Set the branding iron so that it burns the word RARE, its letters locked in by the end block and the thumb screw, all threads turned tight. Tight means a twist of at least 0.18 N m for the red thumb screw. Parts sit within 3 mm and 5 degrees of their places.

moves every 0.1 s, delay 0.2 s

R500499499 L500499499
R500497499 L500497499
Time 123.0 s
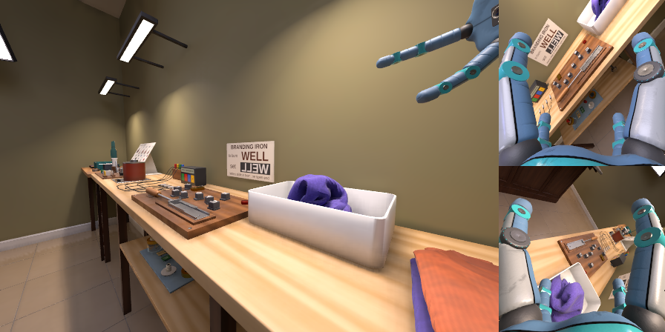C504 R553466306404520517516495599126t500427623i572500623m500572623r428500623e613523273 L387470303580535549552502415126t500573623i573500623m500427623r427500623e355505230 E502504

R500492499e508491495 L500492499e502498505
R500485499e513482491 L500486499e503493507
R500480498e513476490 L500480498e503487506
R500476498e511473492 L500476498e502482506
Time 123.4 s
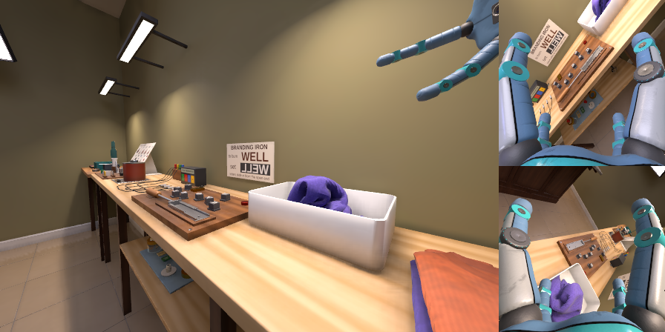C504 R553466305404520517516495599126t500427623i572500623m500572623r428500623e615523272 L388469302580535549552502415126t500573623i573500623m500427623r427500623e355506231 E502504

R500473499501500500500e510471494 L500473499e502479506
R500476500e507474495 L500476500e502480504
R500478499e505476495 L500478500e502482503
R500479499e504478495 L500479499e502482502
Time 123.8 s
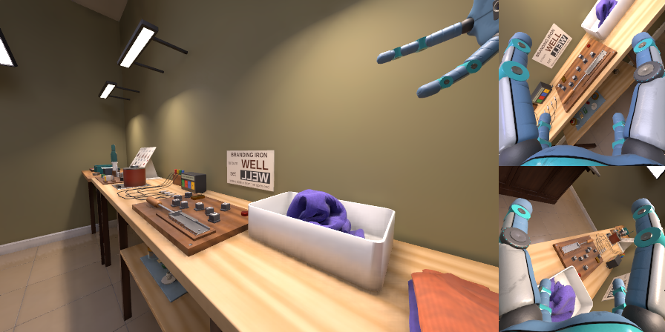C504 R553464305404520517516494598126t500427623i572500623m500572623r428500623e619521269 L388468302580535549552502415126t500573623i573500623m500427623r427500623e356508234 E502504

R500478500e504477495 L500478499e501481501
R500478500e504476496 L500478499e501481501
R500480499e503478496 L500479500e501482502
R500480499e503478496 L500479500e501482502
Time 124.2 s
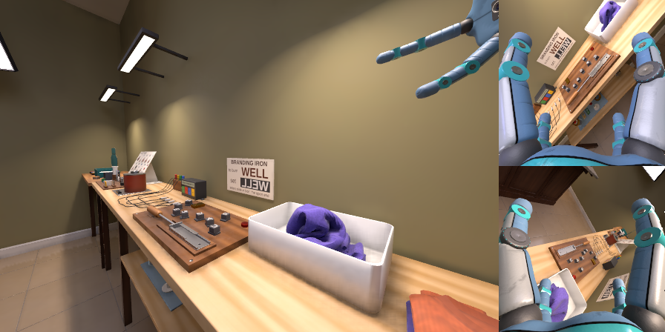C504 R553465306404520517516494598126t500427623i572500623m500572623r428500623e622518267 L388468303580535549552502414126t500573623i573500623m500427623r427500623e357507236 E502504

R500479499e503478496 L500479499e501482501
R500478499500500500500e503477497 L500479499e501481501
R500480499e503478497 L500480500e501482501
R500481500e503479496 L500480500e501483501
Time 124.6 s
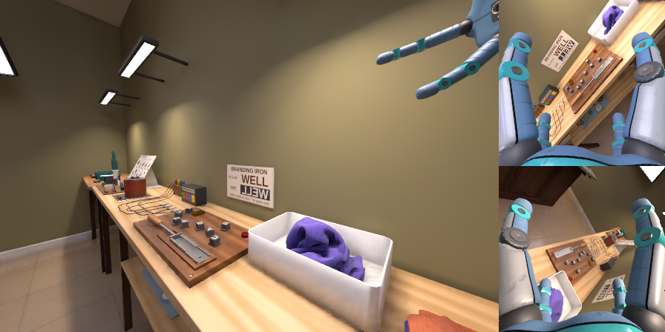C504 R553465306403520517516494598126t500427623i572500623m500572623r428500623e623518266 L388468303580535549552502415126t500573623i573500623m500427623r427500623e357509236 E502504

R500480500e503478497 L500480499e501482501
R500479499e503479497 L500480499e501483501
R500480499e503479496 L500481500e502483502
R500484499e503481494 L500484500e503485501
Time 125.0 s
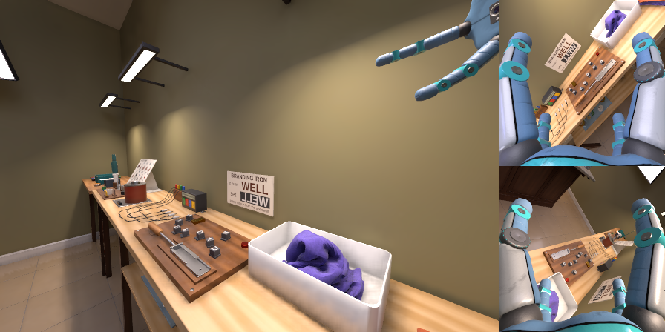C504 R553465306404520517516494599126t500427623i572500623m500572623r428500623e624517264 L388469303580535549552502414126t500573623i573500623m500427623r427500623e357509237 E502504

R500490500e504486493 L500489499e502490500
Re503493496 Le501497500
R500498499
L500498500
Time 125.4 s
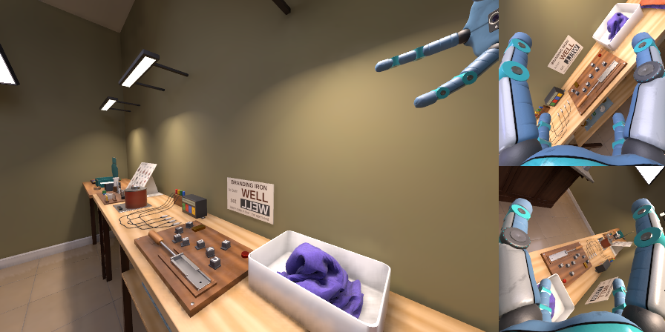C504 R553468306404520517516494598126t500427623i572500623m500572623r428500623e626517262 L388471303580535549552502415126t500573623i573500623m500427623r427500623e358511238 E502504

hold
hold
hold
L501499500
L503499502498500500500
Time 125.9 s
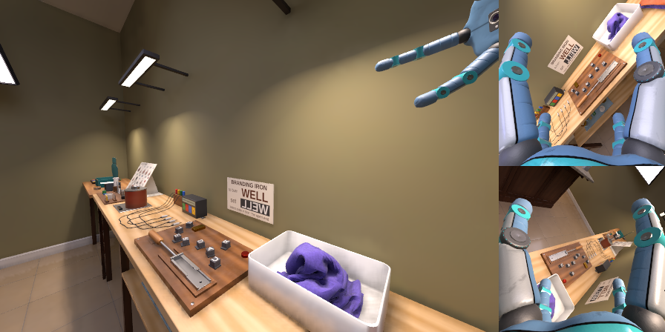C504 R553467306404520517516494598126t500427623i572500623m500572623r428500623e626516262 L388471303580535549552502415126t500573623i573500623m500427623r427500623e358511238 E502504

L505500505497499500500
L508501507496498500500e501498506
L512502510494498501500e502498508
L515503512492497501500e502496510
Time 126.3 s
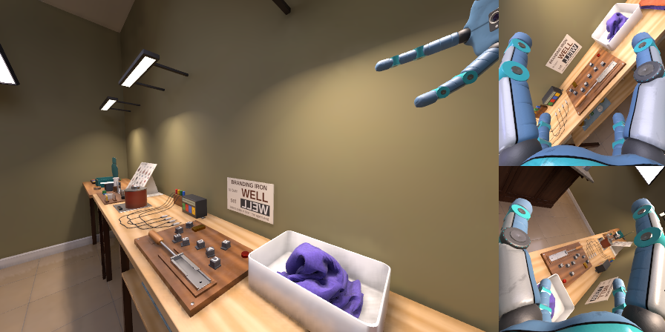C504 R553467306404520517516494598126t500427623i572500623m500572623r428500623e626516262 L389471305579537549553499415126t500573623i573500623m500427623r427500623e358510238 E502504

L517504514491497501500e501494510
L519505516491496501500e501493510
L522506517490495502500e502492512
L524507517489494502500e502491512
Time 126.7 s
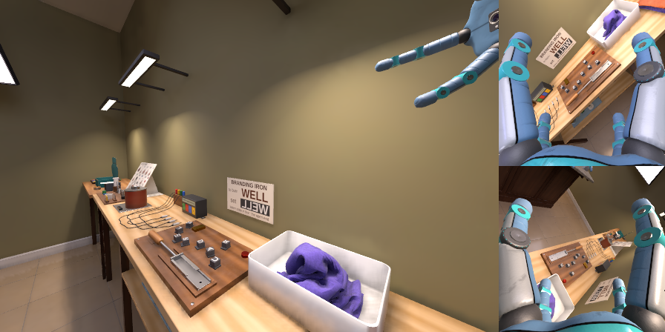C504 R553467306404520517516494598126t500427623i572500623m500572623r428500623e626516262 L396474311577544547556490418126t500573623i573500623m500427623r427500623e359508242 E502504

L526508518488493503500e503490515
L527509518488492503500e503490514
L528511518489491503500e503489513
L529513517489490504500e504486515
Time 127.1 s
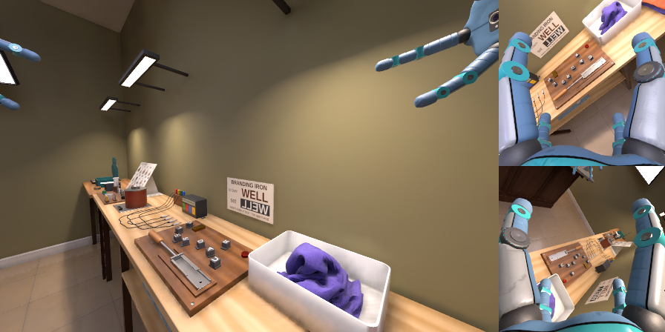C504 R553467306404520517516494598126t500427623i572500623m500572623r428500623e626516262 L406478318571555545564479426126t500573623i573500623m500427623r427500623e360504248 E502504

L529514516489489504500e505486516
L529515515490488504500e505485515
L527516513491487505500e505484514
L525516511492487505500e504482512
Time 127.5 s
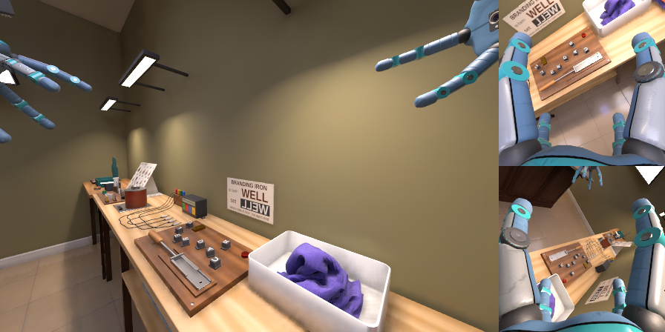C504 R553467306404520517516494598126t500427623i572500623m500572623r428500623e626516262 L419485326560566545576471441126t500573623i573500623m500427623r427500623e362499254 E502504

L524517510493486504500e504482511
L522519509494485504500e504483510
L519519508496485504500e503481507
Re500499498 L517519506497485503500e504480507
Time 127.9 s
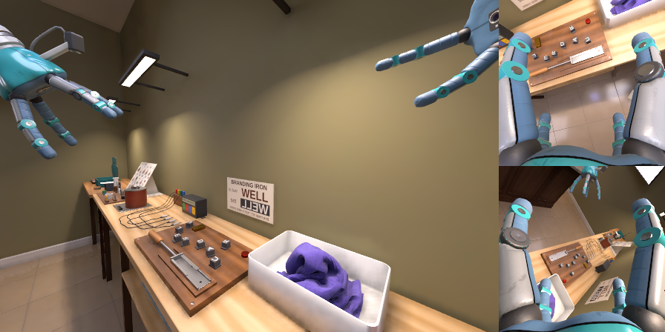C504 R553467306404520517516494598126t500427623i572500623m500572623r428500623e626516262 L430494332544577547589472464126t500573623i573500623m500427623r427500623e364489261 E502504

L514519504498485502500e503481506
L511521502498485502500e503482504
L507519502499485501500e504481504
L504519500500485501500e503481502
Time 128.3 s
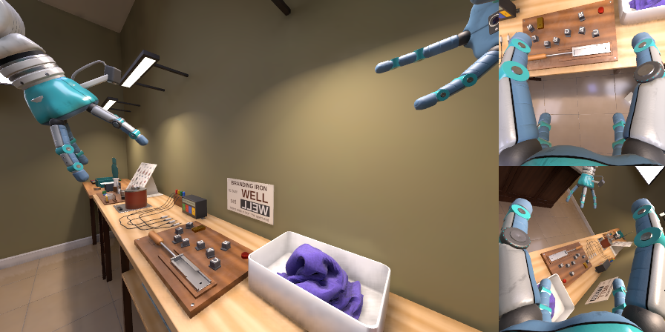C504 R553468306404520517516494598126t500427623i572500623m500572623r428500623e626517262 L436503334531580552595474483126t500573623i573500623m500427623r427500623e365484263 E502504

L502519498500486500500e503481501
L500518497501487499500e502481499
L498518496501487498500e502484499
L496517494501487497500e502485498
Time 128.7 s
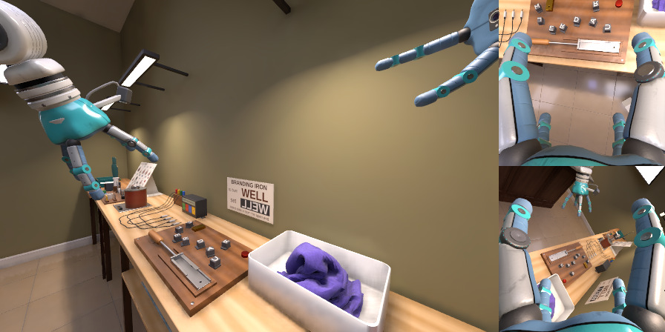C504 R553467306404520517516494598126t500427623i572500623m500572623r428500623e626516262 L437512334517580557597475506126t500573623i573500623m500427623r427500623e367473264 E502504

L495515493501488497500e501485497
L494514493501489496500e501485496
L493514492500490496500e501487496
L493513491500491496500e499490495
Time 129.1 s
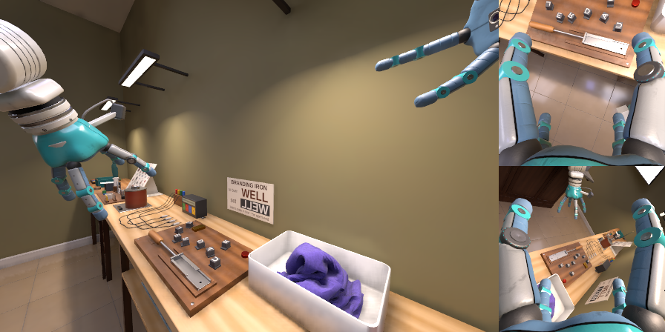C504 R553467306404520517516494598126t500427623i572500623m500572623r428500623e626516262 L435520332510579561593471523126t500573623i573500623m500427623r427500623e368466263 E502504

L492511491500491495500e500490495
L492510490500491495500e501489495
L493509490500492495500e500491495
L494509490500493496500e500493496
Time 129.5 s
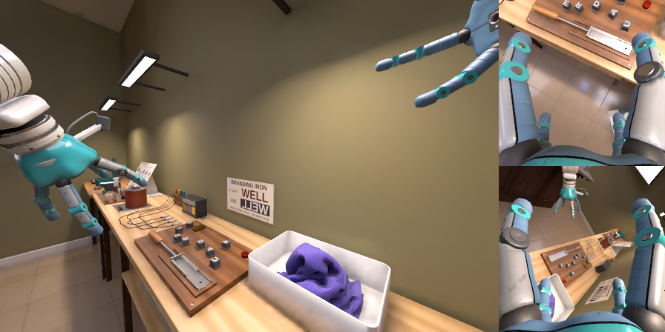C504 R553467306404520517516494598126t500427623i572500623m500572623r428500623e626516262 L432525329507579561587465534126t500573623i573500623m500427623r427500623e367463261 E502504

L494507491500494496500e501492496
L495506492499495496500e500495496
L495505493499495496500e499496496
L496505493499496497500e499496497
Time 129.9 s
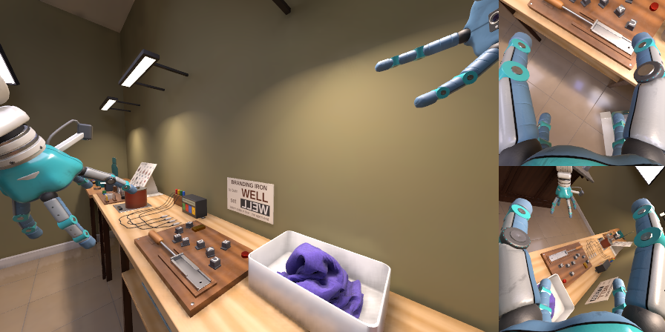C504 R553467306404520517516494598126t500427623i572500623m500572623r428500623e626516262 L429529325506578562581460543126t500573623i573500623m500427623r427500623e367459259 E502504

L497502494500497498500e499497497
L497502495500497498500e500498498
L498501497
hold
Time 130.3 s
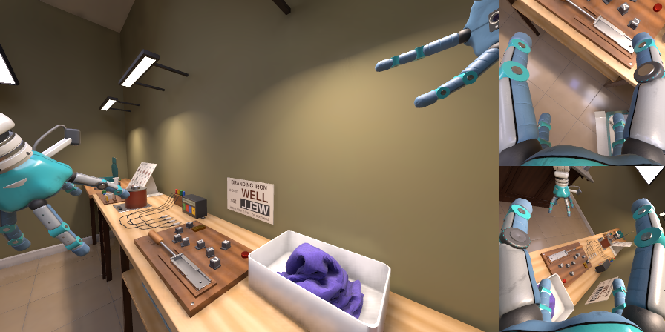C504 R553467306404520517516494598126t500427623i572500623m500572623r428500623e626516262 L428531322506579561577457548126t500573623i573500623m500427623r427500623e367458258 E502504

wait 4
L500498498
L500497498
hold
hold
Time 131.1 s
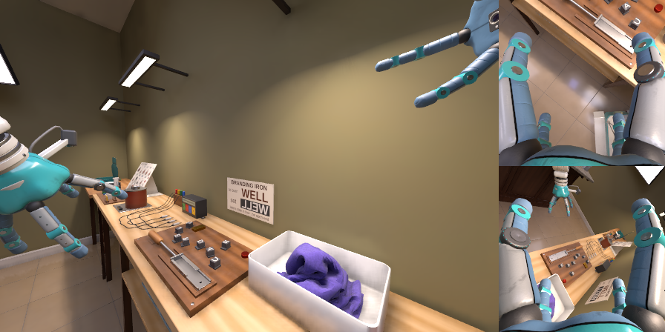C504 R553467306404520517516494598126t500427623i572500623m500572623r428500623e626516262 L427532322506579561576457549126t500573623i573500623m500427623r427500623e367457257 E502504

hold
B500500501
B500500508
B500500518
B500500530
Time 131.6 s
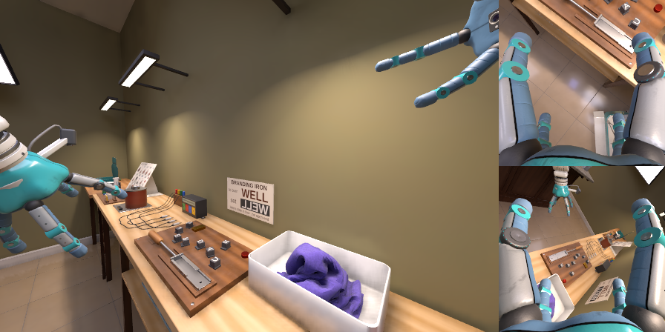C504 R553467306404520517516494598126t500427623i572500623m500572623r428500623e626516262 L427531322506579561576457549126t500573623i573500623m500427623r427500623e367457256 E502504

L499499498 B501501540
R499499499 L499499498 B501502549
B501503557
R499499501 L499499500 B501504565
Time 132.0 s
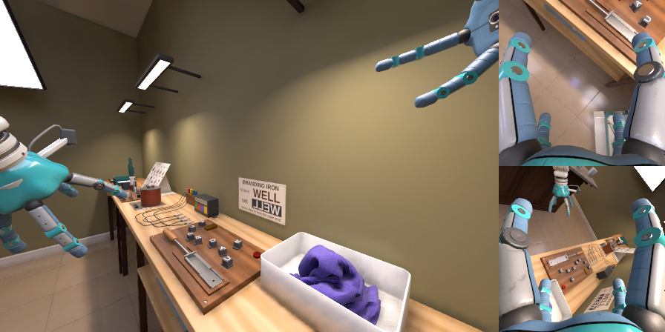C504 R553467306404520517516494598126t500427623i572500623m500572623r428500623e626517262 L427531322506579562576457549126t500573623i573500623m500427623r427500623e367457257 E502504

R500498500500499500500 L499498499500499500500 B501507569
B501509573
R499499500 B501511577
R499499500 B501512576
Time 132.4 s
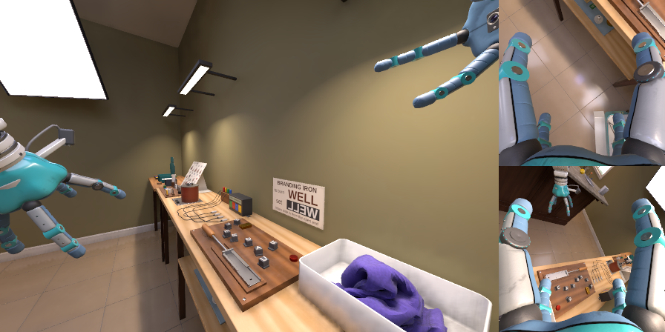C504 R553467306403520517516494599126t500427623i572500623m500572623r428500623e626516263 L427531321505579561576457549126t500573623i573500623m500427623r427500623e367457257 E502504

B501515574
R500499500 B500518572
B500520570
B499523565
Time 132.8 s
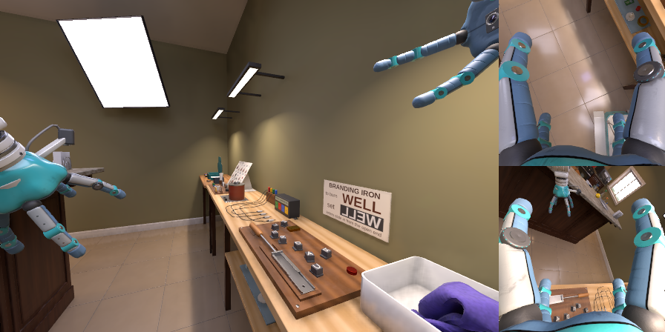C504 R552467306403520516515494599126t500427623i572500623m500572623r428500623e626516263 L427531321505579561576457549126t500573623i573500623m500427623r427500623e367457257 E502504

B499525560
B498527553
B498529546
B497531538
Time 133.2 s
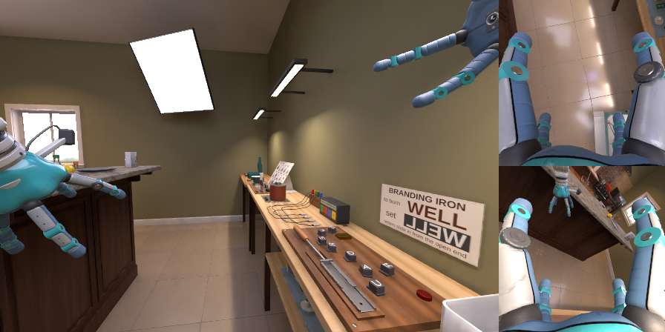C504 R552467306403520516515494599126t500427623i572500623m500572623r428500623e625516265 L427531321505579561576457549126t500573623i573500623m500427623r427500623e366457255 E502504

L500499500 B497533528
R501499499500501500500 L501499500 B497534521
B497535515
B499536508
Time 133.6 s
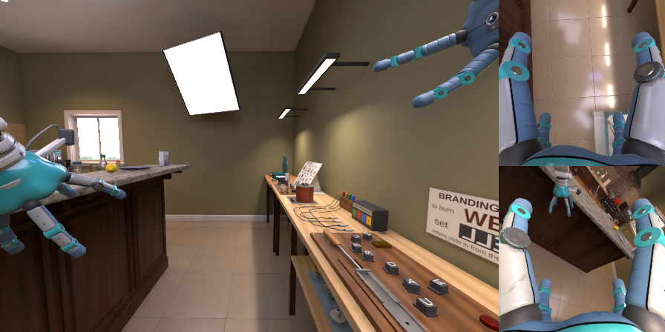C504 R552467306403520516515494599126t500427623i572500623m500572623r428500623e626516262 L427531321505579561576457549126t500573623i573500623m500427623r427500623e367457256 E502504

B507536507
B519536499
R499500504 B531535484
L502500505499501500500 B541534480
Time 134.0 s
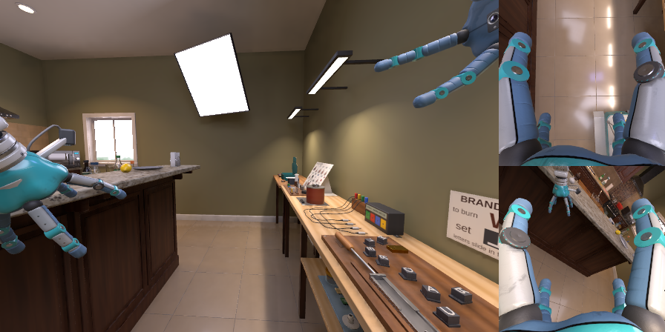C504 R553467306403520517516494598126t500427623i572500623m500572623r428500623e626517263 L427531322505579562576457549126t500573623i573500623m500427623r427500623e367457258 E502504

B550533480
R500499500 L500499500 B557532481
B563531481
B567530480
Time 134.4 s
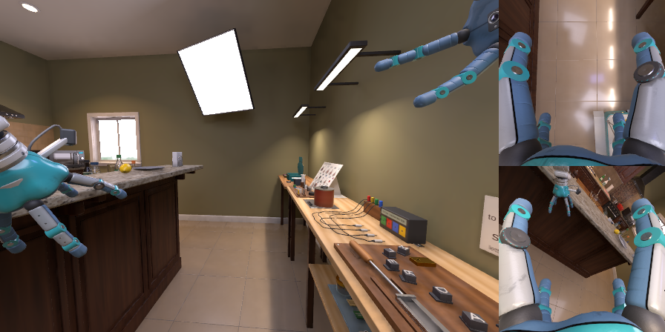C504 R553467306404520517516494599126t500427623i572500623m500572623r428500623e626516265 L427531322506579561576457549126t500573623i573500623m500427623r427500623e367457260 E502504

B569529480
B568528480
B566527480
B561526480
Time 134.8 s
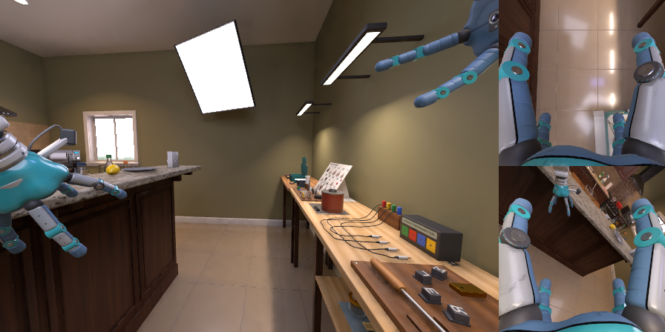C504 R553467306404520517516495599126t500427623i572500623m500572623r428500623e626516265 L427531322506579561576457549126t500573623i573500623m500427623r427500623e367457260 E502504

B555525479
B547525478
B537524478
R500498496 B526524478
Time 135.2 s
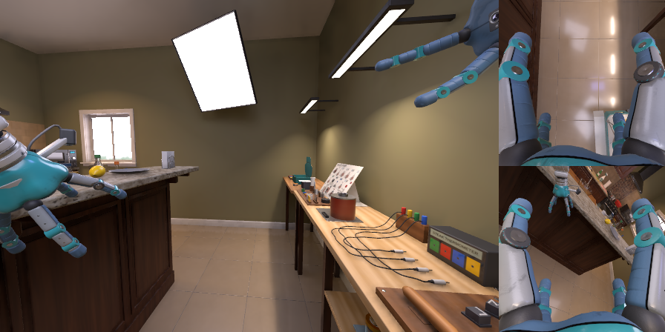C504 R553467306404520517516495599126t500427623i572500623m500572623r428500623e626516261 L427531321506579561576457549126t500573623i573500623m500427623r427500623e367457256 E502504

B515524478
B506524473
L501498497 B502524463
B500522461
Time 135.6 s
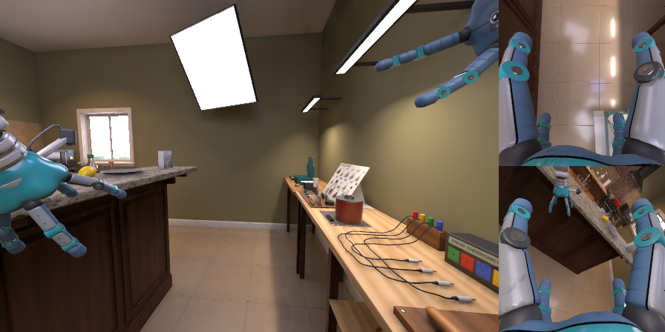C504 R553467306404520517516495599126t500427623i572500623m500572623r428500623e626516261 L427531321506579561576457549126t500573623i573500623m500427623r427500623e367457256 E502504

B501521454
R500499501 L500499501 B501520442
R501499499 B501519435
B500517438
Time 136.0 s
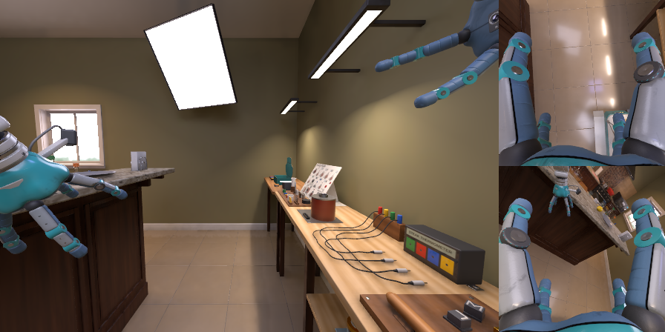C504 R553467306404520517516494599126t500427623i572500623m500572623r428500623e626517262 L427531322506579561576457549126t500573623i573500623m500427623r427500623e367457257 E502504

L500499500 B500514447
B500513458
B500511473
hold
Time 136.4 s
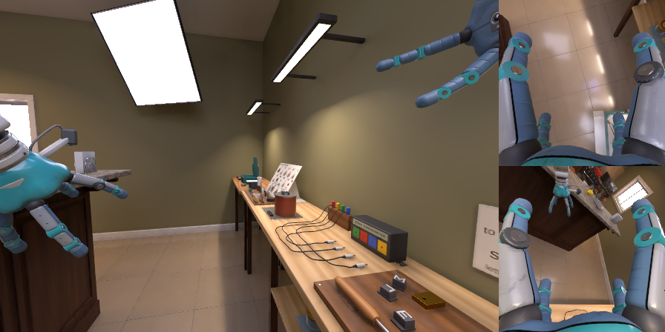C504 R553467306404520517516494599126t500427623i572500623m500572623r428500623e626517262 L427531322506579561576457549126t500573623i573500623m500427623r427500623e367457258 E502504

R499498500 L499499498 B499509496
B499509497
B498509495
B498509493
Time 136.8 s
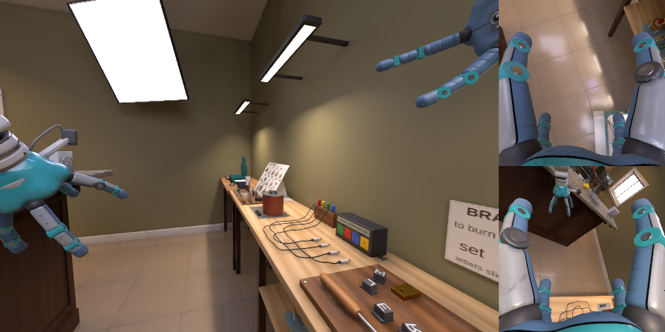C504 R553467306404520517516494599126t500427623i572500623m500572623r428500623e626516262 L427531321506579561576457549126t500573623i573500623m500427623r427500623e367457257 E502504

B498508493
B498508491
B498508490
B498507489
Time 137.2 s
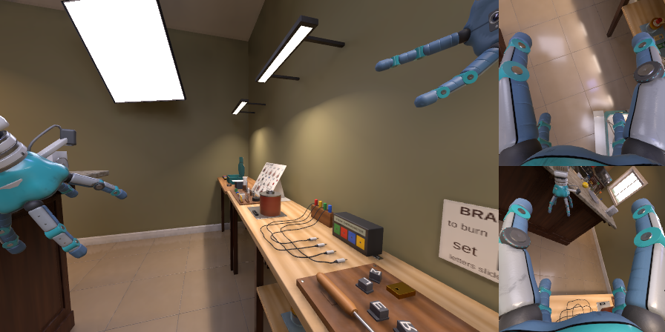C504 R553467306404520517516494599126t500427623i572500623m500572623r428500623e626516262 L427531321506579561576457549126t500573623i573500623m500427623r427500623e367457257 E502504

B498507487
B498507486
B498506485
B498505484
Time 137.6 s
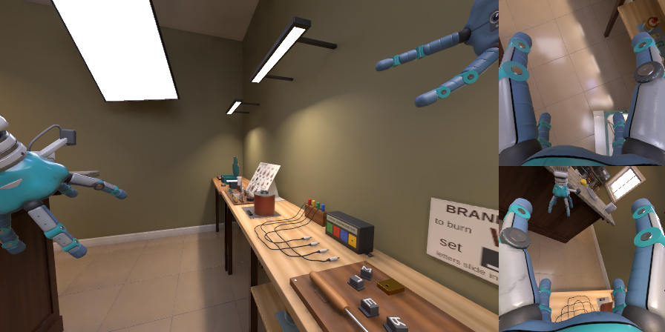C504 R553467306404520517516494599126t500427623i572500623m500572623r428500623e626516262 L427531321506579561576457549126t500573623i573500623m500427623r427500623e367457257 E502504

B499505483
B499504483
R500499499 B499503481
B499502482
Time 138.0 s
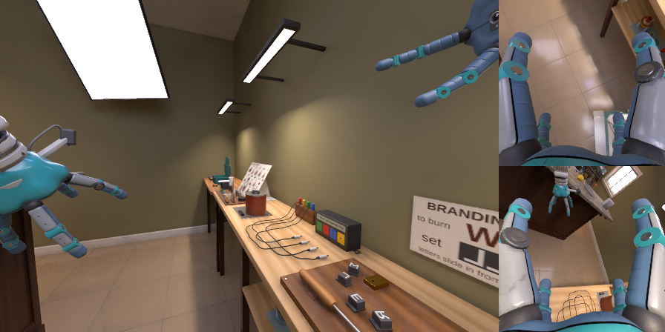C504 R553467306404520517516494599126t500427623i572500623m500572623r428500623e627516261 L427531321506579561576457549126t500573623i573500623m500427623r427500623e367457258 E502504

B499502482
B499501482
B499500482
B500499482
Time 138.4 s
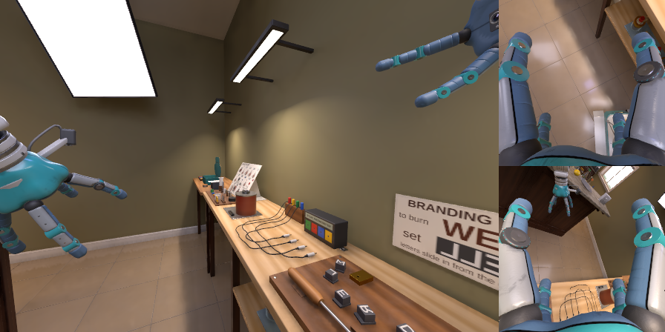C504 R553467306404520517516494599126t500427623i572500623m500572623r428500623e626516262 L427531321506579561576457549126t500573623i573500623m500427623r427500623e367457257 E502504

B500499482
B500498482
B500497483
B501496484
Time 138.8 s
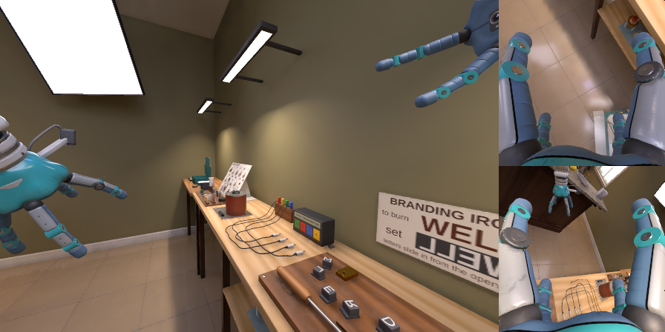C504 R553467306404520517516494599126t500427623i572500623m500572623r428500623e626516262 L427531321506579561576457549126t500573623i573500623m500427623r427500623e367457257 E502504

B501496485
B500495486
B500495486
B500494487
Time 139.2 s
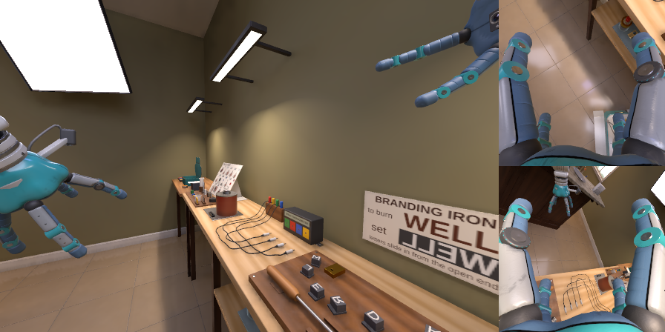C504 R553467306404520517516494599126t500427623i572500623m500572623r428500623e626516262 L427531321506579561576457549126t500573623i573500623m500427623r427500623e367457257 E502504

B500493489
B500493491
B500492492
B501492493
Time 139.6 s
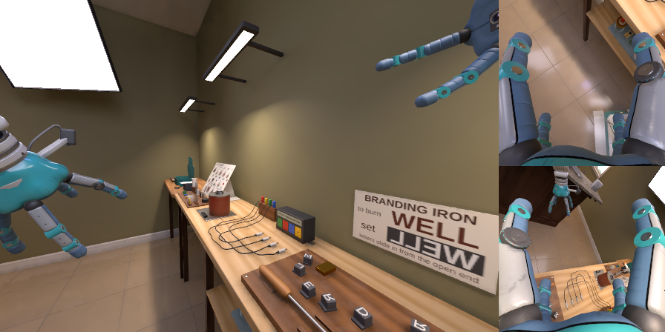C504 R553467306404520517516494599126t500427623i572500623m500572623r428500623e626516261 L427531321506579561576457549126t500573623i573500623m500427623r427500623e367457257 E502504

B501492493
hold
B502491497
hold
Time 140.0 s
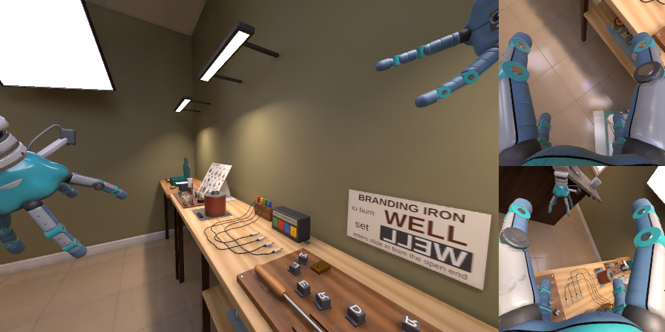C504 R553467306404520517516494599126t500427623i572500623m500572623r428500623e626516261 L427531321506579561576457549126t500573623i573500623m500427623r427500623e367457257 E502504

hold
hold
B500500500
hold
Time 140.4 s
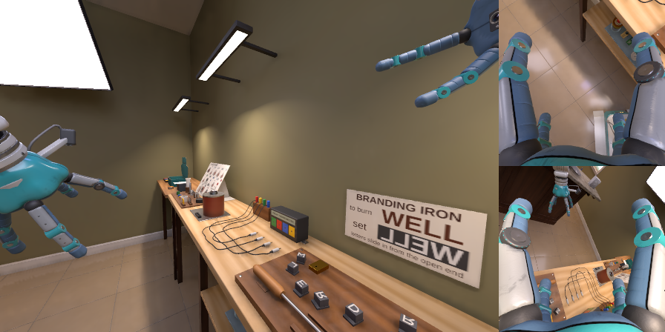C504 R553467306404520517516494599126t500427623i572500623m500572623r428500623e626516262 L427531321506579561576457549126t500573623i573500623m500427623r427500623e367457257 E502504

hold
hold
hold
hold
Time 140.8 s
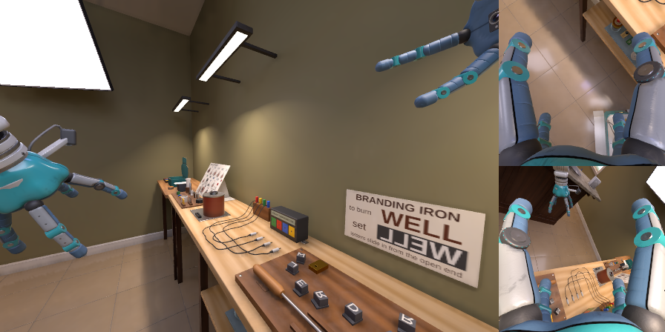C504 R553467306404520517516494599126t500427623i572500623m500572623r428500623e626516262 L427531321506579561576457549126t500573623i573500623m500427623r427500623e367457257 E502504

hold
hold
hold
hold
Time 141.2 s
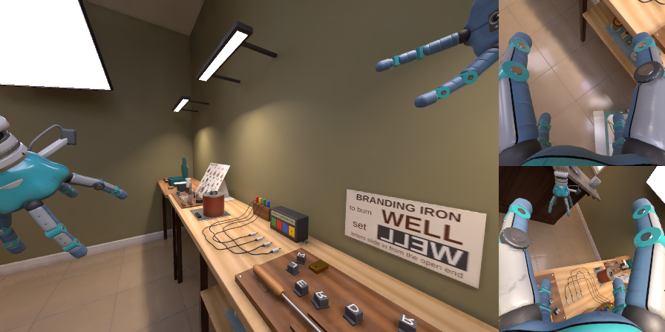C504 R553467306404520517516494599126t500427623i572500623m500572623r428500623e626516262 L427531321506579561576457549126t500573623i573500623m500427623r427500623e367457257 E502504

hold
hold
hold
hold
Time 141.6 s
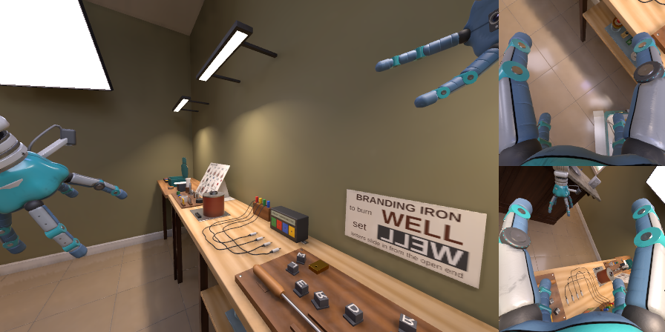C504 R553467306404520517516494599126t500427623i572500623m500572623r428500623e626516262 L427531321506579561576457549126t500573623i573500623m500427623r427500623e367457257 E502504

hold
B498500502
B489500509
B474500521
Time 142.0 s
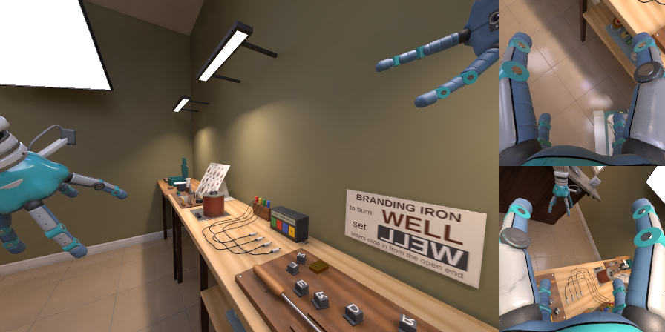C504 R553467306404520517516494599126t500427623i572500623m500572623r428500623e626516262 L427531321506579561576457549126t500573623i573500623m500427623r427500623e367457257 E502504

B460500528
R499496492 L499496493 B451501533
B446502542
B446502547
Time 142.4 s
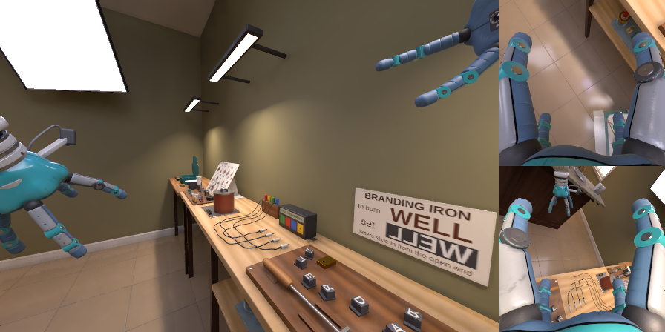C504 R553467306403520517516495599126t500427623i572500623m500572623r428500623e626516261 L427531321506579561576457549126t500573623i573500623m500427623r427500623e367457256 E502504

R499499501 B453503547
B465504540
B479504532
B493504520
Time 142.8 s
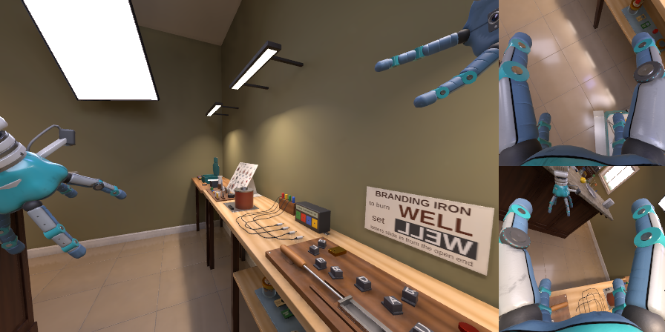C504 R553467306404520517516494599126t500427623i572500623m500572623r428500623e626516263 L427531321506579561576457549126t500573623i573500623m500427623r427500623e367457258 E502504

R501500503 L501500503 B501504502
R502500501 B505504483
L501498499 B508503466
R501498497 L500498499 B510503450
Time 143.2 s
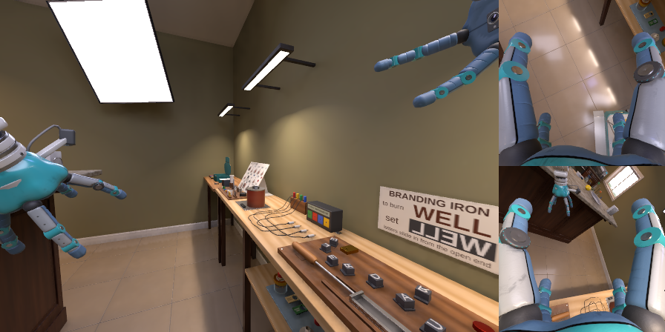C504 R553467306404520517516494599126t500427623i572500623m500572623r428500623e626516262 L427531321506579561576457549126t500573623i573500623m500427623r427500623e367457257 E502504

R501499499 B513501440
L502500502 B515500432
B517499423
R500499499 B518497419
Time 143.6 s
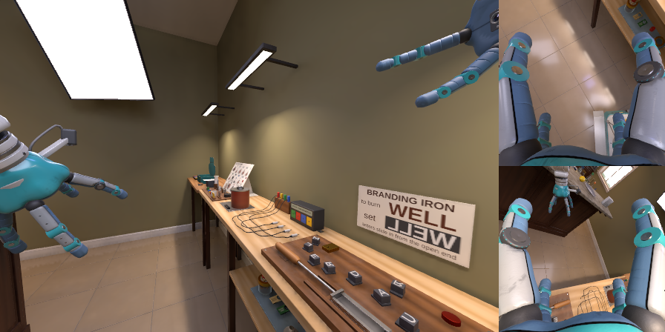C504 R553467306404520517516494599126t500427623i572500623m500572623r428500623e626516262 L427531322506579561576457549126t500573623i573500623m500427623r427500623e367457258 E502504

R501499499 B519494419
B521492419
B522490424
B521488433
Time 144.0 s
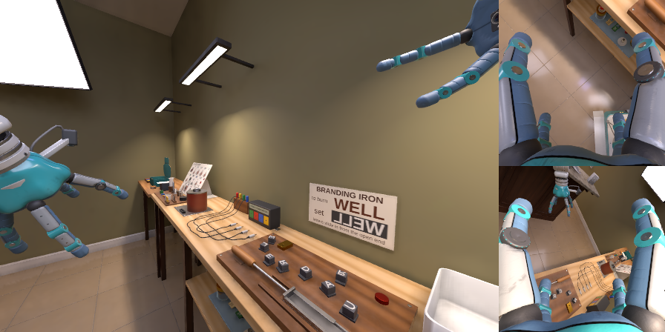C504 R553467306404520517516494599126t500427623i572500623m500572623r428500623e627517262 L428531322506579561576457549126t500573623i573500623m500427623r427500623e367457258 E502504

B520486445
R499498499 B519483449
B518481454
B516480459
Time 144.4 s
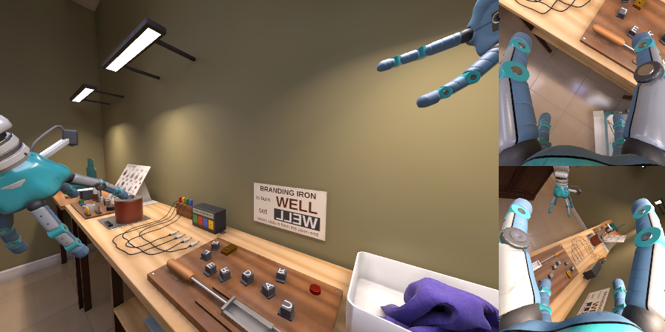C504 R553467306404520517516494599126t500427623i572500623m500572623r428500623e627517262 L428531322506579561576457549126t500573623i573500623m500427623r427500623e367457258 E502504

B513478467
B511476477
B508474487
R500499501 L500499499 B505473496
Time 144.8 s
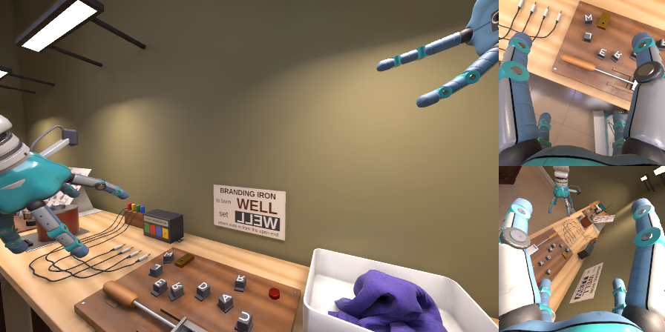C504 R553467306404520517516494599126t500427623i572500623m500572623r428500623e626516262 L428531322506579561576457549126t500573623i573500623m500427623r427500623e367457258 E502504

L499498498 B501472504
B498472506
R499498496 B497472492
B497473469
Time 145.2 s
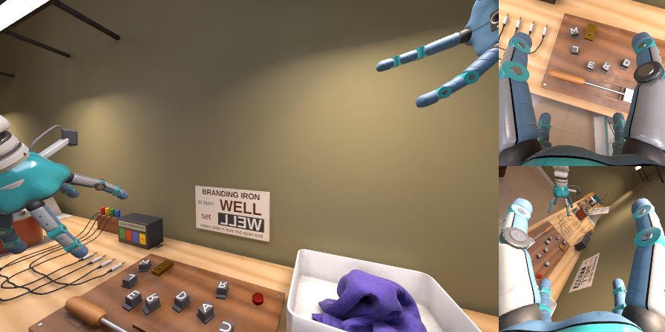C504 R553467306404520517516495599126t500427623i572500623m500572623r428500623e626516261 L428532321506579561576457549126t500573623i573500623m500427623r427500623e367457257 E502504

B497472451
R502500501 L502500501 B497472440
L501499500 B497470436
B498468440
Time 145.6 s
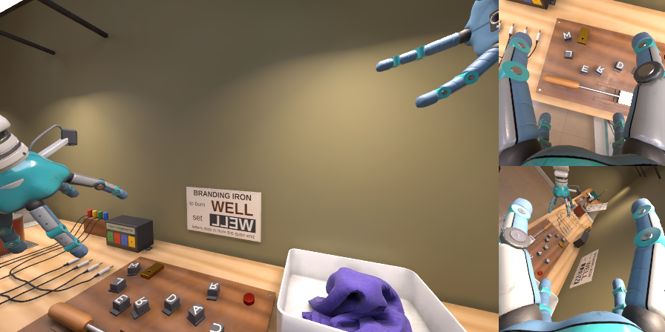C504 R553467306404520517516494599126t500427623i572500623m500572623r428500623e627516259 L428531322506579561576457549126t500573623i573500623m500427623r427500623e368457261 E502504

B498466448
B498464462
B497462478
B496460492
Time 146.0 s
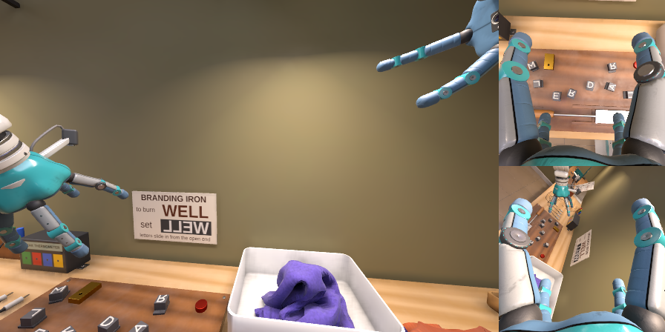C504 R553467306404520517516494599126t500427623i572500623m500572623r428500623e626517262 L428531322506579561576457549126t500573623i573500623m500427623r427500623e367457258 E502504

R499498498 L499498498
hold
hold
hold
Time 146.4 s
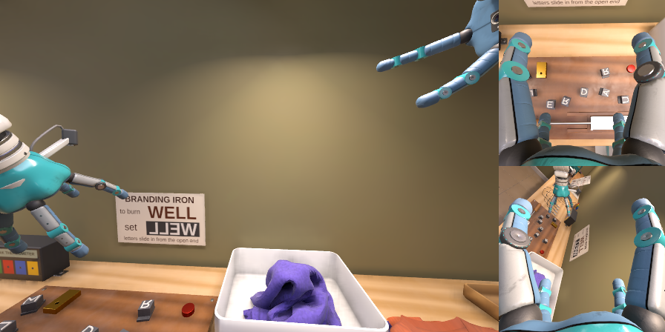C504 R553467306404520517516495599126t500427623i572500623m500572623r428500623e626516261 L428531321506579561576457549126t500573623i573500623m500427623r427500623e367457257 E502504

hold
hold
hold
hold
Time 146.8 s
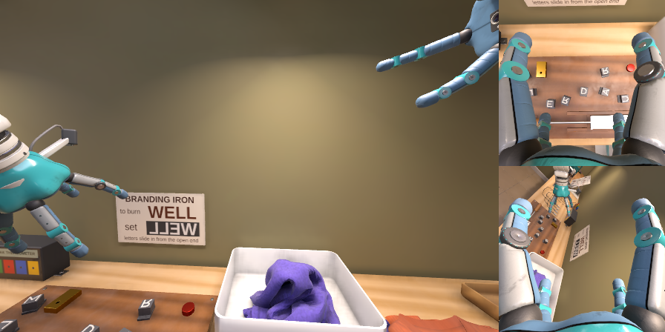C504 R553467306404520517516495599126t500427623i572500623m500572623r428500623e626516261 L428531322506579561576457549126t500573623i573500623m500427623r427500623e367457257 E502504

hold
R500499500 B500500500 E501501
E514513
E541539
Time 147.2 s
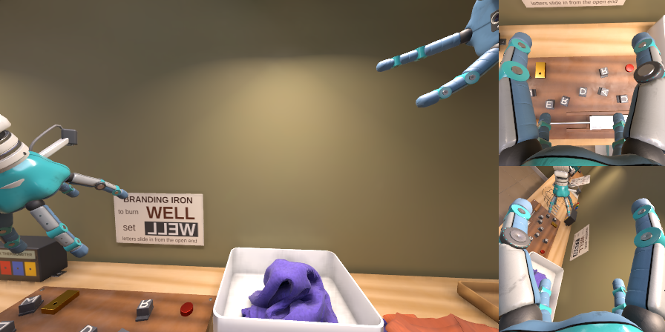C504 R553467306404520517516494599126t500427623i572500623m500572623r428500623e626516262 L428531322506579561576457549126t500573623i573500623m500427623r427500623e367457258 E502504

E575571
E603597
E615608
E606600
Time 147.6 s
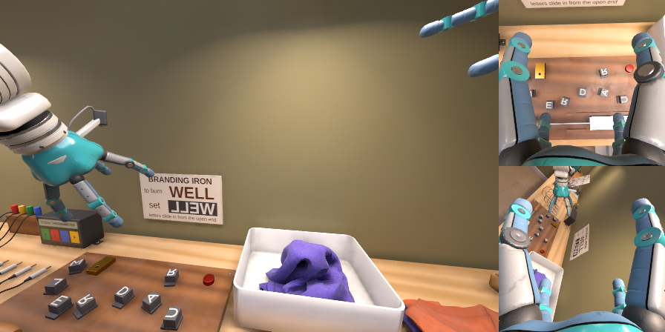C512 R564464297407520530530494595126t500427623i572500623m500572623r428500623e630513244 L441528330514579560582457538126t500573623i573500623m500427623r427500623e372454275 E510512

E580575
hold
hold
hold
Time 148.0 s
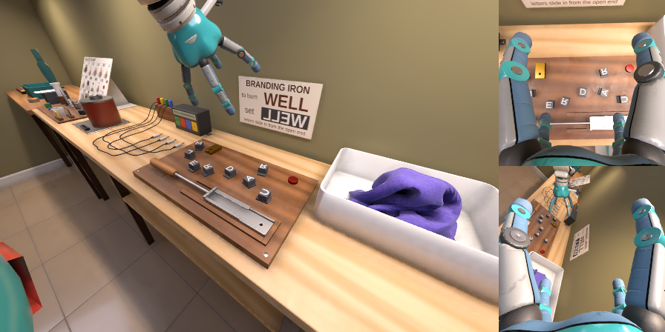C536 R588455264429520568568494573126t500427623i572500623m500572623r428500623e624504186 L492518347539579548590457498126t500573623i573500623m500427623r427500623e406444327 E536536

hold
hold
hold
hold
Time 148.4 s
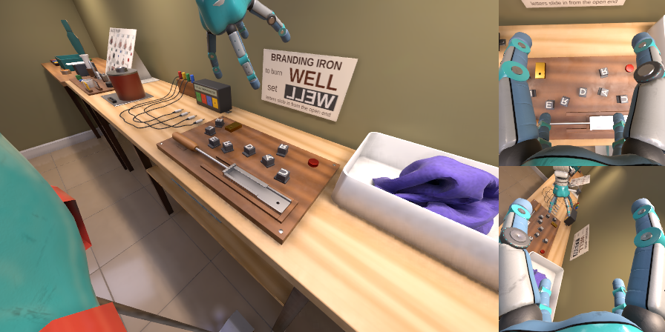C540 R590453258434520573573494568126t500427623i572500623m500572623r428500623e621502178 L501517347542579545590457492126t500573623i573500623m500427623r427500623e414443334 E540540

L498501500499499500500t500492500i492500500m500508500r508500500
L497504500498497501500t500488500i488500500m500512500r512500500
L494509502496495502500t500489500i489500500m500511500r511500500
L492514503494492502500t500491499i489500499m500511499r511500499
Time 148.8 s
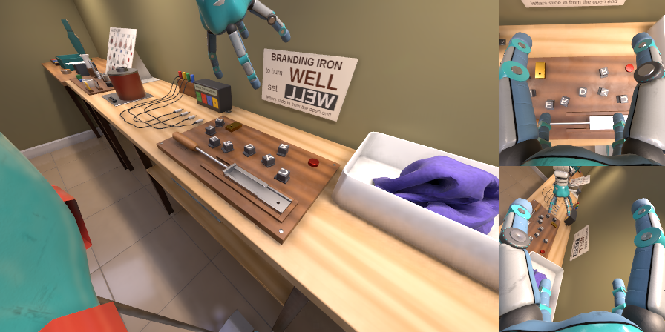C540 R590453258434520573573494568126t500427623i572500623m500572623r428500623e621502178 L501517347542579544590457493126t500571623i571500623m500429623r429500623e414443334 E540540

L490516504492491502500t500494500i489500500m500511500r511500500
L489517504492491502500t500495500i489500500m500511500r511500500
L489517504492491503500t500495500i488500500m500512500r512500500
L490517504493491503500t500494500i488500500m500512500r512500500
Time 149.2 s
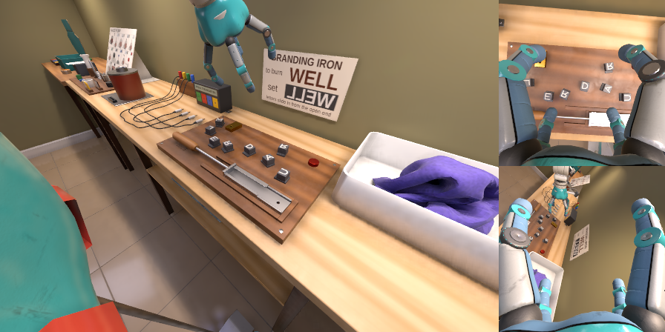C540 R590453258434520573573494568126t500427623i572500623m500572623r428500623e621502178 L498523349535584541591459506100t500557623i556500623m500444623r444500623e415445335 E540540

L490517504493490503500t500492500i488500500m500512500r512500500
L490517504492490503500t500491500i488500500m500512500r512500500
L489517504492491503500t500491500i488500500m500512500r512500500e505504503
L489517504492491502500t500492500i495500500m500505500r505500500e505502502
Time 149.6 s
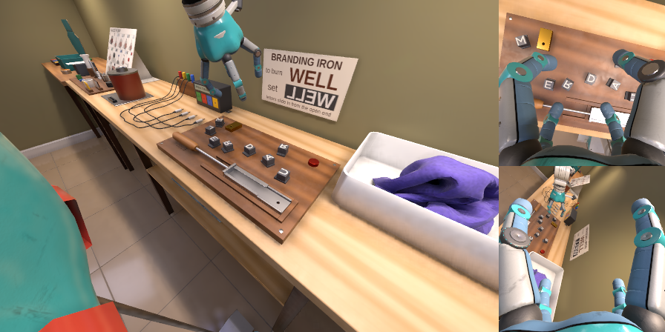C540 R590453258434520573573494568126t500427623i572500623m500572623r428500623e621502178 L493531350526590536591465523079t500550623i542500623m500458623r458500623e416447336 E540540

L490517503493491502500t500488500i495500500m500505500r505500500
L490516504493491503500t500491500i499500500m500501500r501500500
L490516504492491503500t500491498i484500495m500516495r516500495
L490517504492490502500t500497500i499500500m500501500r501500500
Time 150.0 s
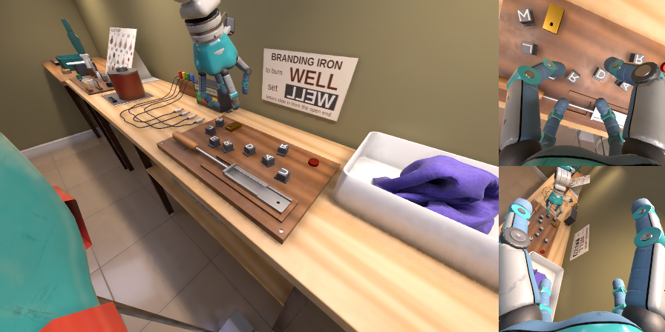C540 R590453258434520573573494568126t500427623i572500623m500572623r428500623e621502178 L488540352516595527587473541056t500537623i533500623m500467623r467500623e419449338 E540540

L490517504493490502500t500491498i489500497m500511497r511500497
L489517504493491503500t500499501i506500502m500494502r494500502
L489517504492491503500
L489517504492491503500
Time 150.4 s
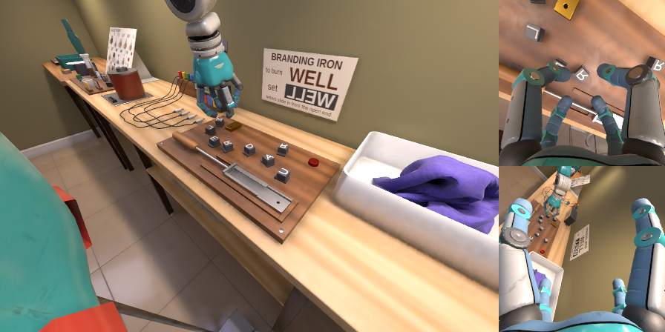C540 R590453258434520573573494568126t500427623i572500623m500572623r428500623e621502178 L484548354509598518581482555039t500529622i524500622m500476622r476500622e421452339 E540540

L490517504493491502500
L490517504493491502500
L489517504492491503500
L490515504493491503500
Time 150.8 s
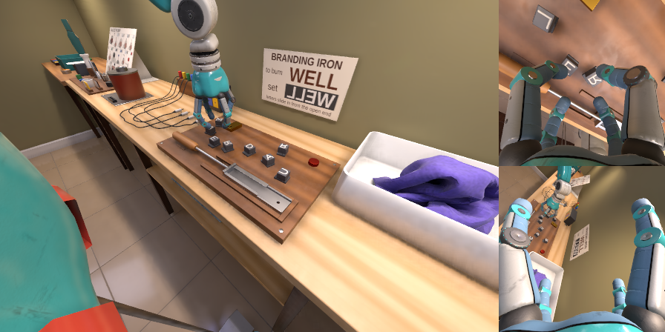C540 R590453258434520573573494568126t500427623i572500623m500572623r428500623e621502178 L479556356504600508573492567047t500530623i530500623m500470623r470500623e422456341 E540540

L493511503495493502500
L496506501497496501500
L498502500
hold
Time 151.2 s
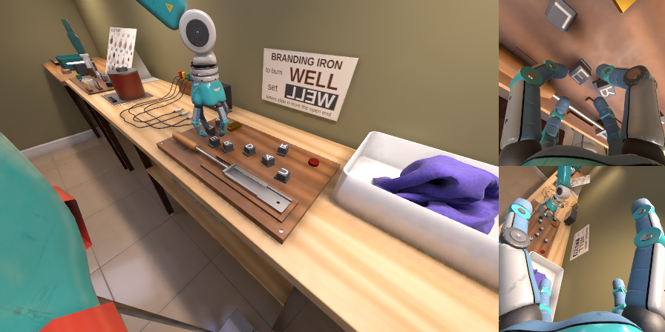C540 R590453258434520573573494568126t500427623i572500623m500572623r428500623e621502178 L476562357500600499566501575047t500530623i530500623m500470623r470500623e424460341 E540540

hold
hold
Lt500495500i495500500m500505500r505500500
L499500500500501500500
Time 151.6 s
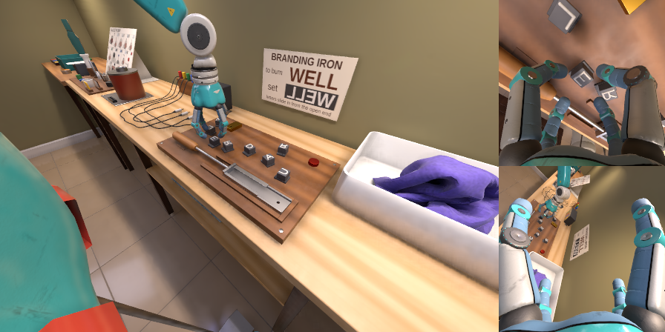C540 R590453258434520573573494568126t500427623i572500623m500572623r428500623e621502178 L475563357499600498565502576047t500530623i531500623m500470623r469500623e424460342 E540540

L499502500500503500500t500495500i495500500m500505500r505500500
L500504500500503500500t500495500i495500500m500505500r505500500
L500504500500503500500t500496499i495500499m500505499r505500499
L500504500500504499500t500498500i497500500m500503500r503500500
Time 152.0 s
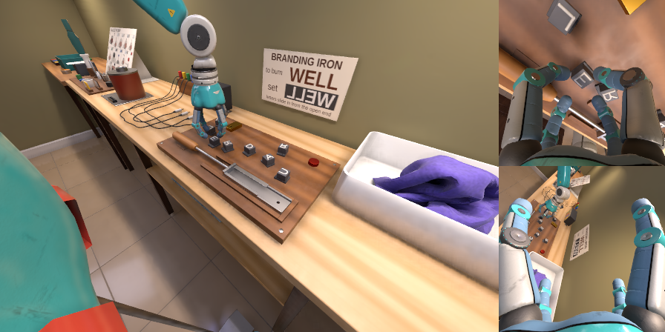C540 R590453258434520573573494568126t500427623i572500623m500572623r428500623e621502178 L475563357499600498566502575039t500526623i526500623m500474623r474500623e424461342 E540540

L499504500500504499500t500496499i494500498m500506498r506500498
L499505500t500501500i500500501m500500501r500500501
L499506499500501500500t500501500
L500506499t500501501i502500501m500498501r498500501e505500501
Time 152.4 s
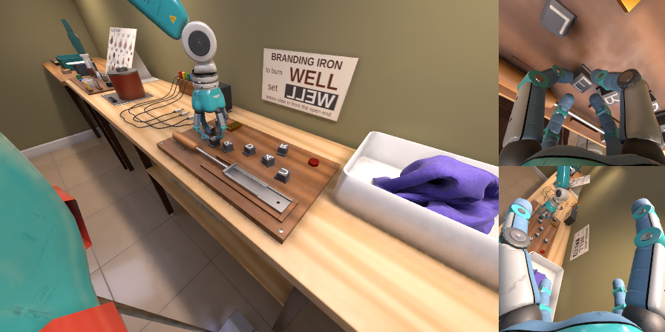C540 R590453258434520573573494568126t500427623i572500623m500572623r428500623e621502178 L475566357500600498570502571030t500522623i522500623m500478623r478500623e425462342 E540540

Le505499501
hold
hold
Lt500495500i495500500m500505500r505500500
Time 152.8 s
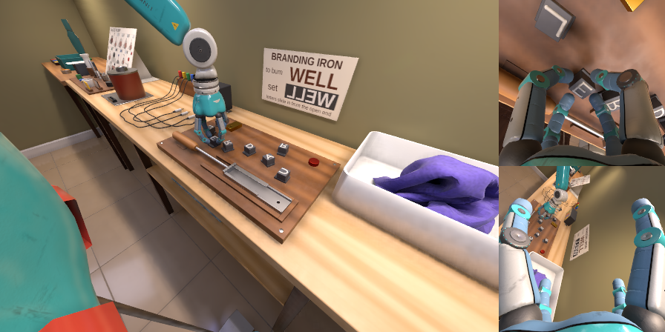C540 R590453258434520573573494568126t500427623i572500623m500572623r428500623e621502178 L475568357500600498571502571031t500522623i522500623m500478624r478500623e426463342 E540540

Lt500494500i494500500m500506500r506500500
Lt500494500
L499499500t500494500i494500500m500506500r506500500
Lt500494499m500506499r502500499
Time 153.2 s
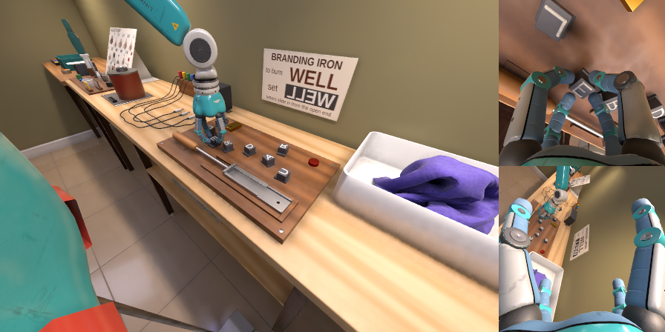C540 R590453258434520573573494568126t500427623i572500623m500572623r428500623e621502178 L475568357500600498571502571024t500518624i519500624m500481624r481500624e426463342 E540540

Lt500496498i495500497m500505497r506500497
Lt500493496i488500494m500512494r512500494
Lt500489493i483500490m500517490r518500490
L500499499m500517491
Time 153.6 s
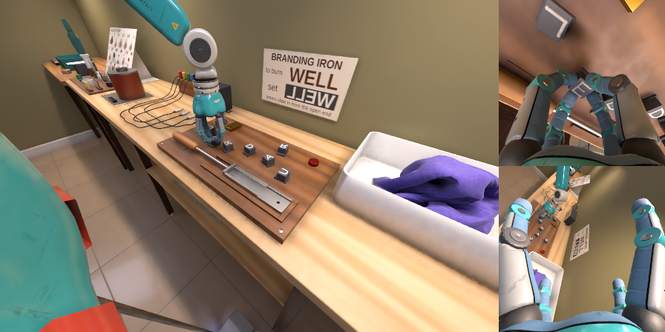C540 R590453258434520573573494568126t500427623i572500623m500572623r428500623e621502178 L475568358500600498571502571018t500515624i517500624m500483624r482500624e426463342 E540540

Lt500489494i483500491r517500491
hold
hold
L499492499
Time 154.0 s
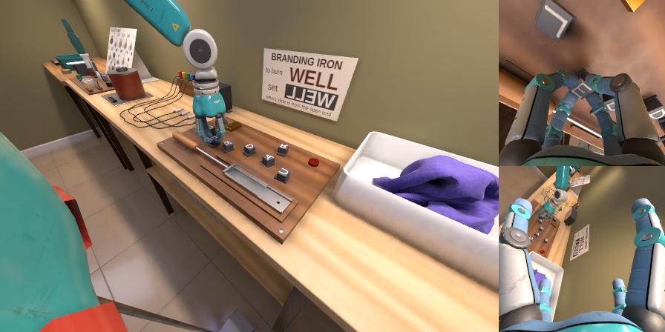C540 R590453258434520573573494568126t500427623i572500623m500572623r428500623e621502178 L475568357500600498571502571017t500514623i516500623m500484623r484500623e427463342 E540540

L500485499501501500500
L503477496501507500500
L506473491500515500500
L511481482500528500500
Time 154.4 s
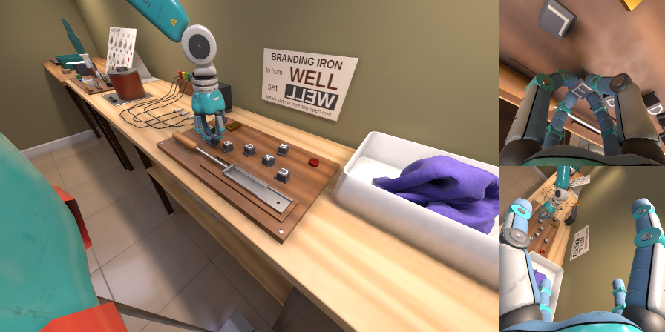C540 R590453258434520573573494568126t500427623i572500623m500572623r428500623e621502178 L475566357500600498571501570017t500514623i516500623m500484623r484500623e425461342 E540540

L517492474500540500500
L520498471500547500500
L521499470500548500500e520500504
L520499470500548500500e522498503
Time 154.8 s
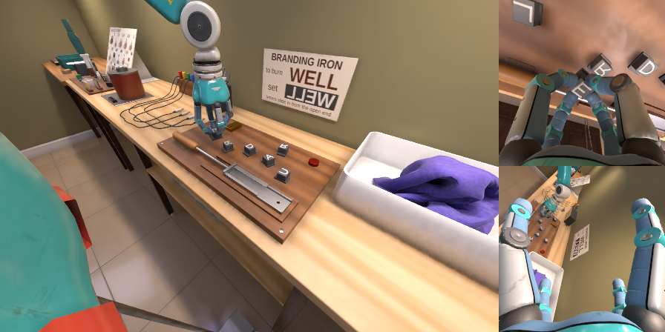C540 R590453258434520573573494568126t500427623i572500623m500572623r428500623e621502178 L480559350500600499593501538017t500514623i516500623m500484623r484500623e425458342 E540540

L520499470500549500500
L520499470500548500500
L521498471500548500500
L520499470500548500500
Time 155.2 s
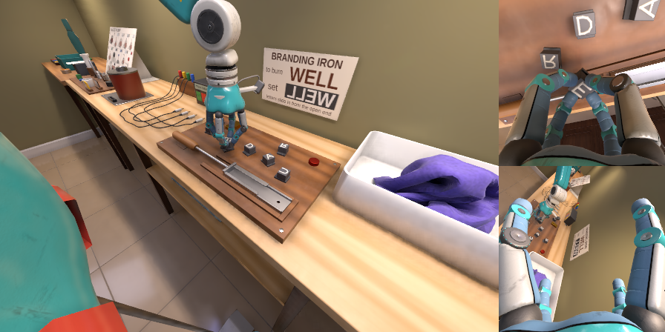C540 R590452258434520573573495568126t500427623i572500623m500572623r428500623e621501179 L490558336499600499591500459017t500514623i516500623m500484623r484500623e436457343 E540540

L520499470500548500500e531498500
L520499469500548500500e532498499
L520499470500548500500e533500497
L520499470500548500500
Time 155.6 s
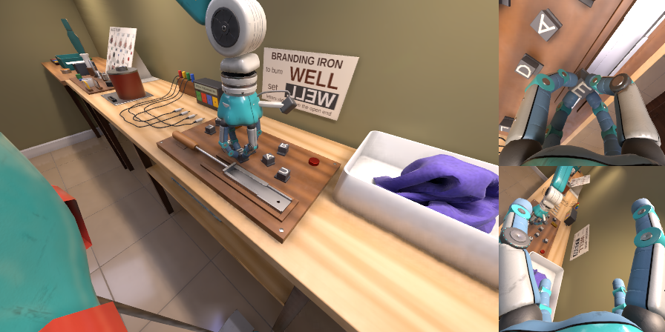C540 R590453258434520573573494568126t500427623i572500623m500572623r428500623e621502178 L497559325499600499550499413017t500514623i516500623m500484623r484500623e445458343 E540540

L520498471500548500500
L520498471500547499500
L519500471501545499500
L513505479505534497500
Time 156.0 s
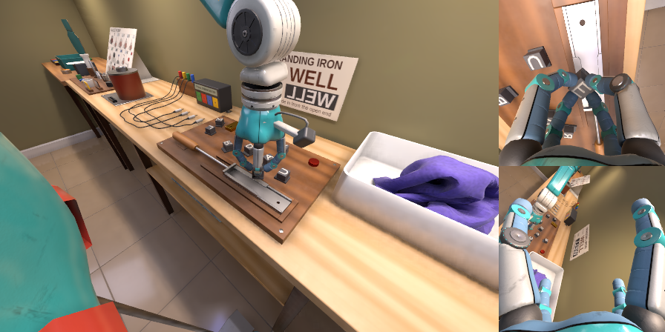C540 R590453258434520573573494568126t500427623i572500623m500572623r428500623e621502178 L506559313499600499481499402017t500514623i516500623m500484623r484500623e459458342 E540540

L507509488508520494500e519506494
L502508494507508494500
L500505497505502495500
L499502499503500497500
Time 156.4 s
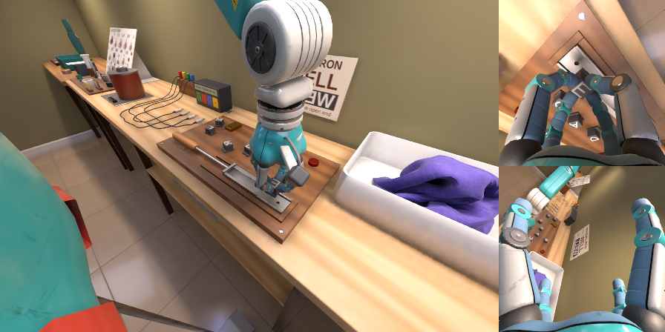C540 R590453258434520573573494568126t500427623i572500623m500572623r428500623e621502178 L512562304505600505436507424017t500514623i516500623m500484623r484500623e469460339 E540540

hold
hold
hold
L497503500
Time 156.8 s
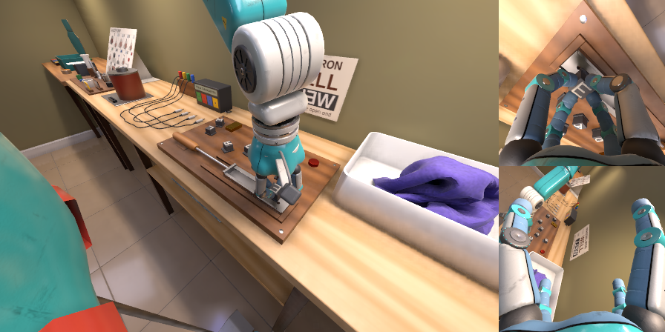C540 R590453258434520573573494568126t500427623i572500623m500572623r428500623e621502178 L512563304510599509435514426017t500514623i516500623m500484623r484500623e470462339 E540540

L495506500
L495505499
L497501498499500501500
L498499498497500503500
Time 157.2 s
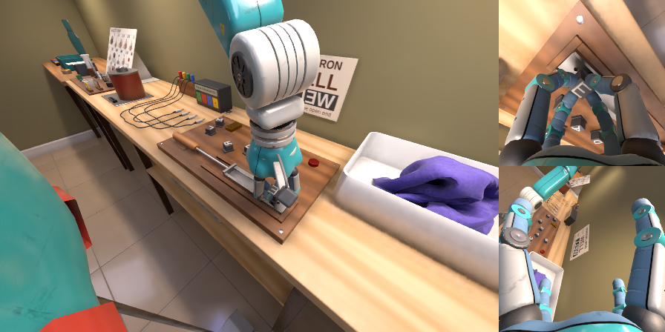C540 R590453258434520573573494568126t500427623i572500623m500572623r428500623e621502178 L511565304510599509435513425017t500514623i516500623m500484623r484500623e470463339 E540540

L499499500495500504500
L500500501494500505500
L501501501494500505500
L501501501496500504500
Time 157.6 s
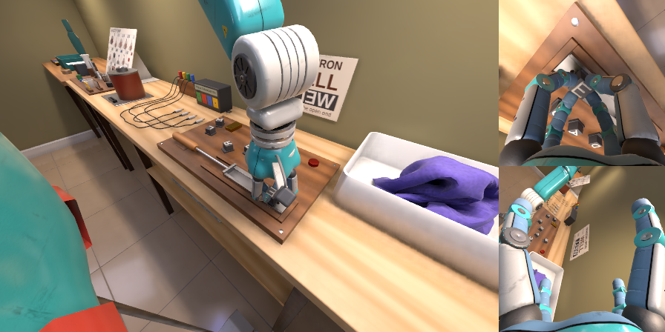C540 R590453258434520573573494568126t500427623i572500623m500572623r428500623e621502178 L511566304505600504434507425017t500514623i516500623m500484623r484500623e470463339 E540540

L501501501497500502500
L501501500499500501500
Li483499491r516499492
hold
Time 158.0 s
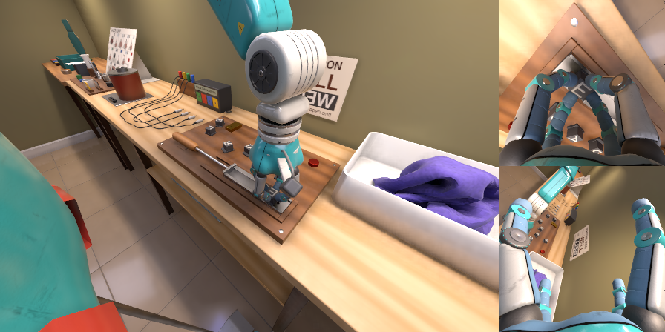C540 R590453258434520573573494568126t500427623i572500623m500572623r428500623e621502178 L511567304500600498434499425017t500514623i516500623m500484623r484500623e471463339 E540540

hold
L497500503
L493500507
L485500513
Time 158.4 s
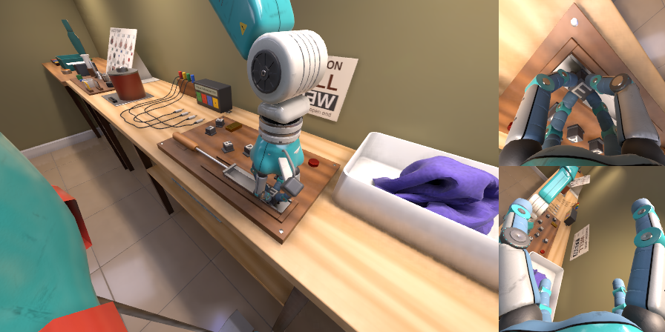C540 R590453258434520573573494568126t500427623i572500623m500572623r428500623e621502178 L511567304500600499434499425017t500514623i516500623m500484623r484500623e471463339 E540540

L478500518e480493506
L477500519e478493506
L479500518
L482500515
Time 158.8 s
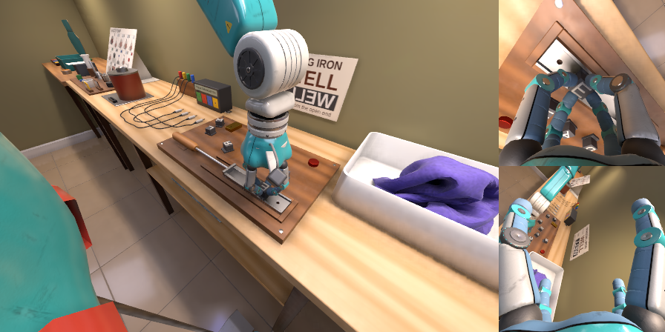C540 R590453258434520573573494568126t500427623i572500623m500572623r428500623e621502178 L505567310500600499434499425017t500514623i516500623m500484623r484500623e463460341 E540540

L484500513
L485500512
L485500511
L487500510
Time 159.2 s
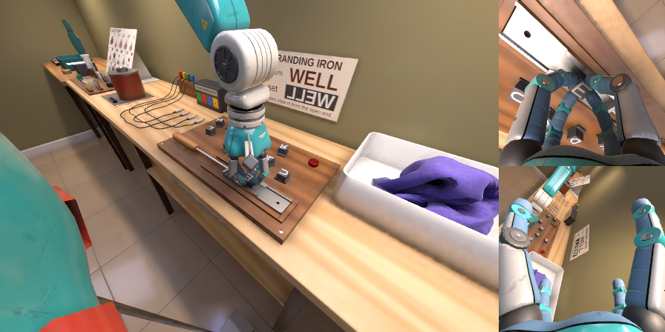C540 R590453258434520573573494568126t500427623i572500623m500572623r428500623e621502178 L499567315500600499434499425017t500514623i516500623m500484623r484500623e457459342 E540540

L491500507t500492496i487499493m499513493r512499494
L495499505t500497499i495500498m500505498r504500498
Lt500501500i501500500m500499500r499500500
L500499501t500502500i502500500m500498500r498500500
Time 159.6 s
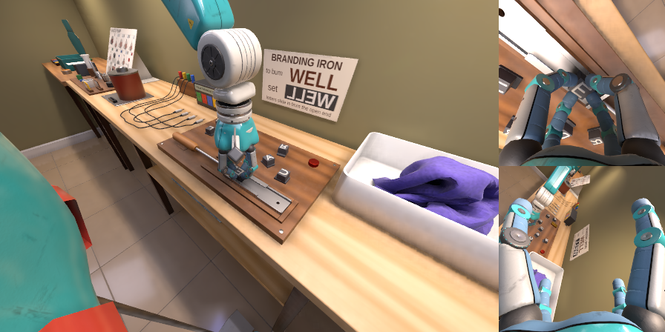C540 R590453258434520573573494568126t500427623i572500623m500572623r428500623e621502178 L494567319501600498434499425017t500514623i516500623m500484623r484500623e452458343 E540540

Lt500503500i503500500m500497500r497500500
L500499500t500503500i503500500m500497500r497500500
hold
L499498499t500502500r499500500
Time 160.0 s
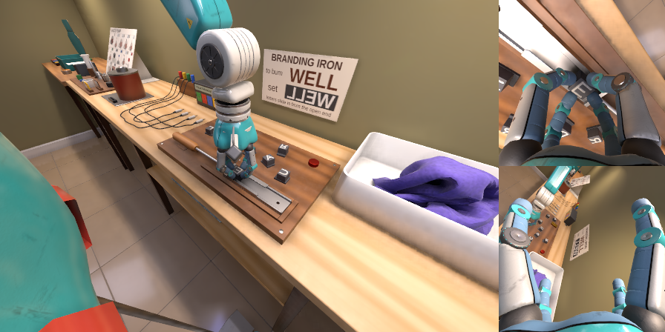C540 R590453258434520573573494568126t500427623i572500623m500572623r428500623e621502178 L494567320500600499434499425022t500517623i518500623m500482623r481500623e451458343 E540540

L499495499
L500492500t500501500
L503487502500499500500t500501500
L508483507500498500500t500504500i504500500m500496500r496500500
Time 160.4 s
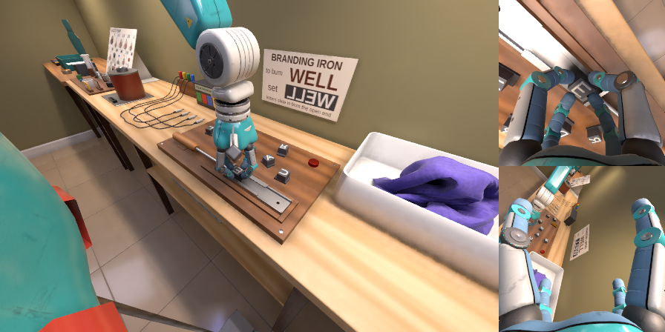C540 R590453258434520573573494568126t500427623i572500623m500572623r428500623e621502178 L494566320500600499434499425026t500520623i521500623m500480623r479500623e451458343 E540540

L520487518500496501500t500505500
L532495529500493501500m500496500
L539500534500491500500
L540500536500490500500e525511497
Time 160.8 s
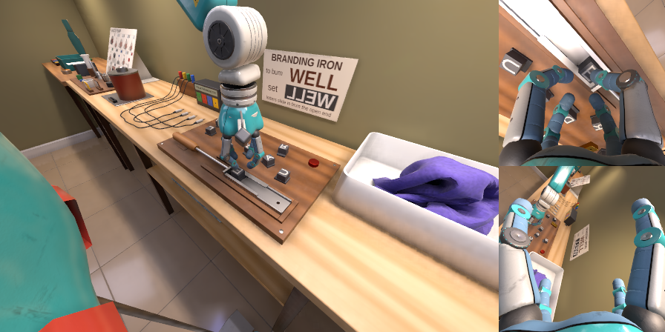C540 R590453258434520573573494568126t500427623i572500623m500572623r428500623e621502178 L498561324500600499437499423032t500523623i523500623m500477623r477500623e452454343 E540540

L539500536500491500500
L538500534500492500500
L528500526500493500500
L516499515501496500500
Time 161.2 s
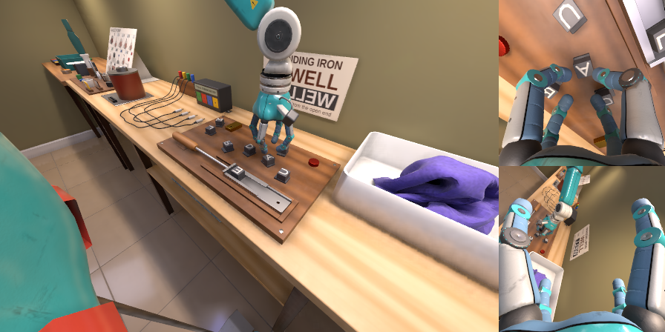C540 R590453258434520573573494568126t500427623i572500623m500572623r428500623e621502178 L517561341499600498449498414036t500525623i524500623m500475623r476500623e464461341 E540540

L507499507501498500500
hold
hold
hold
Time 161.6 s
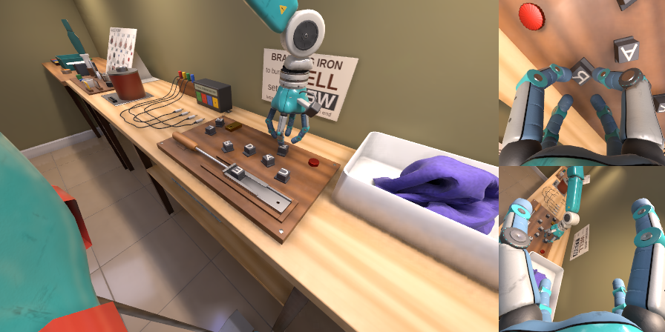C540 R590453258434520573573494568126t500427623i572500623m500572623r428500623e621502178 L524562347499600498454498411036t500525623i524500623m500475623r476500623e467464340 E540540

L500505500500502500500t500497499i496500499m500503499r503500499
L500512499500503500500t500494498i491500497m500509497r509500497
L500515499t500498499i497500499m500503499r503500499
L500513499501501500500t500495498i492500497m500508497r507500497
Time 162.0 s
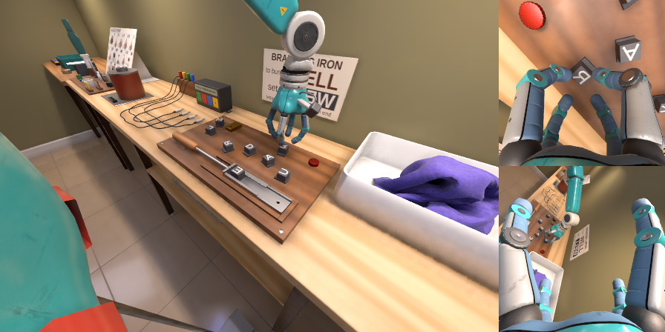C540 R590453258434520573573494568126t500427623i572500623m500572623r428500623e621502178 L524563348499600499453498412035t500525623i524500623m500476623r476500623e468464340 E540540

Lt500500501i499500500m500500501r500500501
L499501499t500496499i494500498m500506498r506500498
Lt500503501i506500502m500495502r495500502
Lt500498501i505500502m500501502r495500502
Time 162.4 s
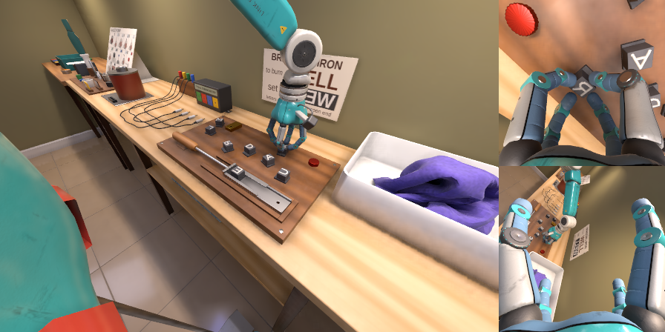C540 R590453258434520573573494568126t500427623i572500623m500572623r428500623e621502178 L524568347499600499451499413024t500520622i517500621m500482621r482500621e469468340 E540540

hold
Lt500497501m500503501
Lt500496500m500505500
Lt500495500m500505500
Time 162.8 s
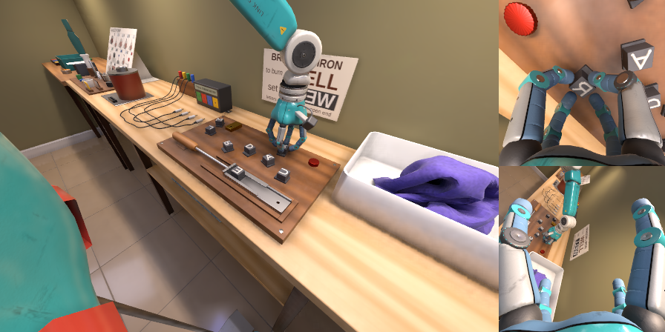C540 R590453258434520573573494568126t500427623i572500623m500572623r428500623e621502178 L524569347499600499451499413023t500518623i521500623m500482623r478500623e469468340 E540540

Lt500499500m500502500r501500500
Lt500496498i493500498m500507496r507500498
Lt500492495i487500494m500514492r513500494
Lt500488493i484500492m500517490r516500492
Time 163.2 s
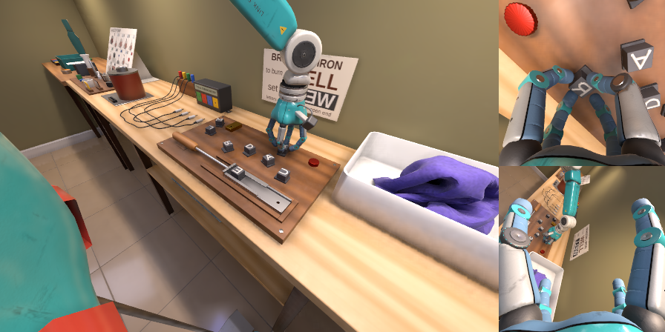C540 R590453258434520573573494568126t500427623i572500623m500572623r428500623e621502178 L524568347499600499451499413019t500517624i522500623m500484624r478500623e469468340 E540540

Lt500489494i488500494r512500494
Li490500496r510500496
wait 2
L500493499
L499486499
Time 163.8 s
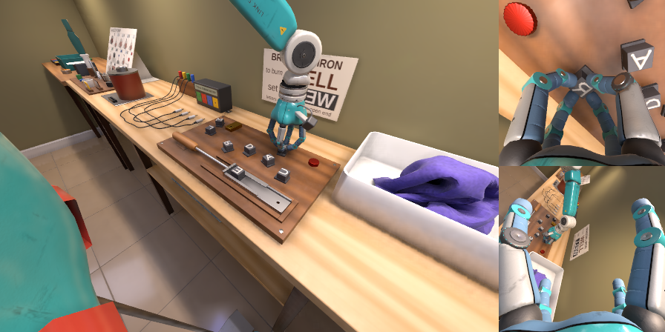C540 R590453258434520573573494568126t500427623i572500623m500572623r428500623e621502178 L524569347499600499451499413017t500516623i516500621m500486623r484500621e469468340 E540540

L499477497500495499500
L498472493500487499500
L496480486500474500500e497479499
L494491480500462500500e503482497
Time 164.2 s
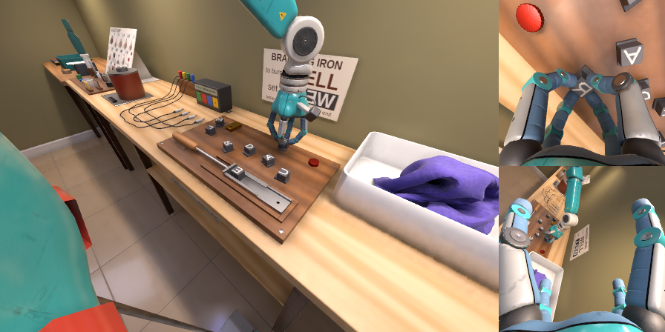C540 R590453258434520573573494568126t500427623i572500623m500572623r428500623e621502178 L524562347500600499456499410017t500516623i516500621m500486623r484500621e468465340 E540540

L493498476499456500500e505484496
L493499475499453499500e505485496
L493499475500453500500e505487496
L493499475500453500500e507488495
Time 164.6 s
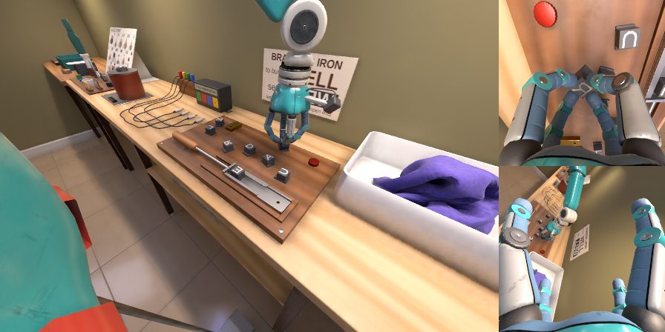C540 R590453258434520573573494568126t500427623i572500623m500572623r428500623e621502178 L521559338499600498510499401017t500516623i516500621m500486623r484500621e468456339 E540540

L493499475500453500500e509488494
L492498475500452500500e505491496
L492498476500452500500e502495498
L493499476500452499500e503496498
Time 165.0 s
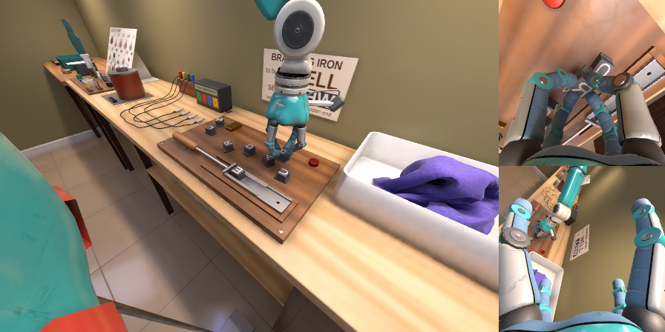C540 R590453258434520573573494568126t500427623i572500623m500572623r428500623e621502178 L518559328499600499571500430017t500516623i516500621m500486623r484500621e471451337 E540540

L493499476500453499500e501502500
L493499475500452500500e500504501
L492500476499452500500e503502499
L493499476499453499500e506500497
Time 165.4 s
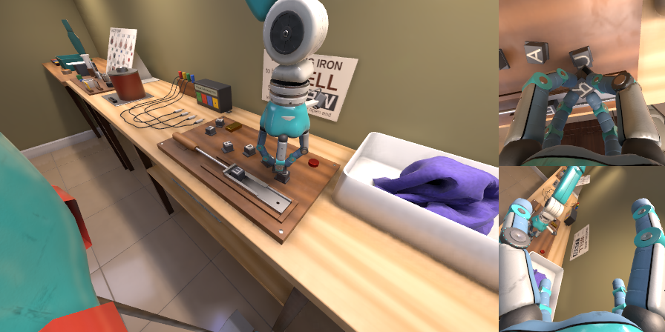C540 R590453258434520573573494568126t500427623i572500623m500572623r428500623e621502178 L515559318500600499600500492017t500516623i516500621m500486623r484500621e472450336 E540540

L493499475500453499500e505502498
L493501477501456499500e504507500
L494506484504468496500e504511501
L496511491507482493500e505514501
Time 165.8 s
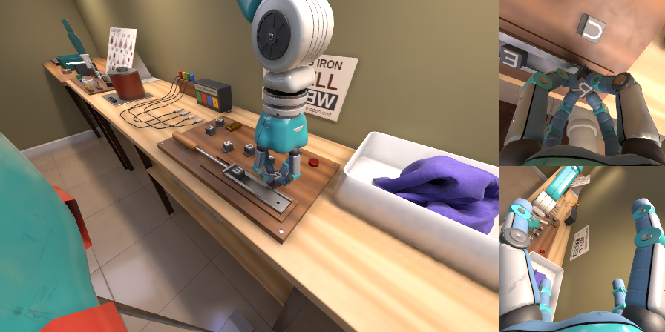C540 R590453258434520573573494568126t500427623i572500623m500572623r428500623e621502178 L512559307501600499582500557017t500516623i516500621m500486623r484500621e473450336 E540540

L498510495506492493500e505513500
L499506497504497495500e501512501
L500502500503499498500e500508501
hold
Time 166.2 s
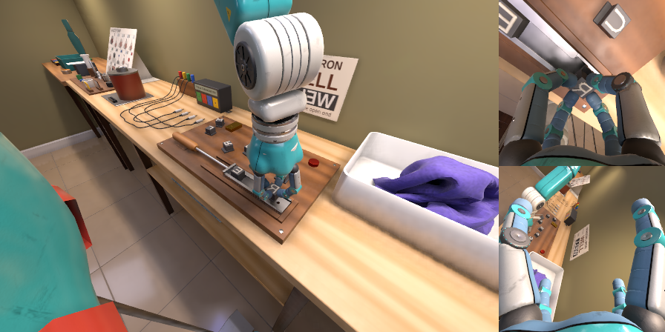C540 R590453258434520573573494568126t500427623i572500623m500572623r428500623e621502178 L511564304508599508566489574017t500516623i516500621m500486623r484500621e475456336 E540540

hold
hold
L499500498500501500500
L498502497499502500500
L497502497
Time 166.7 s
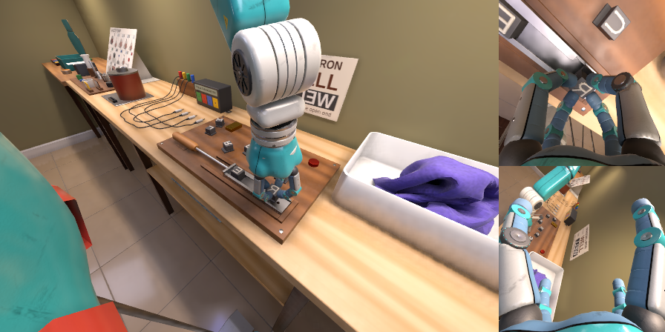C540 R590453258434520573573494568126t500427623i572500623m500572623r428500623e621502178 L511564304509599510565487574017t500516623i516500621m500486623r484500621e475457337 E540540

L497501498
L497500498498500503500
L498499499495500505500e504495497
L499500500494500506500
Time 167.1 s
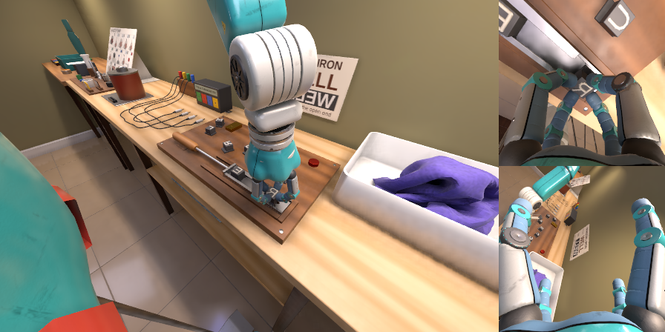C540 R590453258434520573573494568126t500427623i572500623m500572623r428500623e621502178 L511566303509599509567488573017t500516623i516500621m500486623r484500621e475459337 E540540

L500501500494500505500
L501502500495500504500e504498498
L501502500497500503500
hold
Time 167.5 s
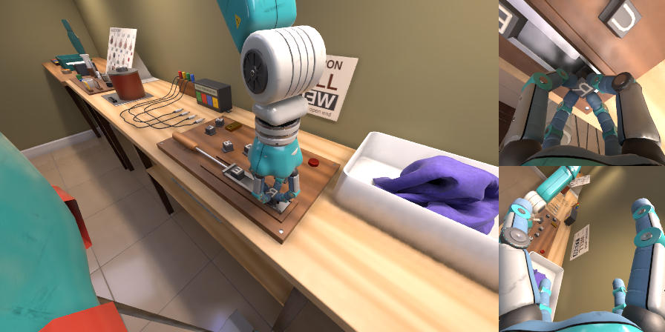C540 R590453258434520573573494568126t500427623i572500623m500572623r428500623e621502178 L511566304501600500567499574017t500516623i516500621m500486623r484500621e477456336 E540540

Li490501495m500515492r509501495
Li490501495r509501495
Lt500489494i490501495r509501496
Li490501495r509501496
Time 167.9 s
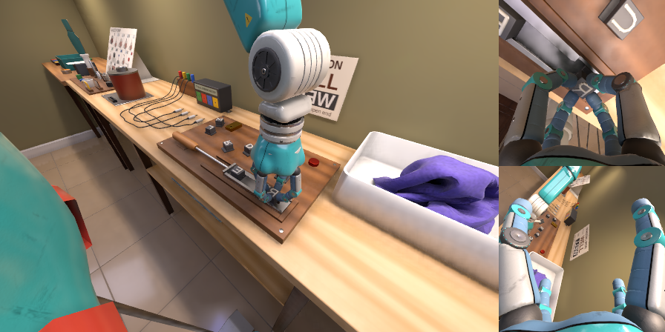C540 R590453258434520573573494568126t500427623i572500623m500572623r428500623e621502178 L511566304499600499567501574017t500516622i516500621m500486622r484500621e477456335 E540540

L497500502i490501495r509501496
L493500505t500489495i490501495r509501496
L486500511i490501496r509501496
L480500516i490501496r509501496e477502510
L476500519t500489494i490502495r509502496e468505513
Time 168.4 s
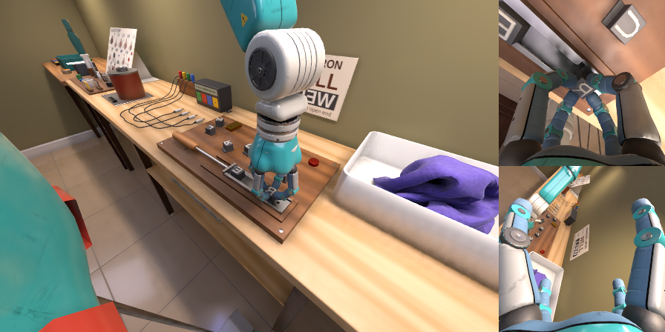C540 R590453258434520573573494568126t500427623i572500623m500572623r428500623e621502178 L510566305500600499567501574017t500516622i516500621m500486622r484500621e476456336 E540540

L476500520i490502495r509502496e464506513
L480500516i490502495r509502496e469507510
L485500512t500492496i493501497m500512494r507501497e478506506
L491500507t500497499i497500499m500504498r503500499e488503503
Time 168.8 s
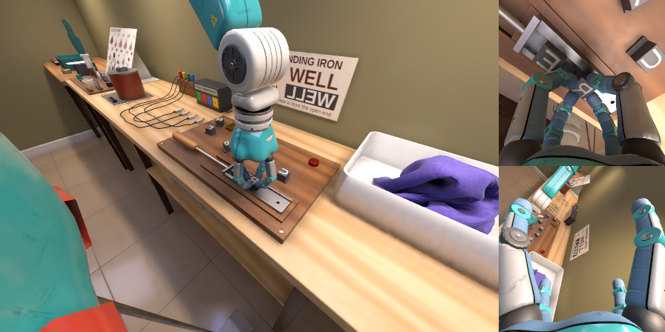C540 R590453258434520573573494568126t500427623i572500623m500572623r428500623e621502178 L501566313500600498567501574017t500516622i516500621m500486622r484500621e464457340 E540540

L496499503t500501500i501500500m500499500r499500500e496499501
L499499501t500502500i502500500m500498500r498500500
Lt500503500i503500500m500498500r497500500
Lr498500500
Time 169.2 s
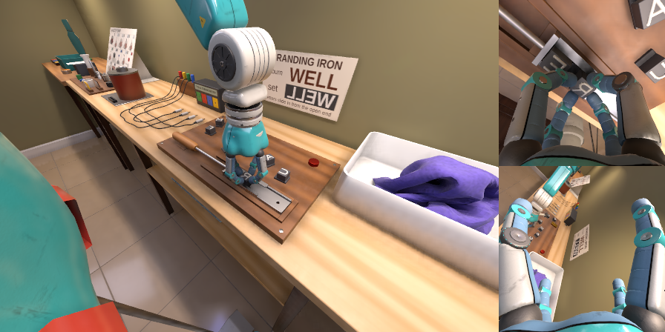C540 R590453258434520573573494568126t500427623i572500623m500572623r428500623e621502178 L498566315500600499567501574020t500517623i517500621m500484623r482500621e458458342 E540540

Lt500501500m500499500
Lr501500500
L499496500i503500501r503500500
L500493500
L501487502500501500500i501500501
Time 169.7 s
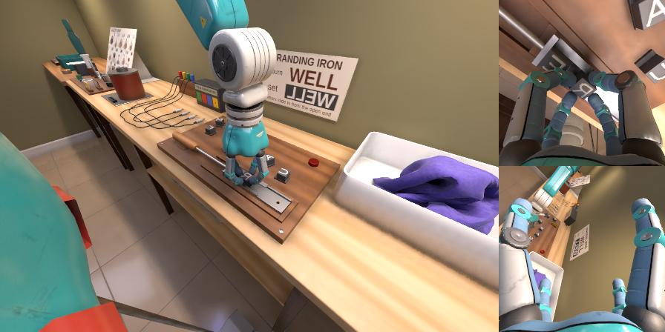C540 R590453258434520573573494568126t500427623i572500623m500572623r428500623e621502178 L498566315499600499567501574023t500520623i518500621m500483623r480500621e458458342 E540540

L504483505500503500500t500504500i502500500m500494500r497500500
L512488517500507500500i503500501m500493500r495500501
L521495529500511500500t500504500r494500501
L527500537500514501500i503500501r496500501
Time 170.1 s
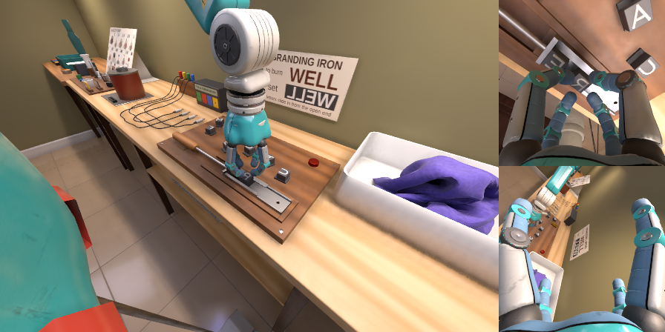C540 R590453258434520573573494568126t500427623i572500623m500572623r428500623e621502178 L500561318499600499570501572027t500521623i521500622m500480623r481500621e457454342 E540540

L527501537500515501500r497500501
L520500527500512500500
L511499515500507500500
L504499506500503500500
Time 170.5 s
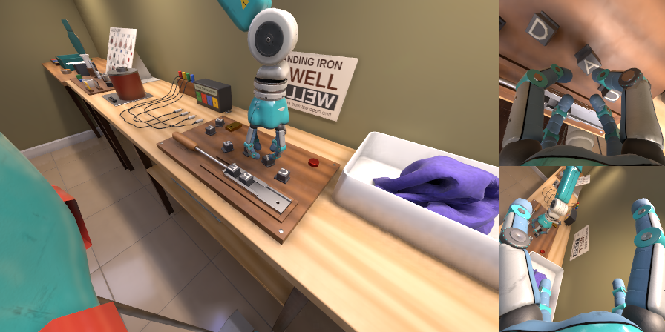C540 R590453258434520573573494568126t500427623i572500623m500572623r428500623e621502178 L511562333499600499582502557035t500524623i524500623m500476623r477500622e460456341 E540540

hold
hold
hold
L499506500t500499500i498500500m500502500r502500500
L500513499t500495499i493500498m500508498r507500498
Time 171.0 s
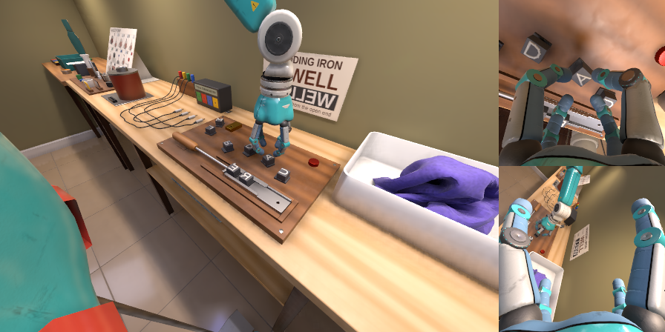C540 R590453258434520573573494568126t500427623i572500623m500572623r428500623e621502178 L513562335499600498584502553035t500524623i524500623m500476623r476500623e461458341 E540540

L500515499500499499500t500499500i498500500m500502500r502500500
L499512499t500495498i493500497m500507497r507500497e506506499
L499506500t500501501i502500501m500498501r498500501e505503499
hold
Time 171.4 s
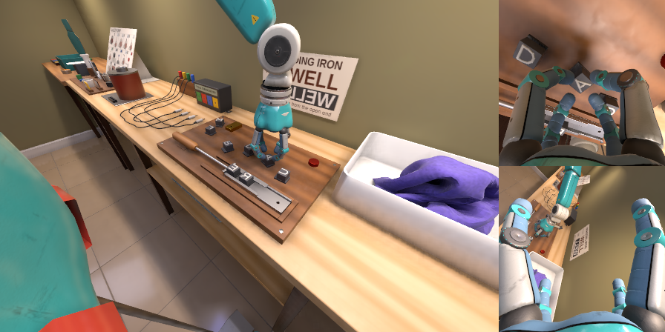C540 R590453258434520573573494568126t500427623i572500623m500572623r428500623e621502178 L513567335499600498584502554028t500521622i520500622m500480622r480500622e462461341 E540540

hold
Lt500497500i498500501m500502501r502500501
Lt500495500i496500501m500504501r504500501
Lt500495500m500505500
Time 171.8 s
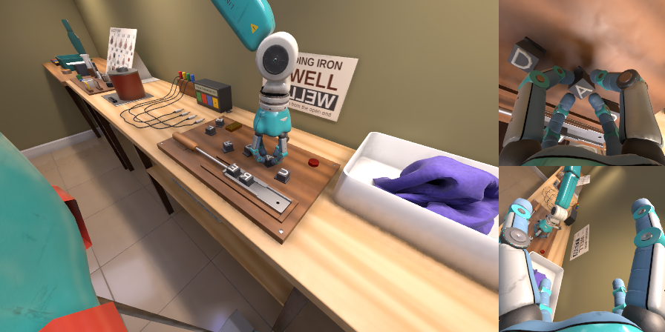C540 R590453258434520573573494568126t500427623i572500623m500572623r428500623e621502178 L513569335500600498584501554030t500522623i521500623m500479623r479500623e464462341 E540540

L499499499t500495500i495500500m500506500r505500500
Lt500495500i494500500m500502500r506500500
Lt500500499i494500500r506500500
Lt500497498i496500498m500506497r504500498
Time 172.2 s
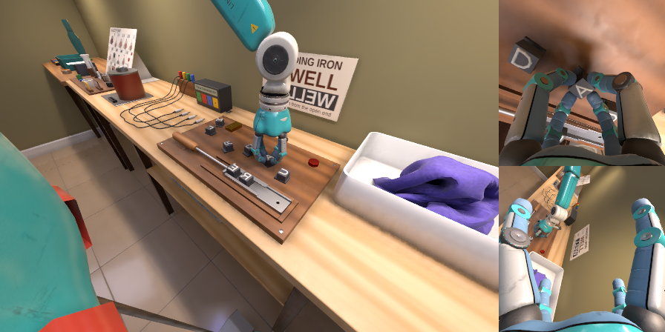C540 R590453258434520573573494568126t500427623i572500623m500572623r428500623e621502178 L513569335500600498584501554022t500517623i518500624m500482624r482500624e464461341 E540540

Lt500493496i490500494m500513494r510500494
Lt500488495i484500491m500518491r516500491
Lt500487494i483500490m500518490r517500490
Lm500518491
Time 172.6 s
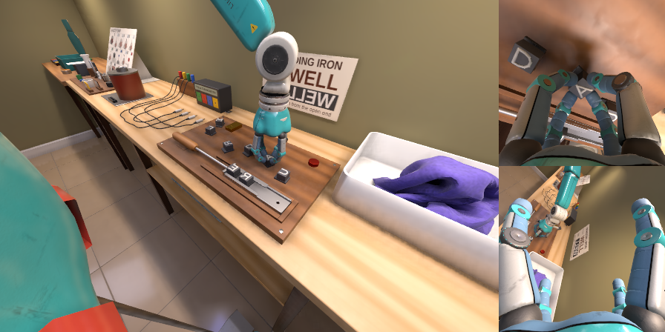C540 R590453258434520573573494568126t500427623i572500623m500572623r428500623e621502178 L513569335500600498584501554020t500517623i516500624m500483624r484500624e464461341 E540540

Li484500491
Lr516500491
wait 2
L500492499
L500485498500501500500
L500477494500507500500
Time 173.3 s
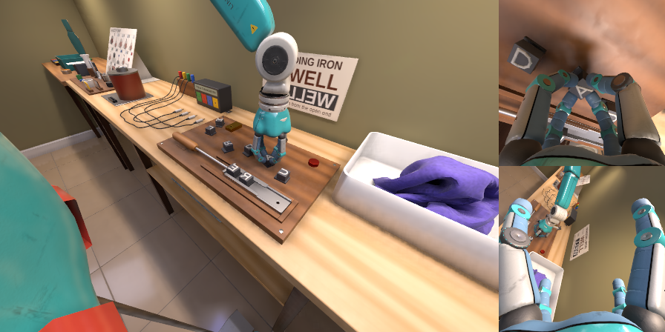C540 R590453258434520573573494568126t500427623i572500623m500572623r428500623e621502178 L513569335499600498584501554018t500516623i515500623m500484623r485500623e464462341 E540540

L499473487500515500500
L499481475500529500500
L498492465500541500500
L498499460500547500500
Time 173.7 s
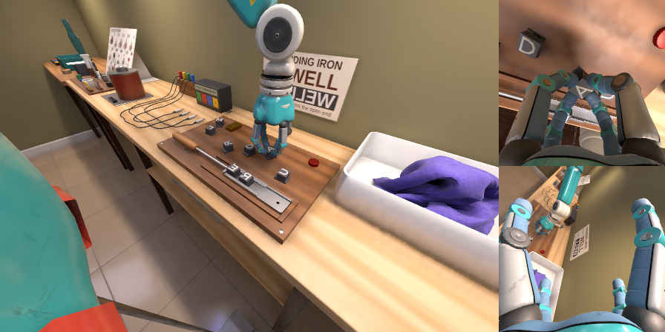C540 R590453258434520573573494568126t500427623i572500623m500572623r428500623e621502178 L513560331500600498592501540018t500516623i515500623m500484623r485500623e462456341 E540540

L498500460500548500500e517496494
L498500460500547500500e521495492
L499500462501545500500
L499506471505533497500
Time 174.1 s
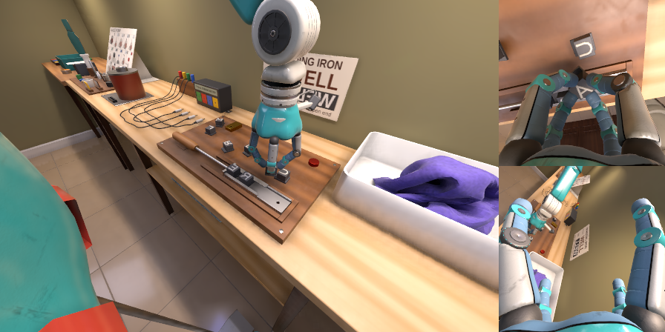C540 R590453258434520573573494568126t500427623i572500623m500572623r428500623e621502178 L512559315499600499596500472018t500516623i515500623m500484623r485500623e466453339 E540540

L498511482508520494500
L498511491507509494500
L499507497505502495500
hold
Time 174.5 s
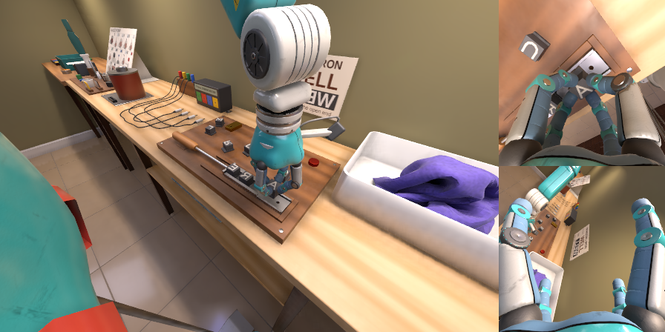C540 R590453258434520573573494568126t500427623i572500623m500572623r428500623e621502178 L511563304506600507575500434018t500516623i515500623m500484623r485500623e475456337 E540540

hold
L500498500
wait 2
L499500499
L498502498
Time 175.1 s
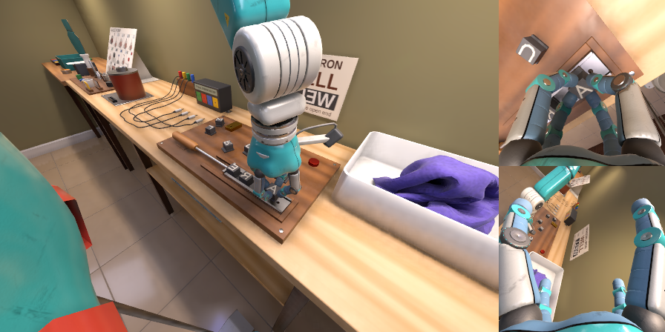C540 R590453258434520573573494568126t500427623i572500623m500572623r428500623e621502178 L511564304508599509575500434018t500516623i515500623m500484623r485500623e474457337 E540540

L497502497500501500500
L496501497
L497500498498500502500
L499500500495500505500
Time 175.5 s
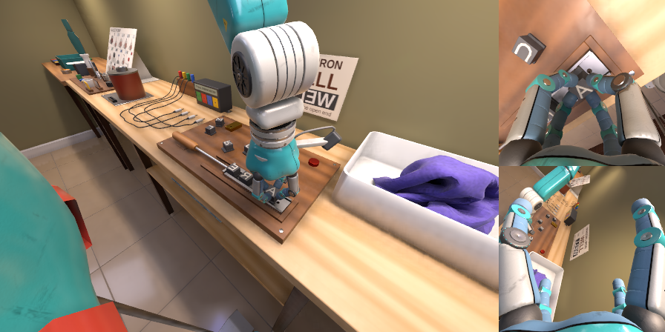C540 R590453258434520573573494568126t500427623i572500623m500572623r428500623e621502178 L511565304508599509575499433018t500516623i515500623m500484623r485500623e474458337 E540540

L500500500494500506500
L501501500494500505500e507496496
L501502501495500504500
L501502501
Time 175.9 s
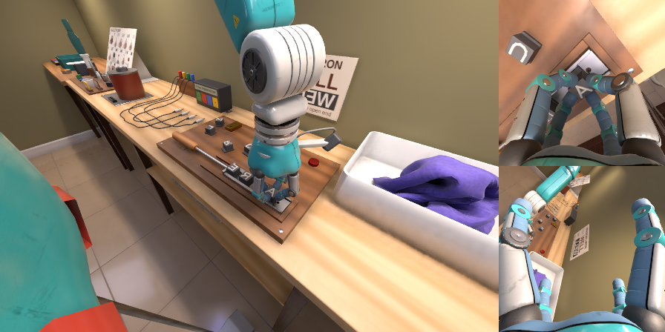C540 R590453258434520573573494568126t500427623i572500623m500572623r428500623e621502178 L511566304502600502575500434018t500516623i515500623m500484623r485500623e475457336 E540540

L500500500499500501500
L500500500
hold
hold
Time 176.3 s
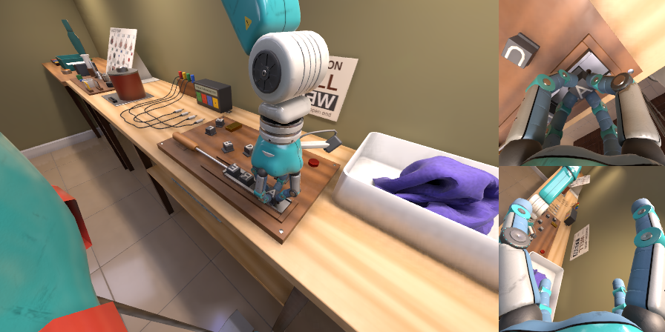C540 R590453258434520573573494568126t500427623i572500623m500572623r428500623e621502178 L511567304499600498575500434018t500516623i515500623m500484623r485500623e477457336 E540540

L497499503
L493499506
L486499511
L481499515
L482499515e477500509
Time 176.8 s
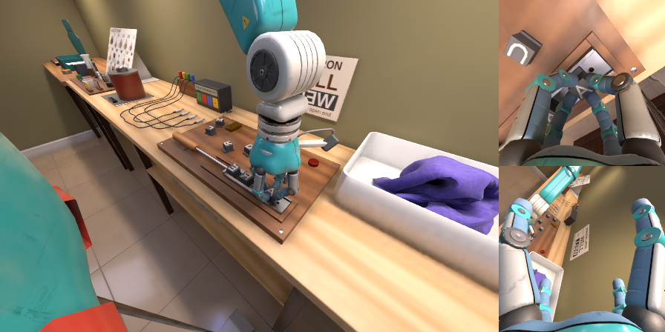C540 R590453258434520573573494568126t500427623i572500623m500572623r428500623e621502178 L509567306499600498575500434018t500516623i515500623m500484623r485500623e473456337 E540540

L486499512t500491496i488500494m500513494r512500494e478507508
L492499506t500497499i496500498m500505498r504500498e486506505
L496498501t500501500i501500500m500499500r499500500
Lt500502500i502500500m500498500r498500500
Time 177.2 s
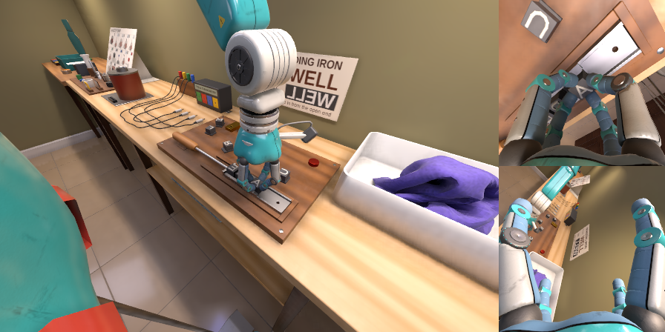C540 R590453258434520573573494568126t500427623i572500623m500572623r428500623e621502178 L503566311499600498575499434019t500516623i515500623m500484623r485500623e466457340 E540540

Lt500503500i503500500m500496500r497500500
hold
Lr498500500
Lt500501499m500495501
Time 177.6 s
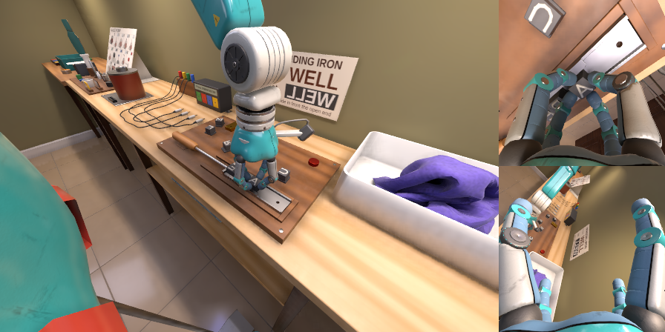C540 R590453258434520573573494568126t500427623i572500623m500572623r428500623e621502178 L503566312499600498575499434022t500519624i518500623m500483623r482500623e465457340 E540540

L500497499m500494501
L500494500t500500499
L499489502500498500500m500495501
L497484506500494500500
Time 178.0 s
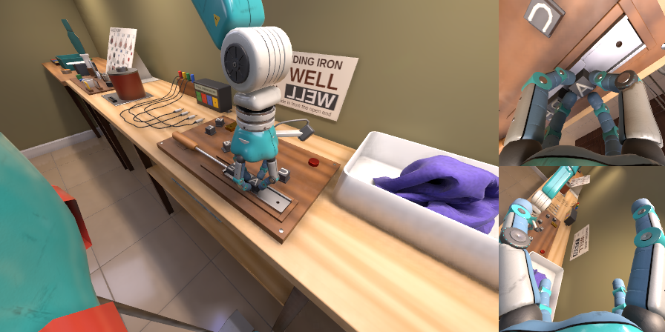C540 R590453258434520573573494568126t500427623i572500623m500572623r428500623e621502178 L503566311499600498575500434026t500520623i519500623m500481623r481500623e465457340 E540540

L491486519500483500500t500504501i505500500m500497500r495500500
L484492536500468500500
L478498548500457501500i505500500e463499506
L476501553500453501500e462504505
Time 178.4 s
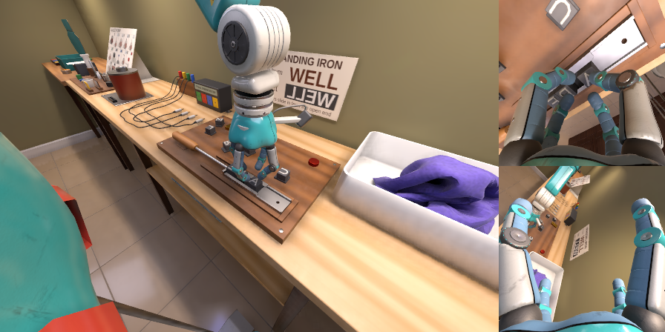C540 R590453258434520573573494568126t500427623i572500623m500572623r428500623e621502178 L501561316499600499582500443031t500521623i520500623m500477623r480500623e459453341 E540540

L477501552500454500500t500501500e460511504
L477501552501454500500e467510502
L480500544501461500500e479505500
L486500530501473500500
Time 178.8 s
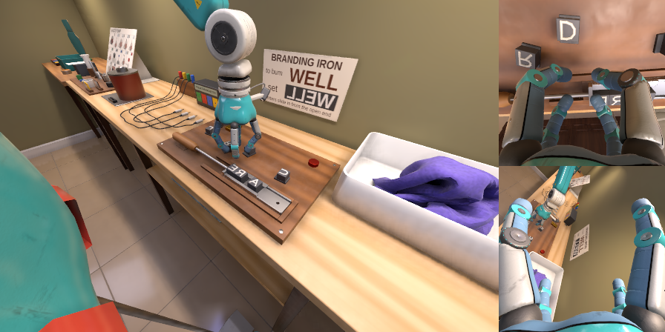C540 R590453258434520573573494568126t500427623i572500623m500572623r428500623e621502178 L491562340499600498599501514036t500524623i525500623m500475623r476500623e439456343 E540540

L493499515500485500500
L497498505
L499499501
hold
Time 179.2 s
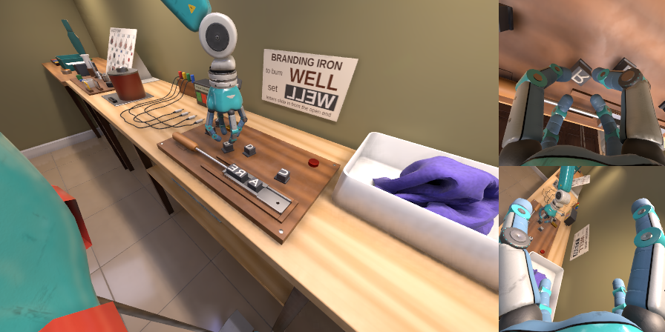C540 R590453258434520573573494568126t500427623i572500623m500572623r428500623e621502178 L486562351499600498588502548036t500525623i525500623m500475623r476500623e436457343 E540540

hold
hold
L500505499t500499500i499500500m500501500r501500500
L500512498t500495498i494500498m500506498r506500498
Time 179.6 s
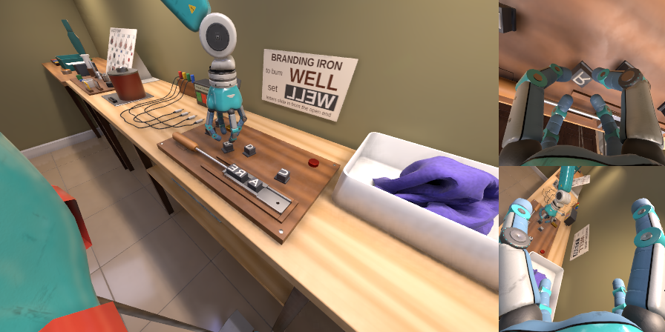C540 R590453258434520573573494568126t500427623i572500623m500572623r428500623e621502178 L486563351499600498588502548036t500525623i525500623m500475623r476500623e436457343 E540540

L499515499t500498500i498500500m500503500r502500500
L500512499t500496499i494500498m500506498r506500498
L499506499t500501501i501500501m500499501r499500501
Lm500499501
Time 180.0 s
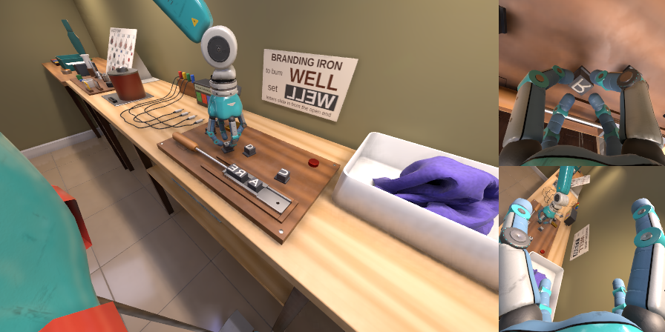C540 R590453258434520573573494568126t500427623i572500623m500572623r428500623e621502178 L486568351499600498588502548030t500522623i522500623m500478623r479500622e438460344 E540540

Lm500498501
Lt500496500i497500500m500503500r503500500
Lt500495500i495500500m500505500r505500500
Lt500495500i495500500
Lt500495500i495500500m500505500r505500500
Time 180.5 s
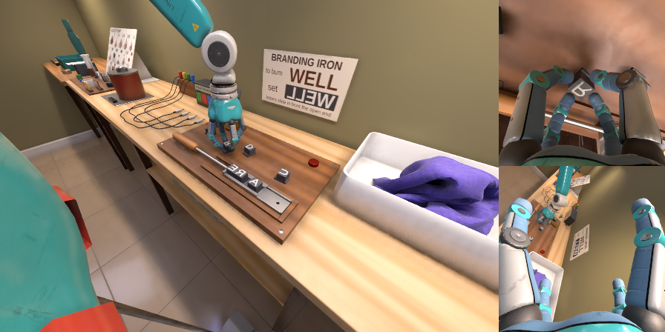C540 R590453258434520573573494568126t500427623i572500623m500572623r428500623e621502178 L486569351499600498588502548025t500519623i520500623m500480623r481500623e438461344 E540540

Lt500495500i495500500m500505500r505500500
Lt500495500i499500500m500501500r500500499
Lt500497498i494500497m500505497r506500497
Lt500493496i487500494m500512494r512500494
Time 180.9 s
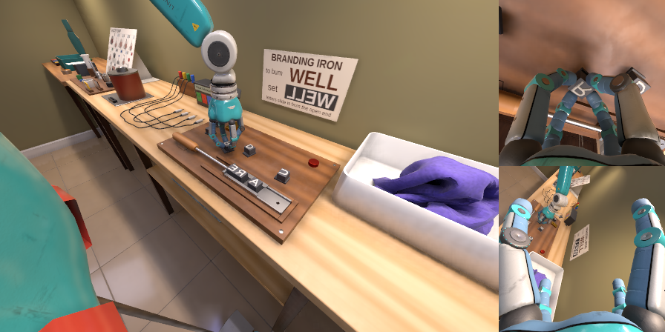C540 R590453258434520573573494568126t500427623i572500623m500572623r428500623e621502178 L486569351499600498588502548019t500515624i518500624m500483624r483500624e438461344 E540540

Lt500489493i482500490m500518490r518500491
hold
hold
hold
L500494500
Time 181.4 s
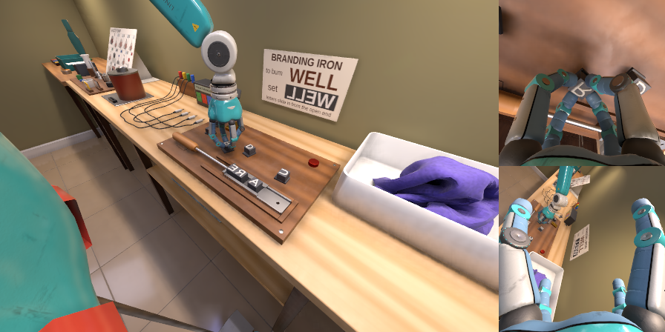C540 R590453258434520573573494568126t500427623i572500623m500572623r428500623e621502178 L486569351499600498588502548017t500514623i516500623m500484623r484500623e438461344 E540540

L500487499500501500500
L501478497500505500500
L503473493500511500500
L507479485500523500500
L511490478500535500500e509492499
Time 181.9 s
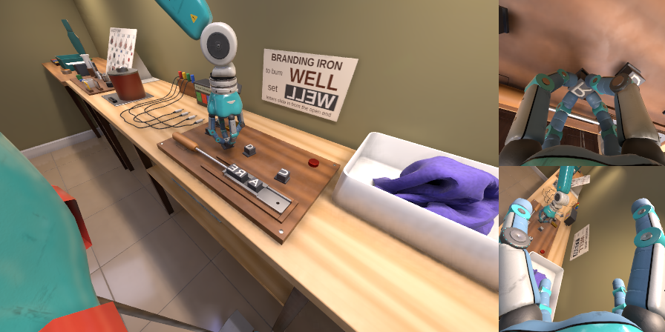C540 R590453258434520573573494568126t500427623i572500623m500572623r428500623e621502178 L486564351499600498589502545017t500514623i516500623m500484623r484500623e436458343 E540540

L513497474500542500500
L514499473500545500500
L514499473500545500500
L514499473499545500500e519500500
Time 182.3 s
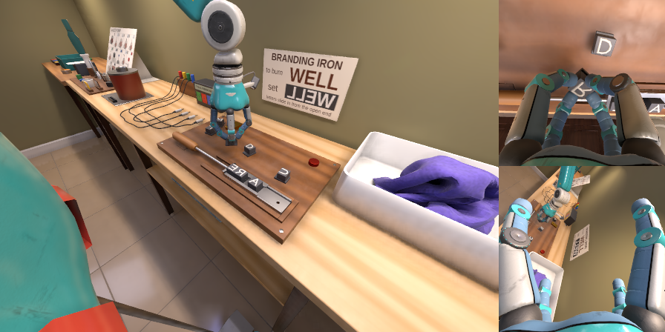C540 R590453258434520573573494568126t500427623i572500623m500572623r428500623e621502178 L490559343499600498600501500017t500514623i516500623m500484623r484500623e439454343 E540540

L514499472499545500500e522498499
L514499473500545500500
L514499472500545500500
L514499473500545500500
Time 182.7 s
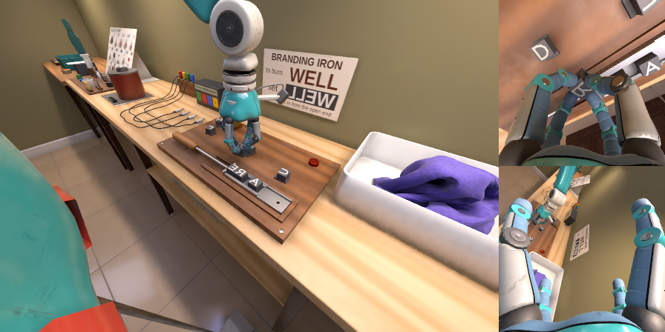C540 R590453258434520573573494568126t500427623i572500623m500572623r428500623e621502178 L496559331499600498579500438017t500514623i516500623m500484623r484500623e446454343 E540540

L514499473500545500500
L514499473500545500500e526498495
L514498473500545499500e526497494
L514498473499544500500e526498493
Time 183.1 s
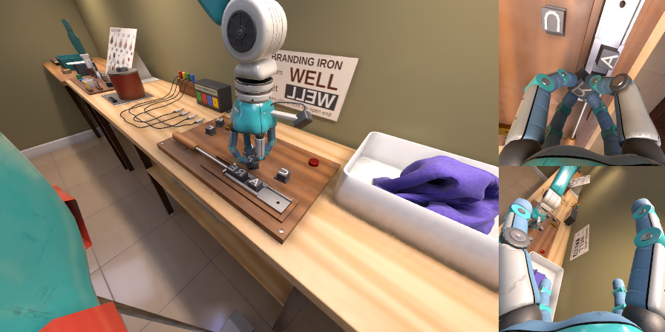C540 R590453258434520573573494568126t500427623i572500623m500572623r428500623e621502178 L503559320498600499522499403017t500514623i516500623m500484623r484500623e456454342 E540540

L514499473500544500500e527500492
L512502476501540499500e526501491
L508507483505528496500
L503511490508515493500
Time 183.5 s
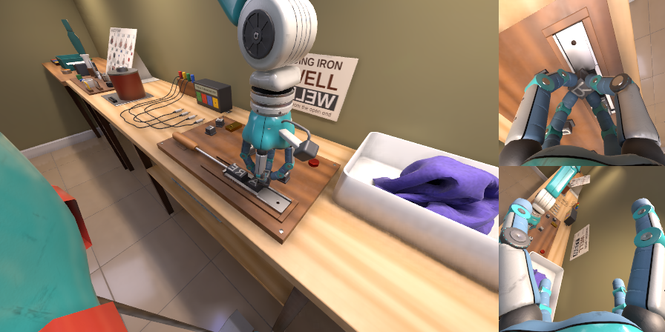C540 R590453258434520573573494568126t500427623i572500623m500572623r428500623e621502178 L509560307499600499451499413017t500514623i516500623m500484623r484500623e470454338 E540540

L500509495507506494500
L500506498504501496500
hold
L499500499501500499500
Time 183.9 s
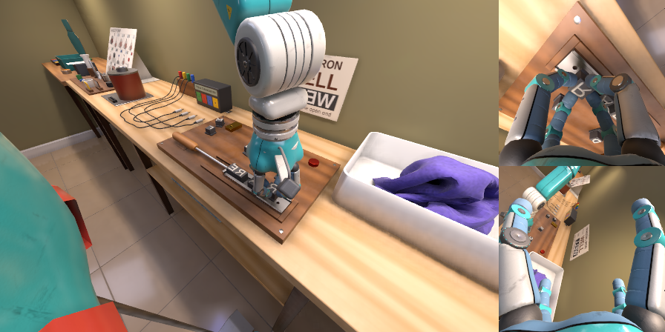C540 R590453258434520573573494568126t500427623i572500623m500572623r428500623e621502178 L511564304507599508434511425017t500514623i516500623m500484623r484500623e474458337 E540540

hold
hold
L499500500
L499502501
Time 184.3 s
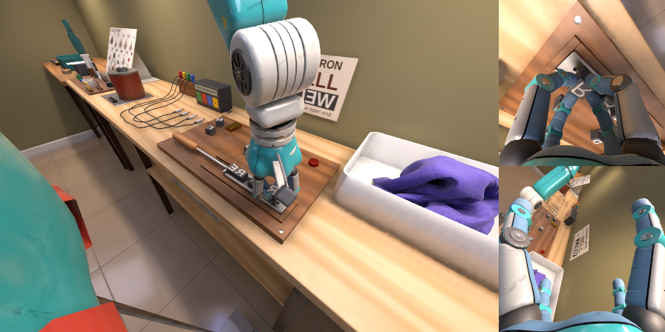C540 R590453258434520573573494568126t500427623i572500623m500572623r428500623e621502178 L511564304509599509434512426017t500514623i516500623m500484623r484500623e474459337 E540540

L498502499
L497500498499500501500
L497499498497500503500i483499491r517499491
L499500500495500504500i483499491r517499491
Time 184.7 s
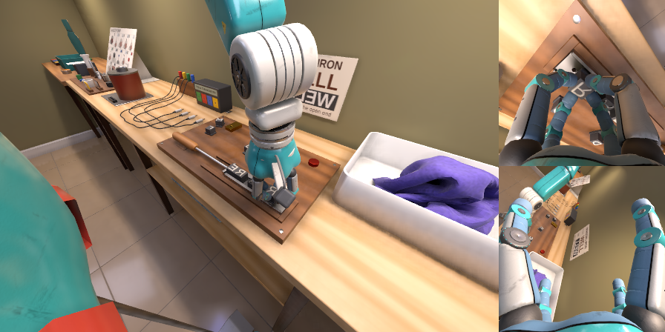C540 R590453258434520573573494568126t500427623i572500623m500572623r428500623e621502178 L511565304509599509434512426017t500514623i516500623m500484623r484500623e474460337 E540540

L500501500494500505500i483499492m499516492r517499492
L500501500494500505500t500490495i483499491m499516492r517499491
L501501500495500504500i483499491m499516492r517499491
L501502501i483499491m499516492r517499492
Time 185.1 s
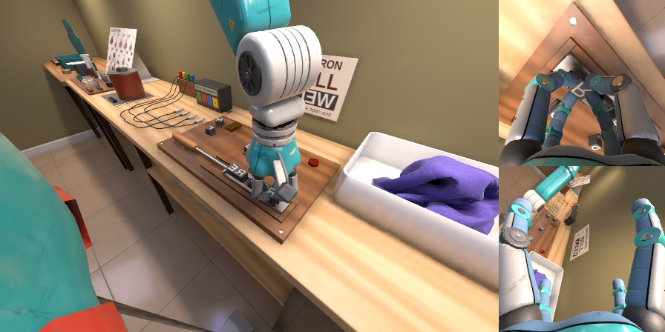C540 R590453258434520573573494568126t500427623i572500623m500572623r428500623e621502178 L510566304503600503434504425017t500514623i516500623m500484623r484500623e474458337 E540540

L501501500499500501500i483498491m499516492r516498492
Li483498492m499516492r516498492
Li483498492m499516492r516498492
Li483498492m499516492r516498492
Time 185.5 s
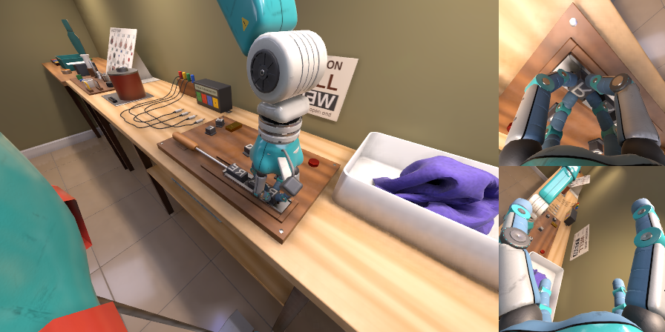C540 R590453258434520573573494568126t500427623i572500623m500572623r428500623e621502178 L511567304499600498434498425017t500514623i516500623m500484623r484500623e475458337 E540540

L500500500i483498491m499516492r516498492
L497500503i483498491m499516492r516498492e501498499
L494499505i483498491m499516492r516498492e495497502
L490499508i483498491m499516492r517498492e490499504
L489500509t500492496i487499494m499512494r513499494e490499504
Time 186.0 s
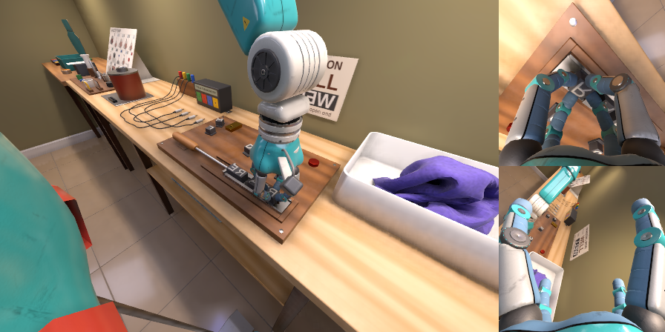C540 R590453258434520573573494568126t500427623i572500623m500572623r428500623e621502178 L511567305499600498434498425017t500514623i516500623m500484623r484500623e475458337 E540540

L493499507t500497499i495500498m500504498r504500498
Lt500501500i501500500m500499500r499500500
L500498501t500502500i502500500m500498500r498500500
Lt500503500i503500500m500497500r497500500
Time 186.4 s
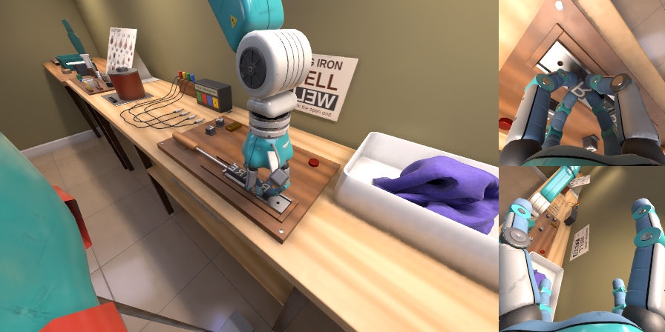C540 R590453258434520573573494568126t500427623i572500623m500572623r428500623e621502178 L507566308499600498434498425017t500515623i517500623m500484623r484500623e471457338 E540540

Lt500503500m500497500r497500500
L499499500m500498500r497500500
Li501500500r496500501
L499496500r496500501
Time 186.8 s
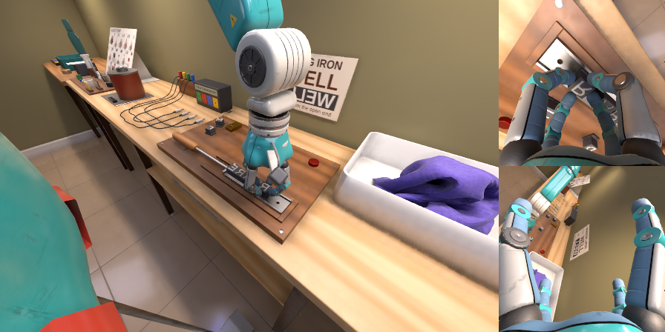C540 R590453258434520573573494568126t500427623i572500623m500572623r428500623e621502178 L507566308499600498434498425024t500518623i519500624m500481623r482500623e471457338 E540540

L499492500500499500500r495500501
L498487504500495500500
L497484511500489500500t500504500i504500500m500497500r497500500
L493488527500476500500t500513500i512500500m500488500r490500500
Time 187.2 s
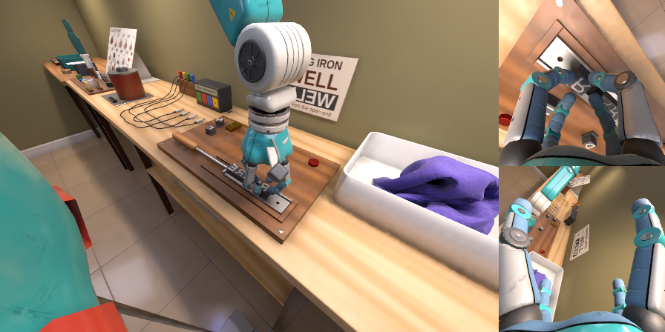C540 R590453258434520573573494568126t500427623i572500623m500572623r428500623e621502178 L507564308499600498435498424026t500519623i520500624m500480623r478500623e471456338 E540540

L488495543500462500500t500518500i517500500m500483500r485500500
L485499553500454500500e467500508
L485500555500452500500e471502506
L486499554501452501500e477502504
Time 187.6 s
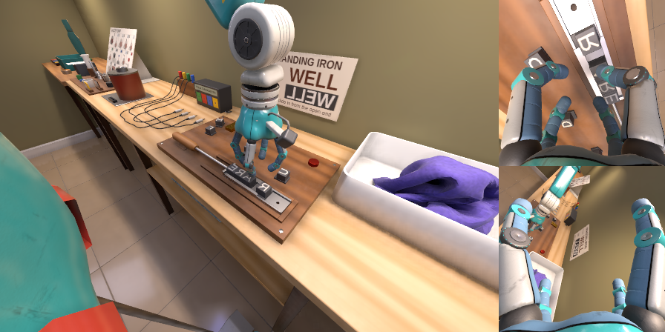C540 R590453258434520573573494568126t500427623i572500623m500572623r428500623e621502178 L504561322499600498472498404051t500533623i532500624m500468623r468500623e461453341 E540540

L485499554501451501500
L485500553500452500500
L485500553500452500500
L485499553501452500500
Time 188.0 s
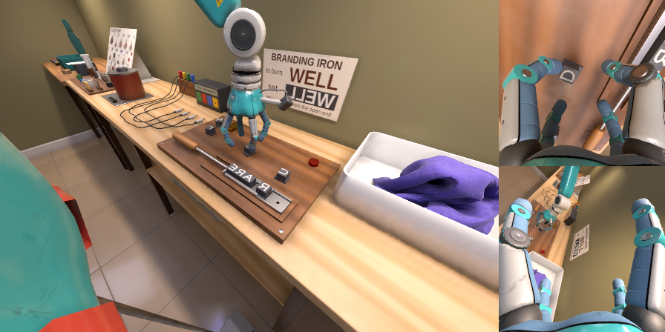C540 R590453258434520573573494568126t500427623i572500623m500572623r428500623e621502178 L498561346499600498543499410062t500538623i538500624m500463623r463500623e450454343 E540540

L486499554501452500500
L485499554501453500500e502513502
L486500549501456500500
L490499537501467501500
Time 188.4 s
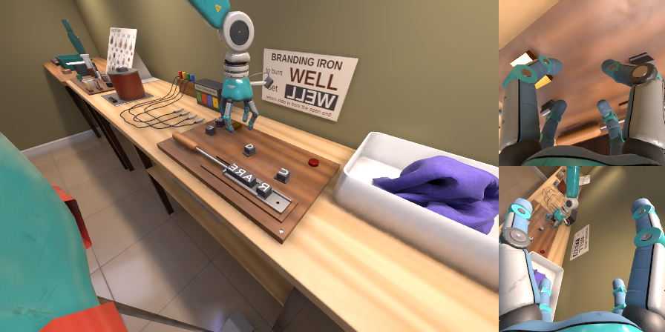C540 R590453258434520573573494568126t500427623i572500623m500572623r428500623e621502178 L492562369499600498592500461062t500538623i538500624m500463623r462500623e445459344 E540540

L494499522501479500500
L497498510501490500500
hold
hold
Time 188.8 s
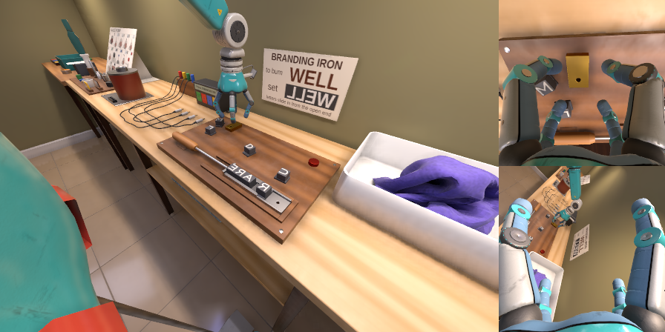C540 R590453258434520573573494568126t500427623i572500623m500572623r428500623e621502178 L488562383499600499600501504062t500538623i538500624m500463623r462500623e447464344 E540540

hold
L499504500t500498500i496500499m500503500r503500500
L499509500t500494499i491500498m500508499r508500499
L498515499t500498500i497500500m500502500r502500500
L498518500t500495499i493500499m500507499r507500499
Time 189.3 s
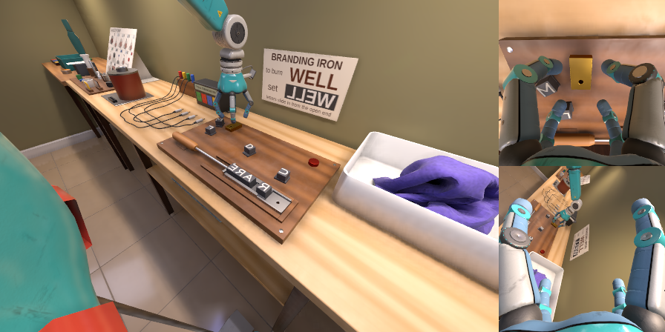C540 R590453258434520573573494568126t500427623i572500623m500572623r428500623e621502178 L488564384499600499600501504060t500537623i536500623m500464623r464500623e447464344 E540540

L499515500t500501500i502500500m500498500r498500500
L500509500i502500500
Li504500501m500497501
L499500499
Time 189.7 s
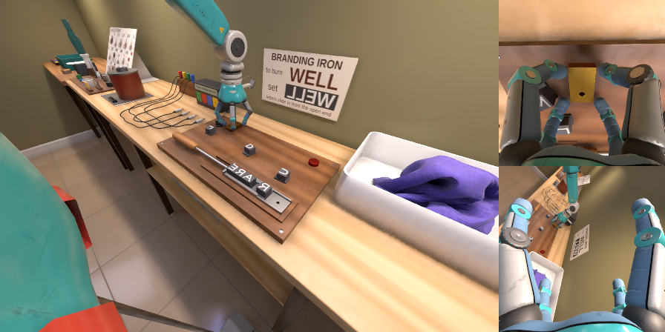C540 R590453258434520573573494568126t500427623i572500623m500572623r428500623e621502178 L488571384499600499600501504052t500533623i532500622m500468622r468500623e449470344 E540540

hold
Lt500496500i495500500m500505500r504500500
hold
Lt500496501i495500500m500505500
Lt500496500i495500500m500505500r504500500
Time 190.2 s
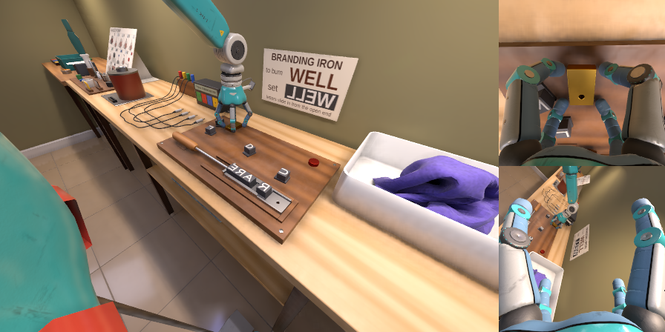C540 R590453258434520573573494568126t500427623i572500623m500572623r428500623e621502178 L488571383499600499600501504052t500533623i533500623m500467623r467500623e449471344 E540540

Lt500496500i495500500m500505500r504500500
Lt500499500i499500500m500503500
L500499500t500497499i495500498m500504498
Lt500493498i490500497m500510497r508500498
Lt500490496i485500494m500514494r513500495
Li486500495m500513495r513500495
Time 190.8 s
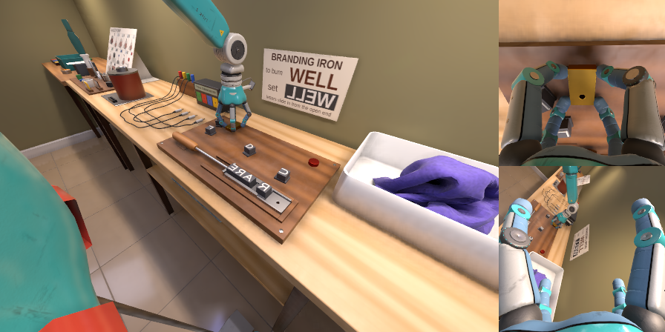C540 R590453258434520573573494568126t500427623i572500623m500572623r428500623e621502178 L488571384499600499600501504045t500530623i529500624m500471624r470500623e449471344 E540540

Lt500491497
Lm500512496r512500496
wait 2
L499493499
L500486498499499500500
L502477494500496499500
L505472486500493499500
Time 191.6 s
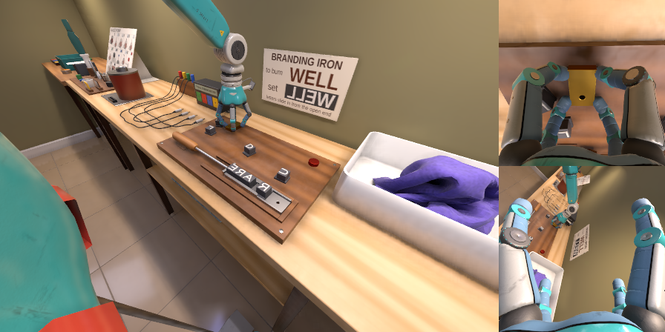C540 R590453258434520573573494568126t500427623i572500623m500572623r428500623e621502178 L488571383499600499600501504041t500528623i527500623m500473623r472500622e449471344 E540540

L509479471500485500500
L514491456500476501500e501479498
L517498449500472500500e502485498
L518499448500471500500e504492499
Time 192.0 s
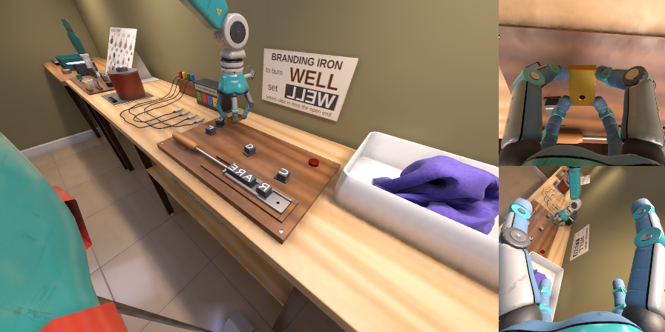C540 R590453258434520573573494568126t500427623i572500623m500572623r428500623e621502178 L491562375499600498598501520041t500528623i527500623m500473623r472500622e447459344 E540540

L518499447500470500500e508492498
L518498447500470500500e512494498
L518499447500470500500e514497498
L519498447500470500500e520497497
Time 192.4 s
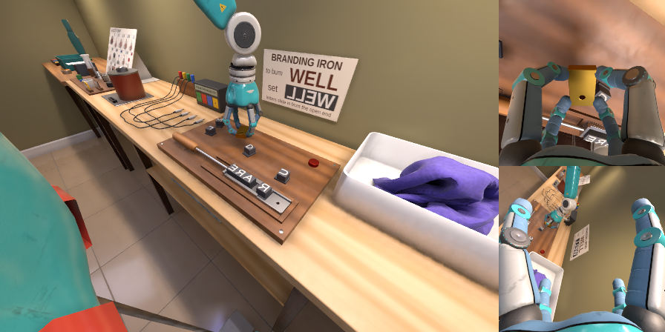C540 R590453258434520573573494568126t500427623i572500623m500572623r428500623e621502178 L498562355499600498584502554041t500528623i527500623m500473623r472500622e449456343 E540540

L518499447500470500500e527496495
L518499448500471500500
L518499447500470499500
L518499447500470499500
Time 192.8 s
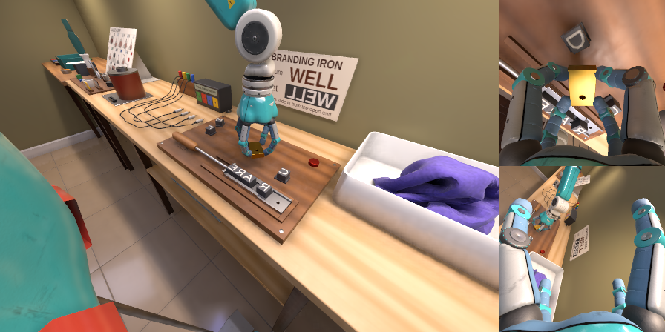C540 R590453258434520573573494568126t500427623i572500623m500572623r428500623e621502178 L505562333499600498553502585041t500528623i527500623m500473623r472500622e457454342 E540540

L517499448500471500500
L516501452499473500500e531508489
L511506466499480500500e524511491
L506510481500489500500e516513494
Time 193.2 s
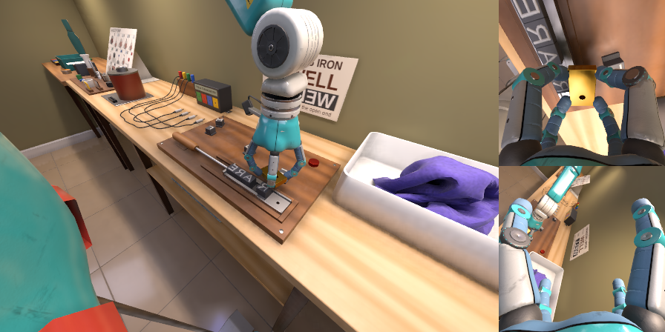C540 R590453258434520573573494568126t500427623i572500623m500572623r428500623e621502178 L513562310499600499514502599041t500528623i527500623m500473623r472500622e471455338 E540540

L502509493500495500500e507510498
L500506498e502506500
hold
hold
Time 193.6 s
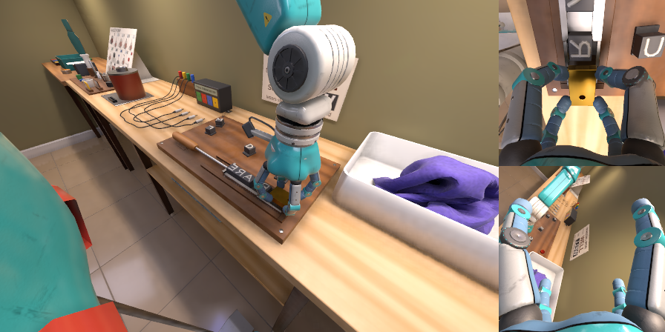C540 R590453258434520573573494568126t500427623i572500623m500572623r428500623e621502178 L516566301499600498494502600041t500528623i527500623m500473623r472500622e479460335 E540540

hold
L497499502i488501496r512501496
L495499504500501499500
L492500506
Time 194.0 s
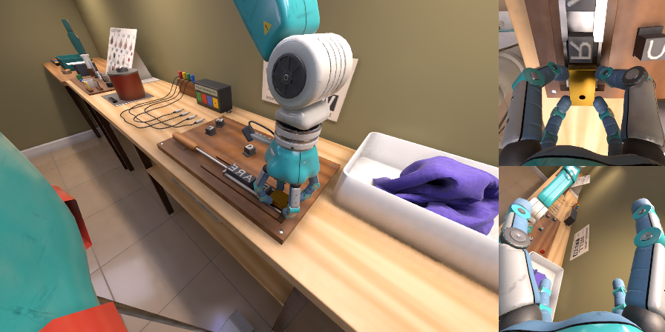C540 R590453258434520573573494568126t500427623i572500623m500572623r428500623e621502178 L516567301499600498494502600041t500528623i527500623m500473623r472500622e479461335 E540540

L490500507500501500500
L491499506
L495498504i488501496r512501496
L497499502i488501496r512501496
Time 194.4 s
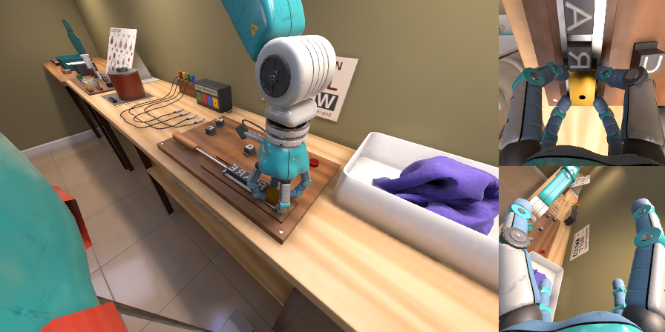C540 R590453258434520573573494568126t500427623i572500623m500572623r428500623e621502178 L513568303499600498495502600041t500528623i527500623m500473623r472500622e476461337 E540540

L498500500i488501496r512501496
L499501500i488501496r512501496
Li488501496r512501496
Li488501496r512501496
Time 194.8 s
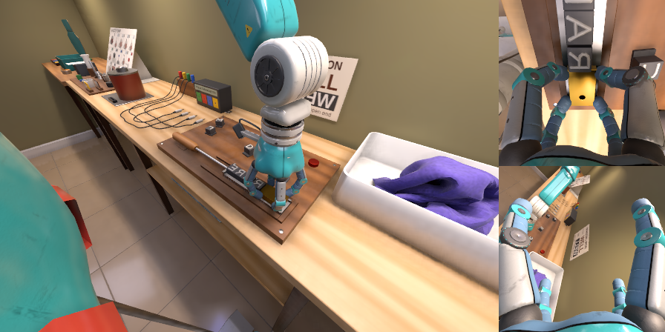C540 R590453258434520573573494568126t500427623i572500623m500572623r428500623e621502178 L512568304499600498495502600041t500528623i527500623m500473623r472500622e474461337 E540540

Li488501496r512501496
Li488501496r512501496
Li488502496r512501496
L500499499t500494498i491501497m500509497r509501497
Lt500498499i497500499m500503499r503500499
Lt500501500i501500500m500499500r499500500
Lt500502500i502500500m500498500r498500500
Lt500503500i503500500m500497500r498500500
Lt500502500m500498500r498500500
hold
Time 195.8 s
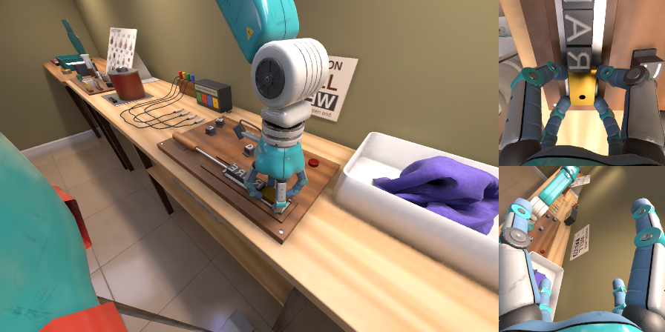C540 R590453258434520573573494568126t500427623i572500623m500572623r428500623e621502178 L512568304499600498495502600045t500530623i528500623m500471623r470500623e475461337 E540540

hold
L499498500r501500500
L499495500i501500500
L500490500i502500500m500498500
L503483502r499500500
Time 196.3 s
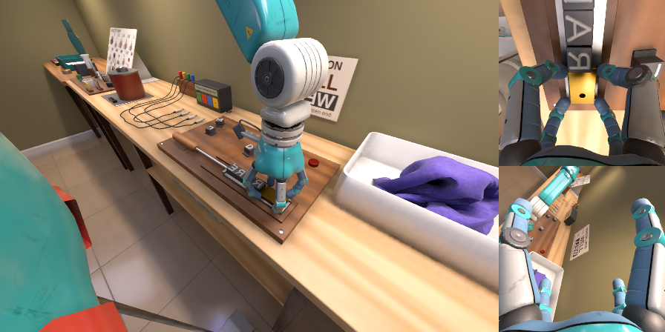C540 R590453258434520573573494568126t500427623i572500623m500572623r428500623e621502178 L512568304499600498495502600049t500532623i530500623m500470623r468500623e474461337 E540540

L507479507500499500500t500497500i497500500m500504500r503500500e498483498
L519485520500496500500t500496500r504500500
L531494533501493500500t500496500
L538499539501492500500t500496500i496500500m500503500r504500500
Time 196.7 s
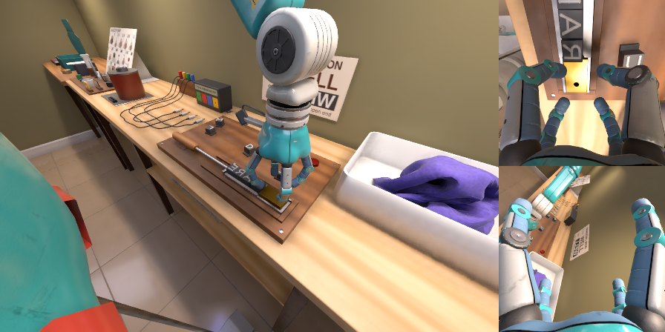C540 R590453258434520573573494568126t500427623i572500623m500572623r428500623e621502178 L516561309499600498493502600045t500529623i530500623m500471623r470500623e473455337 E540540

L540500541500492500500i496500499m500504499r504500499
L539500540500492500500i498500500m500501500r502500500
L537501538500492500500t500498499i497500499m500504499r503500499
L528500529501494500500t500495498i493500498m500508498r507500498
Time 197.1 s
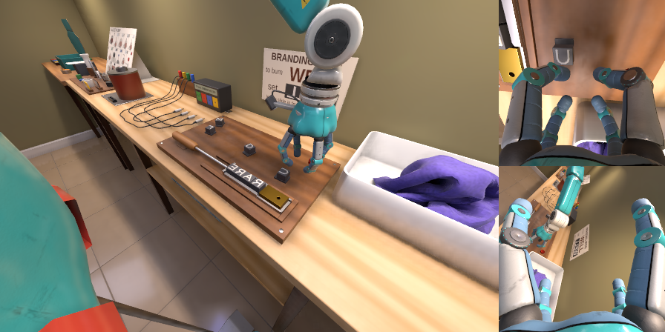C540 R590453258434520573573494568126t500427623i572500623m500572623r428500623e621502178 L531561324499600498482502598038t500526623i526500622m500475623r474500622e476459336 E540540

L517500519501496500500t500499500i499500500m500501500r501500500
L508498509t500497500i496500499m500504499r504500499
Lt500503502i504500502m500495502r496500502
hold
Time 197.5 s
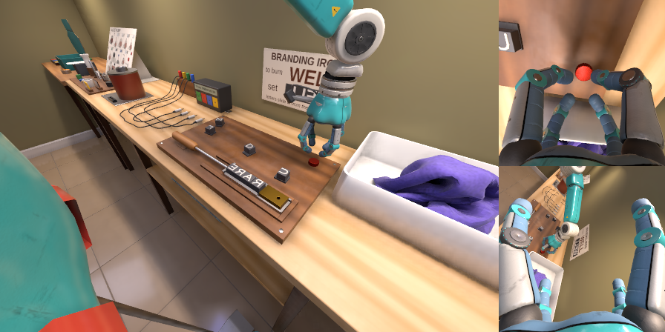C540 R590453258434520573573494568126t500427623i572500623m500572623r428500623e621502178 L542562335499600498475501597031t500523622i522500621m500479622r478500621e482467334 E540540

Lt500503501
L499500500t500498500i498500500m500501500r501500500
L499504500t500496498i495500498m500506498r505500498
L500509499t500498500i498500500m500502500r502500500
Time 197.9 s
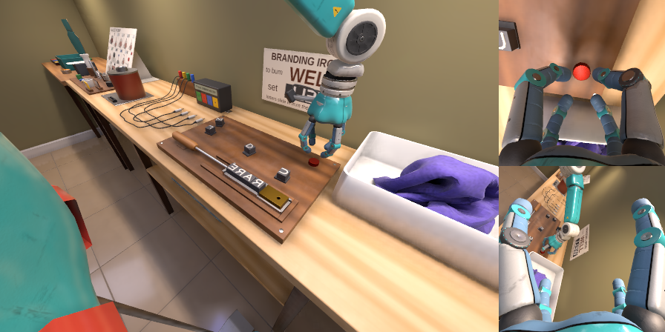C540 R590453258434520573573494568126t500427623i572500623m500572623r428500623e621502178 L542562335499600499475501597037t500525623i525500623m500475623r475500623e482467334 E540540

L501516499t500497499i497500499m500504499r504500499
L501519500t500500501i501500501m500499501r499500501
L499516500t500498499i497500499m500504499r503500499
L499509500t500501501i501500501m500498501r499500501
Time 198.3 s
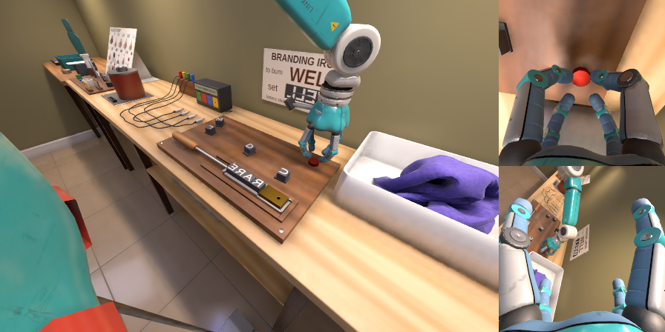C540 R590453258434520573573494568126t500427623i572500623m500572623r428500623e621502178 L542568335499600499475501597029t500522622i522500622m500479623r479500622e483470333 E540540

hold
L500500499r498500501
Lm500499500
Lt500494500i495500500m500505500r505500500
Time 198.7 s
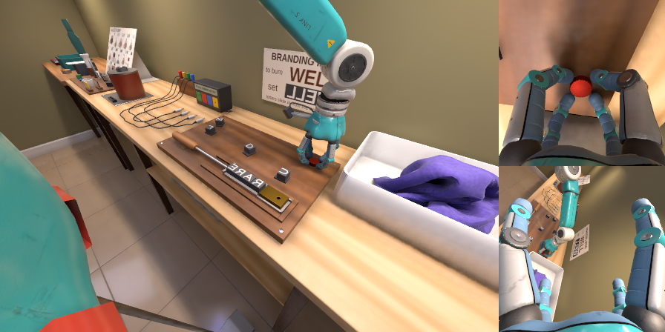C540 R590453258434520573573494568126t500427623i572500623m500572623r428500623e621502178 L542572335499600499475501597031t500522623i522500623m500478623r478500623e484474332 E540540

Lr505500500
Lt500494500i495500500m500505500r505500500
Lt500494500i495500500m500506500r505500500
Lt500499500i499500500m500501500r505500500
Lt500497498i496500498m500505498r504500498
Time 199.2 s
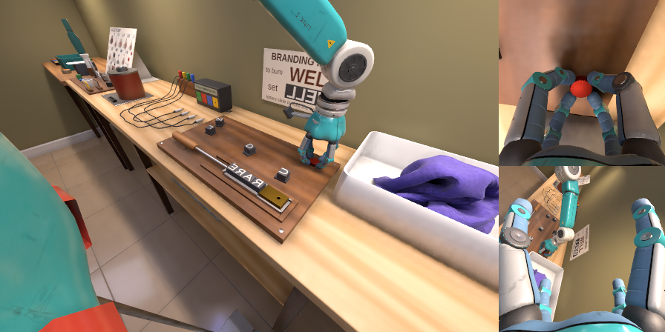C540 R590453258434520573573494568126t500427623i572500623m500572623r428500623e621502178 L542572335499600499475501597023t500517624i519500623m500481624r482500623e484474332 E540540

Lt500493496i491500496m500510495r508500496
Lt500489495i486500493m500515493r512500493
Lt500490495i486500493m500515493r513500493
hold
Lr512500494
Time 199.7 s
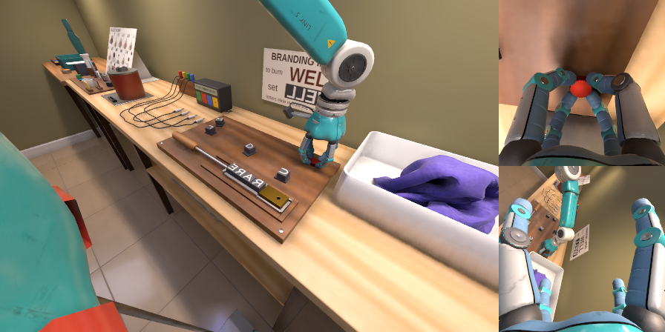C540 R590453258434520573573494568126t500427623i572500623m500572623r428500623e621502178 L542572335499600499475501597020t500516623i518500623m500482623r484500623e484474332 E540540

hold
hold
L500496499
L500491499
L499481500
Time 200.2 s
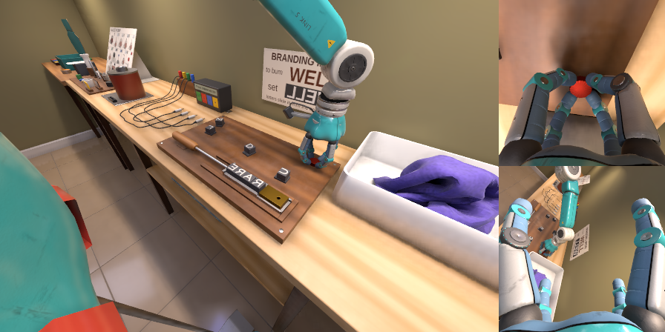C540 R590453258434520573573494568126t500427623i572500623m500572623r428500623e621502178 L542572335499600499475501597020t500516623i517500623m500482623r484500623e484474332 E540540

L498473498
L492471491500499500500
L485475482500498500500
L474484470500496500500e489471504
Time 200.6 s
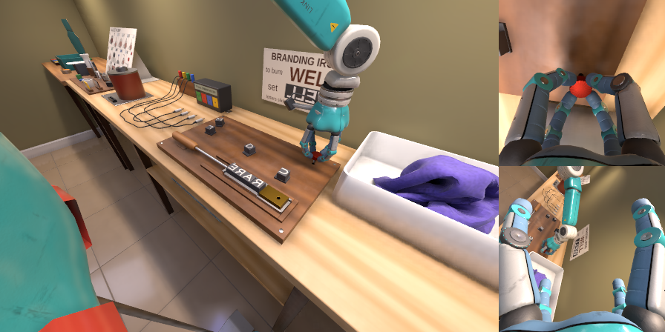C540 R590453258434520573573494568126t500427623i572500623m500572623r428500623e621502178 L542565335499600499475501597020t500516623i517500623m500482623r484500623e483469333 E540540

L466494460500495500500
L462499455500495500500
L462501454500495500500
L464502457499495500500
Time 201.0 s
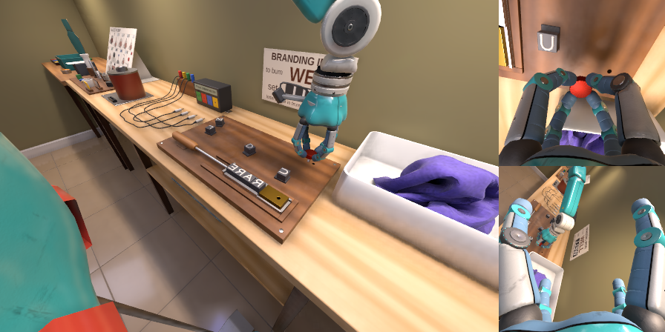C540 R590453258434520573573494568126t500427623i572500623m500572623r428500623e621502178 L532558324499600499470501595020t500516623i517500623m500482623r484500623e478457335 E540540

L467503461499495500500
L478504474500496500500
L490505488
hold
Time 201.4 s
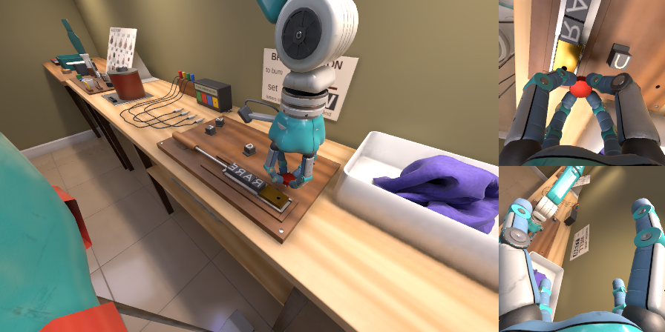C540 R590453258434520573573494568126t500427623i572500623m500572623r428500623e621502178 L517559306499600499463501593020t500516623i517500623m500482623r484500623e476452335 E540540

L499501499
hold
hold
hold
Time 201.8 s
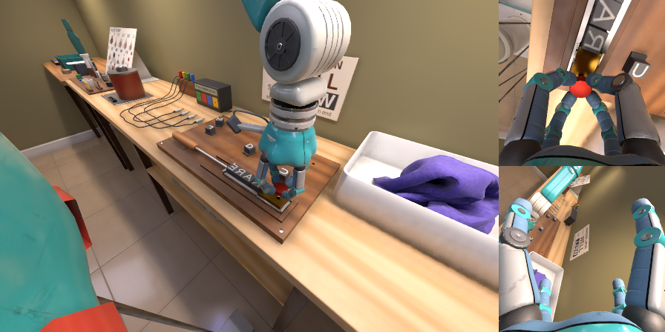C540 R590453258434520573573494568126t500427623i572500623m500572623r428500623e621502178 L514561303499600499461501592020t500516623i517500623m500482623r484500623e477453335 E540540

L499500500m501515492
L499501501500499500500
L499503501
L499504500
L499505499e498510503
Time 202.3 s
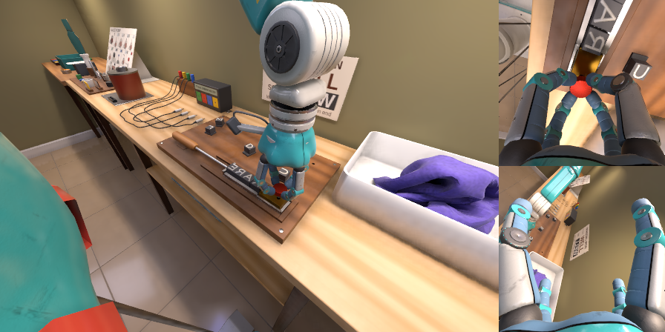C540 R590453258434520573573494568126t500427623i572500623m500572623r428500623e621502178 L514561303499600499461501592020t500516623i517500623m500482623r484500623e477454335 E540540

L500505499e495511505
L500504500e497511503
L500504500
hold
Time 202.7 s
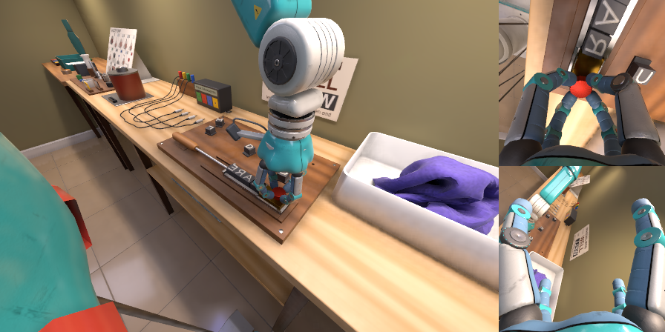C540 R590453258434520573573494568126t500427623i572500623m500572623r428500623e621502178 L514564303499600499461501592020t500516623i517500623m500482623r484500623e476458336 E540540

L499501500
hold
hold
L499499500500522500500
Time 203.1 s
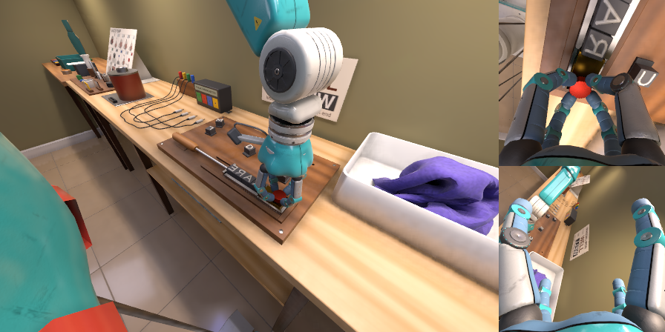C540 R590453258434520573573494568126t500427623i572500623m500572623r428500623e621502178 L514566303499600499461501592020t500515623i517500623m500481623r484500623e476460336 E540540

L499499500500545500500t500488494i481499490m501522488r518499490
L499500499500555500500t500486493i478499488m501525486r521499488e508491495
L499500499501555500500i478499488m501525486r521499488
L498499499501555500500i479499488m501525486r521499488e510491493
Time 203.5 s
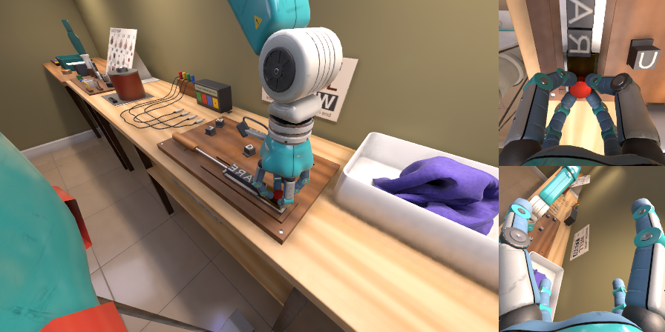C540 R590453258434520573573494568126t500427623i572500623m500572623r428500623e621502178 L514566303500600498501502600020t500515623i517500623m500482623r484500623e477459336 E540540

L498499500500555500500t500486492i479499488m501524486r521499488
L498499500500555501500i479499488m501524486r521499487
L498499500501555500500i479498488m501524486r521499487
L498499501501555500500i479498488m501524486r521498487e500500500
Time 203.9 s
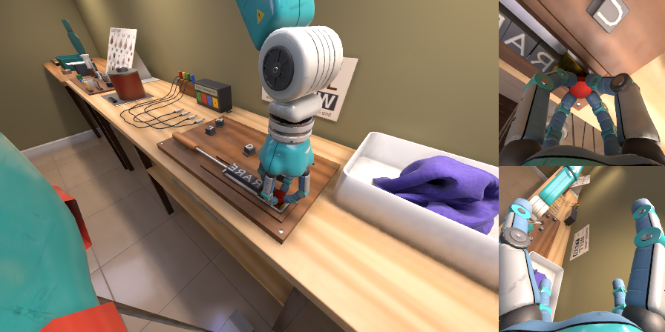C540 R590453258434520573573494568126t500427623i572500623m500572623r428500623e621502178 L514566303500600498574501568019t500515623i516500622m500482623r484500623e480455333 E540540

L498499501501555500500i479498488m501524486r521498488
L498499501501554500500i479498488m501524486r521498488e500500500
L498499502501555500500i479498488m501524486r521498488e501501499
L498499502501555501500i479498488m501524486r521498488
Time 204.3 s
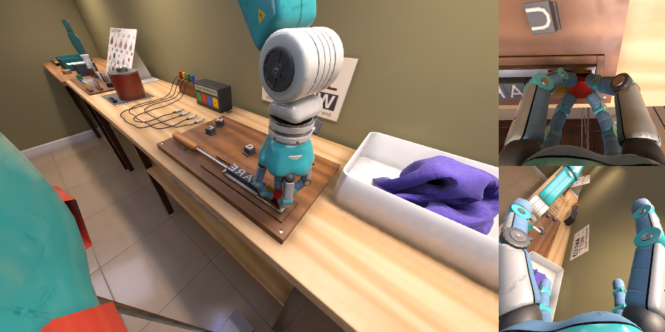C540 R590453258434520573573494568126t500427623i572500623m500572623r428500623e621502178 L514566302500600498600500494019t500515623i517500622m500482623r484500622e482454333 E540540

L498499502501555500500i479498488m501524486r521498488e501500499
L498499502501555500500i479498488m501524486r521498488e496503503
L499499503501555500500i479498488m501524486r521498488
L499499503501554500500i479498488m501524486r521498488e500500500
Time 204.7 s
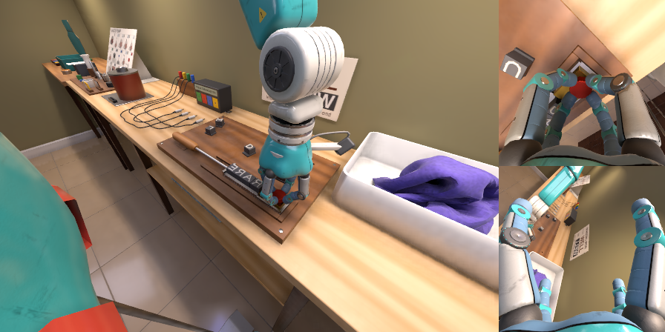C540 R590453258434520573573494568126t500427623i572500623m500572623r428500623e621502178 L514566302500600498556499417019t500515623i517500622m500482623r484500622e482454333 E540540

L499499503501555500500i479498488m501524486r521498488e500501500
L499499502501554500500i479498488m501524486r521498488
L499499502501555500500i479498488m501524486r521498488e501500499
L500499502501555500500i478498488m501524486r521498488e497502502
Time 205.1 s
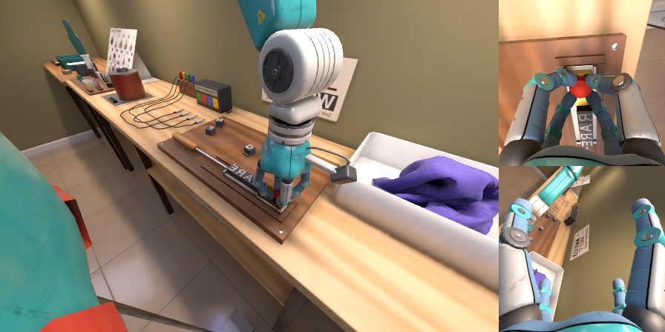C540 R590453258434520573573494568126t500427623i572500623m500572623r428500623e621502178 L514566302500600498489498401019t500515623i517500623m500482623r484500622e482454332 E540540

L500499502501555500500i478498488m501524486r521498488
L500499502501555500500i478498488m501524486r521498488e500500500
L500499502501555500500i478497487m501524486r521497488e499502501
L501499501500555500500i478497487m501524486r521497488
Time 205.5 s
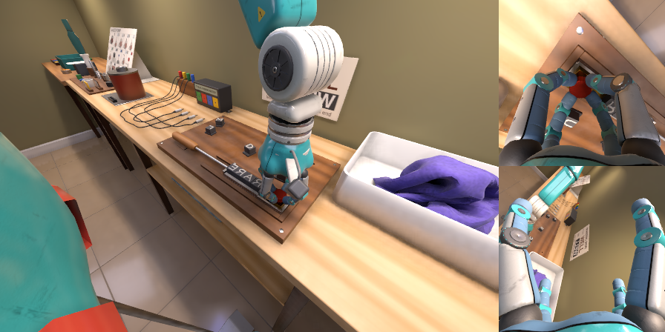C540 R590453258434520573573494568126t500427623i572500623m500572623r428500623e621502178 L514566302500600499420499440019t500515623i517500623m500482623r484500622e482453332 E540540

L501499501500554500500i478497487m501524486r521497488
L501498500501555500500i478497487m501524486r521497488
L501498500501552500500t500489495i483498492m501519491r516498492
L501499500500535500500t500496499i494499498m500507498r506499498
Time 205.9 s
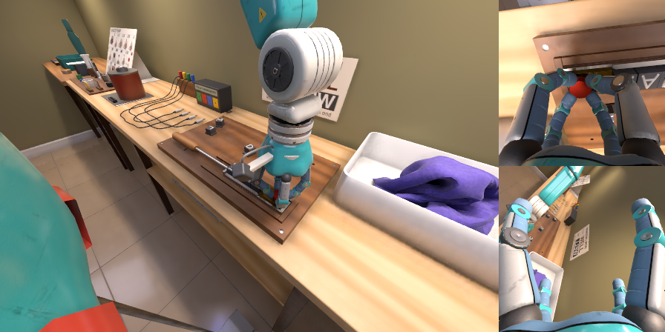C540 R590453258434520573573494568126t500427623i572500623m500572623r428500623e621502178 L514566303499600498401499515019t500515623i517500623m500482623r484500622e483453331 E540540

L500499500500516500500t500501500i501500500m500499500r499500500
L500498499500506500500t500502500i502500500m500498500r498500500
L500498499500499500500t500503499i503500499m500497499r497500499
L500498499500478499500t500504499i503500499m500497499r497500499
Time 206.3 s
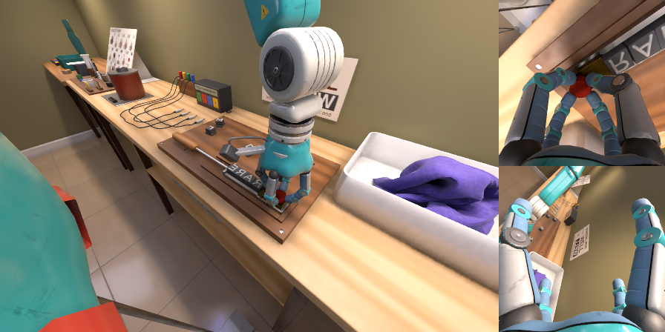C540 R590453258434520573573494568126t500427623i572500623m500572623r428500623e621502178 L514566303499600499417500555022t500516623i519500623m500480624r483500623e485451330 E540540

L499499500500456499500r497500500e494505505
L499499500500446500500i501500500m500499500
L499499499500444500500t500502501i501500501r498500501
L500498500500444500500e493507506
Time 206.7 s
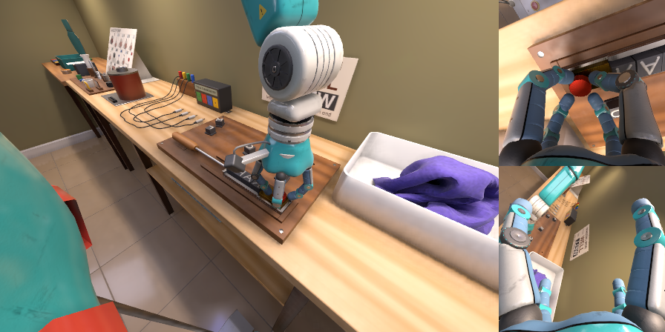C540 R590453258434520573573494568126t500427623i572500623m500572623r428500623e621502178 L514566303500600499401500517029t500520622i521500622m500478623r480500622e484451331 E540540

L499499500499444500500
L499499499499444500500t500501500r499500500
L499499500500444500500e493508505
L500498500500444500500
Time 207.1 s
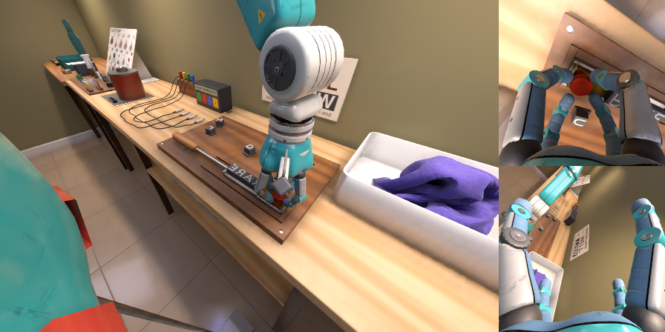C540 R590453258434520573573494568126t500427623i572500623m500572623r428500623e621502178 L514566303499600498427498431031t500522623i522500623m500478623r478500623e479456334 E540540

L499499499500444500500
L499499499500444499500
L499499500500444499500e493509504
L499499500500443500500
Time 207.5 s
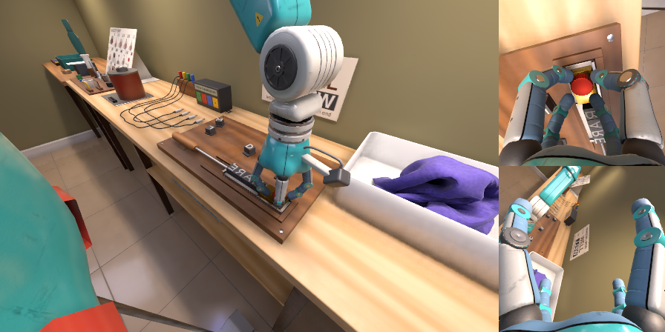C540 R590453258434520573573494568126t500427623i572500623m500572623r428500623e621502178 L514566303499600498491498400031t500523623i522500623m500478623r478500623e477458336 E540540

L500498499500443500500
L500499500500444500500e493508504
L499499500500444500500
L500498499500444499500
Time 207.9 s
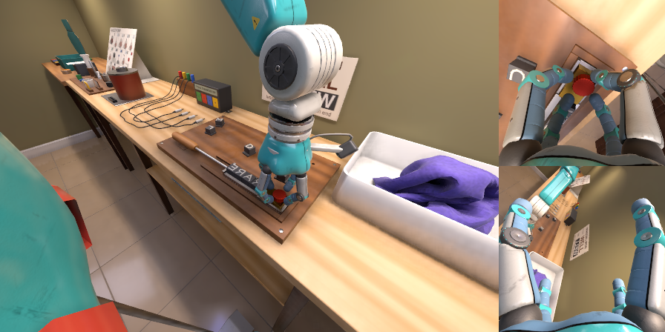C540 R590453258434520573573494568126t500427623i572500623m500572623r428500623e621502178 L514565303499600499567499426031t500523623i522500623m500478623r478500623e473462338 E540540

L499499499500443500500
L499499500500444500500e493509503
L499499500500444500500
L499499499500444500500
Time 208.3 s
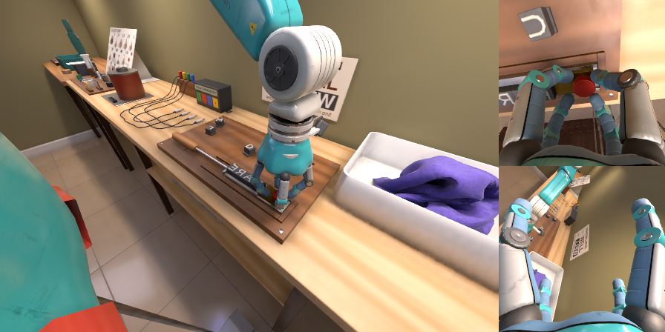C540 R590453258434520573573494568126t500427623i572500623m500572623r428500623e621502178 L514566303499600499600501510031t500523623i522500623m500478623r478500623e469468340 E540540

L499499500500444500500e493511502
L499499500500444499500
L500499499500444499500e494511501
L499500499500443500500
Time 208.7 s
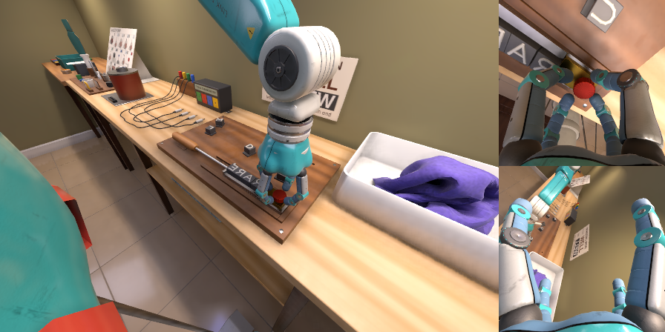C540 R590453258434520573573494568126t500427623i572500623m500572623r428500623e621502178 L514566303499600499568501573031t500523623i522500623m500478623r477500623e467471341 E540540

L499499500500443500500t500496500i495500500m500503500r504500500
L500499500500443500500t500495500m500504500r505500500e494510501
L500499499500448500500t500495500i494500500m500504500
L500499499500467500500t500495500i494500500m500499500r500500499
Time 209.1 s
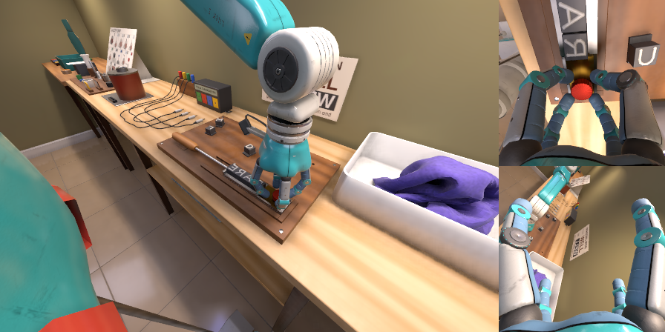C540 R590453258434520573573494568126t500427623i572500623m500572623r428500623e621502178 L514566303500600499492501600029t500521623i521500623m500478623r479500623e463477341 E540540

L499499500500487500500t500495500i494500500m500499500r499500500
Lt500495500i499500499
Lt500495500
L500499500500504500500t500497498i492500496m500507497r506500498
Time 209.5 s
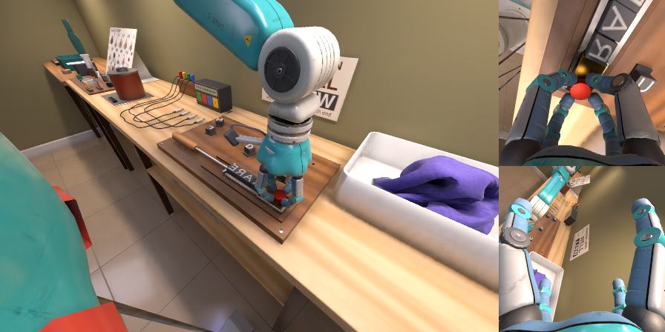C540 R590453258434520573573494568126t500427623i572500623m500572623r428500623e621502178 L514566303499600499453501588024t500515623i516500624m500478624r480500623e462479341 E540540

L500499500500523500500t500492495i483500492m500516493r514500494
L500499499500543500500t500490493i480500490m500519491r516500492e507491499
L500498499500552500500i482500491m500518492
L500498498500555500500t500491495i484500492
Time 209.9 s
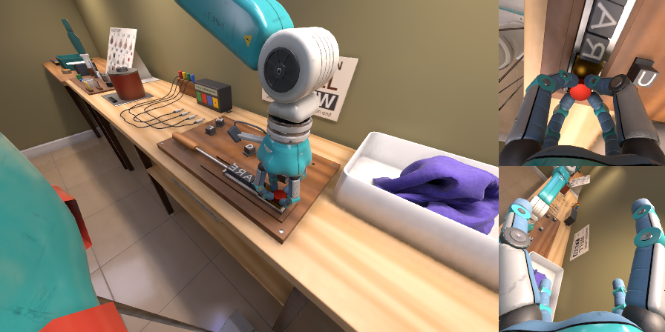C540 R590453258434520573573494568126t500427623i572500623m500572623r428500623e621502178 L514566303499600499474501597020t500513623i514500623m500479623r482500623e462479341 E540540

L500498498500555500500e509489498
L499498498500555500500t500490495i483500491m500518492r516500492
L499498498500555500500t500489493i481499489m500520490r518500490e508488498
L498498498500555500500t500487493i479499488m500522489r520500489
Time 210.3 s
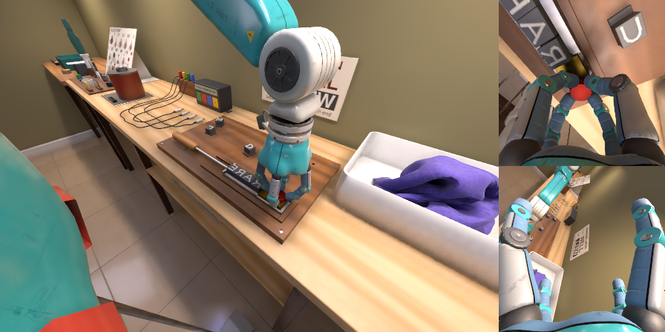C540 R590453258434520573573494568126t500427623i572500623m500572623r428500623e621502178 L514566303500600499551501586020t500513622i514500623m500479623r482500622e465474341 E540540

L497498498500555500500t500486492i478499487m500523488r521500488
L496498499501554501500e509487497
L496498499501555501500
L496498499500555501500
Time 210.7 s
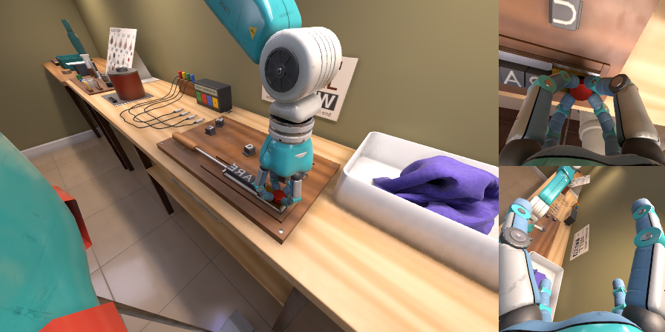C540 R590453258434520573573494568126t500427623i572500623m500572623r428500623e621502178 L515566303500600498597500523019t500513622i513500623m500480623r481500622e468469340 E540540

L495498500500555501500
L495498501501554501500e508489496
L495498501501554501500e508487496
L495498502501554501500e507490496
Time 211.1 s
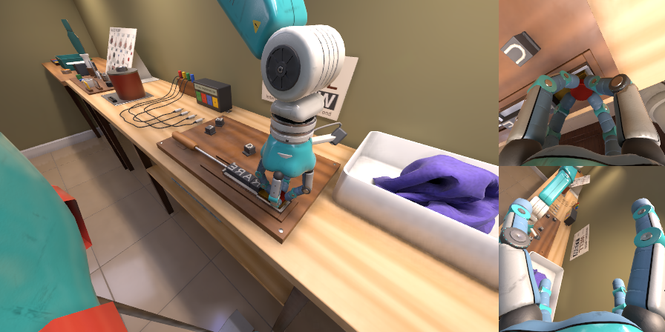C540 R591453258434520573573494568126t500427623i572500623m500572623r428500623e621502178 L515566302500600498578499437019t500513622i513500623m500480623r481500622e473464338 E540540

L495498503501554500500e506490496
L496498504501555500500
L496498504501555501500
L497498505501554501500
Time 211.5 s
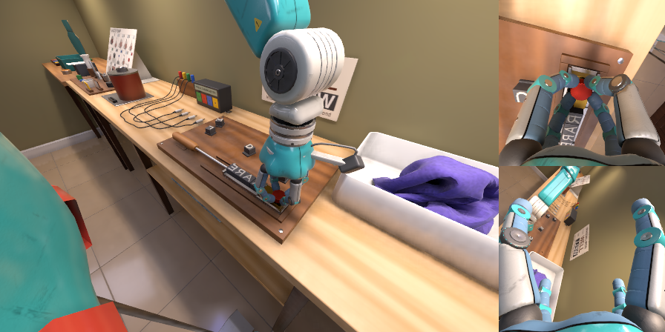C540 R590453258434520573573494568126t500427623i572500623m500572623r428500623e621502178 L515566302500600498519498402019t500513622i514500623m500480623r482500622e476461337 E540540

L497498505502554500500e507488495
L498498505502555500500
L499498505502554501500
L500498505501554500500
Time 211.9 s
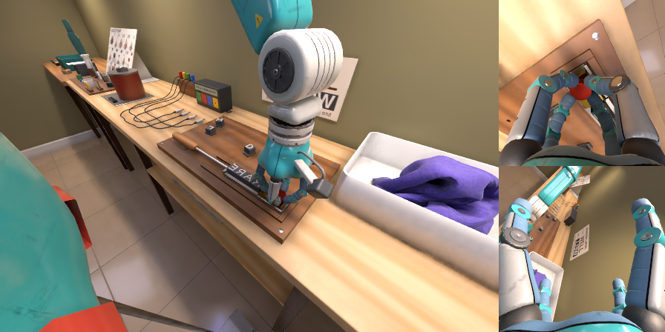C540 R590453258434520573573494568126t500427623i572500623m500572623r428500623e621502178 L514566302500600498442498418019t500513622i514500623m500480623r482500622e479457335 E540540

L501498504501555500500
L501498504501555500500
L502498503501554500500e501499499
L502498503501551499500t500489494i483500491m500518491r516500492
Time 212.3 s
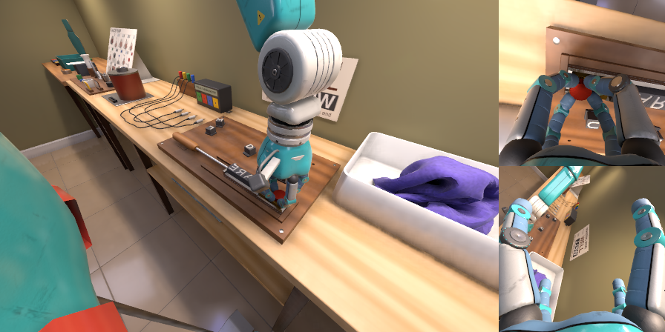C540 R590453258434520573573494568126t500427623i572500623m500572623r428500623e621502178 L514566302499600498400499495019t500513622i514500623m500480623r482500622e483454332 E540540

L503498502501535499500t500496499i494500498m500506498r506500498
L503498501501516499500t500501500i501500500m500499500r499500500
L503497501501505499500t500502500i502500500m500498500r498500500
L503497501500499499500t500503499i503500499m500497499r497500499
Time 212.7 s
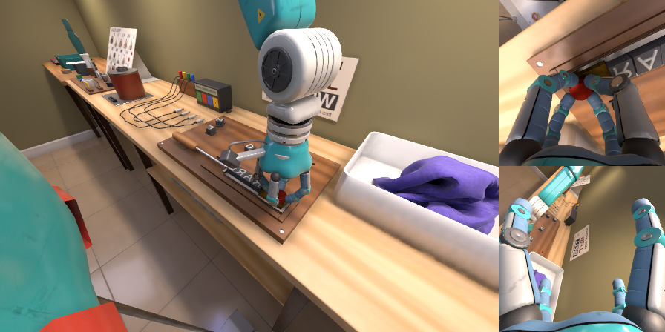C540 R590453258434520573573494568126t500427623i572500623m500572623r428500623e621502178 L514566303499600498410500544021t500513623i515500624m500479623r482500622e483453332 E540540

L502498500500478500500t500503499i503500499m500496500r496500500
L501498500500456500500t500506500i505500499m500497501
L499499500500446500500t500507500i505500499m500500501r499500501e494507505
L499499499500444500500t500505500m500502500
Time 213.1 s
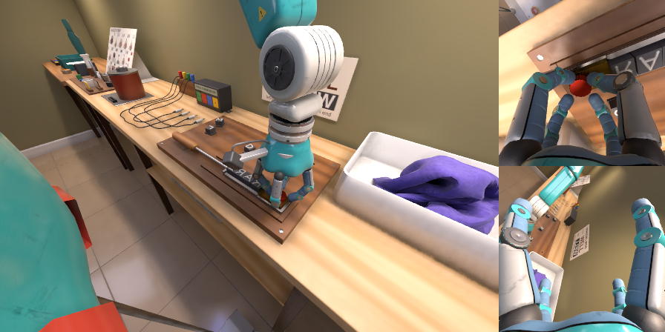C540 R590453258434520573573494568126t500427623i572500623m500572623r428500623e621502178 L514566303499600499404500526028t500518623i520500623m500476623r478500622e482453332 E540540

L499499499500444500500t500501500i501500500
L499499500500443500500
L499499500500444500500e491508506
L500499500500444499500i499500500
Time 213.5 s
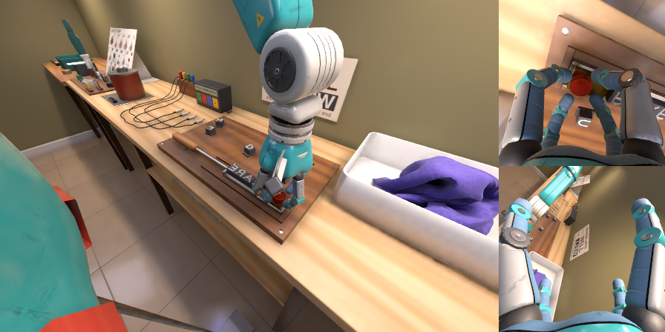C540 R590453258434520573573494568126t500427623i572500623m500572623r428500623e621502178 L514566303499600499421498438032t500523623i523500623m500477623r478500623e478458335 E540540

L500499499500444499500
L499498499500443500500e493509504
L499498499500443500500
L500499499500444500500e493508504
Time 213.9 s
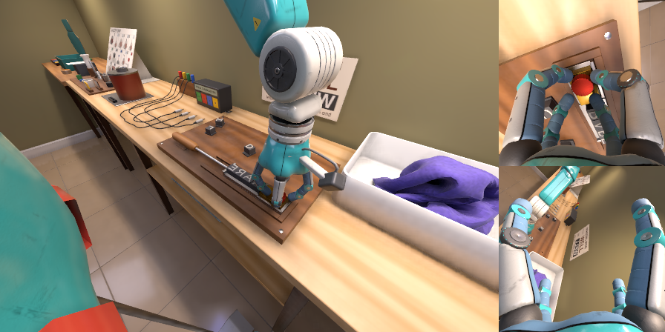C540 R590453258434520573573494568126t500427623i572500623m500572623r428500623e621502178 L514566303499600499482499402032t500522623i523500623m500477623r478500623e475461337 E540540

L499500500500444500500
L499499500500444499500
L499499499500443499500e493509503
L499498499500443500500
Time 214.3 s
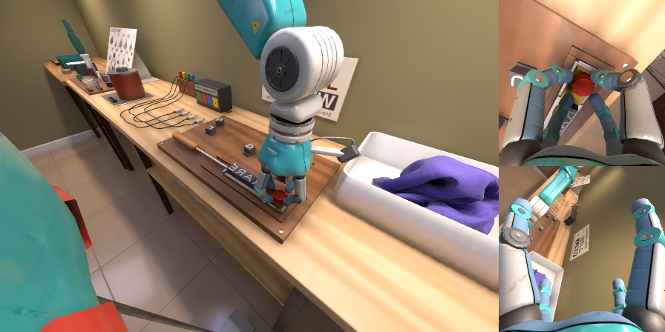C540 R590453258434520573573494568126t500427623i572500623m500572623r428500623e621502178 L514566303499600499560500420032t500522623i523500623m500477623r478500623e472465339 E540540

L500498499500444500500
L499499500500444500500
L499499500500444499500e493510502
L500499500500444499500
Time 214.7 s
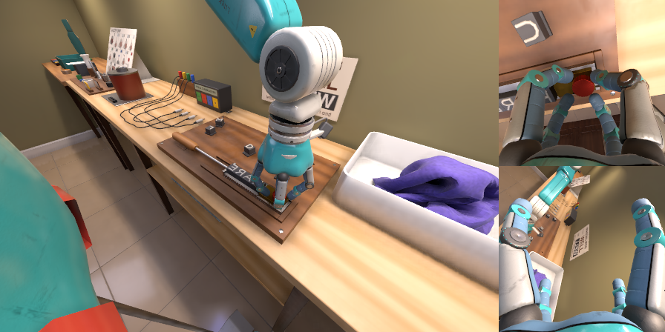C540 R590453258434520573573494568126t500427623i572500623m500572623r428500623e621502178 L514566303499600499600501491032t500522623i523500623m500477623r478500623e468469340 E540540

L500499499500444500500
L499499499500444500500e494511501
L499499500500443500500
L500500500500444500500
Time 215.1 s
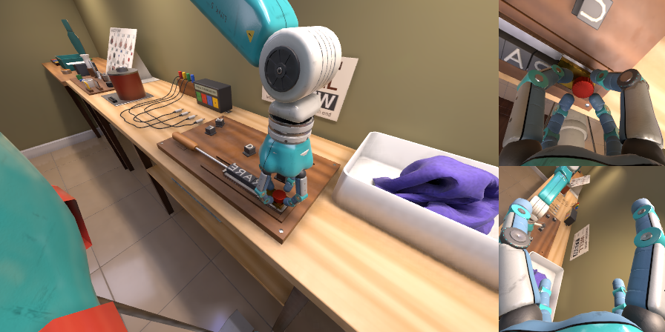C540 R590453258434520573573494568126t500427623i572500623m500572623r428500623e621502178 L514566303499600499574501567032t500522623i523500623m500477623r478500623e465474341 E540540

L499500499500443500500e495512500
L499499499500444499500t500497500i496500500m500504500r504500500
L499499500500444500500t500496500m500505500
L499499499500448500500t500496500i495500500m500505500r505500500e494510500
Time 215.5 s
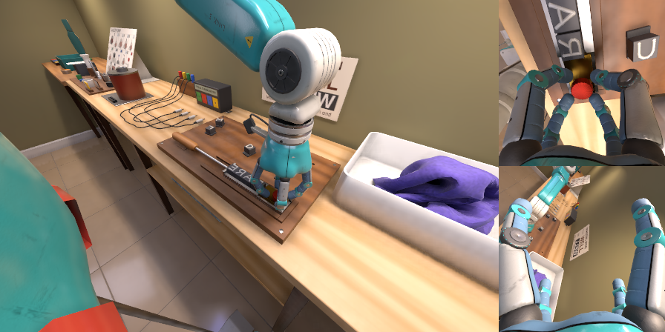C540 R590453258434520573573494568126t500427623i572500623m500572623r428500623e621502178 L514566303500600499491501600030t500522623i522500623m500478623r479500623e461480341 E540540

L500499499500467500500t500496500i495500500m500501500r505500500
L500499500500487500500t500496500i495500500m500500499r500500499
Lt500496500i495500500r500500499
Lt500496501i500500499
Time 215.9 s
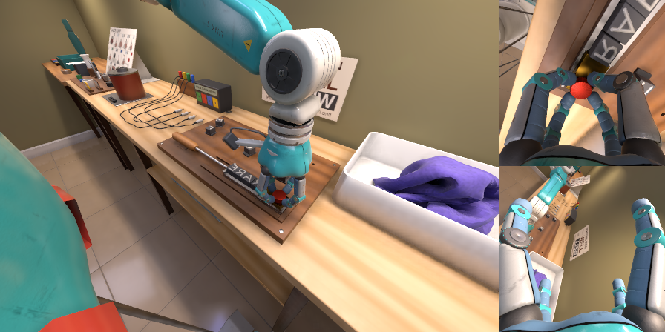C540 R590453258434520573573494568126t500427623i572500623m500572623r428500623e621502178 L514566303499600499444501583024t500517623i518500623m500480624r481500624e460483341 E540540

L500499499500504500500t500498499i494500497m500506498r505500498
L500499499500523500500t500493496i486500493m500515494r514500494
L500499499500543500500t500488492i479500489m500522489r521500490
L500498499500553500500t500490494i483500491m500517492r516500492
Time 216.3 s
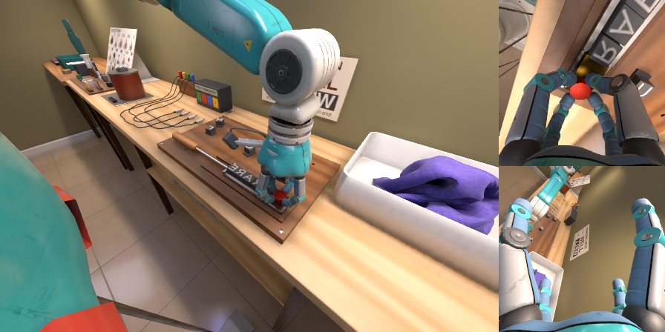C540 R590453258434520573573494568126t500427623i572500623m500572623r428500623e621502178 L514566303499600499449501586022t500515623i517500623m500479623r482500623e460483341 E540540

L500498499500555500500t500491495i484500492e508486500
L500498499500556500500
L499498499500556500500
L499498499500556500500e507488499
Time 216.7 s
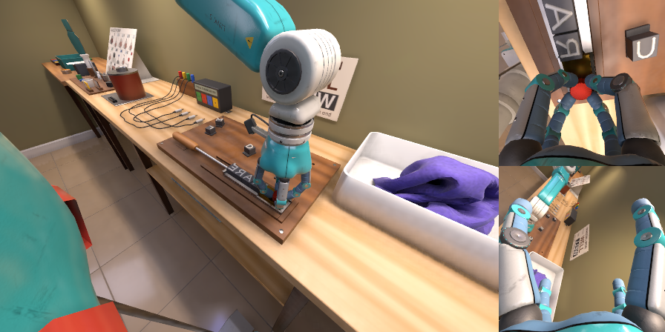C540 R590453258434520573573494568126t500427623i572500623m500572623r428500623e621502178 L514566303499600499523502597020t500514622i515500623m500481623r482500622e462479341 E540540

L499498499500556500500t500490495m500517492r517500492
L498498499500555500500t500489494i482500490m500519490r519500490
L498498499501555500500t500487493i480500488m500521489r521500489e508489498
L498498499501555500500t500486492i479500487m500522488r522500487
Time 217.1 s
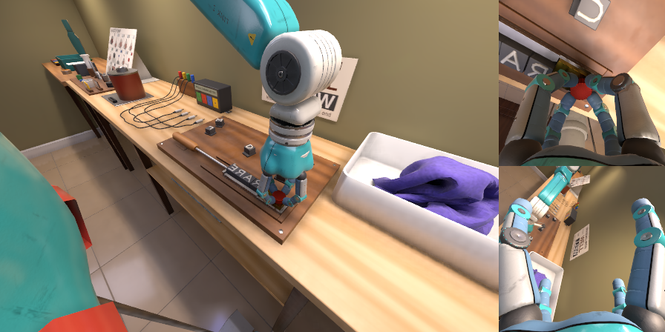C540 R590453258434520573573494568126t500427623i572500623m500572623r428500623e621502178 L515567303500600498591501540020t500514622i515500623m500481623r482500623e466473341 E540540

L497498500500556501500i479500488r522500488
L497498500500556501500e508488497
L497498501501555500500
L497498501501555500500
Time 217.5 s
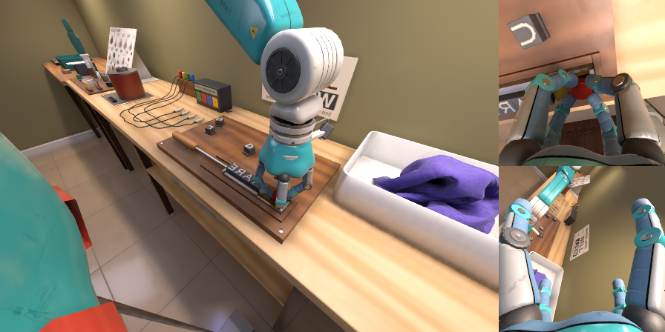C540 R591453258434520573573495568126t500427623i572500623m500572623r428500623e621502178 L515566302499600498592500461019t500514622i515500623m500481623r482500622e470468339 E540540

L497498502501556500500
Re500501500 L498498502501555501500e508487496
L498498502501555501500
L498498503501555500500
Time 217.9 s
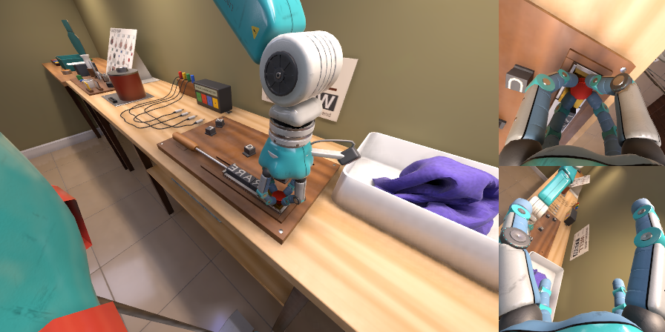C540 R590453258434520573573494568126t500427623i572500623m500572623r428500623e621502178 L515567302500600498544498410019t500514622i515500623m500481623r483500622e472466339 E540540

L498498503501555500500
L499498503501555500500e508489495
L499498503501555500500
L500498502501555500500
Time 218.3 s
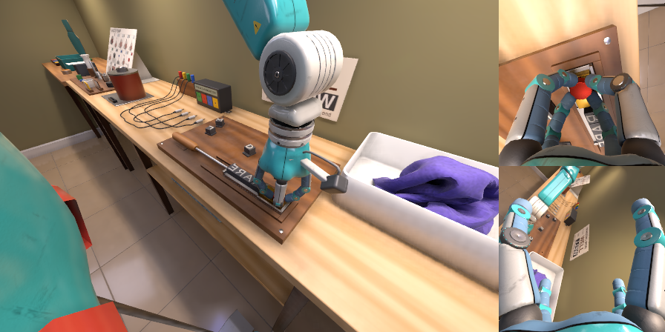C540 R590453258434520573573494568126t500427623i572500623m500572623r428500623e621502178 L514567302500600498464498407019t500514622i516500623m500481623r483500622e475462337 E540540

L501498502501555500500
L501497502501556500500e510489493
L501497502501556500500
L502498501501556500500
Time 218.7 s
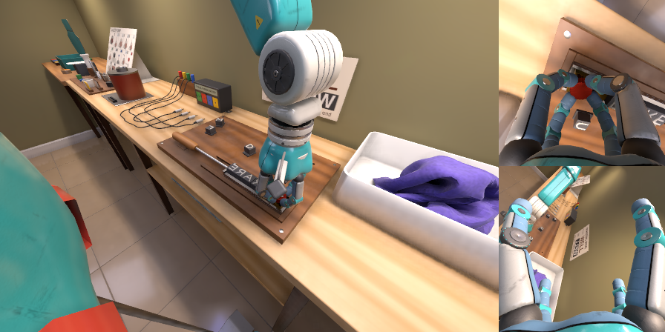C540 R590453258434520573573494568126t500427623i572500623m500572623r428500623e621502178 L514566302499600498408499461019t500514622i515500623m500481623r483500622e479458335 E540540

L502498501501552500500t500489494i483500491m500516492r517500491
L502497500500535499500t500496499i494500498m500506498r506500498
L502497500500516499500t500501500i501500500m500499500r499500500
L502497500500506500500t500502500i502500500m500498500r498500500
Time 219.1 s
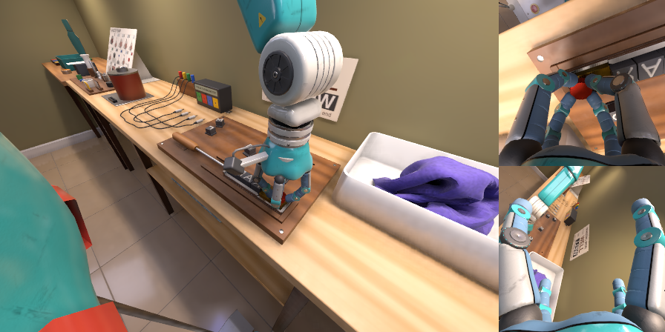C540 R590453258434520573573494568126t500427623i572500623m500572623r428500623e621502178 L514567303499600499407499536020t500514622i516500623m500481623r483500622e483454332 E540540

L502497500500499500500t500503499i503500499m500497499r497500499
L502498499500478500500t500503499i503500499m500497499r497500499e499501501
L500499499500457499500m500498500r498500500
L499499500500446500500t500501500m500500501
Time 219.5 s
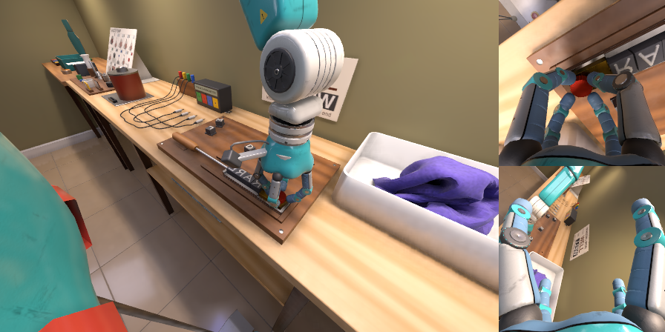C540 R590453258434520573573494568126t500427623i572500623m500572623r428500623e621502178 L514566303499600498408500539026t500518623i519500623m500479622r480500622e483453332 E540540

L499498500500444500500m500501500e492508506
L499499499500444500500t500502500i502500500m500501500
L500499499500443500500t500502500
L499499500500444500500r499500500e494508504
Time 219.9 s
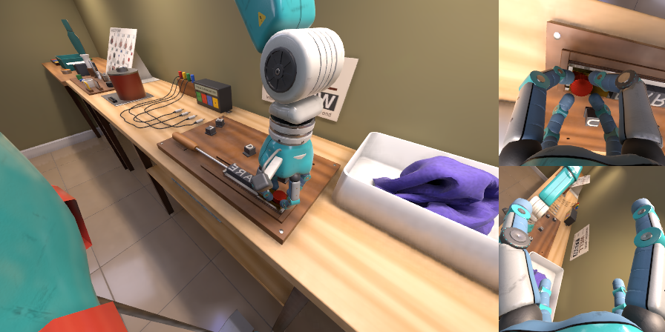C540 R590453258434520573573494568126t500427623i572500623m500572623r428500623e621502178 L514566303499600499407499463028t500520622i521500623m500478623r479500622e480456334 E540540

L499498500500444499500t500501501r499500501
L500498499500444499500m500499501
L499499499500444500500
L499499500500444500500e493509504
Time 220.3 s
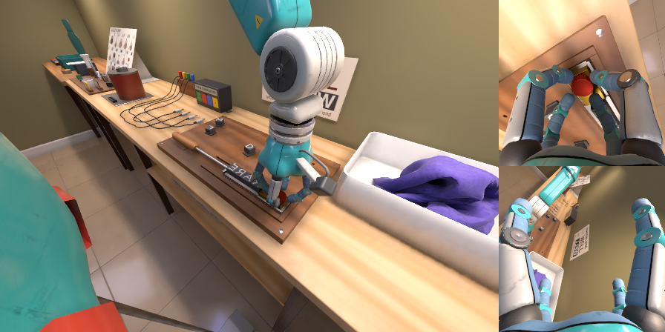C540 R590453258434520573573494568126t500427623i572500623m500572623r428500623e621502178 L514566303500600499465499406030t500522623i522500623m500478623r478500623e477459336 E540540

L500499500500444500500
L500499499500444500500
L500499499500444499500e491510504
L499499500500443499500
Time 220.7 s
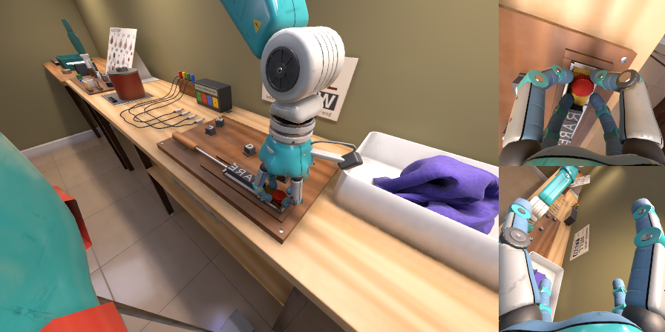C540 R590453258434520573573494568126t500427623i572500623m500572623r428500623e621502178 L514566303499600499545499410032t500522623i522500623m500477624r477500623e473463338 E540540

L499499500500444500500e493509503
L499499499500444500500
L499499499500443500500
L499498499500444499500e493509502
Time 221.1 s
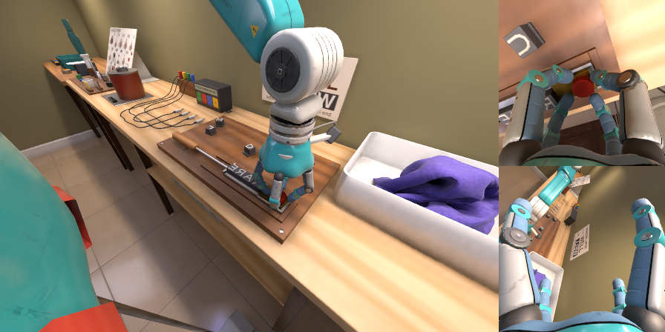C540 R590453258434520573573494568126t500427623i572500623m500572623r428500623e621502178 L515566303499600499596501473032t500522623i522500623m500477624r477500623e470468340 E540540

L499499500500444499500
L500499500500444500500
L500500499500443500500e495511501
L500499499500443500500
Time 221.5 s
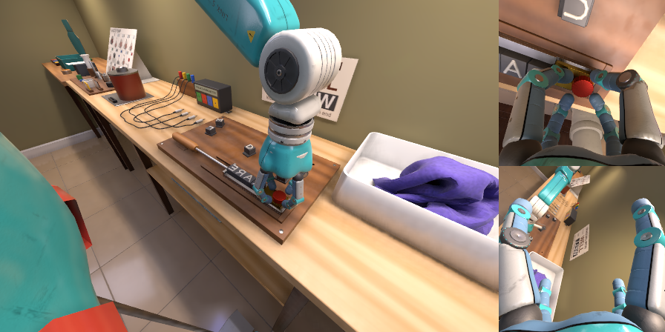C540 R590453258434520573573494568126t500427623i572500623m500572623r428500623e621502178 L514566303499600499580501561032t500522623i522500623m500477624r477500623e465474341 E540540

L500499499500444500500
L499499499500444500500
L499499500500444500500t500495500i497500501m500505500r505500500e493513500
L499499500500444500500i496500501m500506500r506500500
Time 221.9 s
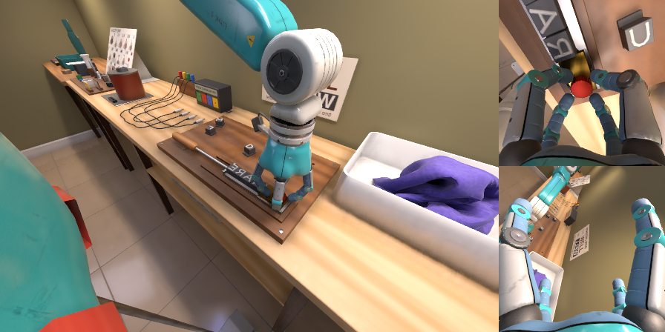C540 R590453258434520573573494568126t500427623i572500623m500572623r428500623e621502178 L515566302499600499519501598032t500522623i522500623m500477624r477500623e464478341 E540540

L499499500500447499500t500494500m500506500r506500500e493510500
L499499499500467499500t500494500i494500500m500507500r506500500
L499499500500488500500t500499499i494500499m500501499r501500499
Lt500500499i496500499
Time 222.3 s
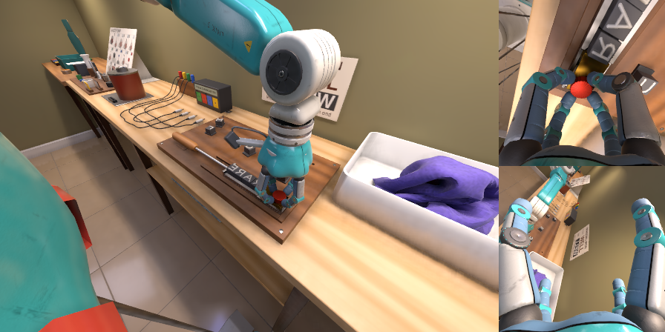C540 R590453258434520573573494568126t500427623i572500623m500572623r428500623e621502178 L515566302500600498445501584023t500517624i519500624m500481624r482500624e460483341 E540540

Lt500492496i491500495m500513494r512500494
Lt500487494i485500492m500520491r519500491
Lt500487494i484500491m500521490r520500490
L500498499501512500500r519500491
L500498499501534500500r518500491
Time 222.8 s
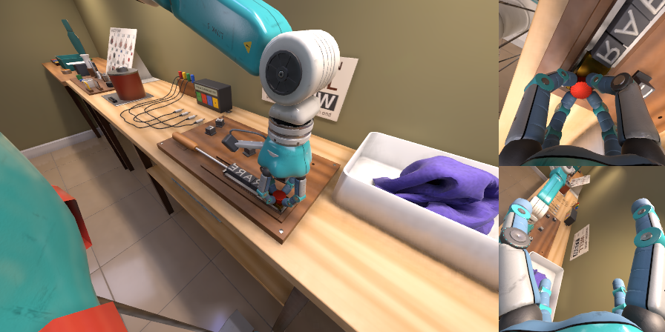C540 R590453258434520573573494568126t500427623i572500623m500572623r428500623e621502178 L515566302500600498442501581020t500515623i516500623m500482624r483500623e460483341 E540540

L500498499500550500500
L500498499500555500500e508486500
L500499499500555500500
L499498499500556501500
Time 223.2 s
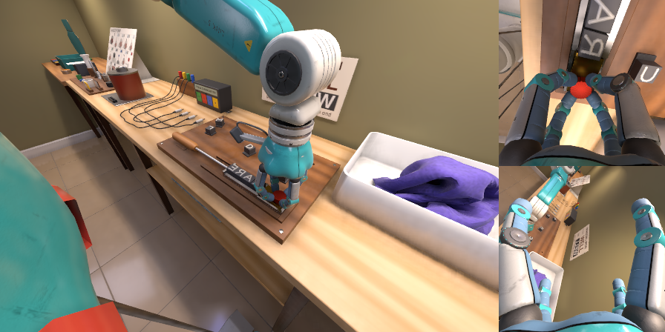C540 R590453258434520573573494568126t500427623i572500623m500572623r428500623e621502178 L515566302500600499491501600020t500515623i516500623m500482624r483500623e462480341 E540540

L499498499500556501500e508488499
L500498499500556500500
L499498499500556500500i483500491m499521489r519500490
L499498499501556500500m499521489e508489498
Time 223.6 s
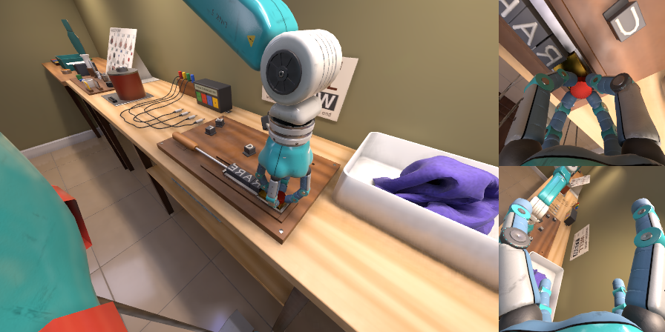C540 R590453258434520573573494568126t500427623i572500623m500572623r428500623e621502178 L515566302499600498558502581020t500515623i516500623m500482624r483500623e465476341 E540540

L499498500501556500500m499521489
L499498500500555500500t500486493i481500490m499523488r521500489e509487497
L499498500500556500500t500484492i479500488m499525486r523500487
L499498500500556500500t500484491i478500487m499526485r524500486
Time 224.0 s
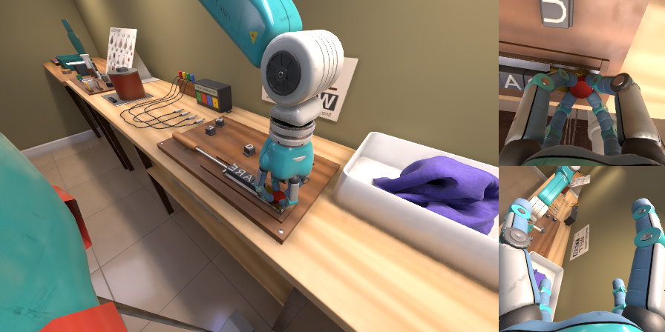C540 R590453258434520573573494568126t500427623i572500623m500572623r428500623e621502178 L515567302499600499599501513020t500515623i516500623m500482624r483500623e468471340 E540540

L499498500500556500500m499525485
L499498501501555500500t500484491m499525485e508488496
L499498501501556500500
L500498501501555500500
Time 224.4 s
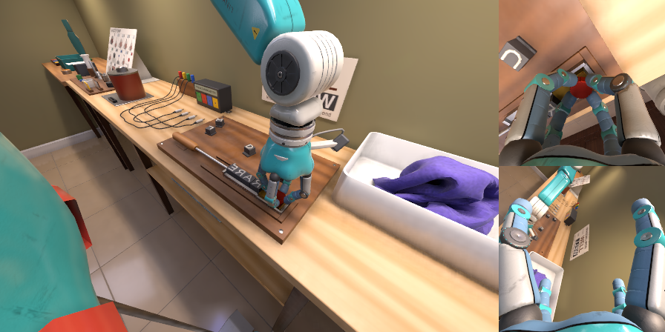C540 R590453258434520573573494568126t500427623i572500623m500572623r428500623e621502178 L515567302499600498577499436019t500515623i516500623m500482624r483500623e471467339 E540540

L500498501500555500500e509489495
L500498501500556500500
L500498501500556500500m499525486
L500498501500556500500
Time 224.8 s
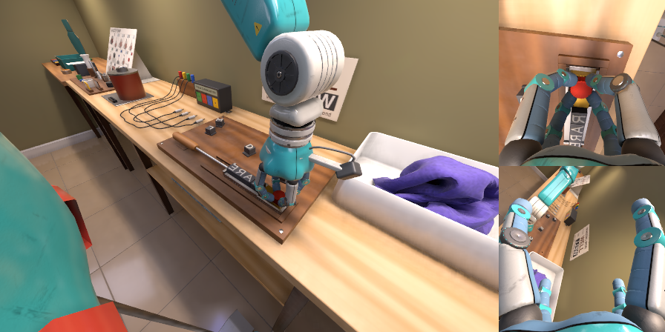C540 R590453258434520573573494568126t500427623i572500623m500572623r428500623e621502178 L515566302499600498506499400019t500515623i516500623m500482624r483500623e475462337 E540540

L501498500501556499500e508490495
L501498500501555499500
L501498500500556500500m499525486
L502498500500556500500m499526485e511490492
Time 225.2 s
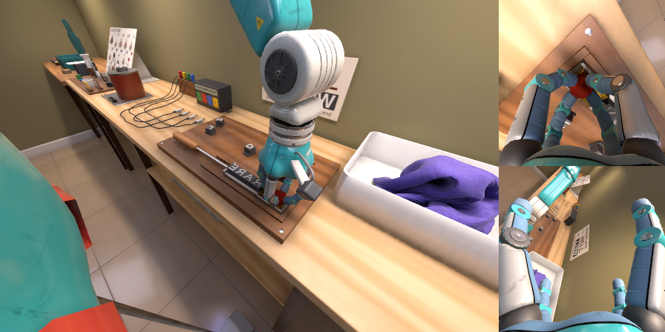C540 R590453258434520573573494568126t500427623i572500623m500572623r428500623e621502178 L514566302499600499431498428019t500515623i516500623m500482624r483500623e478458335 E540540

L502498500500556500500m499525485
L502498500501556500500m499525486
L501498499500544500500t500491496i488500494m499513494r513500494
L501498499500525500500t500499500i499500500m500500501r501500500
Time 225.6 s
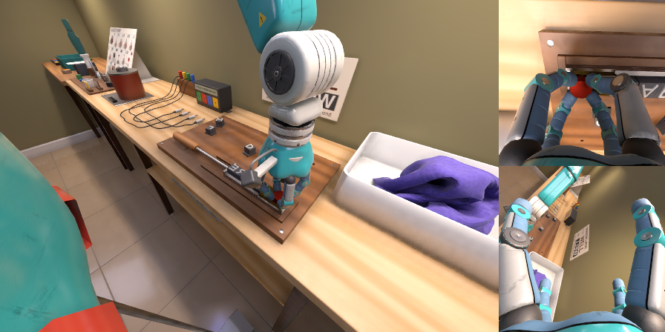C540 R590453258434520573573494568126t500427623i572500623m500572623r428500623e621502178 L514567302499600499401499512019t500515623i516500623m500482623r484500623e483454332 E540540

L501498499500510500500t500502500i501500500m500499500r499500500
L501498499500504500500t500503500i502500500m500497500r497500500
L501498499500490499500t500503499i503500499m500497499r497500499
L501498499500468499500t500505499i505500499m500496499r496500499
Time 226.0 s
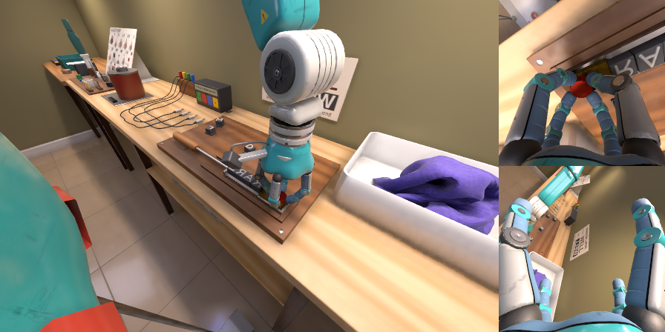C540 R590453258434520573573494568126t500427623i572500623m500572623r428500623e621502178 L514566302499600499410500543023t500517624i518500624m500481624r482500624e484453331 E540540

L500498500500453500500e494506505
L499499500500448500500i502500500m500499500
L499499500500447500500
L499499499499447500500e493508505
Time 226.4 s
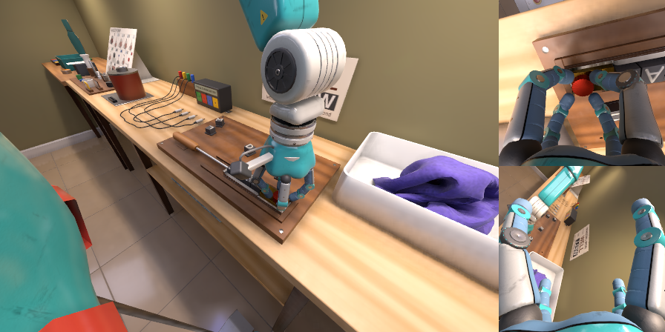C540 R590453258434520573573494568126t500427623i572500623m500572623r428500623e621502178 L515566302499600499400500506031t500522623i522500623m500478623r478500623e482454332 E540540

L499499499499447500500
L499499500500447500500
L500499500500447500500
L499498500500448500500e495507503
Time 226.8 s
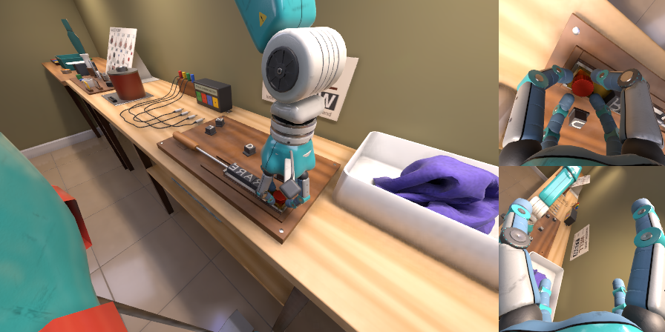C540 R590453258434520573573494568126t500427623i572500623m500572623r428500623e621502178 L515566302499600498425498434032t500523623i522500623m500477623r477500623e479457335 E540540

L499498500500447500500
L500499499500447499500
L499500499500447499500
L499499499500448500500
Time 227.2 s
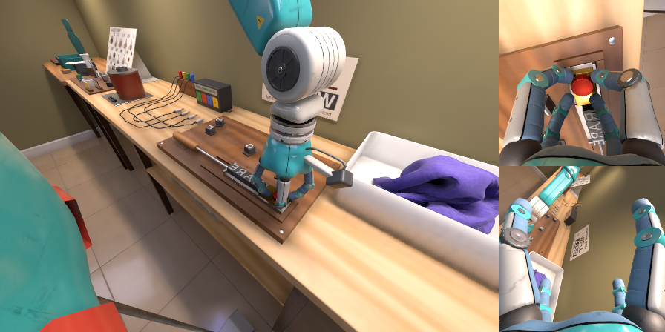C540 R590453258434520573573494568126t500427623i572500623m500572623r428500623e621502178 L515566303499600498493498400032t500523623i522500623m500478623r477500623e476461337 E540540

L499498499500447500500e494509504
L500498500500447500500
L500499500500447500500e494507503
L499500500500447500500
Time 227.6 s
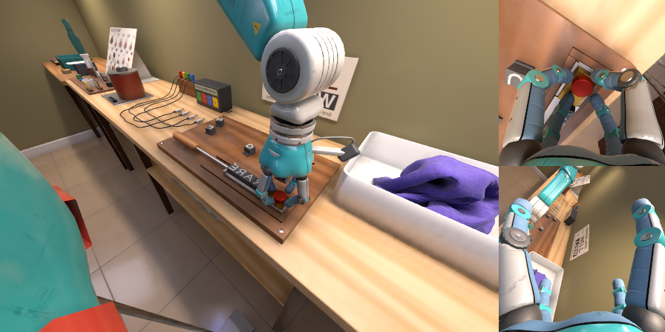C540 R590453258434520573573494568126t500427623i572500623m500572623r428500623e621502178 L515566302499600499565499424032t500523623i522500623m500478623r477500623e472465339 E540540

L499499499500447500500
L499498499500448500500
L499499499500447500500e494508502
L500500499500447499500
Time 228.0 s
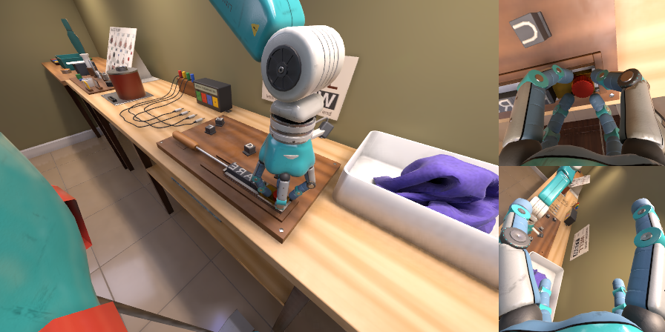C540 R590452258434520573573494568126t500427623i572500623m500572623r428500623e621502178 L515566302499600498600501492032t500523623i522500623m500478623r477500623e469469340 E540540

L500500500500447500500
L499500500500447500500
L499498500500447500500t500496500i496500500m500506499r505500500e494509501
L500498499500447500500
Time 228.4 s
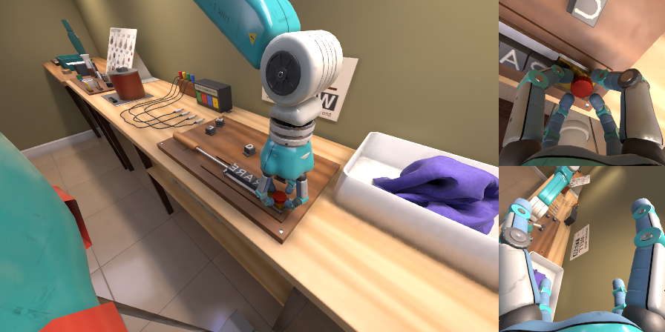C540 R590453258434520573573494568126t500427623i572500623m500572623r428500623e621502178 L515567302499600498577502564032t500523623i522500623m500478623r477500623e466474341 E540540

L500499499500459500500t500496500i496500500m500505500
L499499500501479500500t500496500i496500500m500499500r505500500
Lt500496500i496500500m500499500r501500500
L500499500t500496501i496500501
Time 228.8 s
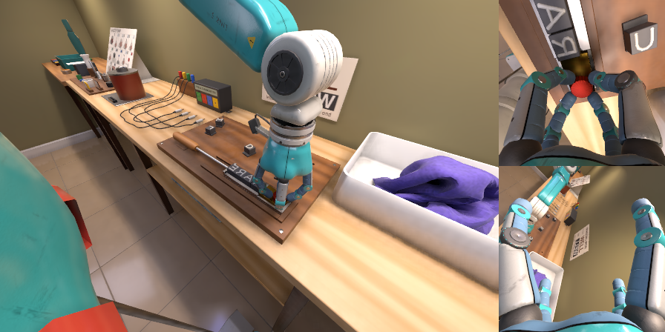C540 R590453258434520573573494568126t500427623i572500623m500572623r428500623e621502178 L515567302499600498516502599024t500519623i519500623m500481623r481500623e463478341 E540540

Lt500498499i497500499m500505498r505500498
L500499499500512500500t500494497i490500495m500513495r513500495
L500499499500531500500t500490493i483500490m500518491r519500490
L500499499500545500500t500490494i484500491m500516492r518500491e507490499
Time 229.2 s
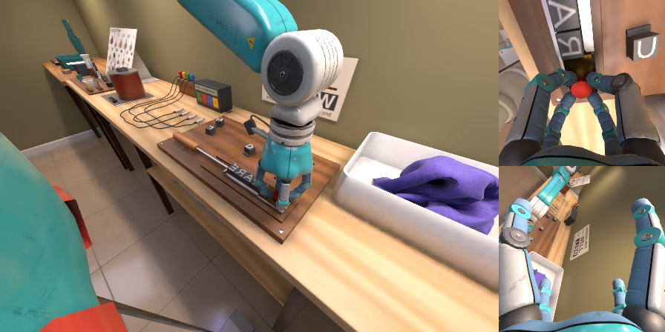C540 R590453258434520573573494568126t500427623i572500623m500572623r428500623e621502178 L515566302499600499510501599023t500517624i517500624m500480623r481500624e463479341 E540540

L500499499500550500500
L500498499500551500500t500491496i485500492m500515493
L499498499500550500500r516500492e507490498
L499498499500551500500
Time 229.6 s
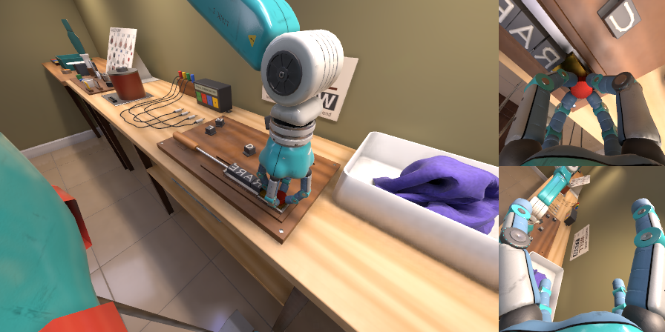C540 R590453258434520573573494568126t500427623i572500623m500572623r428500623e621502178 L515566302500600499563501578020t500516622i516500623m500482622r483500623e466475341 E540540

L499498499500551500500
L500498499500546500500e507490498
L500498500500538500500
L499498500500532500500
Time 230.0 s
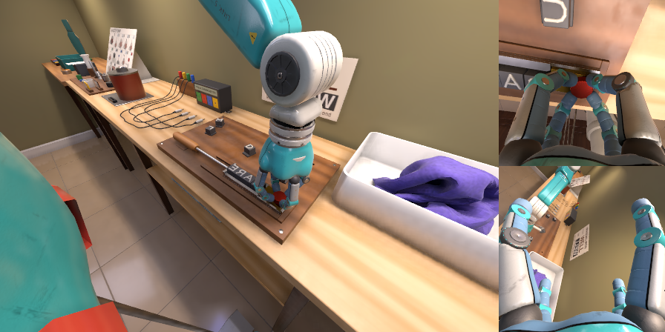C540 R590453258434520573573494568126t500427623i572500623m500572623r428500623e621502178 L515567302500600499599500515020t500516622i516500623m500483622r483500623e468471340 E540540

L499498500501530500500
L500498500501530500500t500490494i484500491m500516492r518500491
L500498500500530500500t500488494i482500490m500518491r520500490e507492497
L499498500500530500500t500490495i484500491m500516492r518500491
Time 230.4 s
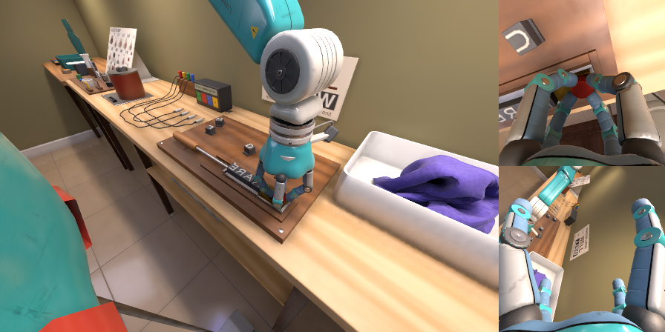C540 R590453258434520573573494568126t500427623i572500623m500572623r428500623e621502178 L515566302500600499591500459020t500516622i516500623m500483622r483500623e471468339 E540540

L500498500501531500500
L500498500500531500500i485500492m500515493r516500492
L500498500500530500500
L500498500500530500500
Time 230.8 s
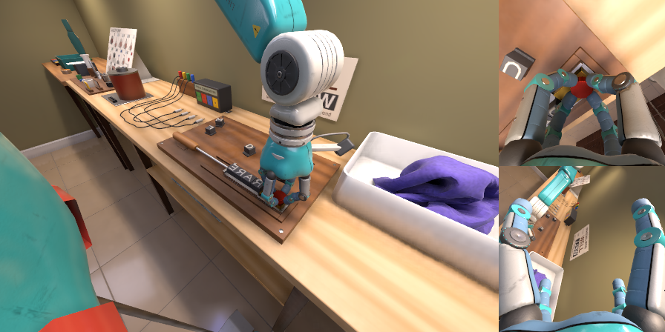C540 R590453258434520573573494568126t500427623i572500623m500572623r428500623e621502178 L515567302499600499568499427020t500516622i516500623m500483622r483500623e473465338 E540540

L500498499501530500500t500489494i483500490m500517491r519500490
L500498500501530500500t500488494i481500489m500519490r521500489
L500498500500531500500t500486492i479500487m500521488r523500487e507493496
L500498500500530500500
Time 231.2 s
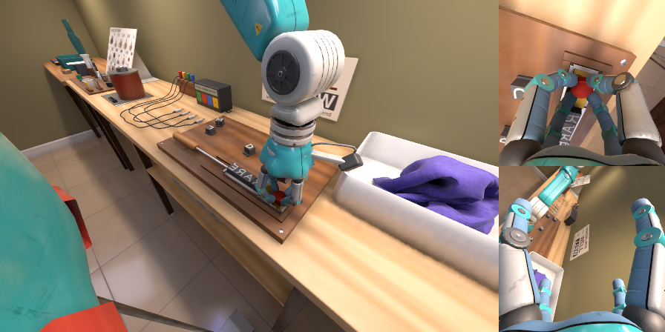C540 R590453258434520573573494568126t500427623i572500623m500572623r428500623e621502178 L515567302499600499531499405020t500516622i516500623m500482623r483500623e474464338 E540540

L500498500500530500500
L500498500500531500500
L501498500500531499500
L501498500500526499500
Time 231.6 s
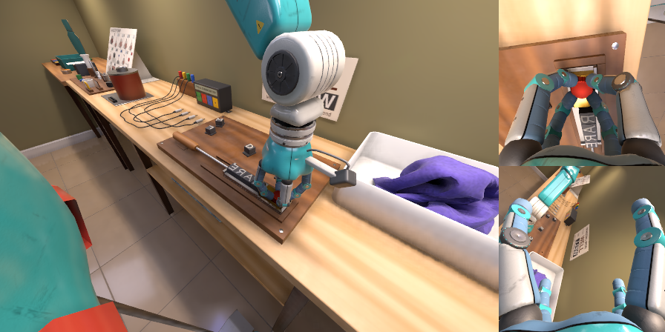C540 R590453258434520573573494568126t500427623i572500623m500572623r428500623e621502178 L515567302499600499487498401019t500516622i516500622m500483622r483500623e476461336 E540540

L501498500500518500500
L500499500500491500500
hold
hold
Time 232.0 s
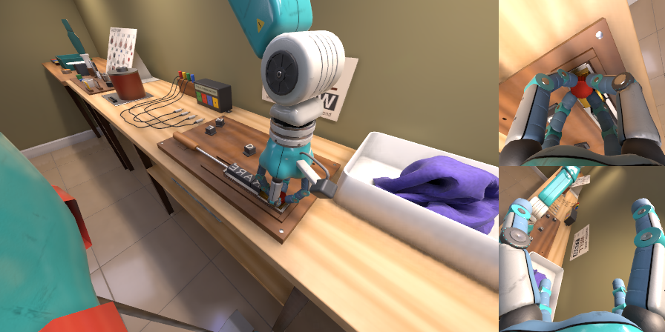C540 R590453258434520573573494568126t500427623i572500623m500572623r428500623e621502178 L515567302499600498453498412019t500516622i516500622m500483622r483500623e478460336 E540540

L500499500500500500500
hold
L500499500500503500500
L500499500500510500500
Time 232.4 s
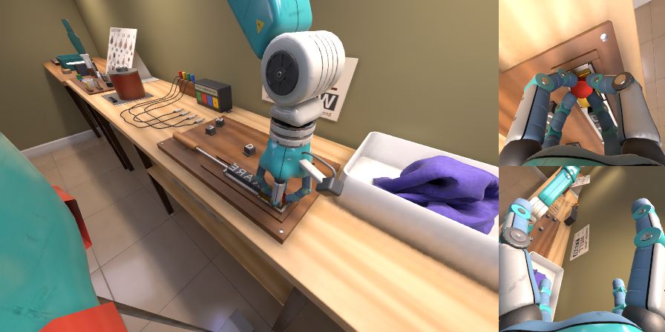C540 R590453258434520573573494568126t500427623i572500623m500572623r428500623e621502178 L515567302499600498464498407019t500516622i516500622m500483622r483500623e477461336 E540540

L500499500500514500500
L500499500500516499500
L500499500500513499500
L500499500500507500500
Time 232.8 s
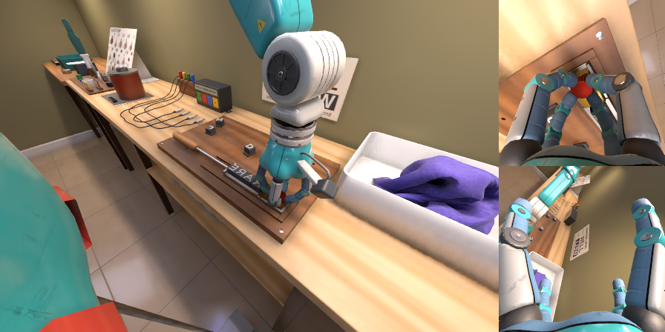C540 R590453258434520573573494568126t500427623i572500623m500572623r428500623e621502178 L515567302499600498453498412019t500516622i516500622m500483622r483500623e477460336 E540540

hold
hold
Lt500490495i483500491m500516493r517500492
Lt500496499i494500498m500506498r506500498
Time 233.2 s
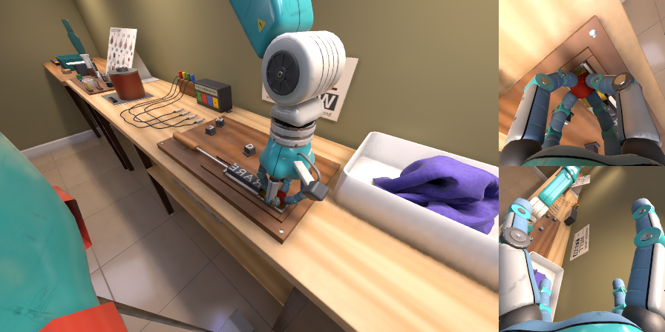C540 R590453258434520573573494568126t500427623i572500623m500572623r428500623e621502178 L515567302499600498444498417019t500516622i516500622m500483622r483500623e478460336 E540540

L500498500500500500500t500501500i501500500m500499500r499500500
L500498500500499500500t500502500i502500500m500498500r498500500
L499498500t500503499i503500499m500497499r497500499
L499495500500499499500t500503499i504500499m500496499r497500499
L499486499t500505500i506500500m500495500r495500500e497488500
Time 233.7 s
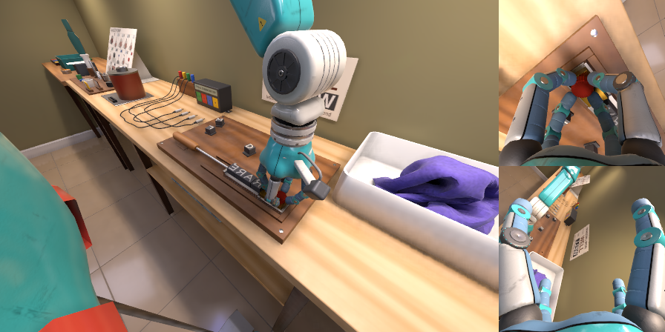C540 R590453258434520573573494568126t500427623i572500623m500572623r428500623e621502178 L515566302499600498444498417024t500518623i518500623m500481623r481500623e478460336 E540540

L499478501501499499500t500505501e496481499
L499473509504499497500t500512501i513500501m500488501r488500501
L498472519507500494500t500519501i519500501m500481501r481500501
L497472528510500490500t500516500r484500500
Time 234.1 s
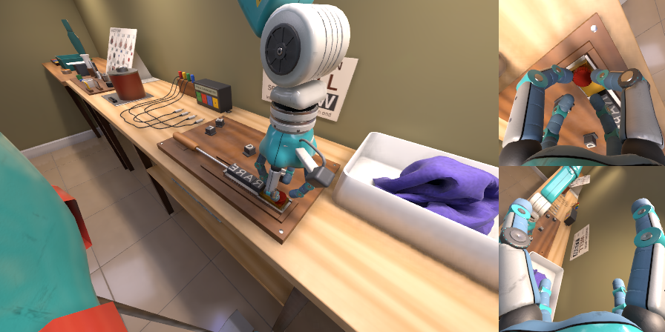C540 R590453258434520573573494568126t500427623i572500623m500572623r428500623e621502178 L515560303500600500445500416034t500524623i523500623m500476622r476500623e476455336 E540540

L497472533513500488500
L498471535514500488500
L498472535513500488500
L497472535513500488500r499500500
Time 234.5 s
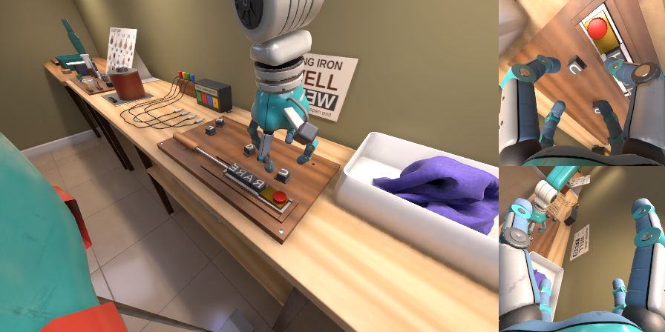C540 R590453258434520573573494568126t500427623i572500623m500572623r428500623e621502178 L514549316515598516447521418068t500541623i540500624m500459623r460500623e466446337 E540540

L497472536513499488500
L498472535513499487500
L498474533513500488500
L498481523509500492500
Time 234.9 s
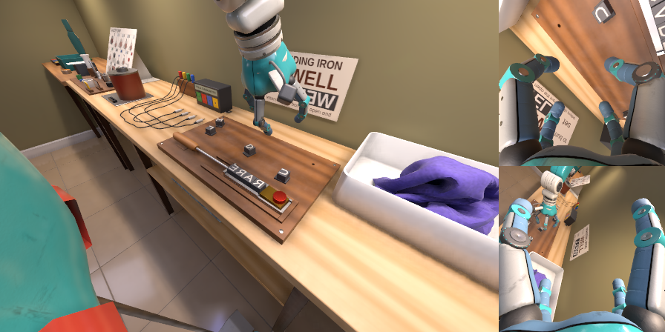C540 R590453258434520573573494568126t500427623i572500623m500572623r428500623e621502178 L514537332532589534454546424070t500541623i541500623m500458623r459500623e451441339 E540540

L498488514505500495500
L499494506503500498500
hold
hold
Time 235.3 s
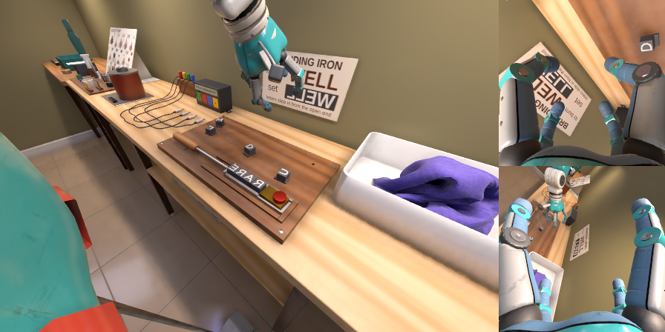C540 R590453258434520573573494568126t500427623i572500623m500572623r428500623e621502178 L514530341542580543459559430070t500541623i541500623m500458623r459500623e440441339 E540540

hold
hold
hold
hold
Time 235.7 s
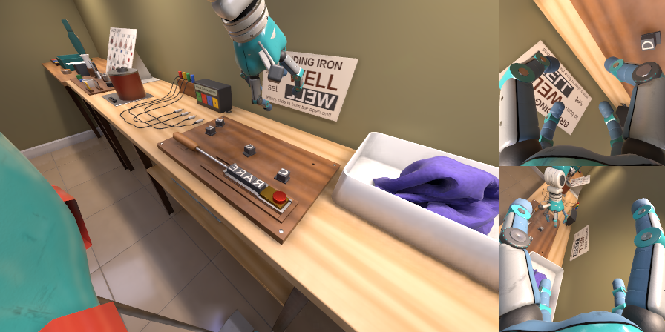C540 R590453258434520573573494568126t500427623i572500623m500572623r428500623e621502178 L514530342541580544459559430070t500541623i541500623m500458623r459500623e440441339 E540540

hold
hold
hold
hold
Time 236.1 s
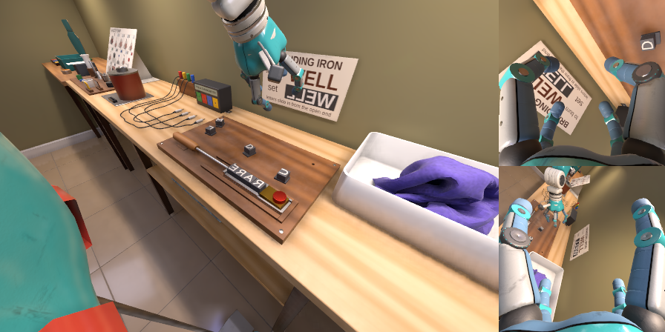C540 R590453258434520573573494568126t500427623i572500623m500572623r428500623e621502178 L514530341541580544459559430070t500541623i541500623m500458623r459500623e440441339 E540540

done
